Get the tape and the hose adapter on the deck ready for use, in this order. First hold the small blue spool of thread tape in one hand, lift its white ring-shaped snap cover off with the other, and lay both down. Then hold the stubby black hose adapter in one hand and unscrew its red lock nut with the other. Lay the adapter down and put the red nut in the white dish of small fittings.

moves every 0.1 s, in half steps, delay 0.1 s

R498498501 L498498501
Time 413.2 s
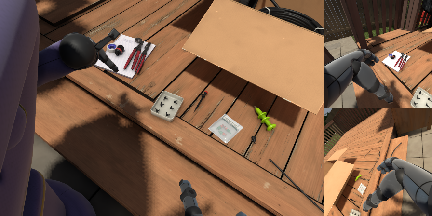C551 R523593281519540590583542464083t517489604i526592607m507592607e459610199 L465617389540584537568500426083t517511604i526408607m507408607e394611352

R498504501e492512514 L498504501e505506490
R500518500e476534534 L500516500e506518470
R500534500e467554549 L499530498e506532459
R500546500501500502500e464562552 L500544500501500502500e508538442
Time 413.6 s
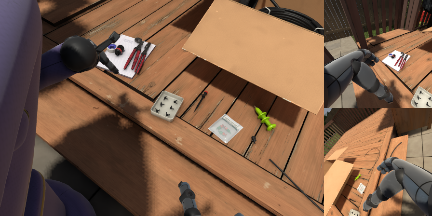C551 R523597281519540590583542464083t517489604i526592607m507592607e456613202 L465620389540584536568500426083t517511604i526408607m507408607e394613349

R499552498e461560551 L501558502501500504500e509536433
R497548499e468554542 L500558500500500506500e509534460
R498544501e477550536 L500554500498498507500e508536488
R498538501e477546543 L500552500500498506500e508536499
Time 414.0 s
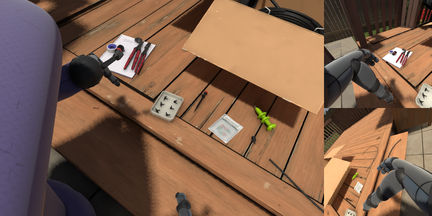C551 R523608281518540590583543464083t517489604i526592607m507592607e448626213 L466633389536586536568502426083t517511604i526408607m507408607e395621338

R500536500e466542568 L500548500500500506500e507536502
R503546501499500503500e467540566 L500548500498500505500e507536502
R504550500498500505500e489538534 L500544500498500505500e507536502
R502540499e507540514 L499532498500500504500e510536503
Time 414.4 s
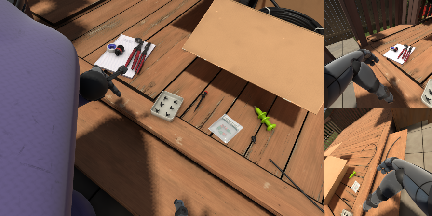C551 R523618281517541590582544464083t517489604i526592607m507592607e441636225 L466645389532588535568505427083t517511604i526408607m507408607e396629338

R500516500e511524507 L499514498
L500500500
R497496499500500500500
hold
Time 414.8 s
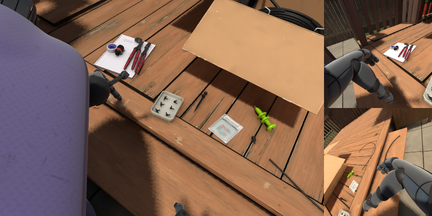C551 R524622281517541590582545464083t517489604i526592607m507592607e442641227 L466647389531588535568506427083t517511604i526408607m507408607e397633338

hold
E428500
hold
hold
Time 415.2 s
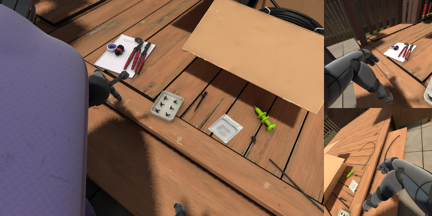C551 R524622281517541589582545464083t517489604i526592607m507592607e442641226 L466648389531588535568506427083t517511604i526408607m507408607e397633338

hold
hold
hold
R494500509502498492500t500504501i500495500m500495500e496500476 L495502511514500495500e480494531
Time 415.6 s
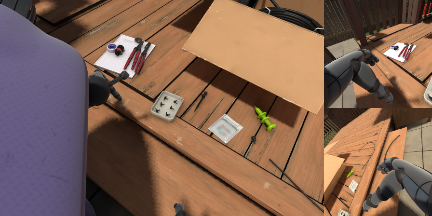C551 R524622281517541589582545464083t517489604i526592607m507592607e442641226 L466648389531588535568506427083t517511604i526408607m507408607e397633338

R490504517502494482500t500511501i500488500m500488500 L491504526529500490500e460484545
R486504519502492479500i500488500m500488500 L489504530535500488500e461480532
R487504516502492479500t500513500i500488500m500488500 L491506528536498485500e469484519
R488506518502492479500t500512500i500488500m500488500 L489506530536498485500e475486527
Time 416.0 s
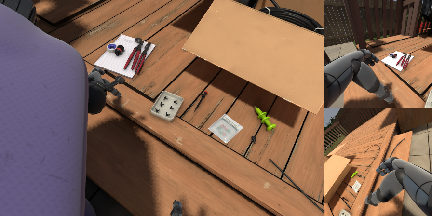C551 R522623284518538591588535468066t517499605i526580607m507580607e438640221 L464649394537576553569516429083t517511604i526408607m507408607e390630344

R488506518502492479500t500513500i500488500m500488500 L489506530534500486500e480488548
R488504518502492479500t500513500i500488500m500488500 L490508531535502488500e484488557
R488506518502492479500t500511500i500488500m500488500 L490508534535504488500e489488551
R488504518502492479500t500502500i500498500m500499500 L488508535535506488500e490488538
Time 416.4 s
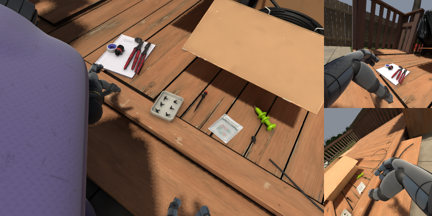C551 R520625288518534592594520474036t517515606i526566607m507566607e434639216 L462650402544555571571528435083t517511604i526408607m507408607e385627353

R487504516502492479500t501511498i500492498m500496499 L486510536534508489500e493490532
R489504515501492477500t500503500i500497500m500497500 L488510540534512489500e494488533
R490506517502492479500 L487510541532514490500e496488537
R488506518504492478500t500506499i500494499m500497500 L485510545531516493500
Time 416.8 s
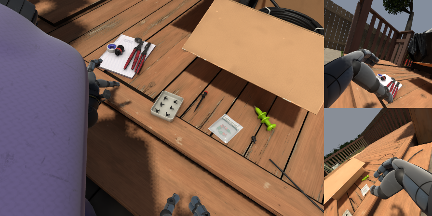C551 R517626292518530594598505480022t517522605i526560606m507560606e432638212 L460652411553531579569538438083t517511604i526408607m507408607e383624362

R488506518504492478500t500499500i500499500m500499500 L486512546530520494500
R488504518502492479500t500499500i500501500m500501500 L485514549528524495500
R488504518502494479500 L484514550526526499500
R490504517502494479500 L483514556524528503500
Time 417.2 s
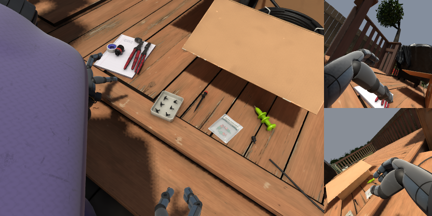C551 R515628297516525596598489486021t517522605i526559606m507559606e432638209 L457655422567511574560550438083t517511604i526408607m507408607e382621371

R488504518502492479500 L482514559519530506500
R490504517502492479500 L480516562514532510500e507470563
R490504517502492479500 L481518567507532514500
R488504518502492479500 L480518570501530519500
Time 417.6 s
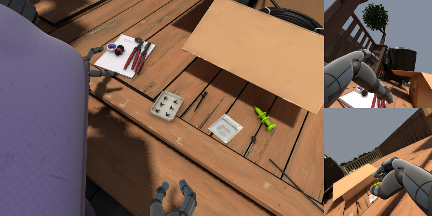C551 R512629301515521597596473491022t517522605i526559606m507559606e433638207 L454658435582507557542561433083t517511604i526408607m507408607e383615383

R488504518502492479500 L480518570494528523500
R490504517502492479500 L480518570487522526500
R490504517502492479500 L481518567481516528500
R489506515502492479500 L483518563478508528500
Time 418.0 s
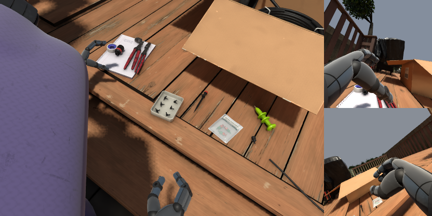C551 R510630305512517598591458496022t517522605i526559606m507559606e437639207 L450663451588525539517562423083t517511604i526408607m507408607e385606395

R489504515502492479500 L485518559475502527500e512456542
R490504517502492479500 L485516556471498525500
R488504518502492479500 L488516552473492524500
R490504517502492479500 L488516550472488522500
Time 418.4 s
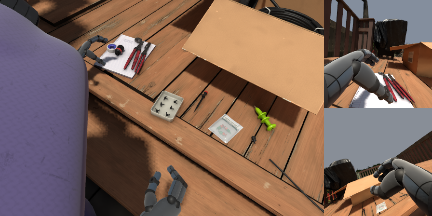C551 R508632309509513599583444500022t517521605i526559607m507559606e441639207 L446668464582548531505547412083t517511604i526408607m507408607e387597404

R490504517502492479500 L489514547473486521500
R490504517502492479500 L489514544475482520500
R490504517501492477500 L489514544474478518500
R488504518501492480500 L490514541475476517500e522484521
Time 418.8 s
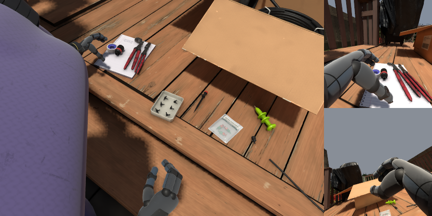C551 R505633313505511599572431504022t517521605i526559607m507559607e446640209 L444672474570566528511529405083t517511604i526408607m507408607e390590409

R488502518502492479500 L490514538477474516500e533482526
R488502518502492479500 L492514537479474515500
R490502517502492479500 L491512536480474514500
R494504512501494484500 L491510528484478511500e545484527
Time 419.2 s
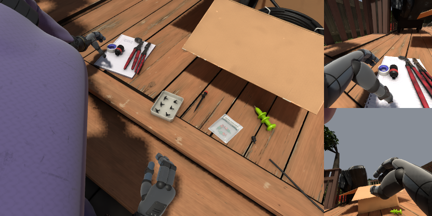C551 R503634317500509600560420507022t517521605i526559606m507559606e451640211 L442676483557578527527514405083t517511604i526408607m507408607e396587414

R495502506500496490500 L492504520488484508500
R495500506502498492500 L493502515490488507500
R495498506502498492500 L497504509491490504500e535492515
R495500506500496493500 L497502509493492505500e544486518
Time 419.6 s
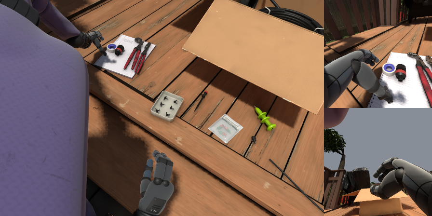C551 R502635319498508600553415508022t517521605i526559606m507559607e454641213 L441679488549583525537506407083t517511604i526408607m507408607e403584419

R497498502501498494500 L493496507e534488513
hold
R499496498500500500500
L499496498
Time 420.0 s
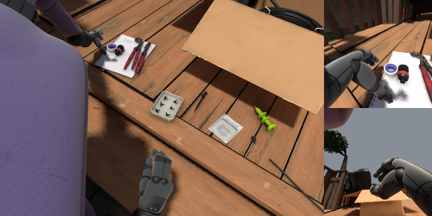C551 R501635320497508600550414508022t517521605i526559607m507559607e455640214 L440679489548584525539505408083t517511604i526408607m507408607e410582421

L502496499t500496501i500505500m500505500
L506500501499502503500e514502503
L507500507499504506500i500505500m500505500e529500507
L509496513499506506500t500495501i500505500m500505500e533500509
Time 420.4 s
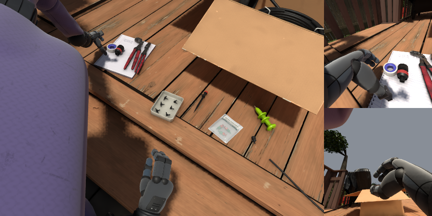C551 R501635320497508600550414509022t517521605i526559607m507559606e455641214 L441680489547585524538505408079t517507605i526412607m507412607e411582422

L507496514500506507500t500494501i500503500m500501500e531502506
L506498513498506508500t500485502i500508501m500504501e528504505
L506498513498506508500t500496500i500503500m500502500e524508503
L505500511498506508500t500491501i500509500m500504500e523508501
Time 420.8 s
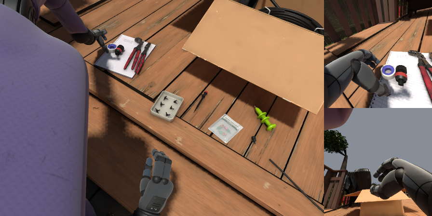C551 R501635320497508600550414509022t517521605i526559606m507559607e456641214 L444680493543588521533506406065t517498607i526417607m507417607e418582423

L510500515498508508500t500506499i500499500m500499500e527512501
L515504519498510511500i500498500m500498500e530520498
L520504522496512512500e534526496
L520504522497512514500e530530494
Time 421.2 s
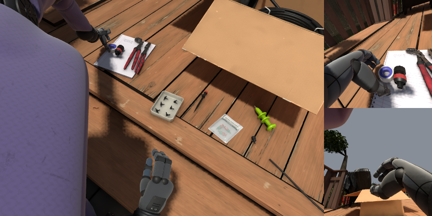C551 R501635320497508600550414509022t517521605i526559606m507559607e455641214 L447681496538591517526507404067t517501606i526418607m507418607e423584423

L515510519500510510500e526538489
L508520509499506506500e519548485
L505522504
L498522501
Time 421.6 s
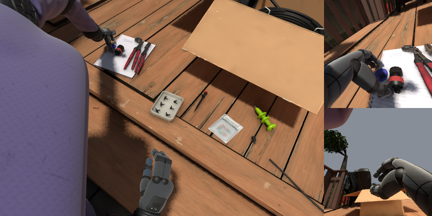C551 R501635320497508600550414509022t517521605i526559607m507559606e455641214 L450685499533593513520507402069t517502606i526417607m507417607e428591421

L497516499
hold
hold
hold
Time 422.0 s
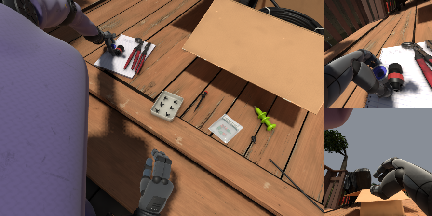C551 R501635320497508600550414509022t517521605i526559607m507559607e455641214 L450688500533593514520507402069t517502606i526417607m507417607e429598418

hold
hold
L498492497
L498490497
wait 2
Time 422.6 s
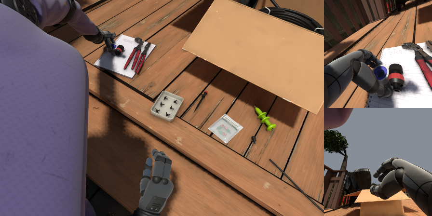C551 R501635320497508600550414508022t517521605i526559607m507559607e455641214 L450687499533593514520507402069t517502606i526417607m507417607e428596419

L499494498t500496500i500504500m500504500
L499490498
Li500504500m500504500
Lt500497500i500504500m500504500
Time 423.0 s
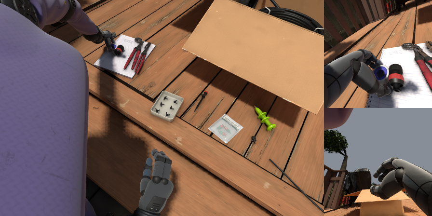C551 R501635320497508600550414509022t517521605i526559607m507559607e455641214 L450686500533593514520507402063t517499606i526421607m507421607e428595420

Lt500497500i500504500m500504500
Lt500497500i500504500m500504500
Lt500497500i500505500m500505500
Lt500497500i500505500m500505500
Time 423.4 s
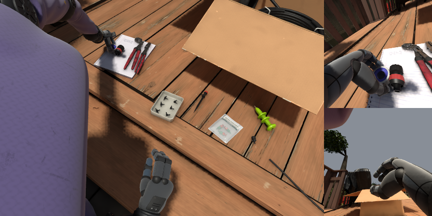C551 R501635320497508600550414509022t517521605i526559607m507559607e455641214 L450686500533593514520507402055t517496606i526425607m507425607e428595420

Lt500497500i500505500m500505500
Lt500497500i500505500m500505500
Lt500497500i500505500m500505500
Lt500501500i500506500m500500499
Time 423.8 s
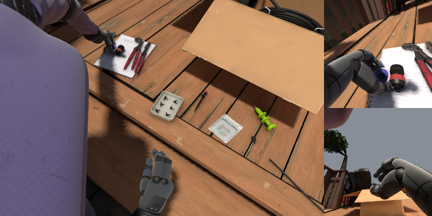C551 R501635320497508600550414509022t517521605i526559606m507559607e455641214 L450686499533593514520507402047t517493606i526430607m507430607e428595420

hold
Li500506500
Lm500498500
L499486496t499500500
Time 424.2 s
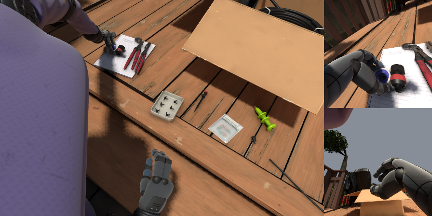C551 R501635320497508600550414509022t517521605i526559607m507559606e455641214 L450686499533593514520507402048t517495606i526432607m507432607e428595420

L498474490
L494466487i500506500
L494466487e501454516
L494468487t501492500i500506498m500504499e509456513
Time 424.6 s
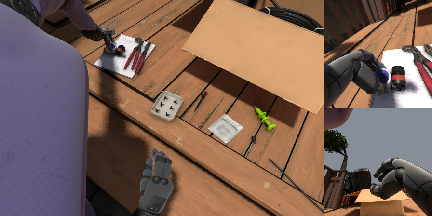C551 R501635320497508600550414508022t517521605i526559606m507559606e455641214 L450682498533593514520507402048t517496606i526433607m507433607e427587423

L495468486t501480499i500513496m500507498e505460511
L495472482497502499500t502470495i500520493m500511497e496464508
L498472480496502498500t501471495e490466507
L498474480498502497500t502475493i500520494m500511498e492470506
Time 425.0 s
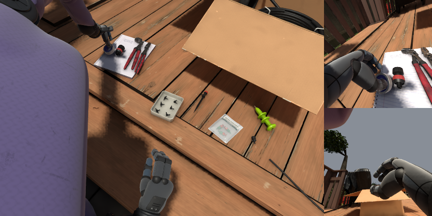C551 R501635320497508600550414509022t517521605i526559607m507559607e455641214 L449676494533593512519506402018t518477604i526444604m507444604e427578425

L496476481498502497500t501485495i500516495m500508500
L498480480495504496500t498508504i500498504m500498504
L500490478495504496500t498510506i500496505m500496505
L504494481t499507504i500498503m500498503
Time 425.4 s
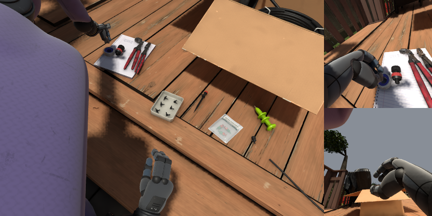C551 R501635320497508600550414508022t517521605i526559607m507559607e455641214 L448672490536593509517503402000t518467603i526452604m507451604e422571426

L505488487498502497500t500499501i500503501m500503501
L505486489498504497500t500495500i500504500m500504500
L503488486496502498500i500504500m500504500e489494498
L506490484496502498500t500496500i500504500m500504500e490494500
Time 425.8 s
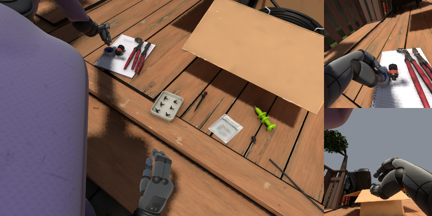C551 R501635320497508600550414509022t517521605i526559607m507559607e455640214 L450671487538592506515500401000t517468605i526454606m507454606e418569425

Re502502503 L506488484496502498500t500496500e507488503
L506490484t501492498i500505498m500502499
L506488481496504498500t502482492i500512493m500506496
L508486477495504496500t502479490i500514492m500508496
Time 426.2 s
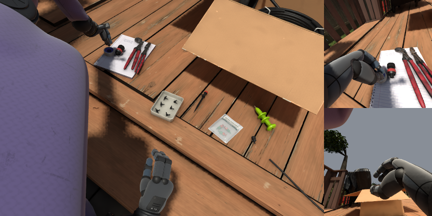C551 R501635320497508600550414509022t517521605i526559606m507559607e455641214 L450671485538592505515499401000t517465605i526456606m507456606e417568425

R499498498 L510488476495504496500t501488495i500509496m500504498
L510490479495504496500t500497499i500503499m500501500
L504492485t500501500i500501500m500499501
L507488471493506493500i500501500
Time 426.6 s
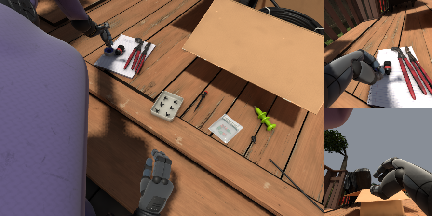C551 R501635320497508600550414509022t517521605i526559607m507559607e455641214 L452669481540592501512495401000t517464605i526457606m507457606e417565425

L517482437484512487500
L525478412477516484500
L529478405473518482500
L530478403473518482500
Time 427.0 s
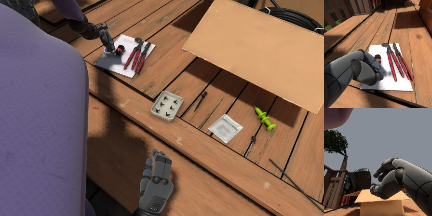C551 R501635320497508600550414508022t517521605i526559607m507559607e455641214 L456666466548586485501482402000t517465605i526456606m507456606e414559425

L529478402475518481500
L529478402475518481500
L530478403475518481500
L530478403474518484500
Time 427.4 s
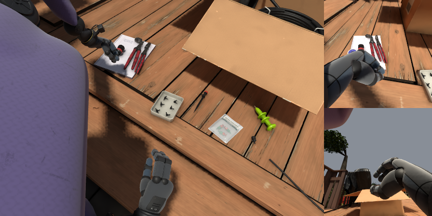C551 R501635320497508600550414508022t517521605i526559607m507559607e455641214 L464661442556572459482463409000t517465605i526456606m507456606e407555423

L530478403474518484500t500497500i500502499m500501500
L529478402475518481500
L529478402475518481500
L532480402473518482500
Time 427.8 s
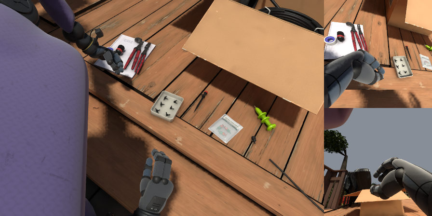C551 R501635320497508600550414508022t517521605i526559606m507559607e455641214 L470658423557558442467451419000t517465605i526456606m507456606e406555422

L532480402473520482500
L532480402475520481500
L529480402475518481500
L530480403476518483500
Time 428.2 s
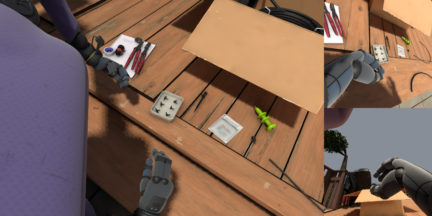C551 R501635320497508600550414509022t517521605i526559607m507559607e455641214 L477654401553537424449443436000t517464606i526456607m507456607e410558424

L532480402476518483500
L530480403474518484500
L530480403473518482500
L530480403475518481500
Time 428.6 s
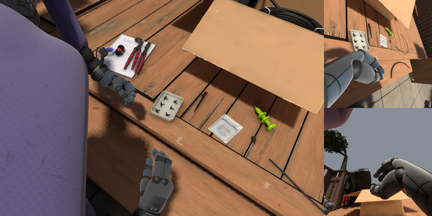C551 R501635320497508600550414509022t517521605i526559607m507559607e455641214 L484649379545515412434440456000t517464606i526456607m507456607e417565425

L532480402476518483500
L532480402476518483500
L532480402475518481500e564564490
L532482402476518483500
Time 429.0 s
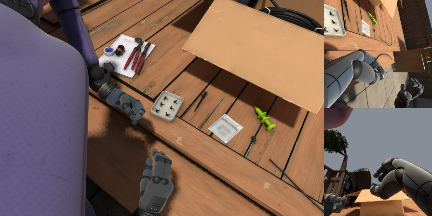C551 R501635320497508600550414509022t517521605i526559607m507559607e455641214 L491645357533492406421443477000t517464606i526456607m507456607e426577425

L533482404476518483500
L523484421481514486500
L510490459490506492500
hold
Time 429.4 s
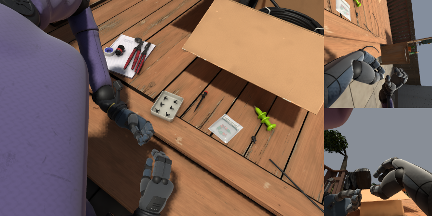C551 R501635320497508600550414509022t517521605i526559607m507559607e455641214 L497642338520473406413451496000t517464606i526456607m507456607e439591421

L500498500
hold
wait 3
L499500498
hold
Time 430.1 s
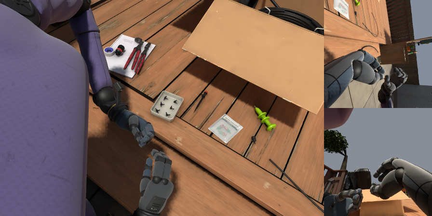C551 R501635320497508600550414508022t517521605i526559607m507559607e455641214 L497642338520473406413451496000t517464606i526456607m507456607e440592420

hold
hold
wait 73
L482500541512494506500t500500499i500500499m500499500
L466506584525486515500t500512502i500487502m500490502
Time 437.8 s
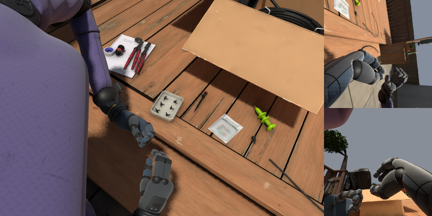C551 R501636320497508600550414509022t517521605i526559607m507559607e455641214 L496642342522477405414449493000t517465605i526456607m507456607e437589422

L459508599529484517500t500527502i500469502m500474502
L461508595527484515500t500536500i500467500m500465500
L461506595527484515500
L462506597529484517500i500485498m500485498
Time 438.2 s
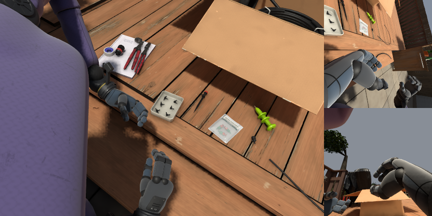C551 R501635320497508600550414508022t517521605i526559607m507559606e455641214 L487645364536501407423443470058t517497607i526423608m507423608e423573426

L461508595529484517500
L461508595527484515500
L461508595527484515500e457454491
L463508594529484517500
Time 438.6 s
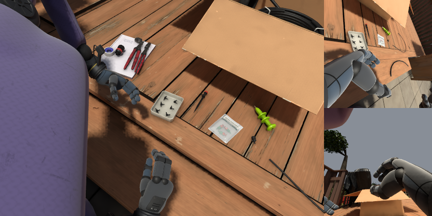C551 R501635320497508600550414509022t517521605i526559606m507559606e455641214 L480648383544522413434443452070t517503606i526417607m507417607e415563425

L463508594529484517500
L461510595529484517500
L464512596529486514500
L463512594527486515500
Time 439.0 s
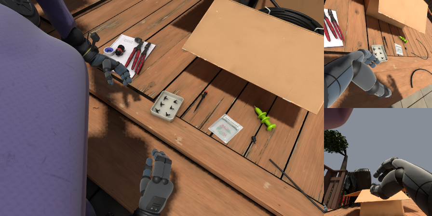C551 R501635320497508600550414508022t517521605i526559607m507559607e455641214 L472651405550545426448448433071t517503606i526417607m507417607e407554423

L463514594527484515500e477492492
L463514594527484515500
L463516594527484515500
L463520594527484515500
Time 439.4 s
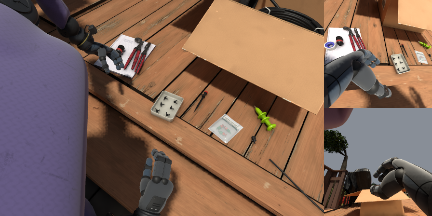C551 R501635320497508600550414509022t517521605i526559607m507559607e455640214 L464655427552564444462458417071t517503606i526417607m507417607e403551421

L464520593527486515500
L464522593527486515500
L464524593526486513500
L464526593525486515500
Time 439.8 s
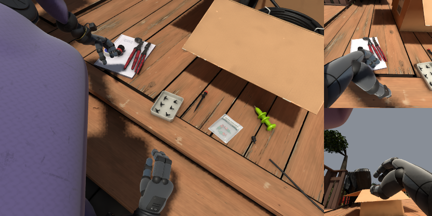C551 R501635320497508600550414509022t517521605i526559607m507559606e455641214 L455661451549581466478474406071t517503606i526417607m507417607e402555421

L462528592526484516500
L462530592527484515500
L462530592526486513500
L463530594525486515500
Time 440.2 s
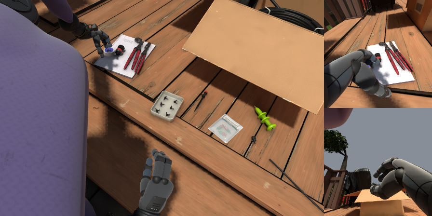C551 R501635320497508600550414509022t517521605i526559607m507559607e455641214 L448668469543589485489489401071t517503606i526417607m507417607e409560424

L464530593525484515500
L464530586525486515500
L478518552516492509500
L493504517507496503500
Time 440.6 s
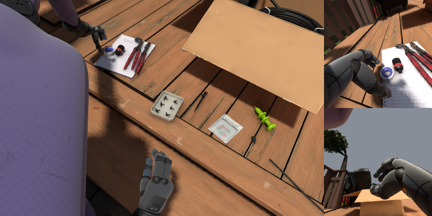C551 R501636320497508600550414509022t517521605i526559607m507559607e455641214 L441674488534594505500505400071t517503606i526417607m507417607e419571425

hold
hold
hold
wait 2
L501494497
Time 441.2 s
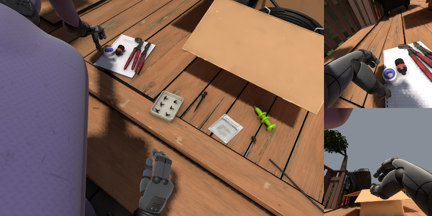C551 R501635320497508600550414509022t517521605i526559606m507559606e455641214 L441675489534594506501506400071t517503606i526417607m507417607e421573425

hold
L499496498
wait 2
L514514510501512504500t500497501i500501500
L528530519501522512500t500491501i500506500m500503500
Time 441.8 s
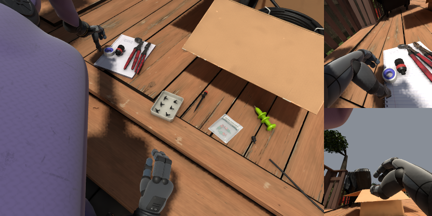C551 R501635320497508600550414509022t517521605i526559607m507559607e455641214 L441674489534594506501506400071t517503606i526417607m507417607e420573425

L532538522501522512500t500497501i500502500m500501500
L525532519501516509500t500490500i500507500m500503500
L514528510502510506500t500500499i500502500m500501500
L504524502t500494500i500506500m500503500
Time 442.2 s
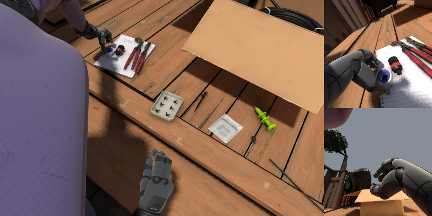C551 R501635320497508600550414509022t517521605i526559606m507559607e455641214 L447682493527596502485506401061t517497607i526420607m507419607e428585423

L500522500t500507499i500498500m500498500
L497518499500500500500
L497508499
L499500498
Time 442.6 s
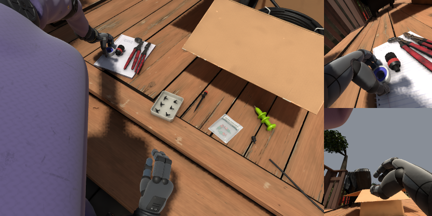C551 R501635320497508600550414509022t517521605i526559606m507559606e455641214 L448688494526597502483506402062t517498606i526420607m507420607e430594420

hold
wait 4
L499494498
hold
hold
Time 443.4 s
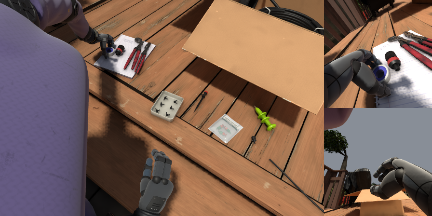C551 R501635320497508600550414509022t517521605i526559606m507559607e455641214 L448688494526596502483507402066t517501606i526419607m507419607e430595419

hold
Lt500495500i500504500m500504500
hold
Lt500495500i500504500m500504500
Lt500495500i500504500m500504500
Lt500495500i500504500m500504500
Lt500496500i500504500m500504500
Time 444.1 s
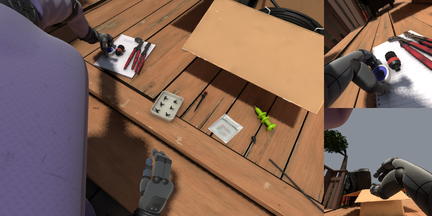C551 R501635320497508600550414509022t517521605i526559607m507559607e455641214 L448688494526596502483507402056t517495606i526424607m507424607e430595419

Lt500496500i500505500m500505500
Lt500496500i500505500m500505500
Lt500501500i500500499m500505499
Li500501499m500501499
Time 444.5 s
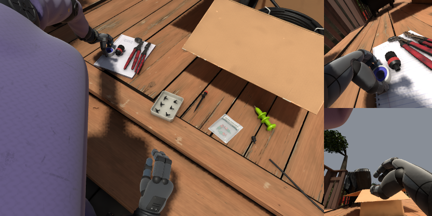C551 R501635320497508600550414509022t517521605i526559606m507559607e455641214 L448688494526596502483507402048t517492606i526428607m507428607e430595419

Lt501489499i500507498m500504499
Lt501476497i500514497m500508499
Lt502469493i500519495m500511498
Lt502471494i500520495
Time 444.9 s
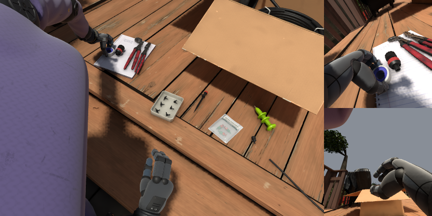C551 R501635320497508600550414509022t517521605i526559607m507559607e455641214 L448688494526596502483506402045t516490606i526430606m507430606e430595420

Lt503471494i500521495m500513498
hold
Lt504471493
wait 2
L500468493
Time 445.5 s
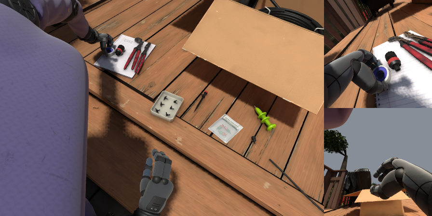C551 R501635320497508600550414509022t517521605i526559607m507559607e455641214 L448688494526596502483506402044t516490606i526430606m507430606e430595420

L500440486
L501426477498502497500
L507432461492504496500
L517442440485508493500
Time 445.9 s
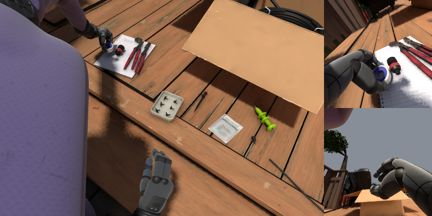C551 R501635320497508600550414508022t517521605i526559607m507559606e455641214 L448679491527596501483506402044t516490605i526430606m507430606e425580425

L526456419478510489500
L531466408474512487500
L532472402472514488500
L532474402471514486500
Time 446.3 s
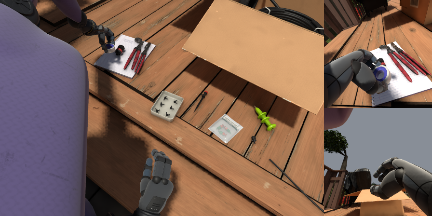C551 R501635320497508600550414508022t517521605i526559606m507559607e455641214 L452670476533593486477493403044t516490605i526430606m507430606e415565425

L532476402471512486500
L529476402472512488500
L529476402472512488500
L532478402471512486500
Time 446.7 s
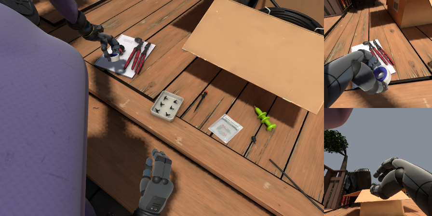C551 R501635320497508600550414508022t517521605i526559607m507559607e455641214 L460665454538585463466476409044t516490605i526430606m507430606e410558424

L533478404471512486500t505470493
L532478402472512488500
L530476403472512488500
L530476403473514485500
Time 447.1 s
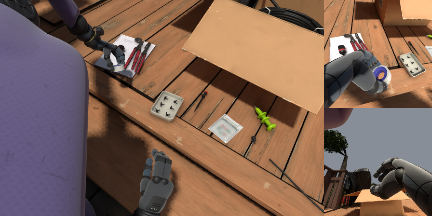C551 R501635320497508600550414508022t517521605i526559607m507559606e455641214 L467660432542571443455462419044t517490606i526430606m507430606e410554424

L532478402473514485500
L533478404472512488500
L532478405472512488500
L532478405472512488500
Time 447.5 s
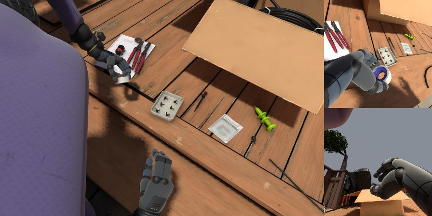C551 R501635320497508600550414508022t517521605i526559607m507559607e455641214 L474656411541553426443452434044t517490606i526430606m507430606e413555424

L530478403472512488500
L532478402474512487500
L533476404473512485500
L533476404474512487500
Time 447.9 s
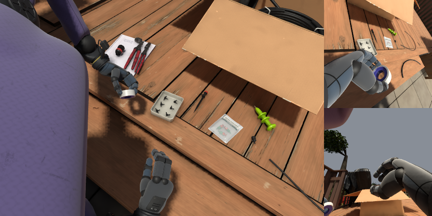C551 R501635320497508600550414509022t517521605i526559606m507559607e455641214 L481651389537532413432445450044t517490606i526430606m507430606e416561425

L532478405472512488500
L532478405472514488500
L533480404474514487500
L532478402474512487500
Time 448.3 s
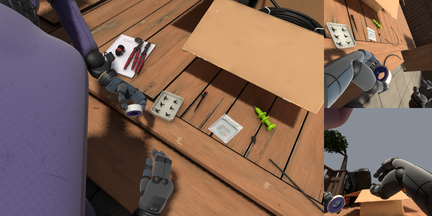C551 R501635320497508600550414509022t517521605i526559606m507559606e455641214 L489646368530510405423444470044t517490606i526430606m507430606e421571426

L532478402472512488500e548568489
L532478402472512488500e555570484
L531480411476512487500
L517486444485506493500
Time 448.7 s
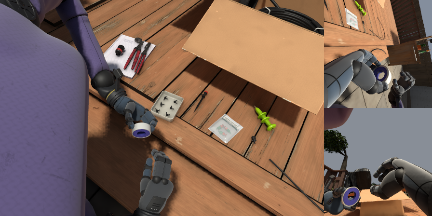C551 R501635320497508600550414509022t517521605i526559606m507559606e455641214 L496642346521487403416447489044t517490606i526430606m507430606e431585423

L506494481
L499498498500500500500
hold
hold
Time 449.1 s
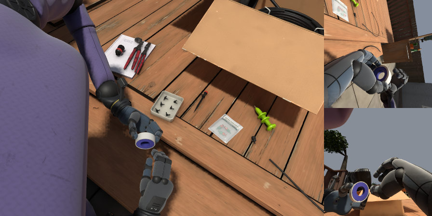C551 R501635320497508600550414509022t517521605i526559607m507559607e455641214 L498640339517480404414450495044t517490606i526430606m507430606e434591421

hold
L499498498
L499500498
hold
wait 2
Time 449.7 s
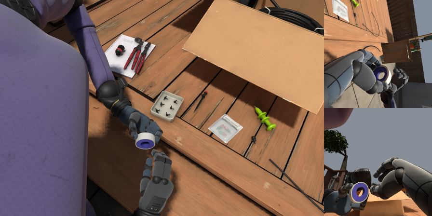C551 R501635320497508600550414509022t517521605i526559606m507559606e455641214 L498641339517480404414450495044t517490606i526430606m507430606e434591421

R493496522499496498500
R488494542497492499500
R487494545498492501500 L500498500
R488496540498494501500
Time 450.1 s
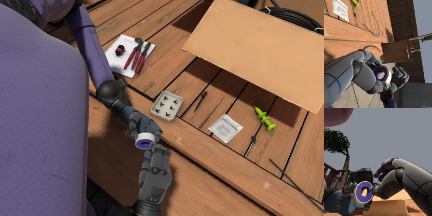C551 R500635326494509599550414511022t517521605i526559607m507559607e457641217 L498641339517480404414450495044t517490606i526430606m507430606e434591421

R493498532
R496496522
R497498517
R499498516
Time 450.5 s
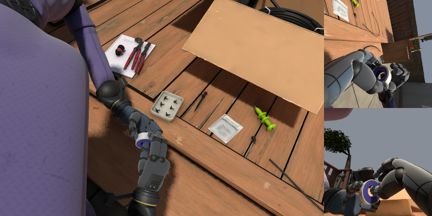C551 R499635333492510599550414513022t517521605i526559607m507559607e459641223 L499641340517480404414450495044t517490606i526430606m507430606e434591421

R500498510
hold
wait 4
R498496497
R498494497
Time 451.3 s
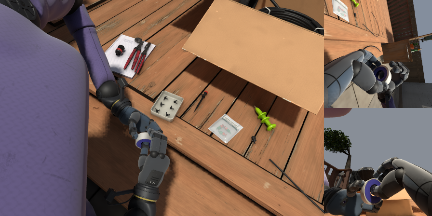C551 R499635335492510599550414513022t517521605i526559607m507559607e460641225 L499641340517480404414450495044t517490606i526430606m507430606e434591421

hold
hold
hold
Rt500504500i500495500m500495500
hold
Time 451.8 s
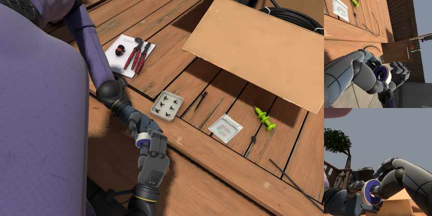C551 R498635334492510599550414513021t517522605i526558607m507558607e460641225 L499641340517480404414450495044t517490606i526430606m507430606e434591421

Rt500499500i500495500m500495500
Ri500495500m500495500
Ri500495500m500495500
Ri500495500m500495500
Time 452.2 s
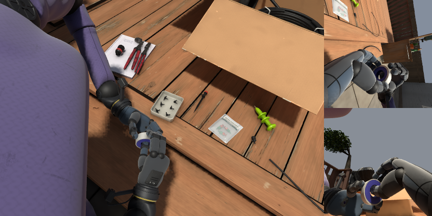C551 R498635334492510599550414513016t517521605i526552607m507552607e460641225 L499641340517480404414450495044t517490606i526430606m507430606e434591421

Ri500495500m500495500
Ri500495500m500495500
Rt500502500i500499500m500500499
Rt500506499i500498498m500499499 L499496498
Rt501510498i500496497m500498498
Rt501510498i500494497
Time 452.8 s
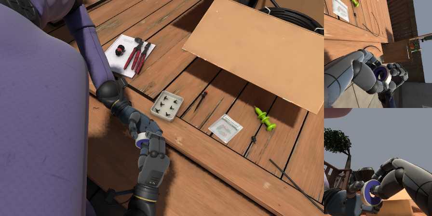C551 R499635334492510599550414513010t517522605i526548606m507548606e460641225 L498641340517480404414450495044t517490606i526430606m507430606e434591421

Rt501509498i500493497m500496499
hold
hold
hold
hold
hold
hold
Rt500509498
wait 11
Li500520496m500513497
hold
hold
Rm500497499
hold
hold
hold
hold
hold
hold
hold
hold
hold
Ri500494497
hold
hold
hold
hold
hold
hold
hold
hold
hold
hold
Rt501510498
hold
hold
L499496503
L497498507
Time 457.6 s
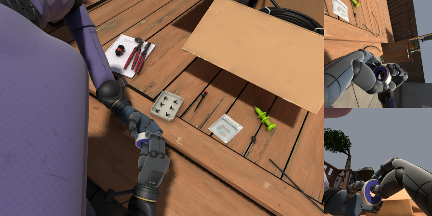C551 R498635334492510599550414513008t517523605i526547606m507547606e460641225 L499641340517480404414450495044t517490606i526430607m507430607e434591421

L498498508
L500498510
L498498511
L498498511
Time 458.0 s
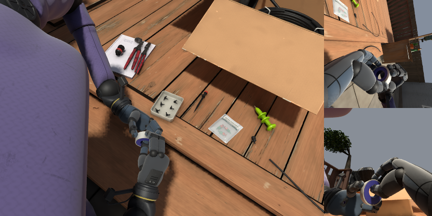C551 R498635335492510599550414513009t517523606i526548606m507548606e459641225 L498641341517480404414450495044t517490606i526430607m507430607e434590422

Rt500510497i500494497 L500498510
hold
hold
R500496493
hold
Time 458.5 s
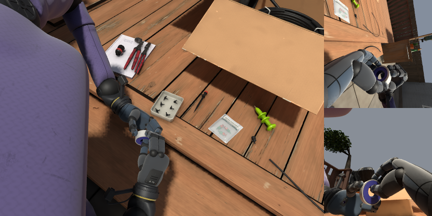C551 R498635335492510599550414513009t517523605i526548606m507548606e459641225 L498641342517480403414450495044t517490606i526430607m507430607e434589422

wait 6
Rt500505499i500497499m500498500 L500498500
Rt500499500i500499500m500499500 L501498497
Rt500498500i500502500m500502500 L499498496
Rt500497500i500503500m500503500 L498496494
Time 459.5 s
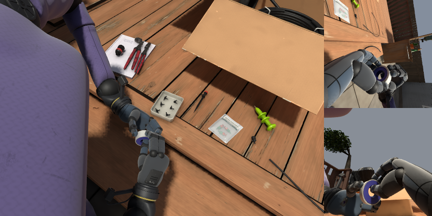C551 R498635335492510599550414513010t517523606i526548607m507548607e459641225 L498641342517480404414450495044t517490606i526430607m507430607e434590422

L499496491
Rt500499500i500504500m500504500 L500496490
Rt500503500i500505500m500505500 L500496490
Rt500504500 L499496491
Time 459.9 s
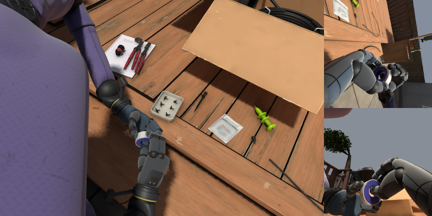C551 R498635334492510599550414513016t516520605i526551607m507551607e459641225 L499641340517480404414450495044t517490606i526430607m507430607e434590422

L498498494
hold
Rt500502500
hold
Ri500494500m500494500
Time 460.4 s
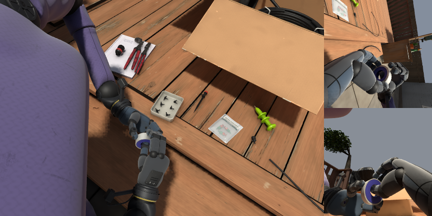C551 R498635334492510599550414513017t516523606i526555607m507555607e459641225 L499641339517480404414450495044t517490606i526430607m507430607e434591421

Rt500501500
Ri500494500m500494500
Ri500494500m500494500
Rt500503499i500498499m500499499
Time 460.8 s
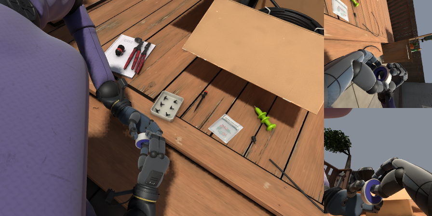C551 R498635334492510599550414513011t516523606i526549607m507549607e459641225 L498641339517480404414450495044t517490606i526430607m507430607e434591421

Rt501508499i500497498m500498499
Rt501513497i500494497m500497498
Rt502517495i500490495m500495497
hold
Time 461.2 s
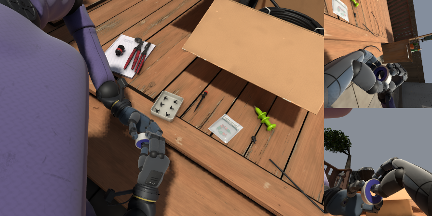C551 R498635334492510599550414513008t517525606i526548606m507548606e459641225 L499641339517480404414450495044t517490606i526430607m507430607e434591421

Rt502517495i500489495m500493497
Rm500494498
hold
hold
hold
Rt501517495
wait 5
Lt502470493i500519496m500513496
hold
hold
L497500502
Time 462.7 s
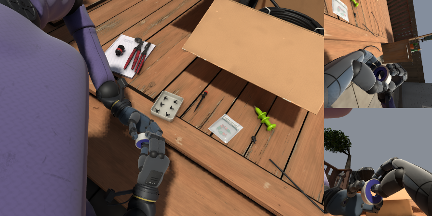C551 R498635334492510599550414513008t516525606i526548607m507548607e459641225 L499641339517480404414450495044t516490606i526430607m507430607e434591421

L495502503
L496502505
L496502508
L497500509
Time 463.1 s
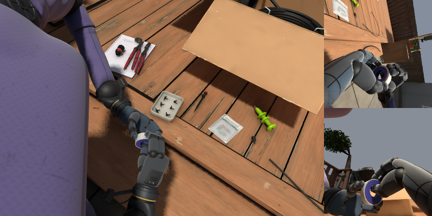C551 R498635335492510599550414513008t516524606i526548607m507548607e459641225 L498641340517480404414450495044t516490606i526430607m507430607e434591421

L498500511
L497500514
L497500514
Ri500491496
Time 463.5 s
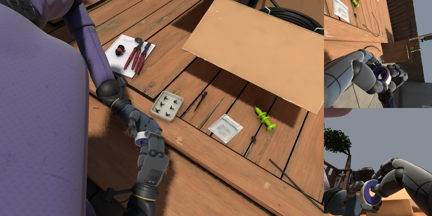C551 R498635335492510599550414513007t516525606i526547607m507547607e459641225 L498641341517480404414450495044t516490606i526430607m507430607e434590422

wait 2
Rt501516495i500492496m500496498
Rt501515495
Rt501514496i500493496
Ri500493497 Lt504470493
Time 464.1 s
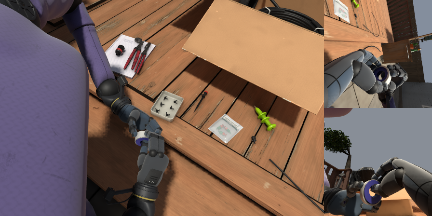C551 R498635335492510599550414513008t516524606i526547607m507547607e459641225 L498641342517480404414450495044t516490606i526430607m507430607e434590422

Rt501514496m500497498
Rt501513496i500494497
hold
L498500508
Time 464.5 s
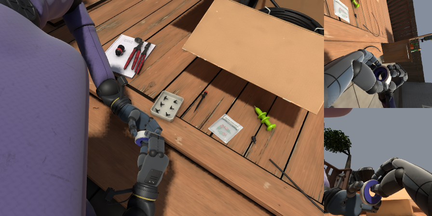C551 R498635335492510599550414513008t517524606i526547607m507547607e459641225 L498641342517480404414450495044t516490606i526430607m507430607e434590422

Rm500497499 L498500508
L498500508
L498498508
L498498508
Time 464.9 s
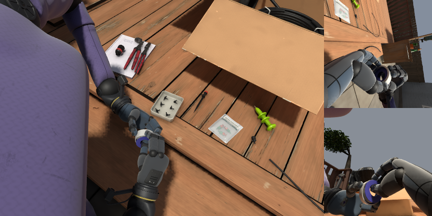C551 R498635335492510599550414513008t517524606i526548607m507548607e459641225 L498641343517480404414450495044t517490606i526430607m507430607e434589422

L500498507
L499496506
L499496503
hold
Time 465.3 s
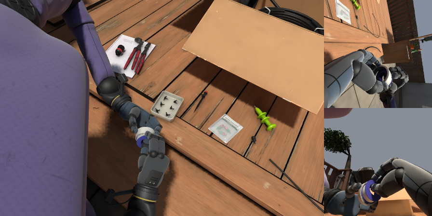C551 R498635334492510599550414513006t517526605i526547606m507547606e459641225 L498641344517480404414450495044t517490606i526430607m507430607e433589422

hold
L499496498
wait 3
L499496498
hold
hold
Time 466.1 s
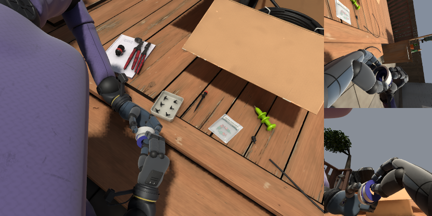C551 R498635334492510599550414513006t517526605i526547607m507547607e460641225 L498641344517480404414450495044t517490606i526430607m507430607e433588422

L500494500
L502492499
L503492501
L503492501
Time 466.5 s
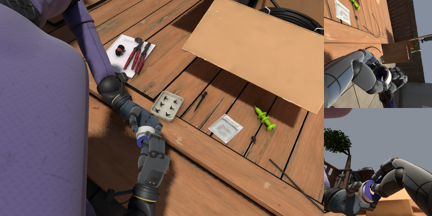C551 R498635334492510599550414513006t517526605i526547607m507547607e459641225 L499640345517480404414450495044t517490606i526430607m507430607e433588422

hold
hold
hold
L498496504
L498498511
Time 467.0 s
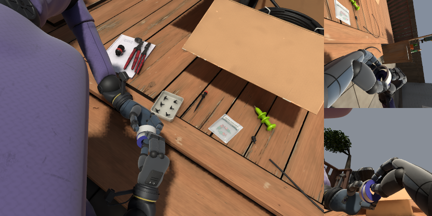C551 R498635334492510599550414513006t517526605i526547607m507547607e459641225 L499639345517480404414450495044t516490606i526430607m507430607e433588423

L499498516
L498498521
L497500531
L500502539504500499500t505470493i500519497
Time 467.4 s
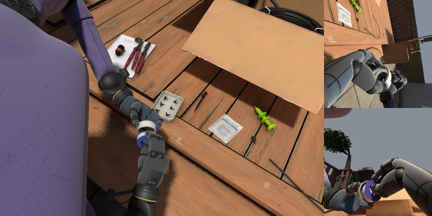C551 R498635334492510599550414513006t517526605i526547607m507547607e459641225 L499640351517480404414450495044t516490606i526430607m507430607e432585423

L512510538517500500500
L524520535530500501500
L530522526537498501500
L529522517539498500500
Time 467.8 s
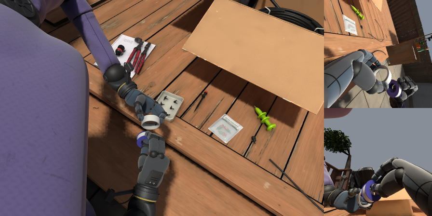C551 R498635334492510599550414513006t517526605i526547607m507547607e459641225 L503644358518495402414451487044t517490606i526430607m507430607e431582424

L528522512537498501500
L531524513537500501500
L531524513537500501500
L530522511537498501500
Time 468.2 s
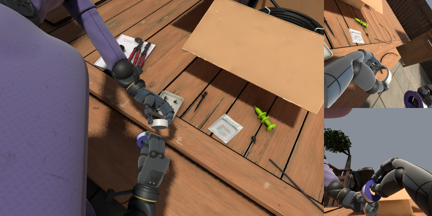C551 R498635334492510599550414513006t517526605i526547607m507547607e459641225 L509650361519523405415456473044t517490606i526430607m507430607e432582424

L525518507533498502500
L519514504527500501500
L518514505524500500500
L522516507529498499500
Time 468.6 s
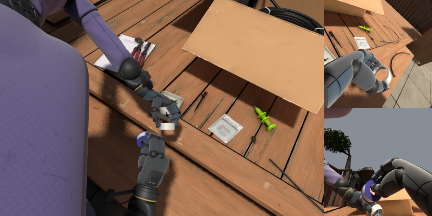C551 R498635334492510599550414513006t517526605i526547607m507547607e459641225 L515655364519544412415462462044t517490606i526430607m507430607e432586423

L527520511534498501500
Rt500510497 L530522511537498501500e506546481
L532522512539498500500
L530524511539498500500
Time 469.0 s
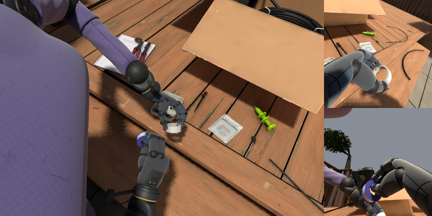C551 R498635334492510599550414513006t516526605i526547607m507547607e459641225 L521661366520565427416472453044t517490606i526430607m507430607e431594420

L532522512538498498500
L531524510537498501500
L531526510537498501500
L531528510539498500500
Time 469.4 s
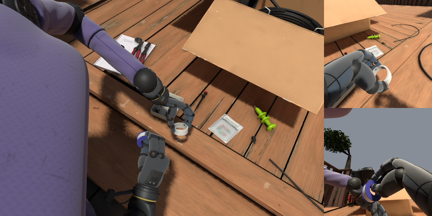C551 R498635334492510599550414513006t516526605i526547607m507547607e459641225 L528667370520583449417486445044t517490606i526430607m507430607e435603416

L530530508537498501500t503470493
L530536508537498501500e539536465
L530544508536498499500
L521552505524500500500
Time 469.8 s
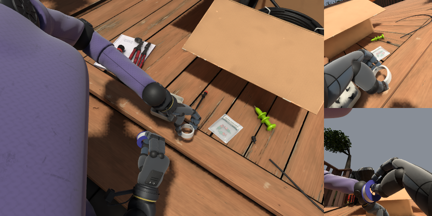C551 R498635334492510599550414513006t516526605i526547607m507547607e459641225 L535676373520595474418502442044t517490606i526430607m507430607e442611409

L507558500512500499500
L500548500
L497532499
L499520498
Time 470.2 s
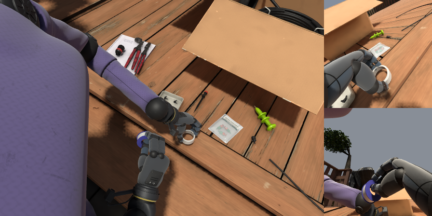C551 R498635334492510599550414513006t516526605i526547607m507547607e459641225 L537688374520596482418507443044t517490606i526430607m507430607e446618402

L499516498
L500510500
hold
hold
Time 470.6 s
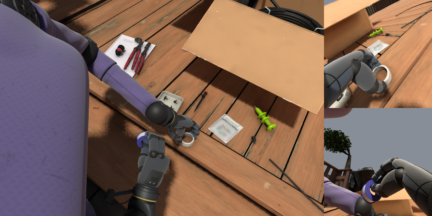C551 R498635334492510599550414513006t516526605i526547607m507547607e459641225 L537691374520596482418506443044t517490606i526430607m507430607e446620399

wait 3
L498496501
hold
hold
L499500498
L499502498
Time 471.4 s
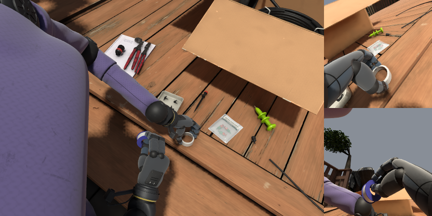C551 R498635334492510599550414513006t516526605i526547607m507547607e459641225 L537691374520596482418507443044t517490606i526430607m507430607e446620400

hold
hold
L499500498t502477496i500514498m500510497
L499502498t501492499i500505499m500504499
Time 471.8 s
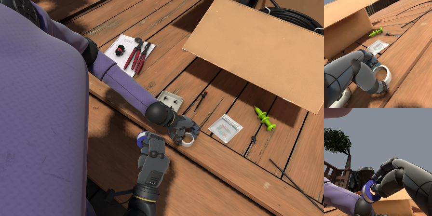C551 R498635334492510599550414513006t516526605i526547607m507547607e459641225 L537692374520596482418507443044t517490606i526430607m507430607e446620399

Lt500501500i500499500m500499500
L497496499t500503500i500497500m500497500
L497468499t500505500i500495500m500495500e506486515
L497436499498500501500t500510500i500489500m500491500
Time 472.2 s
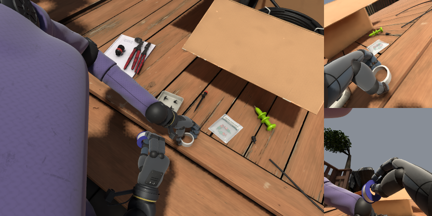C551 R498635334492510599550414513006t516526605i526547607m507547607e459641225 L537691374520596482418506443050t517493606i526428607m507428607e446620399

L493422497490500500500t500507500i500492500m500494500
L481428494479500498500t500503500i500497500
L475444493469500497500t500499500
L473460492464500498500
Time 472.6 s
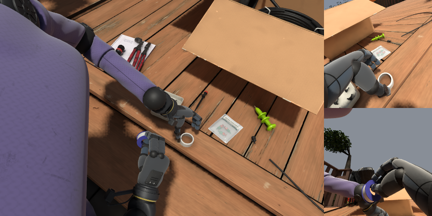C551 R498635334492510599550414513006t516526605i526547607m507547607e459641225 L534676373521594472418501442064t517500606i526421607m507421607e443613407

L472470491464500498500
L470474489463500499500
L469476490462500497500
L470476492463500496500
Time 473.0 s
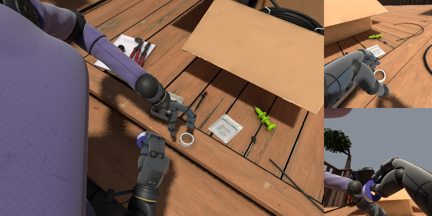C551 R498635334492510599550414513006t516526605i526547607m507547607e459641225 L528670370522582447418486444063t517499606i526421607m507421607e436607413

L470478489464500498500
L470476489464500498500
L472476491463500496500
L469478490462500497500
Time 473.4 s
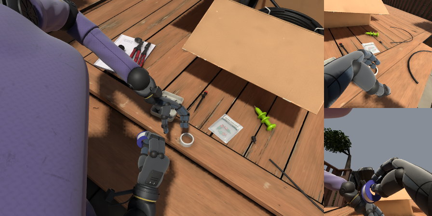C551 R498635334492510599550414513006t516526605i526547607m507547607e459641225 L522665368524564427418474450063t517499606i526421607m507421607e431601417

L470478489463500499500
L470476489464500498500
L469476487464498498500
L469478487463498496500
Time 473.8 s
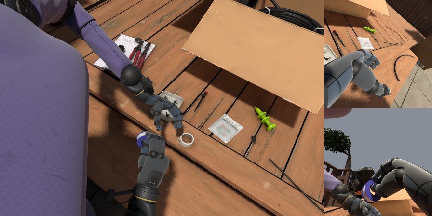C551 R498635334492510599550414513006t516526605i526547607m507547607e459641225 L516660365526541412417462458063t517499606i526421607m507421607e430594420

L469478487463500496500
L469476487463500499500
L469476487463500499500
L471478486463500496500
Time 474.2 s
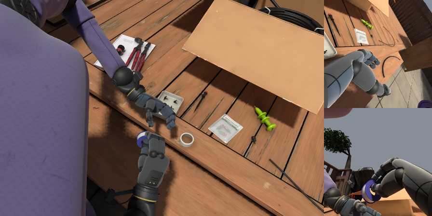C551 R498635334492510599550414513006t516526605i526547607m507547607e459641225 L510655363527514405417454470063t517499606i526421607m507421607e431589422

L471478486463500496500
L473478485464500498500
L473478485464500498500
L471478483463500496500
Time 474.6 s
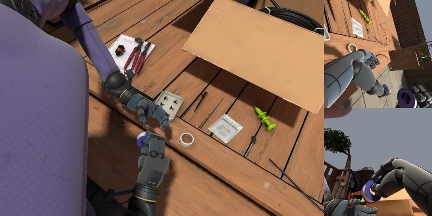C551 R498635334492510599550414513006t516526605i526547607m507547607e459641225 L504650360527487405415449483063t517499606i526421607m507421607e430590422

L472476481463500496500
L475474474466500497500
L482474456474498498500
L492476442484500499500
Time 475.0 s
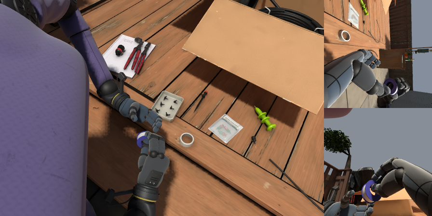C551 R498635334492510599550414513006t516526605i526547607m507547607e459641225 L498644354526460412414449498063t517499606i526421607m507421607e429595420

L499482460
hold
L499496498500500500500
hold
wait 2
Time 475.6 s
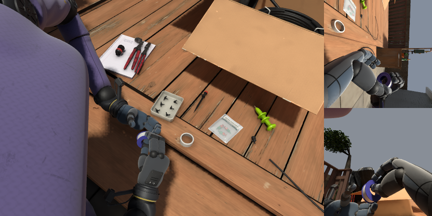C551 R498635334492510599550414513006t516526605i526547607m507547607e459641225 L498643348526457413414449500063t517499606i526421607m507421607e430597419

L499498498
hold
L498498497
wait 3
L500492486
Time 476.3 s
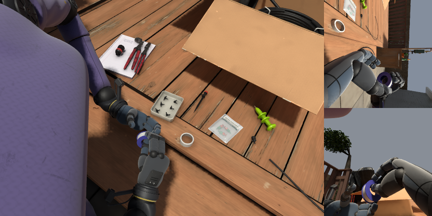C551 R498635334492510599550414513006t516526605i526547607m507547607e459641225 L497643348526457413414449500063t517499606i526421607m507421607e430597419

L499488471
L500488468
L499488474
L500490476
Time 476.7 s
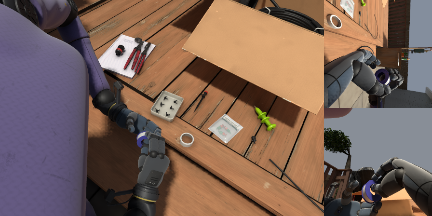C551 R498635334492510599550414513006t516526605i526547607m507547607e459641225 L498641343526457413414449500063t517499606i526421607m507421607e430598418

L501492480
L499494488
L499496496
hold
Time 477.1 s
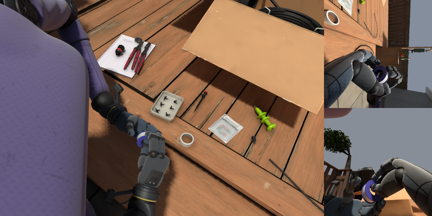C551 R498635334492510599550414513006t516526605i526547607m507547607e459641225 L498640340526457413414449500063t517499606i526421607m507421607e430600417

hold
Lt500495500i500505500m500505500
hold
Lt500495500i500505500m500505500
Lt500495500i500505500m500505500
Lt500496500i500505500m500505500
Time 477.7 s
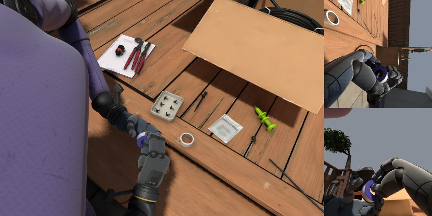C551 R498635334492510599550414513006t516526605i526547607m507547607e459641225 L498640340526457413414449500052t517494606i526426607m507426607e430600417

Lt500496500i500505500m500505500
Lt500496500i500505500m500505500
Lt500496500i500505500m500500499
Lt500496500i500502500m500499500
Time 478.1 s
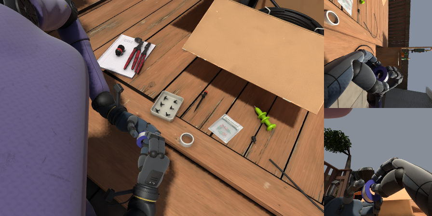C551 R498635334492510599550414513006t517526605i526547607m507547607e459641225 L498640340526458413414449500043t517489606i526431607m507431607e430600417

Li500504499m500502499
Lt501486498i500512497m500507498
Lt502476495i500519495m500511498
Lt502473493i500520494m500511498
Lt501475494i500519495m500511498
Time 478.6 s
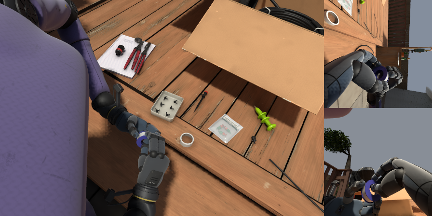C551 R498635334492510599550414513006t517526605i526547607m507547607e459641225 L498640340526457413414449500038t518487605i526433606m507433606e430600417

Lt500481496i500515496m500509498
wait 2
Rt500505499i500497499m500498499
Rt500501500i500501500m500501500
Rt500498500i500502500m500502500
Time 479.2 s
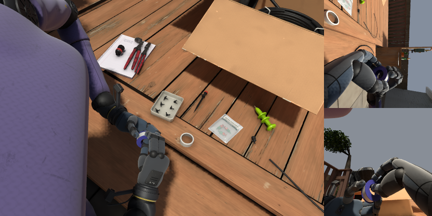C551 R498635334492510599550414513007t517525606i526548607m507548607e459641225 L498640340526457413414449500038t518487605i526433606m507433606e430600417

Rt500496500i500504500m500504500
Rt500492500i500511500m500511500
Rt500494500i500511500m500509500
Rt500499500i500506500
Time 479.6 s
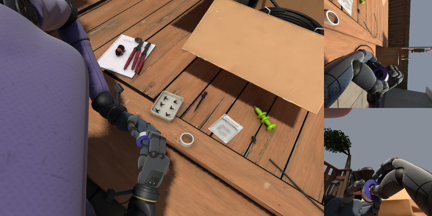C551 R498635334492510599550414513020t517520606i526555607m507555607e459641225 L498640340526457413414449500038t517487605i526433606m507433606e430600417

Rt500502500
hold
hold
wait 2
Le491508494
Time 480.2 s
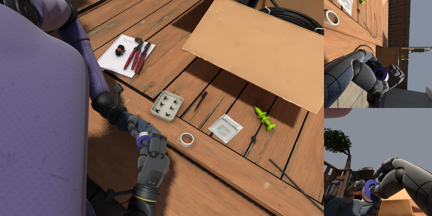C551 R498635334492510599550414513022t517521606i526559607m507559607e459641225 L498640340526457413414449500038t517487605i526433606m507433606e430600417

Le480512492
Le477514492
Le479516490
Le478516489
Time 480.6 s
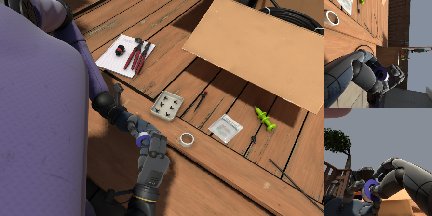C551 R498635334492510599550414513022t517521606i526559607m507559607e459641225 L498640340526457413414449500038t517487605i526433606m507433606e426602416

Le478514489
L499496498e478516486
Le478516486
Le478516486
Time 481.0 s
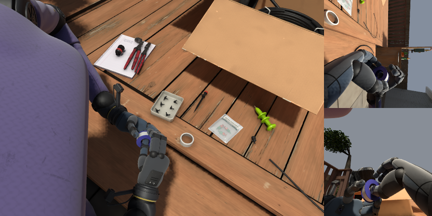C551 R498635334492510599550414513022t517521606i526559607m507559607e459641225 L498640340526457413414449500038t517487605i526433606m507433606e420604414

Le479516483
Le479516483
L499496498501500497500e480518482
L500500510e487508492
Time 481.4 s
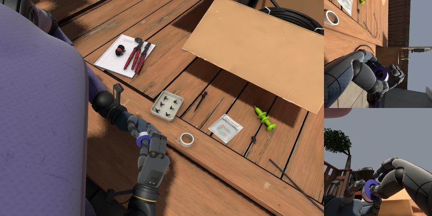C551 R498635334492510599550414513022t517521606i526559607m507559607e459641225 L498640340526457413414449500038t517487605i526433606m507433606e415607411

L498506528
L494510543503498501500
L490510553505496504500
L483512563513492508500
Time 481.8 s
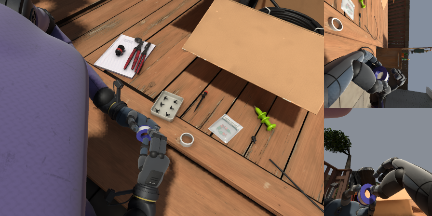C551 R498635334492510599550414513022t517522606i526559607m507559607e459641225 L497642347527459413414449498038t517487605i526433606m507433606e413606411

L477512572522486511500
L472512575528482512500e469440522
L472512575529480514500e470442516
L472512573527480515500t500479495i500516496
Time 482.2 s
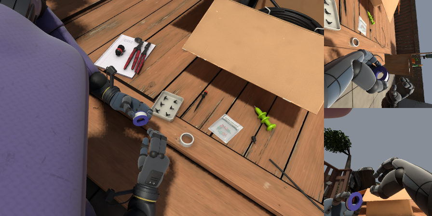C551 R498635334492510599550414513022t517522606i526559607m507559607e459641225 L492646364539477411420444479038t517487605i526433606m507433606e409594417

L473510570527482515500t500476494i500518495m500510498
L473510567526484513500t501472492i500520494m500512498
L475512566526486513500e487458506
L477510565526488513500e471470496
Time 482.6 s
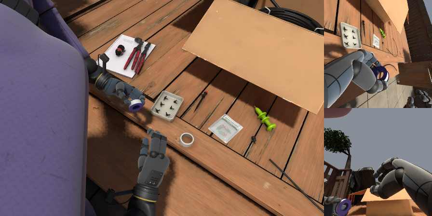C551 R498635334492510599550414513022t517522606i526559607m507559607e459641225 L487650380552500415431442457038t517486605i526433606m507433606e405581420

L473510567527486515500t501472493e454480486
L472510573530484516500t500477494i500518495m500510498
L473510577531486517500t500481496i500515496m500508498
L473512577531486517500
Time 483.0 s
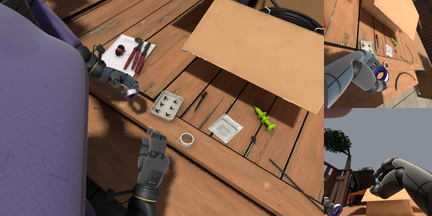C551 R498635334492510599550414513022t517522606i526559607m507559607e459641225 L482653396560524424443446438038t517487605i526433606m507433606e396575418

L473512577530486518500t500480496m500508499
L474512579530486518500
L473514580530486518500
L473514580528488519500
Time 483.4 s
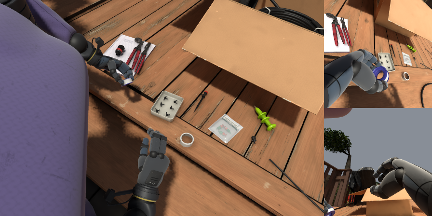C551 R498635334492510599550414513022t517522606i526559607m507559607e460641225 L476658414562549439458455421038t517487605i526433606m507433606e389572414

L474514581528488519500
L473516584529486521500
L471516588528486522500
L472516590528486522500
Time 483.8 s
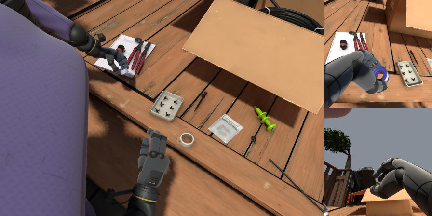C551 R498635334492510599550414513022t517522606i526559607m507559607e460641225 L469662433558569457473467410038t517487605i526433606m507433606e385574412

L472516593528486522500
L470518594525486522500t500479496
L468518595525486522500t500480496
L470518597522484521500
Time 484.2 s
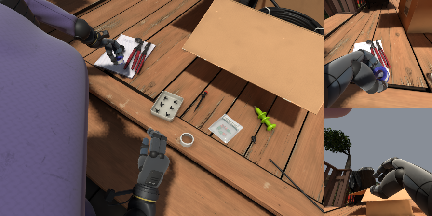C551 R498635334492510599550414513022t517522606i526559607m507559607e459641225 L463667455548585477488481403038t517487605i526433606m507433606e387578412

L470518597521484520500t500477495i500516496m500509498e541518520
L470520597521486520500t501474494i500518495m500510498e545522520
L470520597518486519500t501473494e552526520
L472518593517486517500t501475494e557526519
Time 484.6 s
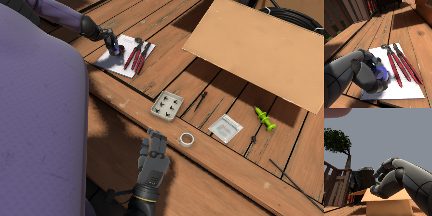C551 R498635334492510599550414513022t517522606i526559607m507559607e459641225 L455673476536593496501495400038t517487605i526433606m507433606e394583415

L474514581515488514500t501472493i500520494m500511498
L476512570512488511500
L481506557511492509500
L491502528506496505500t501475494i500517495m500509498
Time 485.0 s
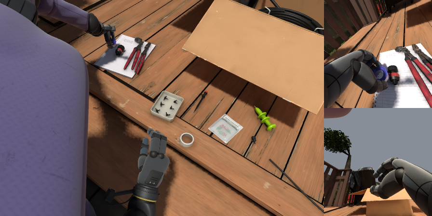C551 R498635334492510599550414513022t517522606i526559607m507559607e459641225 L450676494526596508510505401038t517487605i526434607m507433607e406589418

L496498505501498502500t500480496i500514497m500507499
hold
hold
Li500515496m500508498
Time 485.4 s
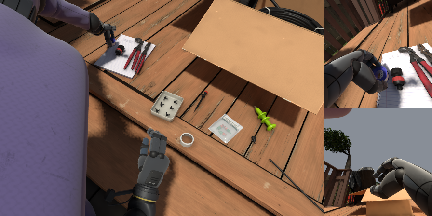C551 R498635334492510599550414513022t517522606i526559607m507559607e459641225 L449677496525596509511507401038t517487605i526433607m507433607e409591418

hold
hold
L498494497
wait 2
L497522502
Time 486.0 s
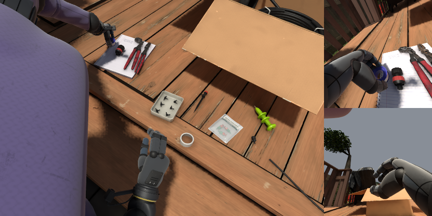C551 R498635334492510599550414513022t517522606i526559607m507559607e459641225 L449677496525597509511507401038t517487605i526433607m507433607e408591418

L493546507
L495542503
L498524501
L499518498
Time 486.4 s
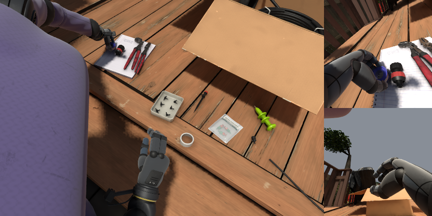C551 R498635334492510599550414513022t517522606i526559607m507559607e459641225 L448685497525597509511506401038t517487605i526433607m507433607e414598416

L499514498
L498506497
hold
L499496498
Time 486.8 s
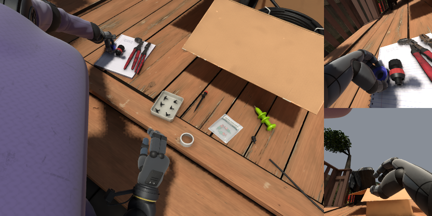C551 R498635334492510599550414513022t517522606i526559607m507559607e459641225 L448689497525596509511506401038t517487605i526433607m507433607e418602415

hold
hold
Lt501485498i500511498m500506499
L499496496t500495500i500504500m500502500
Lt500501500i500499500m500499500
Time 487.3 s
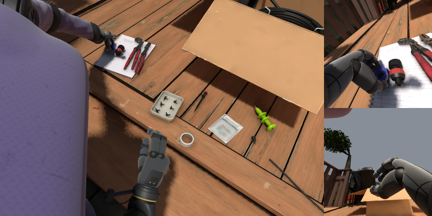C551 R498635334492510599550414513022t517522606i526559607m507559607e459641225 L448689497525597509511506401039t517487605i526433607m507433607e418602415

L499492498t500503500i500497500m500497500
L499474498t500504500i500495500m500495500
L499452496t500516499i500485499m500483499
L503438491501506504500t500519499i500478499m500479499
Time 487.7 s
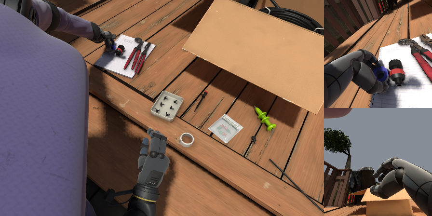C551 R498635334492510599550414513022t517522606i526559607m507559607e459641225 L448687497525597509511506401045t517491606i526430607m507430607e416601415

L509438484501514509500t500516498
L517456476502522513500t500509499m500490500
L523472470501528516500e503450518
L522480468501530519500i500499500m500499500e513452518
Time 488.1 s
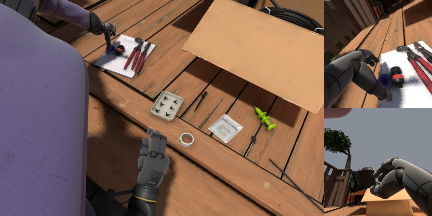C551 R498635334492510599550414513022t517522606i526559607m507559607e459641225 L450676495519598508501508400083t517510604i526409606m507409606e409588419

L522482468501532519500e512460514
L522484468501532519500
L521482471501528519500
L511486480501518512500
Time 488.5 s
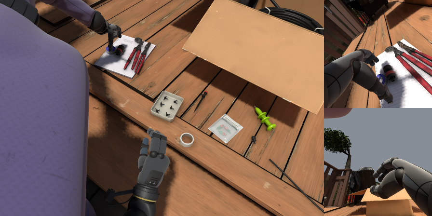C551 R498635334492510599550414513022t517522606i526559607m507559607e459641225 L456673489506600507476508403083t517511604i526408606m507408606e411579423

hold
hold
hold
hold
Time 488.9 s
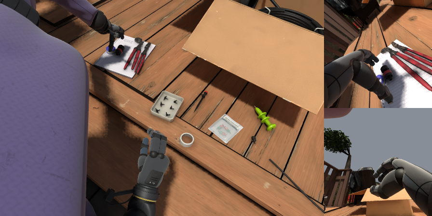C551 R498635334492510599550414513022t517522606i526559607m507559607e459641225 L457672487502600507468507405083t517511604i526408606m507408606e412576423

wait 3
L498502504
L501514509500498500500
L504518509
L504518509
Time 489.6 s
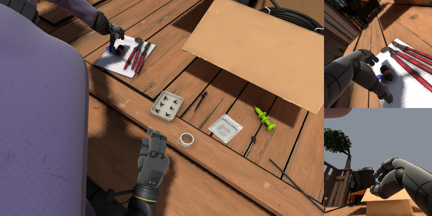C551 R498635334492510599550414513022t517522606i526559607m507559607e459641225 L458674488502600506469506405083t517511604i526408606m507408606e413579423

L503520508502498499500
L505524507e502556482
L502530503
L499528498
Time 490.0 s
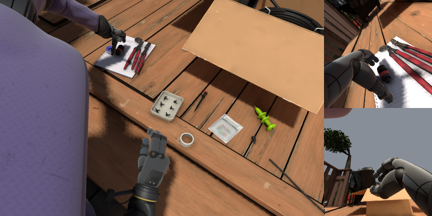C551 R498635334492510599550414513022t517522606i526559607m507559607e459641225 L458681490502600506470507405083t517511604i526408606m507408606e414588421

L497518492
L494508480
L491500472
L488498465
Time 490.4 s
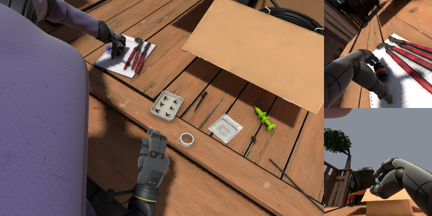C551 R498635334492510599550414513022t517522606i526559607m507559607e459641225 L458685488502600507470507405083t517511604i526408606m507408606e414594418

L489494466
L491480477
L496464488
L496450488
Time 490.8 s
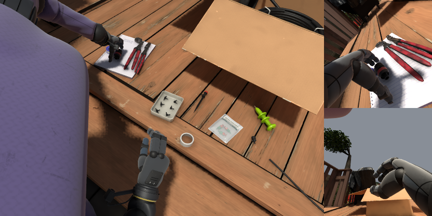C551 R498635334492510599550414513022t517522606i526559607m507559607e459641225 L456683483502600507470507405083t517511604i526408606m507408606e408591418

L495444482e471458503
L496442481e461472493
L496458488e474486494
hold
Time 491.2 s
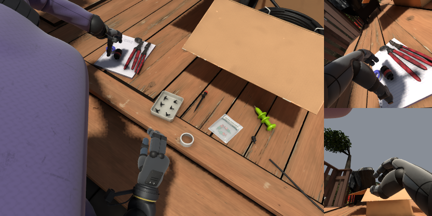C551 R498635334492510599550414513022t517522606i526559607m507559607e459641225 L455672480502600507470507405083t517511604i526408606m507408606e401583418

hold
L499496498
L499496498500502500500t500494501i500506500m500506500
L499496498506512505500t500486501i500513500m500513500
L501496497514524510500t500485501i500513500m500513500
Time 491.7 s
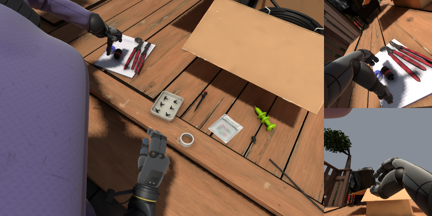C551 R498635334492510599550414513022t517522606i526559607m507559607e460641225 L455671479502600506470507405083t517510604i526409606m507409606e400582418

L502496496515532511500t500489501i500513500m500513500
L502496496515532511500t500492500i500507500m500507500
L501496497516532513500t500499499i500505500m500505500
L502496496518532512500t500499498i500504500m500504500
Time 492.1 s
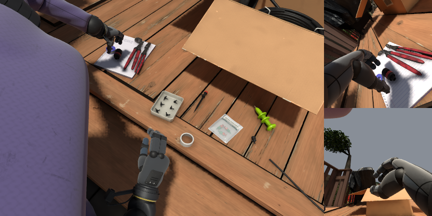C551 R498635334492510599550414513022t517522606i526559607m507559607e460641225 L456671479496598518450513414053t517494608i526425606m507425606e399583417

L502498496517532510500t500502500i500504500
L502498499515532511500t500492500i500510499m500506500
L502496499515532511500t500498500i500502500m500501500
L501496497518530512500t500488499i500508499m500504500
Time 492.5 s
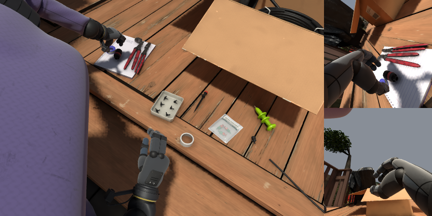C551 R498635334492510599550414513022t517522606i526559607m507559607e460641225 L456672480492595531429517431047t517493606i526430606m507430606e397585416

L501496497518530512500t500500499i500497500m500497500
L502498499515532511500
L502498499515532511500
L501498497516532513500t500502500
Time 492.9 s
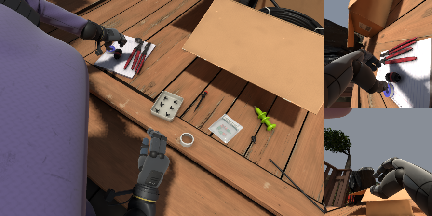C551 R498635334492510599550414513022t517522606i526559607m507559607e460641225 L456672480492589545414517452042t517488605i526431606m507431606e395588414

L501498497518532512500
L499498498517530510500
L500500500515530511500
L502500499516532513500
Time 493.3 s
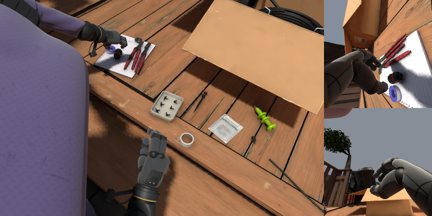C551 R498635334492510599550414513022t517522606i526559607m507559607e460641225 L457672480496582557404512476045t517490605i526429606m507429606e393591411

L501502502518532512500
L499506503517530510500
L500516507514526510500
L501528512511522509500
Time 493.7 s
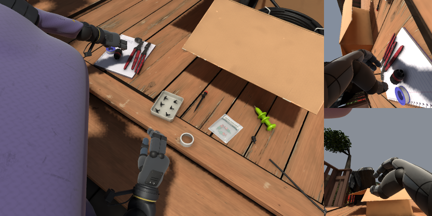C551 R498635334492510599550414513022t517522606i526559607m507559607e460641225 L457674480504574567400504501045t517490605i526429606m507429606e392597408

L500536510506512505500
L500538507503504501500
L499532506
L498524501
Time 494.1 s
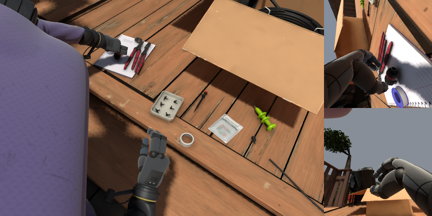C551 R498635334492510599550414513022t517522606i526559607m507559607e460641225 L457682483508571570401500511045t517490605i526429606m507429606e399607405

L499512498
hold
hold
L499496498
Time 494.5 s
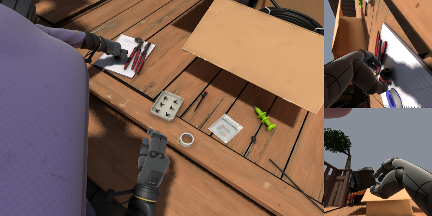C551 R498635334492510599550414513022t517522606i526559607m507559607e460641225 L458686483508571570401500511045t517490605i526429606m507429606e402611404

hold
hold
hold
L500498500
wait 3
Lt500494500i500505500m500505500
hold
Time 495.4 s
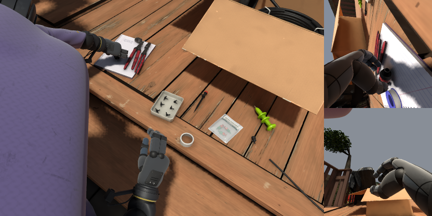C551 R498635334492510599550414513022t517522606i526559607m507559607e460641225 L458686483508571570401500511045t517490605i526429606m507429606e402611403

Li500505500m500505500
Lt500496500i500505500m500505500
Lt500497500i500505500m500505500
Lt500497500i500504500m500504500
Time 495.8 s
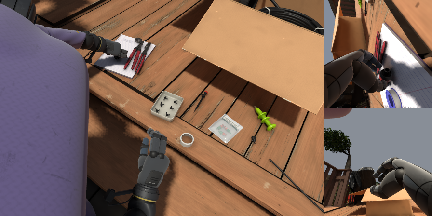C551 R498635334492510599550414513022t517522606i526559607m507559607e460641225 L458686483508571570401500511034t517484605i526435606m507435606e402611403

Lt500497500i500504500m500504500
Lt500497500i500504500m500504500
Lt500497500i500504500m500504500
Lt500496500i500504500m500504500
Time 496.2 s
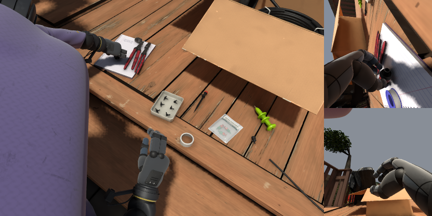C551 R498635334492510599550414513022t517522606i526559607m507559607e460641225 L458686483508571570401500511025t517481605i526441606m507441606e402611403

Lt500501500i500499500m500504500
Lm500505500
hold
hold
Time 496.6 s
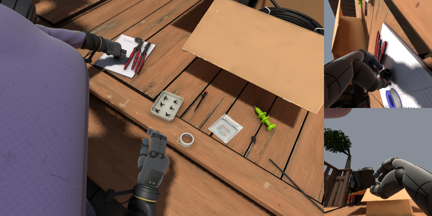C551 R498635334492510599550414513022t517522606i526559607m507559607e460641225 L458686483508571570401500511023t517481606i526443606m507443606e402611403

Lm500505500
Lm500503500
Lt501490498i500506498m500503499
Lt501483496i500511496m500506498
Lt501487498i500509497m500504499
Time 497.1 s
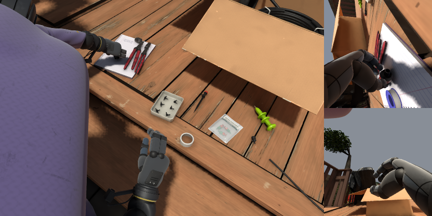C551 R498635334492510599550414513022t517522606i526559607m507559607e460641225 L458686483508571570401500511021t517481605i526444606m507444606e402611403

Lt502494499i500505498
Lt502499500i500503499m500500501
hold
hold
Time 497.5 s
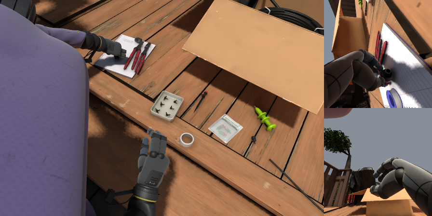C551 R498635334492510599550414513022t517522606i526559607m507559607e460641225 L458686483508571570401500511015t515477605i526446606m507446606e402611404

Li500502499m500501500
Lt501499500i500501500m500500499
Lt500501500i500499500m500499500
Lt500503500i500497500m500497500
Lt500505500i500495500m500495500
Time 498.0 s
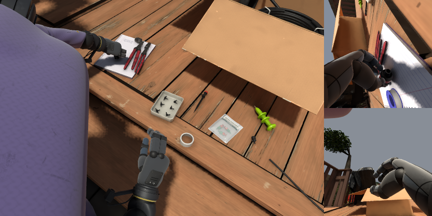C551 R498635334492510599550414513022t517522606i526559607m507559607e460641225 L458686483508571570401500511017t515478605i526445606m507445606e402611404

Lt501515500i500483500m500485500
Lt501511500i500482500
Li500484500
Lt501502500i500495500m500497500
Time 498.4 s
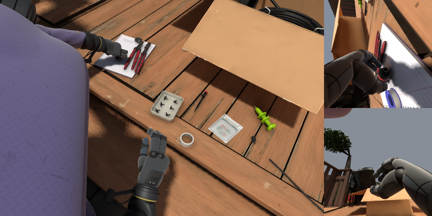C551 R498635334492510599550414513022t517522606i526559607m507559607e460641225 L458686483508571570401500511044t516490605i526430606m507430606e402611403

Li500500501
hold
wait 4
L498500501500504500500
L496506505500506500500e524516496
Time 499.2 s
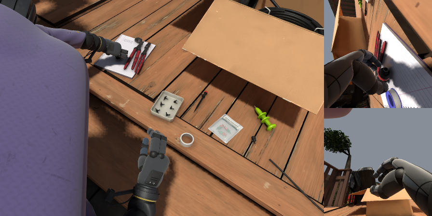C551 R498635334492510599550414513022t517522606i526559607m507559607e460641225 L458686483508571570401500512046t517491605i526429606m507429606e402611403

L496508505500508500500
L495508503500508500500
hold
hold
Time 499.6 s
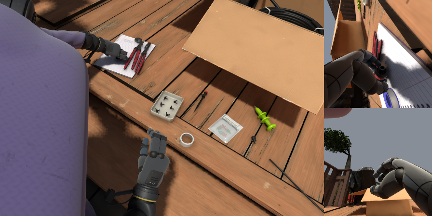C551 R498635334492510599550414513022t517522606i526559607m507559607e459641225 L457689484512571569401500517046t517491605i526429606m507429606e407614403

hold
L500496500
Lt500494500i500505500m500505500
hold
Li500505500m500505500
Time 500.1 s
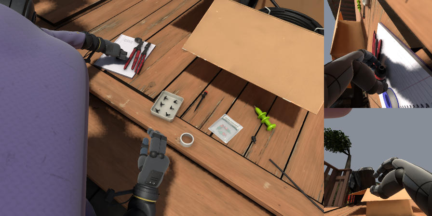C551 R498635334492510599550414513022t517522606i526559607m507559607e459641225 L457689484512571569401500517041t517488605i526431607m507431607e407614403

Lt500496500i500505500m500505500
Li500505500m500505500
Lt500497500i500505500m500505500
Lt500497500i500505500m500505500
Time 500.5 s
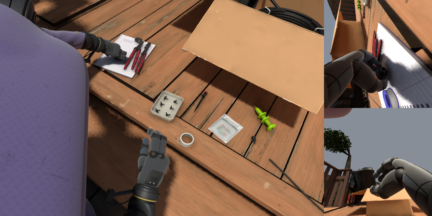C551 R498635334492510599550414513022t517522606i526559607m507559607e459641225 L457689484512571569401500517031t517484605i526437607m507437607e407614403

Lt500501500i500500499m500505500
Li500499500m500505500
Lm500505500
hold
Lm500506500
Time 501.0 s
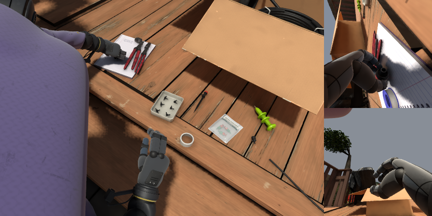C551 R498635334492510599550414513022t517522606i526559607m507559607e459641225 L457689484512571569401500517030t517485605i526440607m507440607e407614403

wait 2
Lt500498500i500501499m500501499
Lt501488499i500508498m500505499
Lt502478495i500514494m500508497
Lt503471491i500519491m500511496
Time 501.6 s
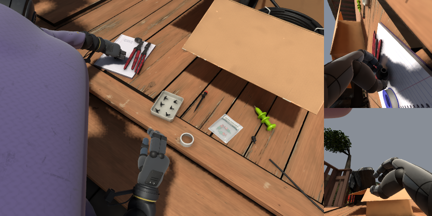C551 R498635334492510599550414513022t517522606i526559607m507559607e459641225 L457689484512571569401500517026t516484605i526442607m507442607e407614403

hold
Lt505472491i500520491m500511496
Li500520492
hold
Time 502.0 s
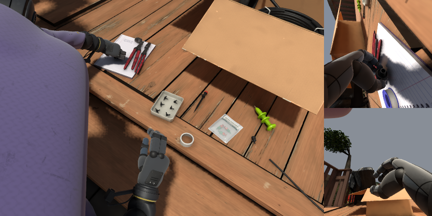C551 R498635334492510599550414513022t517522606i526559607m507559607e459641225 L457689484512571569401500517024t514482605i526443606m507443606e407614403

hold
R501514470514500503500t500496500i500504500m500504500 L496466488
R506532442528500502500t500485500i500515500m500515500 L497438475
R507538429534502503500t500486500 L500428461497494495500t507472491
R508536434536502509500 L505434451490488490500
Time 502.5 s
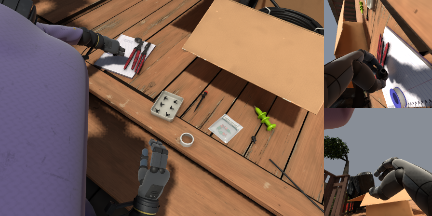C551 R499639326492497600551414501039t517514606i526568607m507568607e458641224 L457681481511571570401500516024t514482605i526443606m507443606e399609404

R504524456520496540500 L510446444486482483500
R502506482504490575500 L515460444484478477500
R499498496496484593500 L514470446484476477500
R499498498493484595500 L514476449482476478500
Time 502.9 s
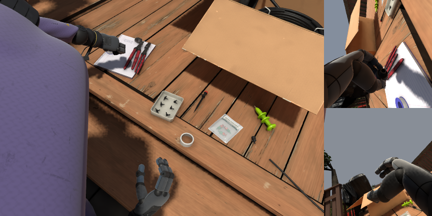C551 R500643319493483598580441495051t517507606i526574607m507574607e452641222 L459671469512576563401515501024t514482605i526443606m507443606e386598403

R499498498493484595500 L515478448482476478500t508472491
R497498499493484595500 L515478448482476478500
R497498499493484595500 L514478449482476478500
R499498498494484589500 L514476449484476477500
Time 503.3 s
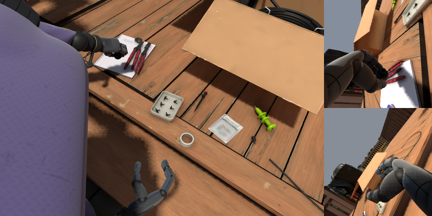C551 R500643319493483598599510509051t517507606i526574607m507574607e443640213 L463667458514582555406529480024t515483605i526443606m507443606e381596399

R497500499495490557500 L514476449484476477500
R497498499496496519500 L516478450482476478500e487518470
L515478451482476478500e489518471
L514476449484476477500e491526462
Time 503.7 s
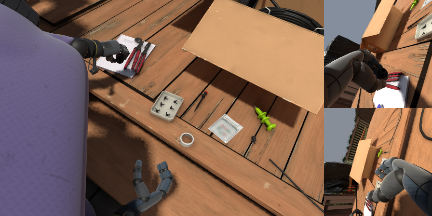C551 R500643319493483598589543514051t517507606i526574607m507574607e440640212 L466662446519587546420541456024t516483605i526443606m507443606e376601390

L514476449484476477500
L515478451484476480500
L514478449479478480500
L514478446476482480500
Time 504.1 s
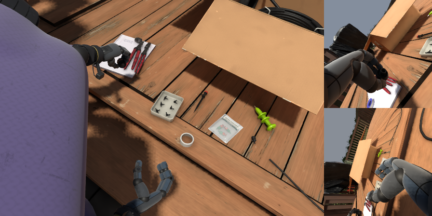C551 R500643319493483598589543514051t517507606i526574607m507574607e440640212 L469659436525589539435545439024t516483605i526443606m507443606e374606382

L514482446471486483500
L514484446466492487500
L514486449466498490500e496480522
L512486450464502491500
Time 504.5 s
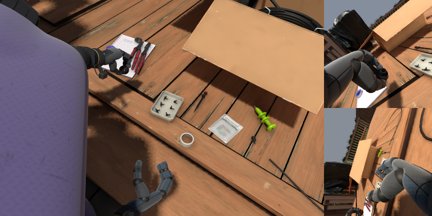C551 R500643319493483598589543514051t517507606i526574607m507574607e440640212 L473656423533592521446537424024t516483605i526443606m507443606e373608378

L513486452464502491500
L513486452464502491500
L513488452464502491500t508471491i500519492
L511488453464502491500
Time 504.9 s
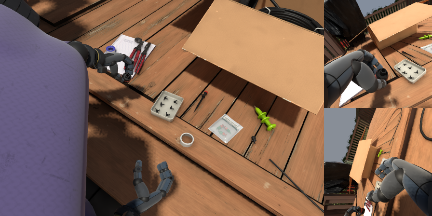C551 R500643319493483598589543514051t517507606i526574607m507574607e440640212 L476654412540592495447519417024t516483605i526443606m507443606e372602383

L513490452464502491500
L513490452464502491500
L513488452463502492500
L511488453464502491500e508482526
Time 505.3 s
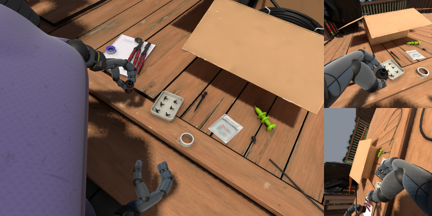C551 R500643319493483598589543514051t517507606i526574607m507574607e440640212 L480652401546584470447500415024t517483605i526443606m507443606e372599387

L513490452464502491500
L512490450464502491500
L513490452464502491500
L513490452464502491500
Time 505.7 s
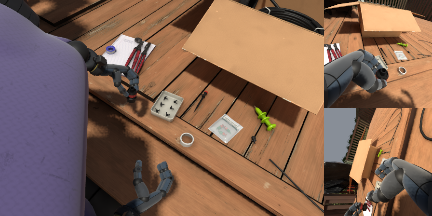C551 R500643319493483598589543514051t517507606i526574607m507574607e440640212 L483650390551569449445481419024t517483605i526443606m507443606e374596391

L513490452464502491500
L512490450464502491500
L512490450464502491500
L513490452464502491500
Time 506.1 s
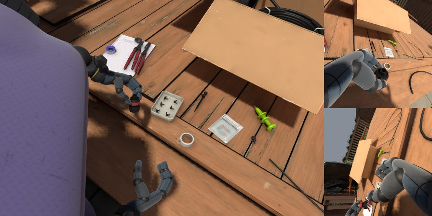C551 R500643319493483598589543514051t517507606i526574607m507574607e440640212 L486648379555548432442464427024t517483605i526443606m507443606e376595395

L513492452464502491500
L512492450464502491500
L512490450463502492500
L514490449464502491500
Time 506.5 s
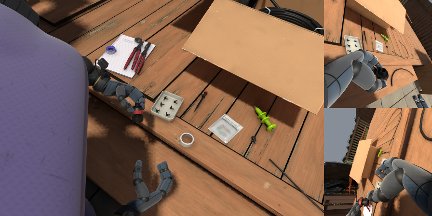C551 R500643319493483598589543514051t517507606i526574607m507574607e440640212 L490646368556524421437450440024t517483605i526443606m507443606e381596400

L514492449464502491500
L512492450465502492500
L514492449464502491500
L514492449464502491500
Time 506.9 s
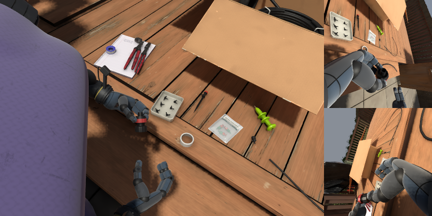C551 R500643319493483598589543514051t517507606i526574607m507574607e440640212 L493644357556498417433440456024t517483605i526443606m507443606e390597406

L512490450465502492500
L514490449465502492500
L514492449464502491500
L512492450464502491500
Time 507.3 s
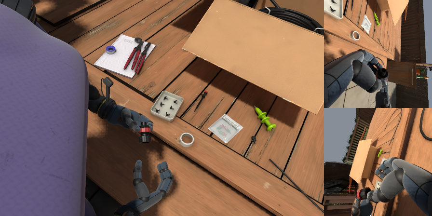C551 R500643319493483598589543514051t517507606i526574607m507574607e440640212 L497642346554472420428436474024t517483605i526443606m507443606e401603409

L508492465477502494500
hold
hold
hold
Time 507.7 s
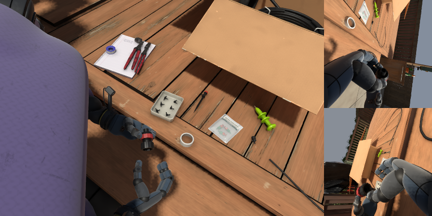C551 R500643319493483598589543514051t517507606i526574607m507574607e440640212 L498641340552459425425435484024t517483605i526443606m507443606e406609407

hold
hold
L500498500
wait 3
R493492517507494500500
R488486535513490501500
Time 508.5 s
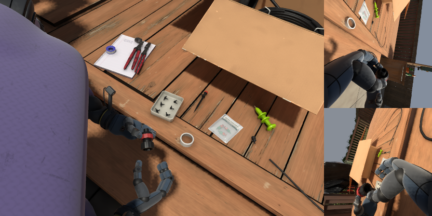C551 R500643319492482598589543514051t517507606i526574607m507574607e440640212 L498641340552459425425435484024t517483605i526443606m507443606e406609407

R488488535510492500500
R492490527 L497498499
R494490523
R496490519502500499500
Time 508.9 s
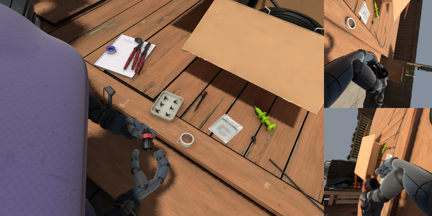C551 R498641327488477597588542521051t517507606i526574607m507574607e445641215 L498641341552459425425435484024t517483605i526443606m507443606e406609407

R497494509
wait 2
Rt500506500i500495500m500495500
hold
Ri500495500m500495500
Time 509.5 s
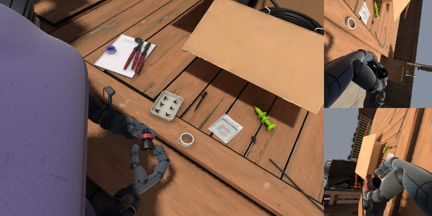C551 R497640329488476596588542521049t517508606i526573607m507573607e444641218 L498641341552459425425435484024t517483605i526443606m507443606e406609407

Rt500504500i500495500m500495500
Rt500504500i500495500m500495500
Ri500494500m500494500
Rt500504500i500494500m500494500
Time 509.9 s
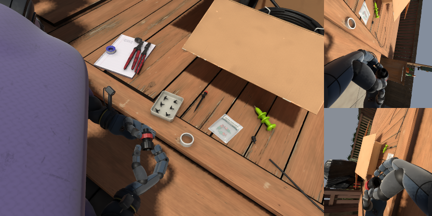C551 R497640329488476596588542521035t517515606i526565607m507565607e444641218 L498641341552459425425435484024t517483605i526443606m507443606e406609407

Rt500504500i500494500m500494500
Rt500504500i500494500m500500499
Rt500499500i500494499
Ri500493499
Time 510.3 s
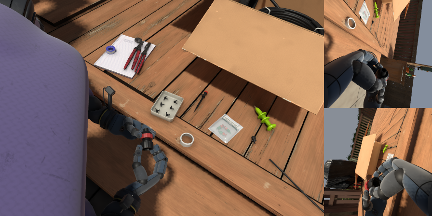C551 R497640329488476596588542521028t517517606i526561607m507561607e444641218 L498641341551459425425435484025t517483606i526443606m507443606e406609407

Ri500494500
Rm500502500 Lt506471490i500518493
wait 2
Rt500502500i500498499m500498499
Rt500512498i500491497m500494498
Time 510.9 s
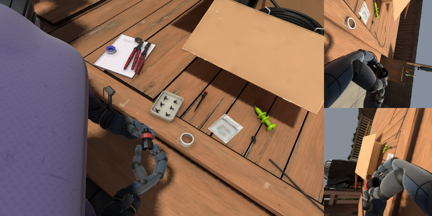C551 R497640329488476596588542521029t517516606i526561607m507561607e445641218 L498641341551459425425435484025t518483605i526443607m507443606e406609407

Rt501522494i500484494m500491497
Rt502529491i500480492m500488496
Rt502524493i500482493m500489497 L502498499500498500500
Rt502526492i500480492m500488496
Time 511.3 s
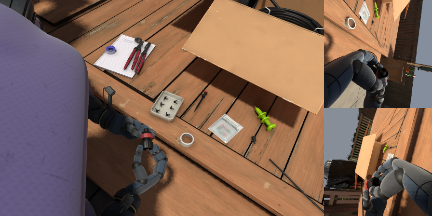C551 R497640329488476596588541521025t518519605i526560607m507560607e444641218 L498641341552459425425435484025t518483605i526443607m507443607e406609407

Rt501527491i500479491
Lt504471490m500512496
Lt503478494i500514495m500509497
Lt501492499i500505499m500503499
Lt500501500i500499500m500499500
Lt500503500i500496500m500496500
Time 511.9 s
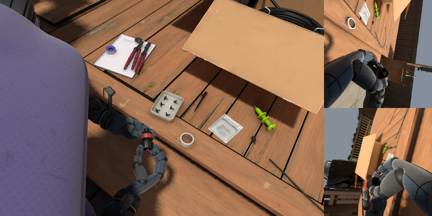C551 R497640329488476596589541521024t518519606i526559607m507559607e444641218 L498641341552459425426435484027t518485606i526442607m507442607e406609406

Rt500524492i500482492m500489496 L499496498t501504500i500494500m500494500
Rt499519495i500485495m500491498 Lt500510500i500484500m500486500
Li500488500
Lt499504500
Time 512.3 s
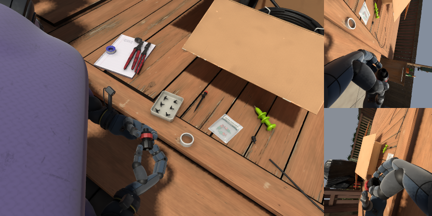C551 R497640329488476596588542521025t518519606i526559607m507559607e444641218 L498641341552459425426435484045t518492606i526432607m507432607e406609406

Lt499499500
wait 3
L497496499503502501500
L498496504514506495500
L500494507523512491500
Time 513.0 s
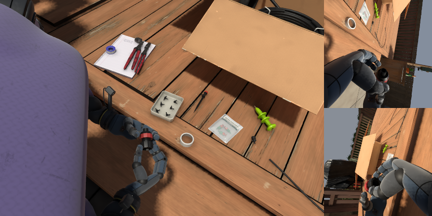C551 R497640329488476596588542521025t518518606i526559607m507559607e444641218 L498641341552460424426435484050t517493606i526427607m507427607e406609407

Rt498520494m500492497 L500492507529516489500
L500490507530516491500
L500490507529514489500
L500492507529514489500
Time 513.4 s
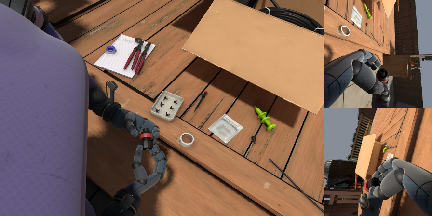C551 R497640329488476596588542521025t518518606i526559607m507559607e444641218 L498640342541473413420444479050t517493606i526427607m507427607e409603412

L498492508529516489500
L500490507529516489500
L499490506529516489500
L499490506530516491500
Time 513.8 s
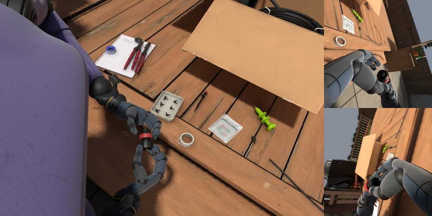C551 R497640329488476596588542521025t518518606i526559607m507559607e444641218 L498640344529491405413456478050t517493606i526427607m507427607e414597417

L499490506530514491500
L499490506529514489500
L497490507529516489500
L499490506527516483500
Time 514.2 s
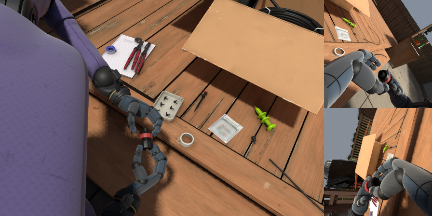C551 R497640329488476596588542521025t518518606i526559607m507559607e444641218 L498639345518511402408467479050t517493606i526427607m507427607e417590421

L498492501521516454500
L497496499516520421500
L497498499511522407500
L499496498510522406500
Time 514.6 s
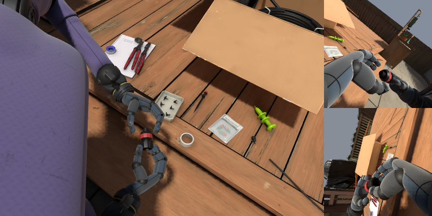C551 R497640329488476596588542521025t518518606i526559607m507559607e444641218 L498638346512524404401504488050t517493606i526427607m507427607e418591420

L499496498510522406500
L499498498511522407500
L500498500511522407500
L498498501512522404500
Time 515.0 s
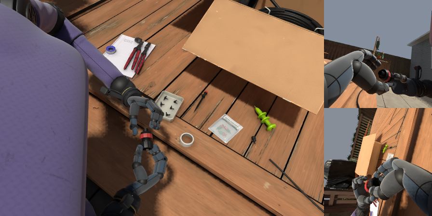C551 R497640329488476596588542521025t518518606i526559607m507559607e444641218 L498638346512524404427568507050t517493606i526427607m507427607e421605414

Rt497520494i500486494 L497498499512524404500
L499498498510524406500
L500496500511524407500
L498496501513522406500
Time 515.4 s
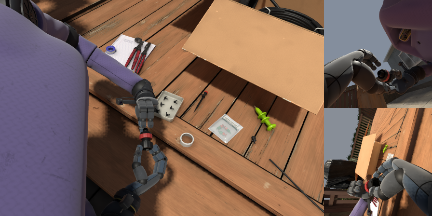C551 R497640329488476596588542521025t517518605i526558607m507559607e444641218 L498638346513523404494597523050t517493606i526427607m507427607e432616406

L498498501513522406500
L500498500510522413500
L501496497506514445500
L499496498502506482500
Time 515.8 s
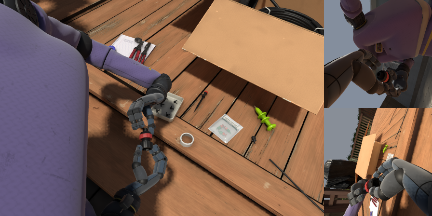C551 R497640329488476596588542521025t517518605i526558607m507558607e444641218 L498638346513523404561575526050t517493606i526427607m507427607e442617403

hold
hold
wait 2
L498496497
hold
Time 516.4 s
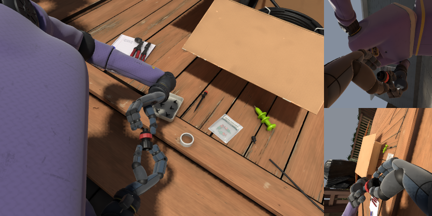C551 R497640329488476596588542521025t517518605i526558607m507558607e444641218 L498638346512523403567570525050t517493606i526427607m507427607e443617403

hold
hold
L500494490
Rt499521495m500493498 L501490484
L502492482
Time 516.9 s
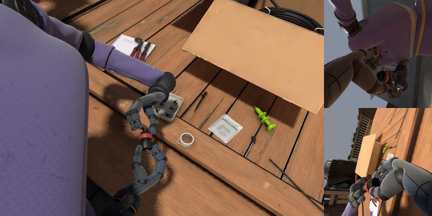C551 R497640329488476596588542521025t517518605i526558607m507558607e444641218 L498638346512523403567570525050t517493606i526427607m507427607e443617403

L501496480
L501500480
L502500482
L501498487
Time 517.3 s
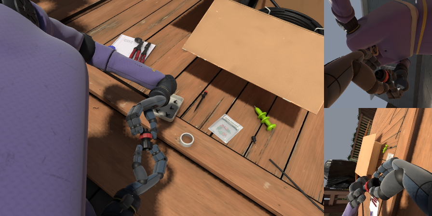C551 R497640329488476596588542521025t517518606i526558607m507558607e444641218 L498637342512523403567570525050t517493606i526427607m507427607e443618402

hold
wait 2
Lt500495500i500505500m500505500
hold
Li500505500m500505500
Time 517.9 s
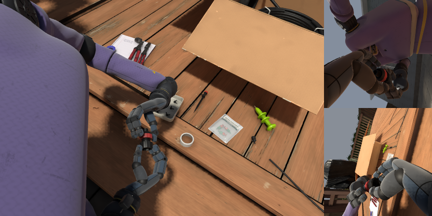C551 R497640329488476596588542521025t517518606i526558607m507558607e444641218 L499637340512523403567570525046t517491606i526429607m507429607e444619401

Lt500496500i500505500m500505500
Lt500496500i500505500m500505500
Lt500496500i500505500m500505500
L499498498t500496500i500506500m500506500
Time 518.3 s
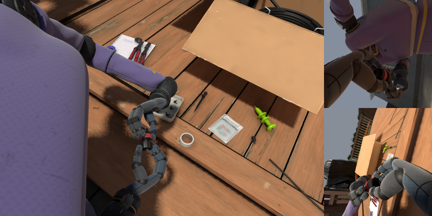C551 R497640329488476596588542521025t517518606i526558607m507558607e444641218 L499637340512523403567570525036t517486606i526435607m507435607e444619401

Rt500521494 Lt499496500i500505500m500505500
Lt499495500i500506500m500506500
Lt499500500i500500499m500506500
Lt500494499i500505498m500503499
Lt502482496i500511496m500506498
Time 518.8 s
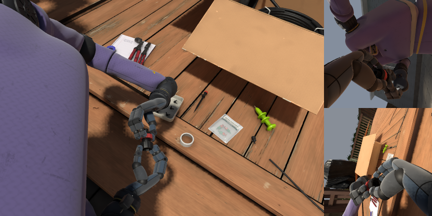C551 R497640329488476596588542521025t517518606i526559607m507559607e444641218 L499638340512523403567570525028t517484606i526440607m507440607e444619401

Lt503472491i500517492m500510496
Lt503471490i500519492m500510496
Lt503471490i500520491m500512496
Rt501523493i500484493m500491497
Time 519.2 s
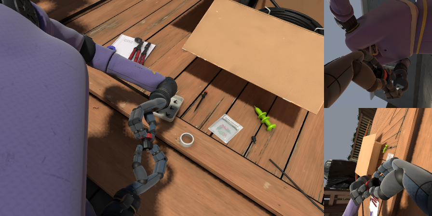C551 R497640329488476596588541521025t517518605i526559607m507559607e444641218 L499638340512523403567570525024t516481605i526441607m507441607e444619401

Rt501526492i500482492m500490497
Rt502528490i500480491
hold
R500498500502506479500 L499496498498494521500
R500498500508516438500m500489496 L497496499493484561500
R499498498512522409500t499525492i500482492m500490497e517502525 L497498499491478589500
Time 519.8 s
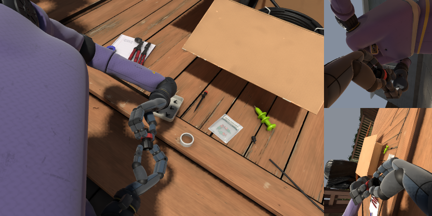C551 R497640329488476596591535520024t519519605i526559607m507559607e444641218 L499638340512523404562574526024t515481605i526441607m507441607e443619401

R499498498513524399500t497526492i500481492 L499498498488478598500t508471490
R499496498513524399500t497527491i500480491 L497498499486476600500
R499496498514524400500 L497498499488476598500
R498496501515524399500e572494552 L497498499487476601500
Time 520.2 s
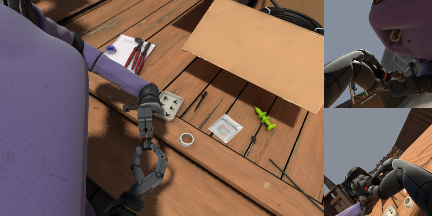C551 R497640329487477596590456501024t519519605i526559607m507559607e452641228 L499638340513524404485597522024t515481605i526441607m507441607e429616406

R498496501514526398500e601486544 L498498501487476601500
R500494500513526399500e615476540 L499498498489476600500
R500494500514526400500e615464540 L499498498488476598500
R501494502515526399500e609458539 L497500499488476598500
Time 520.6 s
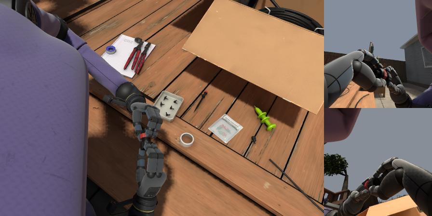C551 R497641329487477596541410484024t519519605i526559607m507559607e468638234 L499638341512524404426567508024t515481605i526441607m507441607e421608411

R501492502514524398500e601452530 L499500498488476598500
R501492502513524399500e589450516 L499500498491476599500
R500492500514526398500e570456500 L496502498491476599500
R498492501513524406500e553468485 L494502499491478592500
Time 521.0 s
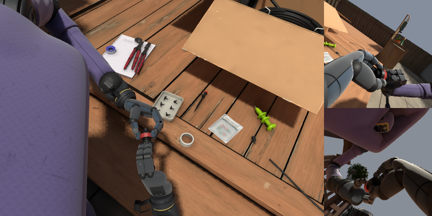C551 R497641329488477596465410474024t519519605i526559607m507559607e490629239 L499638341512523403401499487024t516481605i526441607m507441607e418595419

R499490503511520417500e543476475 L496502501493482581500
R499490503511518424500t497527491 L496502501494484572500
R499490503512520419500 L496504501493482578500e530484508
R500490500512522409500 L494502499491480589500
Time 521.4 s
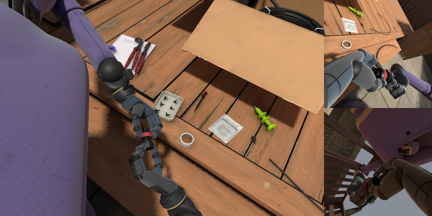C551 R497641329488477596414453478024t519519605i526559607m507559607e500623233 L499639342513523403424440476024t516481606i526441606m507441606e424585423

R500492500511516432500 L493498500493486568500t506471490i500519492
R500492500505506472500 L497496502498496528500
R501494502501502494500 L497498507
R502496499 L498498508
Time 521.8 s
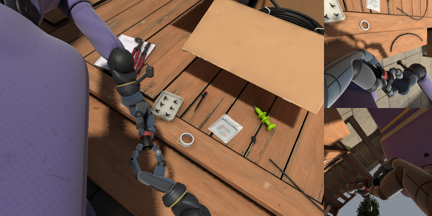C551 R497641329487476596401499486024t519519605i526559607m507559607e505620225 L498639342513523403462411474024t517482606i526442606m507442606e428584424

Rt496527491 L500498507
L501500504
hold
hold
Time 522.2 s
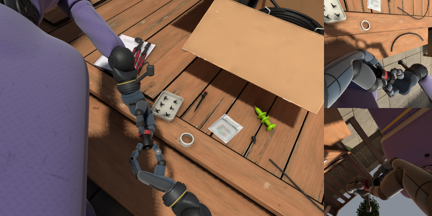C551 R497640329487476596401500486024t518519605i526559607m507559607e505620225 L498638344512523403463411474025t518482606i526442606m507442606e427583424

L498496508
L499496516
L498494518
L499494520
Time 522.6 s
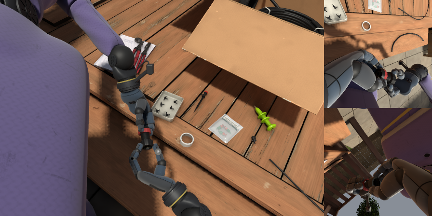C551 R497640329487476596401500486024t518519605i526559607m507559607e505619225 L498638345512523403463411474025t518482606i526442606m507442606e427581424

Rt496525492i500482492m500491497 L497492531502500499500
Rt495519494i500485494m500493498 L493492546504500499500
L489502558516502499500
L484516562529506499500
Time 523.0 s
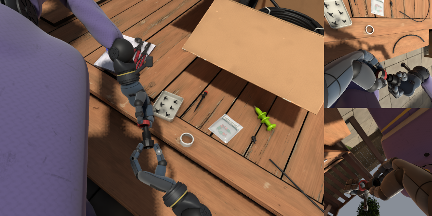C551 R497640329487476596401499487025t516518605i526559607m507559607e505620225 L497637353512524404462411473024t517482606i526442606m507442606e425573426

Rt498520495 L482526561534506501500
Rt498514497i500490497m500496499 L483526553533506499500
Rt499513497i500491497e509492503 L488516532522504500500
Rt499514497e515486504
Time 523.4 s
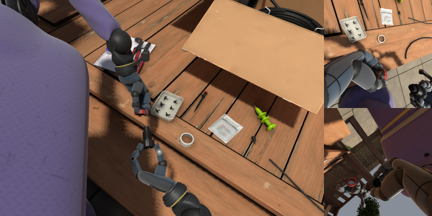C551 R497640329487476596401499487026t514517605i526559607m507559607e505620225 L493643366508546412461420455024t517482606i526442606m507442606e423566426

Re515484504
L495504513509502499500
R499496498 L489518537526504499500
R499496498497494527500 L482528551534504501500
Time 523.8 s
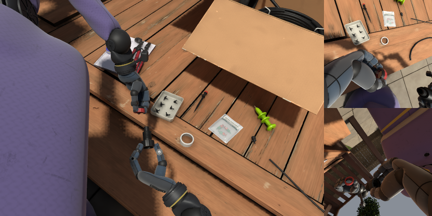C551 R497640329488476596401499487026t514517605i526559607m507559607e507617225 L493645369508551414460423450024t517482606i526442606m507442606e423565426

R499496498491484567500 L482530554536506499500
R497496499489476593500t501514498 L483532556536506499500
R496496498489476600500t501515497i500489496m500495498 L482532554537506501500
R498498497487476601500t501518496i500487495m500494498 L480530555539506500500
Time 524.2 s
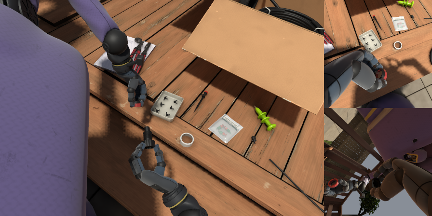C551 R498640329487476596412457478026t514517605i526559607m507559607e503621232 L489652382505572431458438433024t517482606i526442606m507442606e422563426

R498498497487476601500t501521495i500486495m500493498 L482530554538506498500
R499496498489476600500t501524493i500484494m500492498 L482530554536506499500
R499496498488476598500t501526492i500482493m500491497 L482532551536506499500
R499498498488474598500t501529491i500480492m500490497e460526481 L482532554536506499500
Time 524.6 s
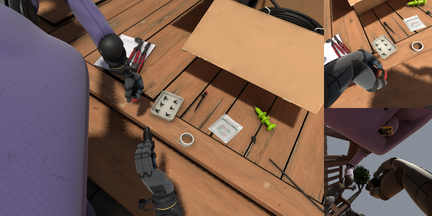C551 R497640329488476596472408474025t516518605i526559607m507559607e491628239 L485660395502588453455459421024t517482606i526442606m507442606e422564426

R498498497489476600500t500521494i500485494m500492498 L482532554537506501500
R499498498489476600500t500523493i500484493 L483536553537506501500
R501496497488476598500t501526492i500482492m500491497e474518445 L482540551536506499500
R499496498486476600500t501528490i500480491m500490496 L483548549533504499500
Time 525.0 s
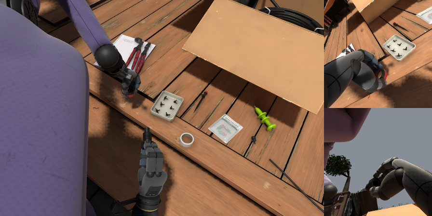C551 R497640329488476596548414485025t516518605i526559607m507559607e482634231 L481669408500598480451482415024t517482606i526442606m507442606e422570426

R498498497487474601500m500490497e473510441 L486554539526504499500
R499498498489476600500 L490560521517504500500
R499500498488476598500t501528491e463510450 L496562508
R498500497488480581500 L498544501502500499500
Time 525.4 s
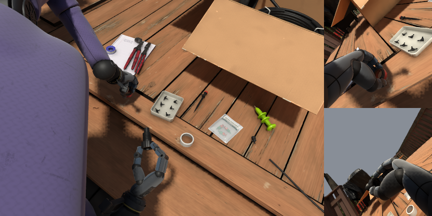C551 R498640329488476596596472505024t517519605i526559607m507559607e476637218 L478681417499600499449499414024t517482606i526442606m507442606e422581424

R498496497493486556500 L499516498
R499496498496490539500e473506489
R500498500495492535500
R500496500497492534500t499521494i500485494m500493498e502498492
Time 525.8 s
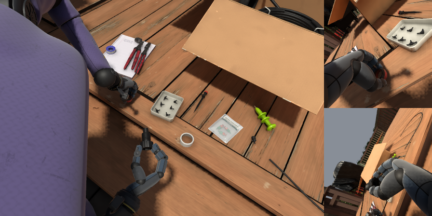C551 R497640329488476596596520517024t518519605i526559607m507559607e468639212 L478687417500600500448500414024t517482606i526442606m507442606e422587422

R497494499497492531500t498520495
R501498497498494521500
Ri500486494
hold
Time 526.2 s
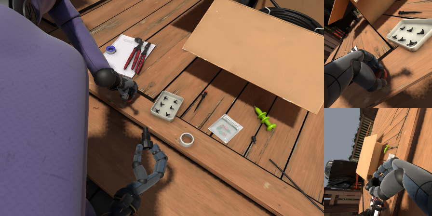C551 R497640329488476596589541522025t517518606i526559607m507559607e470638210 L478687417500600500448500414024t517482606i526442606m507442606e422587422

hold
hold
hold
L500496500
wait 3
L500502500
L500508500
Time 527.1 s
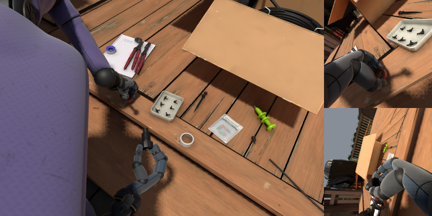C551 R497640329488476596588542522025t517518606i526559607m507559607e470638210 L478687417500600500449500414024t517482606i526442606m507442606e422587422

L499510498
L497510499
L499510498
L499510498
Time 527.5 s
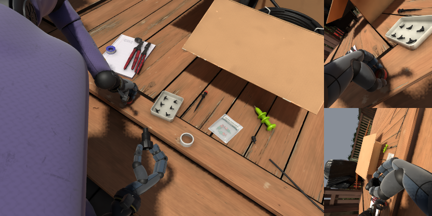C551 R497640329488476596588542522025t517518606i526559607m507559607e470638210 L478690417500600500448499414024t517482606i526442606m507442606e422589422

hold
hold
hold
L500500500
L500504500
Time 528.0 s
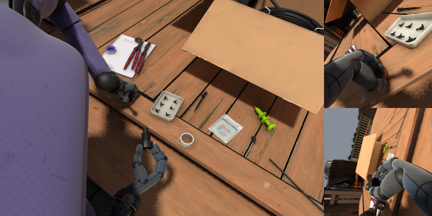C551 R497640329488476596588542522025t517518606i526559607m507559607e470638210 L478692417500600500448499414024t517482606i526442606m507442606e422590421

hold
hold
hold
L497500499t507470490
L497502499
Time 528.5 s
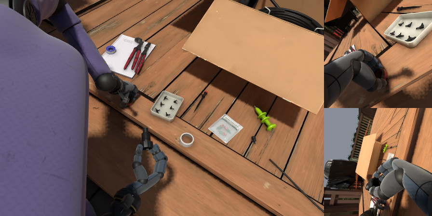C551 R497640329488476596588542522025t517518606i526559607m507559607e470638210 L478693417500600500449499414024t517482606i526442606m507442606e422591421

L499500498
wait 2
Lt503484497i500510497m500505499
Lt499500500i500501500m500501500
Lt500502500i500498500m500498500
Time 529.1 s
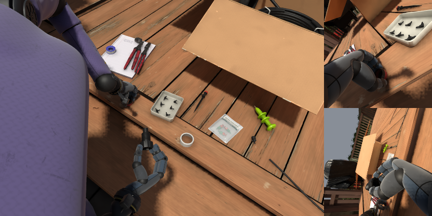C551 R497640329488476596588542522025t517518606i526559607m507559607e470638210 L478693417500600500449499414026t517482606i526441607m507441607e422592421

Lt500503500i500496500m500496500
Lt501508499i500489499m500489499
Lt501511499i500485499m500488500
Lt500507500i500490500
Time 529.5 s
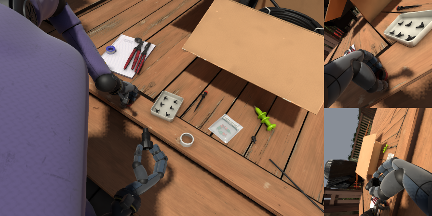C551 R497640329488476596588542522025t517518606i526559607m507559607e470638210 L478693417500600500449499414039t517489606i526434606m507434606e422592421

Lt499502500i500496500m500497500
hold
hold
Lt500499500
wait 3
Rt499521494i500485494m500494499 Le487514492
L502498499e478520489
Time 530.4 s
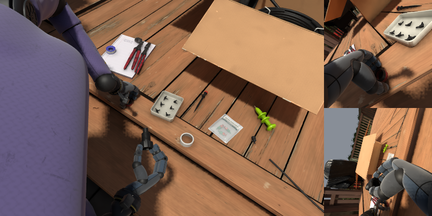C551 R497640329488476596588542522025t517518606i526559607m507559607e470638210 L478693417500600500449499414049t517492605i526428606m507428606e422592421

Le478520489
L502496499i500500501e479518488
Li500500501e475520485
L500496500502500499500i500501500e474522484
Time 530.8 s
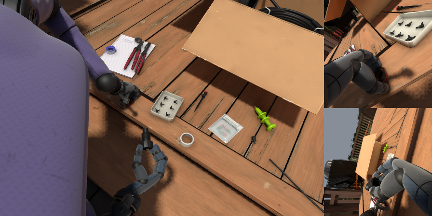C551 R497640329488476596588542522025t517518606i526559607m507559607e470638210 L478693417499600500449499414049t517492605i526428606m507428606e417595418

Li500500499e476522483
Li500500499e475522481
Li500499500e472526478
L502496499e473528475
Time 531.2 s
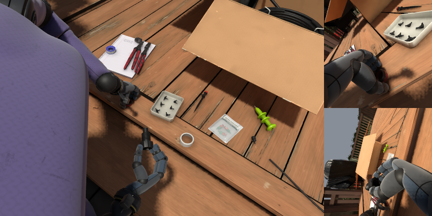C551 R497640329488476596588542522025t517518606i526559607m507559607e470638210 L478693417499600500449500414049t517492605i526428606m507428606e411599415

Le473530472
Le471530469
L500494500e473530468
L500482500502500499500e483512483
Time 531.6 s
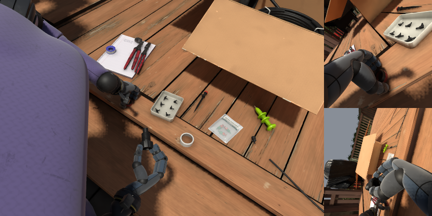C551 R497640329488476596588542522025t517518606i526559607m507559607e470638210 L478693417499600500449499414049t517492605i526428606m507428606e405605409

Re510496500 L499470498
L500456500
L499444498
L502436489489498495500
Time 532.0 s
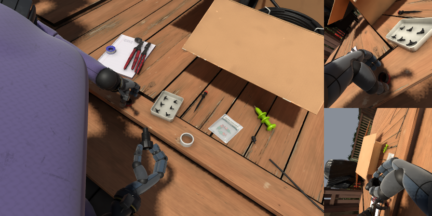C551 R497640329488476596588542522025t517518606i526559607m507559607e472637210 L478688417500600500449500414049t517492605i526428606m507428606e402603409

L504436478479496490500
L506446469472496488500
L507460464468496486500
L508466463467496484500
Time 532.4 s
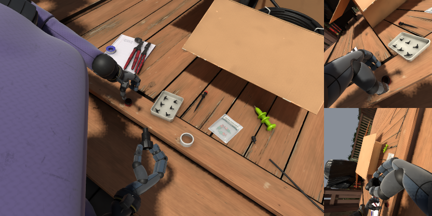C551 R497640329488476596588542522025t517518606i526559607m507559607e472637210 L479675413506599487450491414049t517492605i526428606m507428606e399593414

L508468463466496482500e487478502
L508468463466494482500e487478502
L509468464467494484500
L508470463467496484500
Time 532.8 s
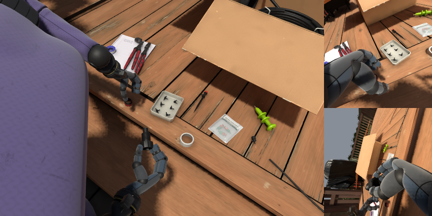C551 R497640329488476596588542522025t517518606i526559607m507559607e472637210 L482669404519591463451476416049t517492605i526428606m507428606e396587414

L507472464466496482500
L507470464466494482500
L508470463467494484500
L510470462467496484500
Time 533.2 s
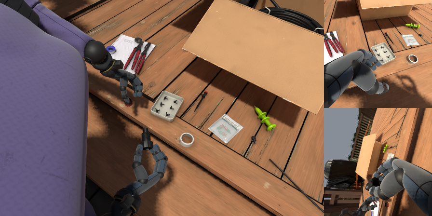C551 R497640329488476596588542522025t517518606i526559607m507559607e471637210 L484662396532575442450462422049t517492605i526428606m507428606e392584413

L507470461467496484500
L507470461466496482500
L508472463466494482500
L508472463467494484500
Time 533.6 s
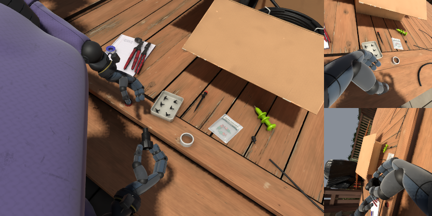C551 R497640329488476596588542522025t517518606i526559607m507559607e471637210 L487656387543554427446450432049t517492605i526428606m507428606e392582414

L509472460467496484500
L509470460464496483500
L508470463464494483500
L508472463467494484500
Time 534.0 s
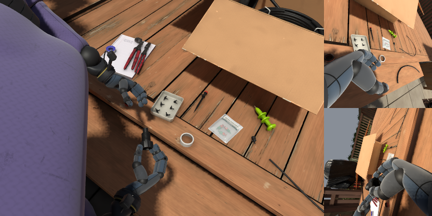C551 R497640329488476596588542522025t517518606i526559607m507559607e471637210 L489650379551527418442441444049t517492605i526428606m507428606e396579417

L510472462467496484500e521518505
L509472460467496484500e518524502
L509470460467496484500
R497496499500500500500 L510468459466494482500
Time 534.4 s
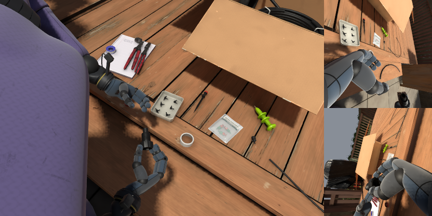C551 R498640329488476596588542522025t517518606i526559607m507559607e472638210 L492643369556496417435436460049t517492605i526428606m507428606e401584418

L511472456467494481500
L511478449470496484500
L511484439475496488500
L509494433484498491500
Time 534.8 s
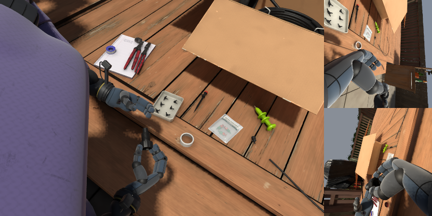C551 R497640329488476596588542522025t517518606i526559607m507559607e472637210 L495638360557472422429436471049t517492605i526428606m507428606e400593414

L509504435
L505506458
hold
hold
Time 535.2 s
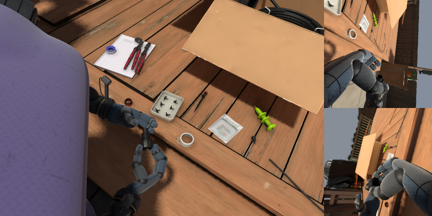C551 R497640329488476596588542522025t517518606i526559607m507559607e472638210 L497638348556464425427437475049t517492605i526428606m507428606e398606406

hold
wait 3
L497498499
hold
hold
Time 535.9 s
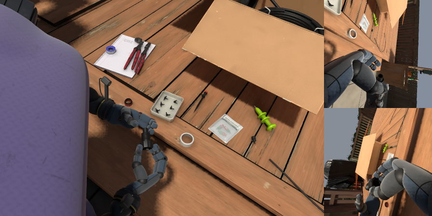C551 R497640329488476596588542522025t517518606i526559607m507559607e472638210 L496638348556464425427437475049t517492605i526428606m507428606e398605406

hold
L499498488
L498498477
L501498473
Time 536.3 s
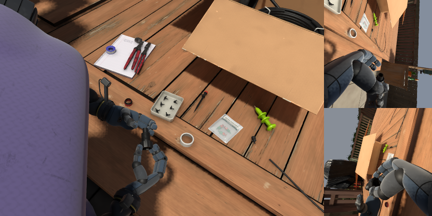C551 R497640329488476596588542522025t517518606i526559607m507559607e472638210 L496639346556464425427436475049t517492605i526428606m507428606e397606405

L501502477
L501502480
L501502480
L501500487
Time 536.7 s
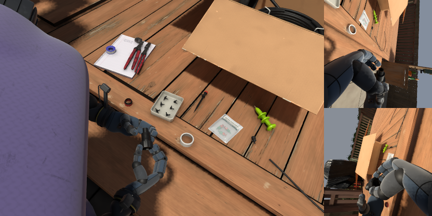C551 R497640329488476596588542522025t517518606i526559607m507559607e472638210 L497640341556464425427436476049t517492605i526428606m507428606e396610401

Rt499520495i500484493m500494499
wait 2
L499496498t500494500i500505500m500505500
hold
Li500505500m500505500
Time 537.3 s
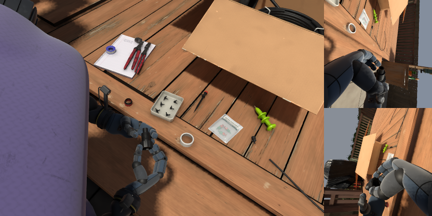C551 R497640329488476596588542522025t517518606i526559607m507559607e472637210 L497640340556464425427436476047t517491606i526429606m507429606e396612399

Lt500496500i500505500m500505500
Lt500496500i500505500m500505500
Li500505500m500505500
Lt500496500i500505500m500505500
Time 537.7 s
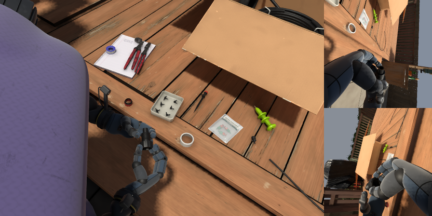C551 R497640329488476596588542522025t517518606i526559607m507559607e472638210 L497640340556464425427436476034t517485606i526435606m507435606e396612399

Lt500496500i500505500m500505500
Lt500496500i500505500m500505500
Lt500496500i500505500m500505500
Lt500496500i500499500m500505500
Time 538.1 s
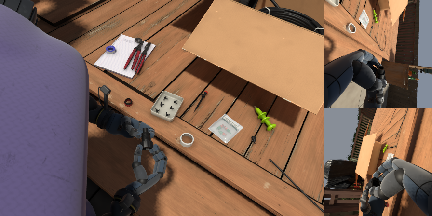C551 R497640329488476596588542522025t517518606i526559607m507559607e472638210 L497640340556464425427436476024t517481606i526441606m507441606e396612399

Lt500496500i500499500m500505500
Lt500496500i500498500m500501500
Lt500496500m500501500
Lt500498500
Lt500491497i500508497m500505498
Lt501481493i500516494m500509497
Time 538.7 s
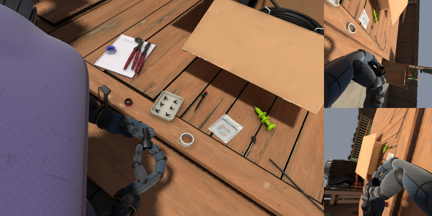C551 R497640329488476596588542522025t517518606i526559607m507559607e472638210 L497640340556464425427436476018t517476606i526442607m507442607e396612399

Lt503474489i500521491m500512496
hold
Lm500512496
Li500521490
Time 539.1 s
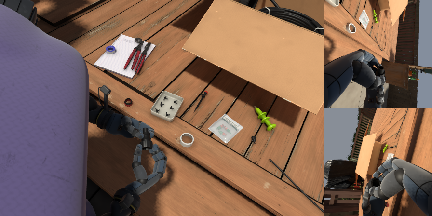C551 R497640329488476596588542521025t517518606i526558607m507558607e472638210 L497640340556465425427436475015t517473605i526443607m507443607e396612399

hold
Rt500521494m500496499
Rt500511498i500492497m500498500
Rt499500500i500500501m500500501
Rt500498500i500502500m500502500
Rt500496500i500504500m500504500
Rt500492499i500511499m500510499
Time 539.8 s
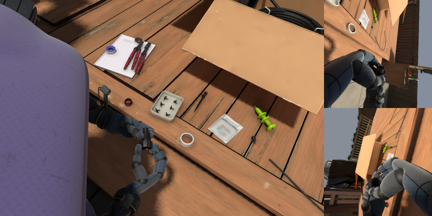C551 R497640329488476596588542521029t517515606i526559607m507559607e472637210 L497640340556465425427436475014t517473605i526443607m507443607e396612399

Rt500490499i500512499m500513499
Rt500494500i500509500m500509500
Rt500499500i500504500m500504500
hold
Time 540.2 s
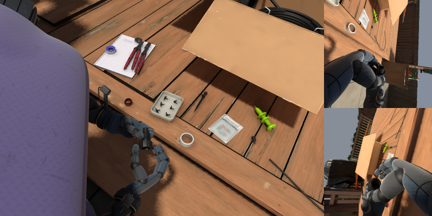C551 R497640329488476596588542522049t517506605i526571606m507571606e472637210 L497640340556464425427436476014t518473605i526443607m507443607e396612399

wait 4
Lt502477490m500512495
R500498490 L496494512
R502504472 L494490533
R505508458 L491490550506500501500
R505508455 L487492562517500503500
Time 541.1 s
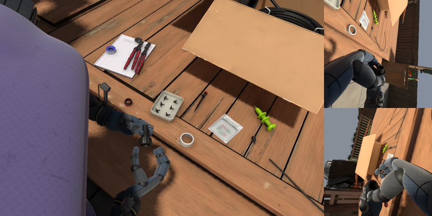C551 R498641326488476596588542522049t517508605i526572607m507572607e471637207 L496639344556465425427436475014t518473605i526443607m507443607e397608403

R503504466 L486496564525502505500
R500500483 L484500557532504507500
L485504552535502508500
L485504549536502507500
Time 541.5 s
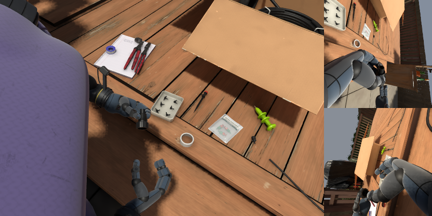C551 R498643319488476596588542522049t517508605i526572607m507572607e468636201 L493639357556481419429439465014t518473605i526443607m507443607e397594412

L486506551536502507500
L486506551536502507500
L485504552536502507500
L484504550536502507500
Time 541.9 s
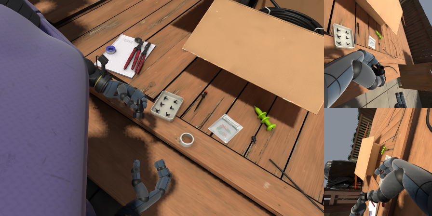C551 R499643319488476596588542522049t517508605i526572607m507572607e468636201 L491641369555506417431447451014t518473605i526443607m507443607e393585414

L485504549537502508500
L487504548535502508500
L485506549535504508500
L485506549536504507500
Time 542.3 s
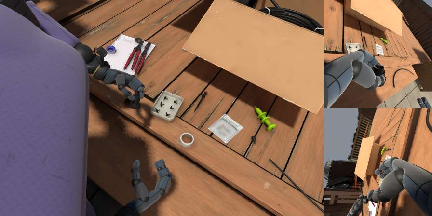C551 R498643319488476596588542522049t517508605i526572607m507572607e468637201 L487644380552532421433458439014t518473605i526443607m507443607e388579412

L485504549536502507500
L485504549536502507500
L487506548537502508500
L487506548537502508500
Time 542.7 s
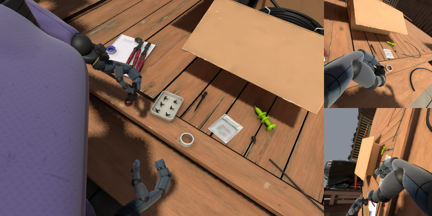C551 R498643319488476596588542522049t517508605i526572607m507572607e468637201 L484646392548555432434472430014t518473605i526443607m507443607e384576410

L487504548536502507500t501477491e493502493
L486504551536504507500e491500494
L485506549536504507500e490510490
L487506548536502507500e491518487
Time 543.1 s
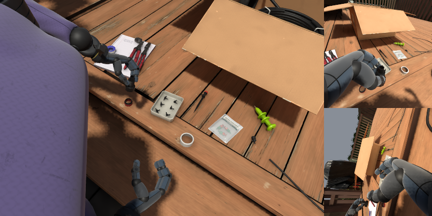C551 R498643319488476596588542522049t517508605i526572607m507572607e468636201 L481649405542577452434490426014t517473605i526443607m507443607e380577407

L489506547536502507500e492518488
L487506548537502508500
L487506548537502508500
L486506546536502507500
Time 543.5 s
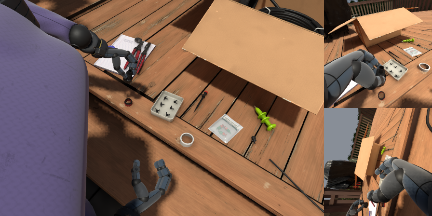C551 R498643319488476596588542522049t517508605i526572607m507572607e468636201 L478651415537588471433504426014t517473605i526443607m507443607e379580405

L486508546536502507500
L487508548536502507500
L487506548536504507500
L487508548537504508500
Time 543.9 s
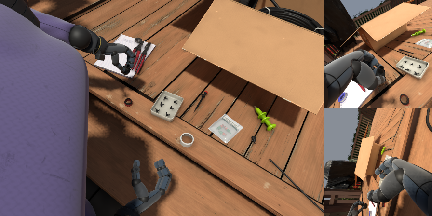C551 R498643319488476596588542522049t517508605i526572607m507572607e468636201 L475653426532595496431520430014t517473605i526443607m507443607e377585401

L485510549536506509500
L486510551532510512500e509508506
L486514551531514513500e516500516
L486516551527518515500e519496521
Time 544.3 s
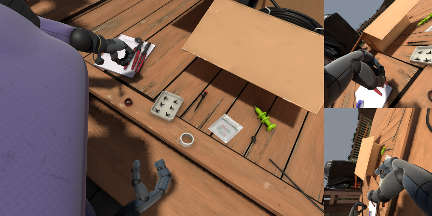C551 R498643319488476596588542522049t517508605i526572607m507572607e468636201 L472656438525595520426531441014t517473605i526443607m507443607e377590399

L485516549524522517500
L485518549523522518500
L485518549523522518500
L486516551524522517500
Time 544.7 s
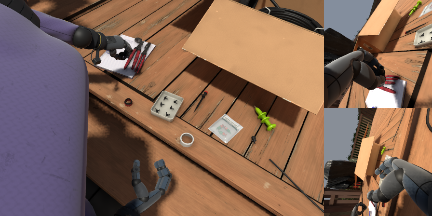C551 R499643319488476596588542522049t517508605i526572607m507572607e468636201 L469661450517592535414531460014t517473605i526443607m507443607e381588404

L485518549523522518500
L485518549523522518500
L486516551523522518500
L484518550523522518500
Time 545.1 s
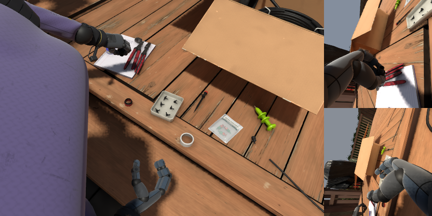C551 R498643319488476596588542522049t517508605i526572607m507572607e468636201 L466665462511587548405523480014t517473605i526443607m507443607e385588407

L485518552523522518500
L485518549523522518500
L486520551524522517500
L485522556524522517500
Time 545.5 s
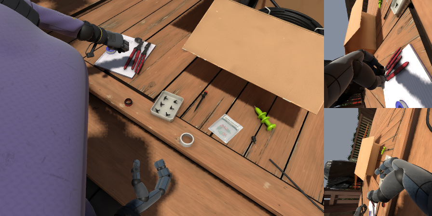C551 R498643319488476596588542522049t517508605i526572607m507572607e468636201 L462670473508579561401510499014t517473605i526443607m507443607e391592410

L485530556521520517500
L490538553517516515500
L495546545512510511500
L499548534508504504500
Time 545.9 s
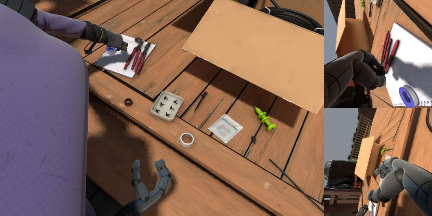C551 R498643319488476596588542522049t517508605i526572607m507572607e468636201 L460677486508570571401497515014t517473605i526443607m507443607e400602409

L499540520
L500528507500500500500
L498512501
L499502498
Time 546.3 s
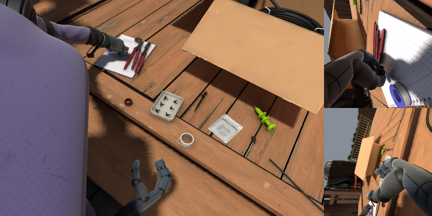C551 R499643319488476596588542522049t517508605i526572607m507572607e468636201 L460687491509568573402494517014t517473605i526443607m507443607e414611408

hold
L499496498
hold
L499500498
L499506498
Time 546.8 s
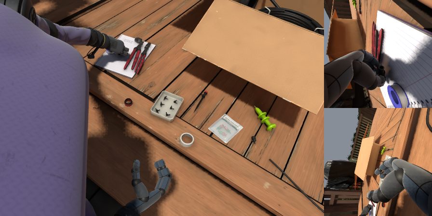C551 R499643319488476596588542522049t517508605i526572607m507572607e468636201 L460688490509568573402494517014t517473605i526443607m507443607e415612408

L499508498
hold
hold
hold
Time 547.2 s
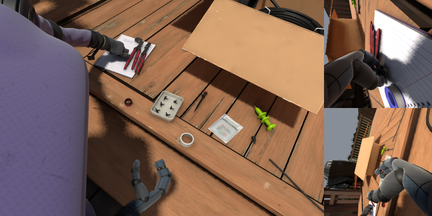C551 R498643319488476596588542522049t517508605i526572607m507572607e468636201 L460690490509568573402494517014t517473605i526443607m507443607e419613407

hold
hold
L501496497
L501496494
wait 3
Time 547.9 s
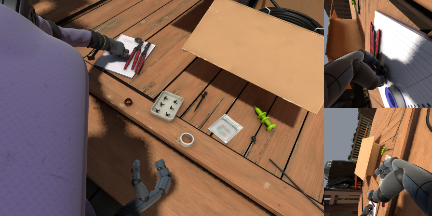C551 R498643319488476596588542522049t517508605i526572607m507572607e468636201 L460690490509568573402494517014t517473605i526443607m507443607e418613407

L499498498t500488497i500511496m500506498
L499500498t501500500i500500501m500500501
Lt500502500i500498500m500498500
L501498497t500503500i500495500m500495500
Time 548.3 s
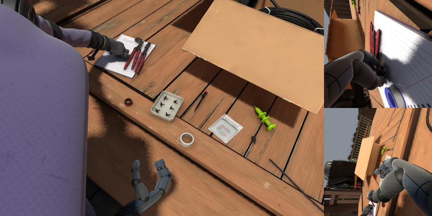C551 R498643319488476596588542522049t517508605i526572607m507572607e468636201 L460690490509568573402494517017t517475605i526443607m507443607e418613407

L503496498t500510500i500489500m500490500
L503494498t500511500i500488500
L501482494t500508500i500489499m500494500
L500470490t500503500i500492499
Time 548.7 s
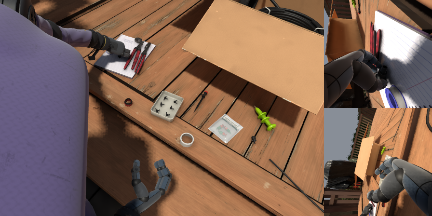C551 R499643319488476596588542522049t517508605i526572607m507572607e468636201 L460690490509568573402494517035t517485605i526434607m507434607e418613407

L500460486i500499500
L498458480i500502500
L497458463496496498500
L498460448492492496500
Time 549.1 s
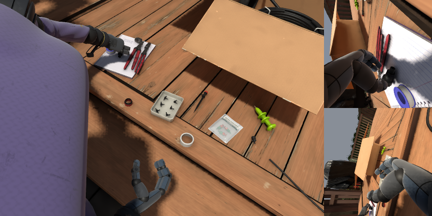C551 R499643319488476596588542522049t517508605i526572607m507572607e468636201 L460681485508569572401495516038t517486605i526433607m507433607e402605408

L506472438488484494500
L513484435483474490500
L517492437480470489500
L517494440480470489500
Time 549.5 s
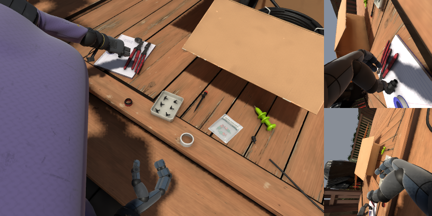C551 R499643319488476596588542522049t517508605i526572607m507572607e468636201 L462677474502575566400501501037t517486605i526433607m507433607e395597409

L515494441480470489500e502476513
L513496442480470489500
L516494443482470491500
L516494443482470491500
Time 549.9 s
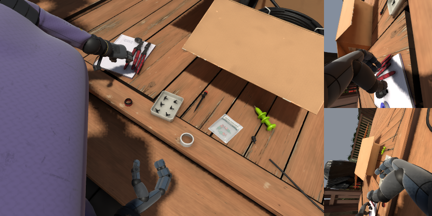C551 R498643319488476596588542522049t517508605i526572607m507572607e468636201 L466677461494584554403508478037t517486605i526433607m507433607e393591411

L516494443480470489500
L515494444480470489500
L516494445482470488500
L516494445482470488500e499522488
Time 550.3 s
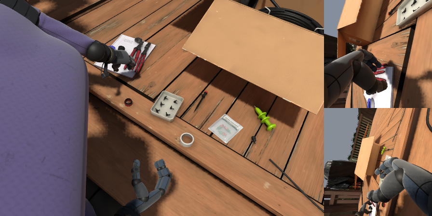C551 R498643319488476596588542522049t517508605i526572607m507572607e468636201 L469677448491592539411510455037t517486605i526433607m507433607e393593410

L516494445480470489500
L516494445480470489500
L515494444482470491500
L515494444482470491500
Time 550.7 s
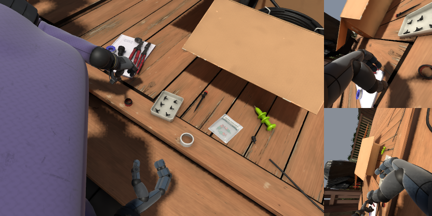C551 R498643319488476596588542522049t517508605i526572607m507572607e468636201 L473677435492597523425509434037t517486605i526433607m507433607e392598407

L516494445482470488500
L516494445482470488500e503538473
L515494444480470489500
L514496449482472491500
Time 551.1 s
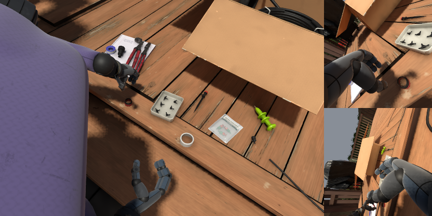C551 R498643319488476596588542522049t517508605i526572607m507572607e468636201 L476677423496600507443504418037t517486605i526433607m507433607e392607400

L507496468489484495500
hold
hold
L498498501502500499500
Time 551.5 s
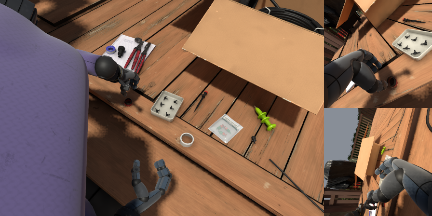C551 R498643319488476596588542522049t517508605i526572607m507572607e468636201 L478677417499600500452499413037t517486605i526433607m507433607e392612396

hold
L499496498
L499500498t500506500i500494500m500494500
L497516495
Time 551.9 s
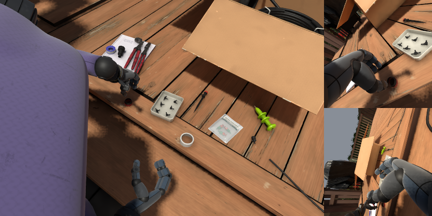C551 R498643319488476596588542522049t517508605i526572607m507572607e468636201 L478677417499600500452500413038t517486605i526433607m507433607e392612396

L496534491
L495542489
L493542490
L495532493
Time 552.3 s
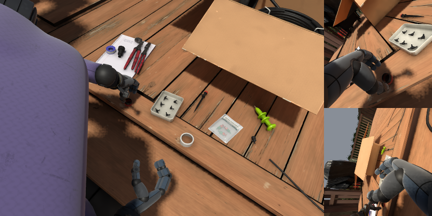C551 R498643319488476596588542522049t517508605i526572607m507572607e468636201 L477686415499600500452500413049t517492605i526428607m507428607e393616392

L498524497
L499522498e510508498
L499520498
L500510500
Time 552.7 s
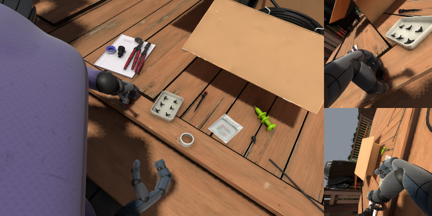C551 R499643319488476596588542522049t517508605i526572607m507572607e468636201 L477691415499600500451500413049t517492605i526428607m507428607e394618390

L499502498
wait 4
L498496501
hold
hold
L500498500
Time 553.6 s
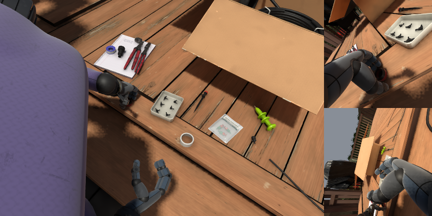C551 R498643319488476596588542522049t517508605i526572607m507572607e468636201 L477692415499600500451500413049t517492605i526427607m507427607e394618390

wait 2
Lt500493500i500505500m500505500
hold
Li500505500m500505500
Lt500496500i500505500m500505500
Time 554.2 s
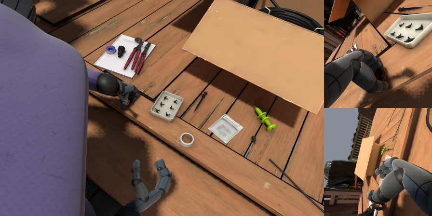C551 R498643319488476596588542522049t517508605i526572607m507572607e468636201 L477693415499600500451500413039t517487605i526432607m507432607e394618390

Lt500497500i500505500m500505500
Lt500497500i500505500m500505500
Lt500497500i500505500m500505500
Lt500496500i500505500m500505500
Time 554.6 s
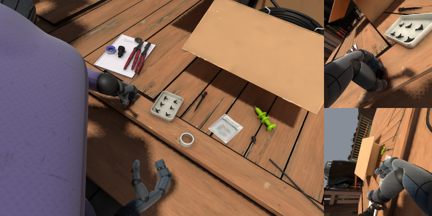C551 R498643319488476596588542522049t517508605i526572607m507572607e468636201 L477693415499600500451500413030t517483605i526437607m507437607e394618390

Lt500501500i500503500m500505500
Lt500495499i500503499m500502499
Lt501483496i500510496m500505498
Lt503473492i500516493m500508497
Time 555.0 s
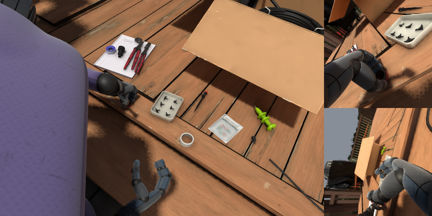C551 R498643319488476596588542522049t517508605i526572607m507572607e468636201 L477692415499600500451500413028t517483605i526440607m507440607e394618390

Lt503472491i500518493m500509497
Lt503472491i500519493m500510497
Li500519492
Lt504472491
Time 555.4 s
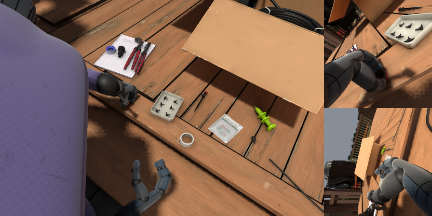C551 R498643319488476596588542522049t517508605i526572607m507572607e468636201 L477693415499600500451500413025t516481605i526441606m507441606e394618390

Lm500510497
L500482500
L500458500
L502440499
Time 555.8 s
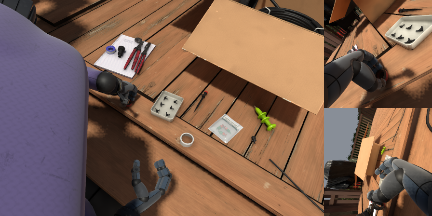C551 R499643319488476596588542522049t517508605i526572607m507572607e468636201 L477690415499600500451500413024t516481605i526441606m507441606e394618391

L507434500
L528444502500498500500
L559460505e551514525
L582476506500498500500e578526524
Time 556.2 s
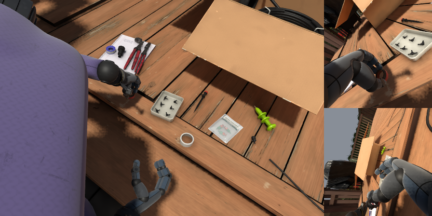C551 R498643319488476596588542522049t517508605i526572607m507572607e468636201 L482678415500600500452500412024t516481605i526441606m507441606e394615394

L593488508
L596494509500498500500
L598496508
L598496508502498499500
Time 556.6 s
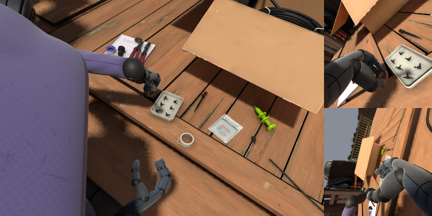C551 R498643319488476596588542522049t517508605i526572607m507572607e468636201 L502676417499600500454499411024t516481605i526441606m507441606e412621397

L598496508502498499500
L572496506
L536494502t505472491
hold
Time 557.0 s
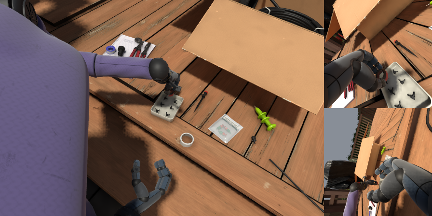C551 R499643319488476596588542522049t517508605i526572607m507572607e468636201 L520676418499600500455500411024t516481605i526441606m507441606e431626394

hold
hold
L497516495
L496536491
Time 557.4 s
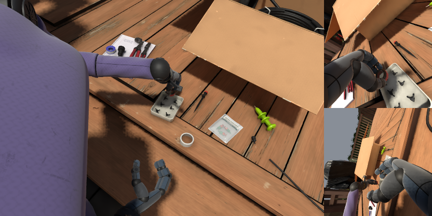C551 R498643319488476596588542522049t517508605i526572607m507572607e468636201 L521676418500600500454500411024t516481605i526441606m507441606e432626394

L496542491e506508488
L498536494
L499532498
L499528498
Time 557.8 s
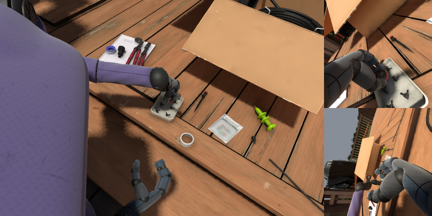C551 R498643319488476596588542522049t517508605i526572607m507572607e468636201 L520686417499600500454500411024t516481605i526441606m507441606e433628392

L500518500
L499512498
L499510498
L499508498
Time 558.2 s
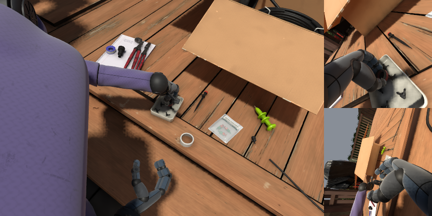C551 R498643319488476596588542522049t517508605i526572607m507572607e468636201 L520690417499600500454500411024t516481605i526441606m507441606e434629390

L500504500
hold
Lt506472490
hold
Lt504478494i500514495m500508498
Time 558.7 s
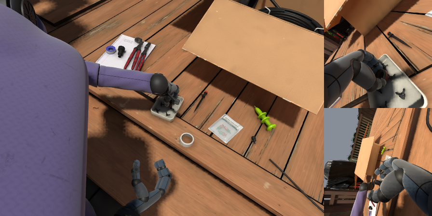C551 R498643319488476596588542522049t517508605i526572607m507572607e468636201 L520691417500600500454500411024t516481605i526441606m507441606e434629390

Lt501492499i500505499m500503500
Lt500501500i500499500m500499500
Lt500503500i500497500m500497500
Lt500504500i500495500m500495500
Lt501504500i500494500m500494500
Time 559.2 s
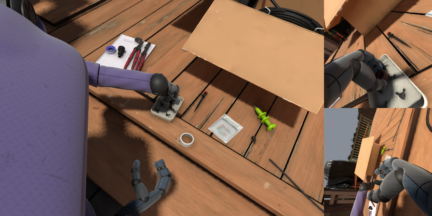C551 R498643319488476596588542522049t517508605i526572607m507572607e468636201 L520691417500600500454500411029t516483606i526439606m507439606e434629390

Lt501502500i500494500
Lt501500500i500494500m500498500
Lt500499500
hold
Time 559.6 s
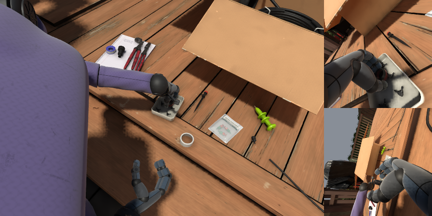C551 R498643319488476596588542522049t517508605i526572607m507572607e468636201 L520691417500600500454500411036t517486606i526434606m507434606e434629389

Lt500499500
hold
L497496499i500496501
L497482499
L497464499i500497501
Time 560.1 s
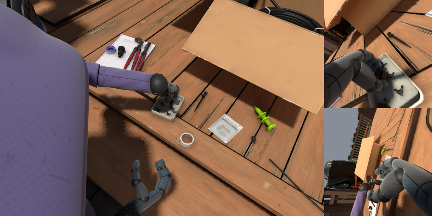C551 R499643319488476596588542522049t517508605i526572607m507572607e468636201 L520691417499600500454500411036t517485606i526433606m507433606e434629389

L495448496502500499500i500501500
L490442490505504497500i500502500m500502500
L478436479513510491500e458488520
L466430468520516486500
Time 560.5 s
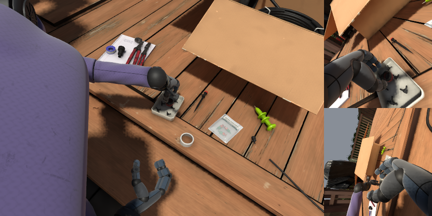C551 R499643319488476596588542522049t517508605i526572607m507572607e468636201 L519680415502600503452504412035t517485606i526434606m507434606e431628392

L461430461521520485500
L460432460523520484500
L458432461523520484500
L462436463520518484500
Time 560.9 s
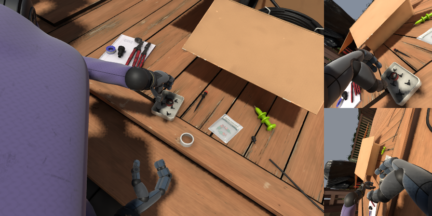C551 R498643319488476596588542522049t517508605i526572607m507572607e468636201 L511666408515597519442524422035t517485606i526435606m507435606e416624395

L477462477513512491500
L492486491505504497500
hold
hold
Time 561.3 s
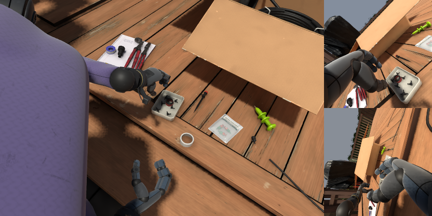C551 R499643319488476596588542522049t517508605i526572607m507572607e468636201 L507659404522594526438534429035t517485606i526435606m507435606e408621396

hold
hold
hold
hold
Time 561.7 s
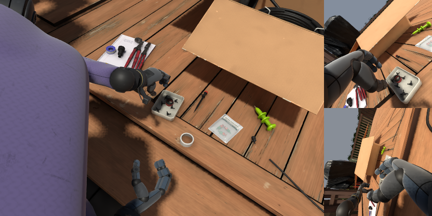C551 R498643319488476596588542522049t517508605i526572607m507572607e468636201 L507659404522594525438534429035t517485606i526435606m507435606e408621396

hold
hold
hold
hold
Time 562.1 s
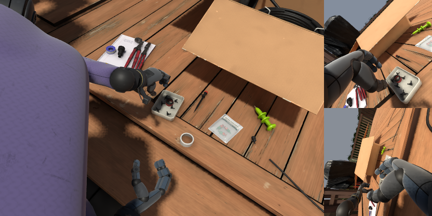C551 R498643319488476596588542522049t517508605i526572607m507572607e468636201 L507659404522594525438534429035t517485606i526435606m507435606e408621396

done
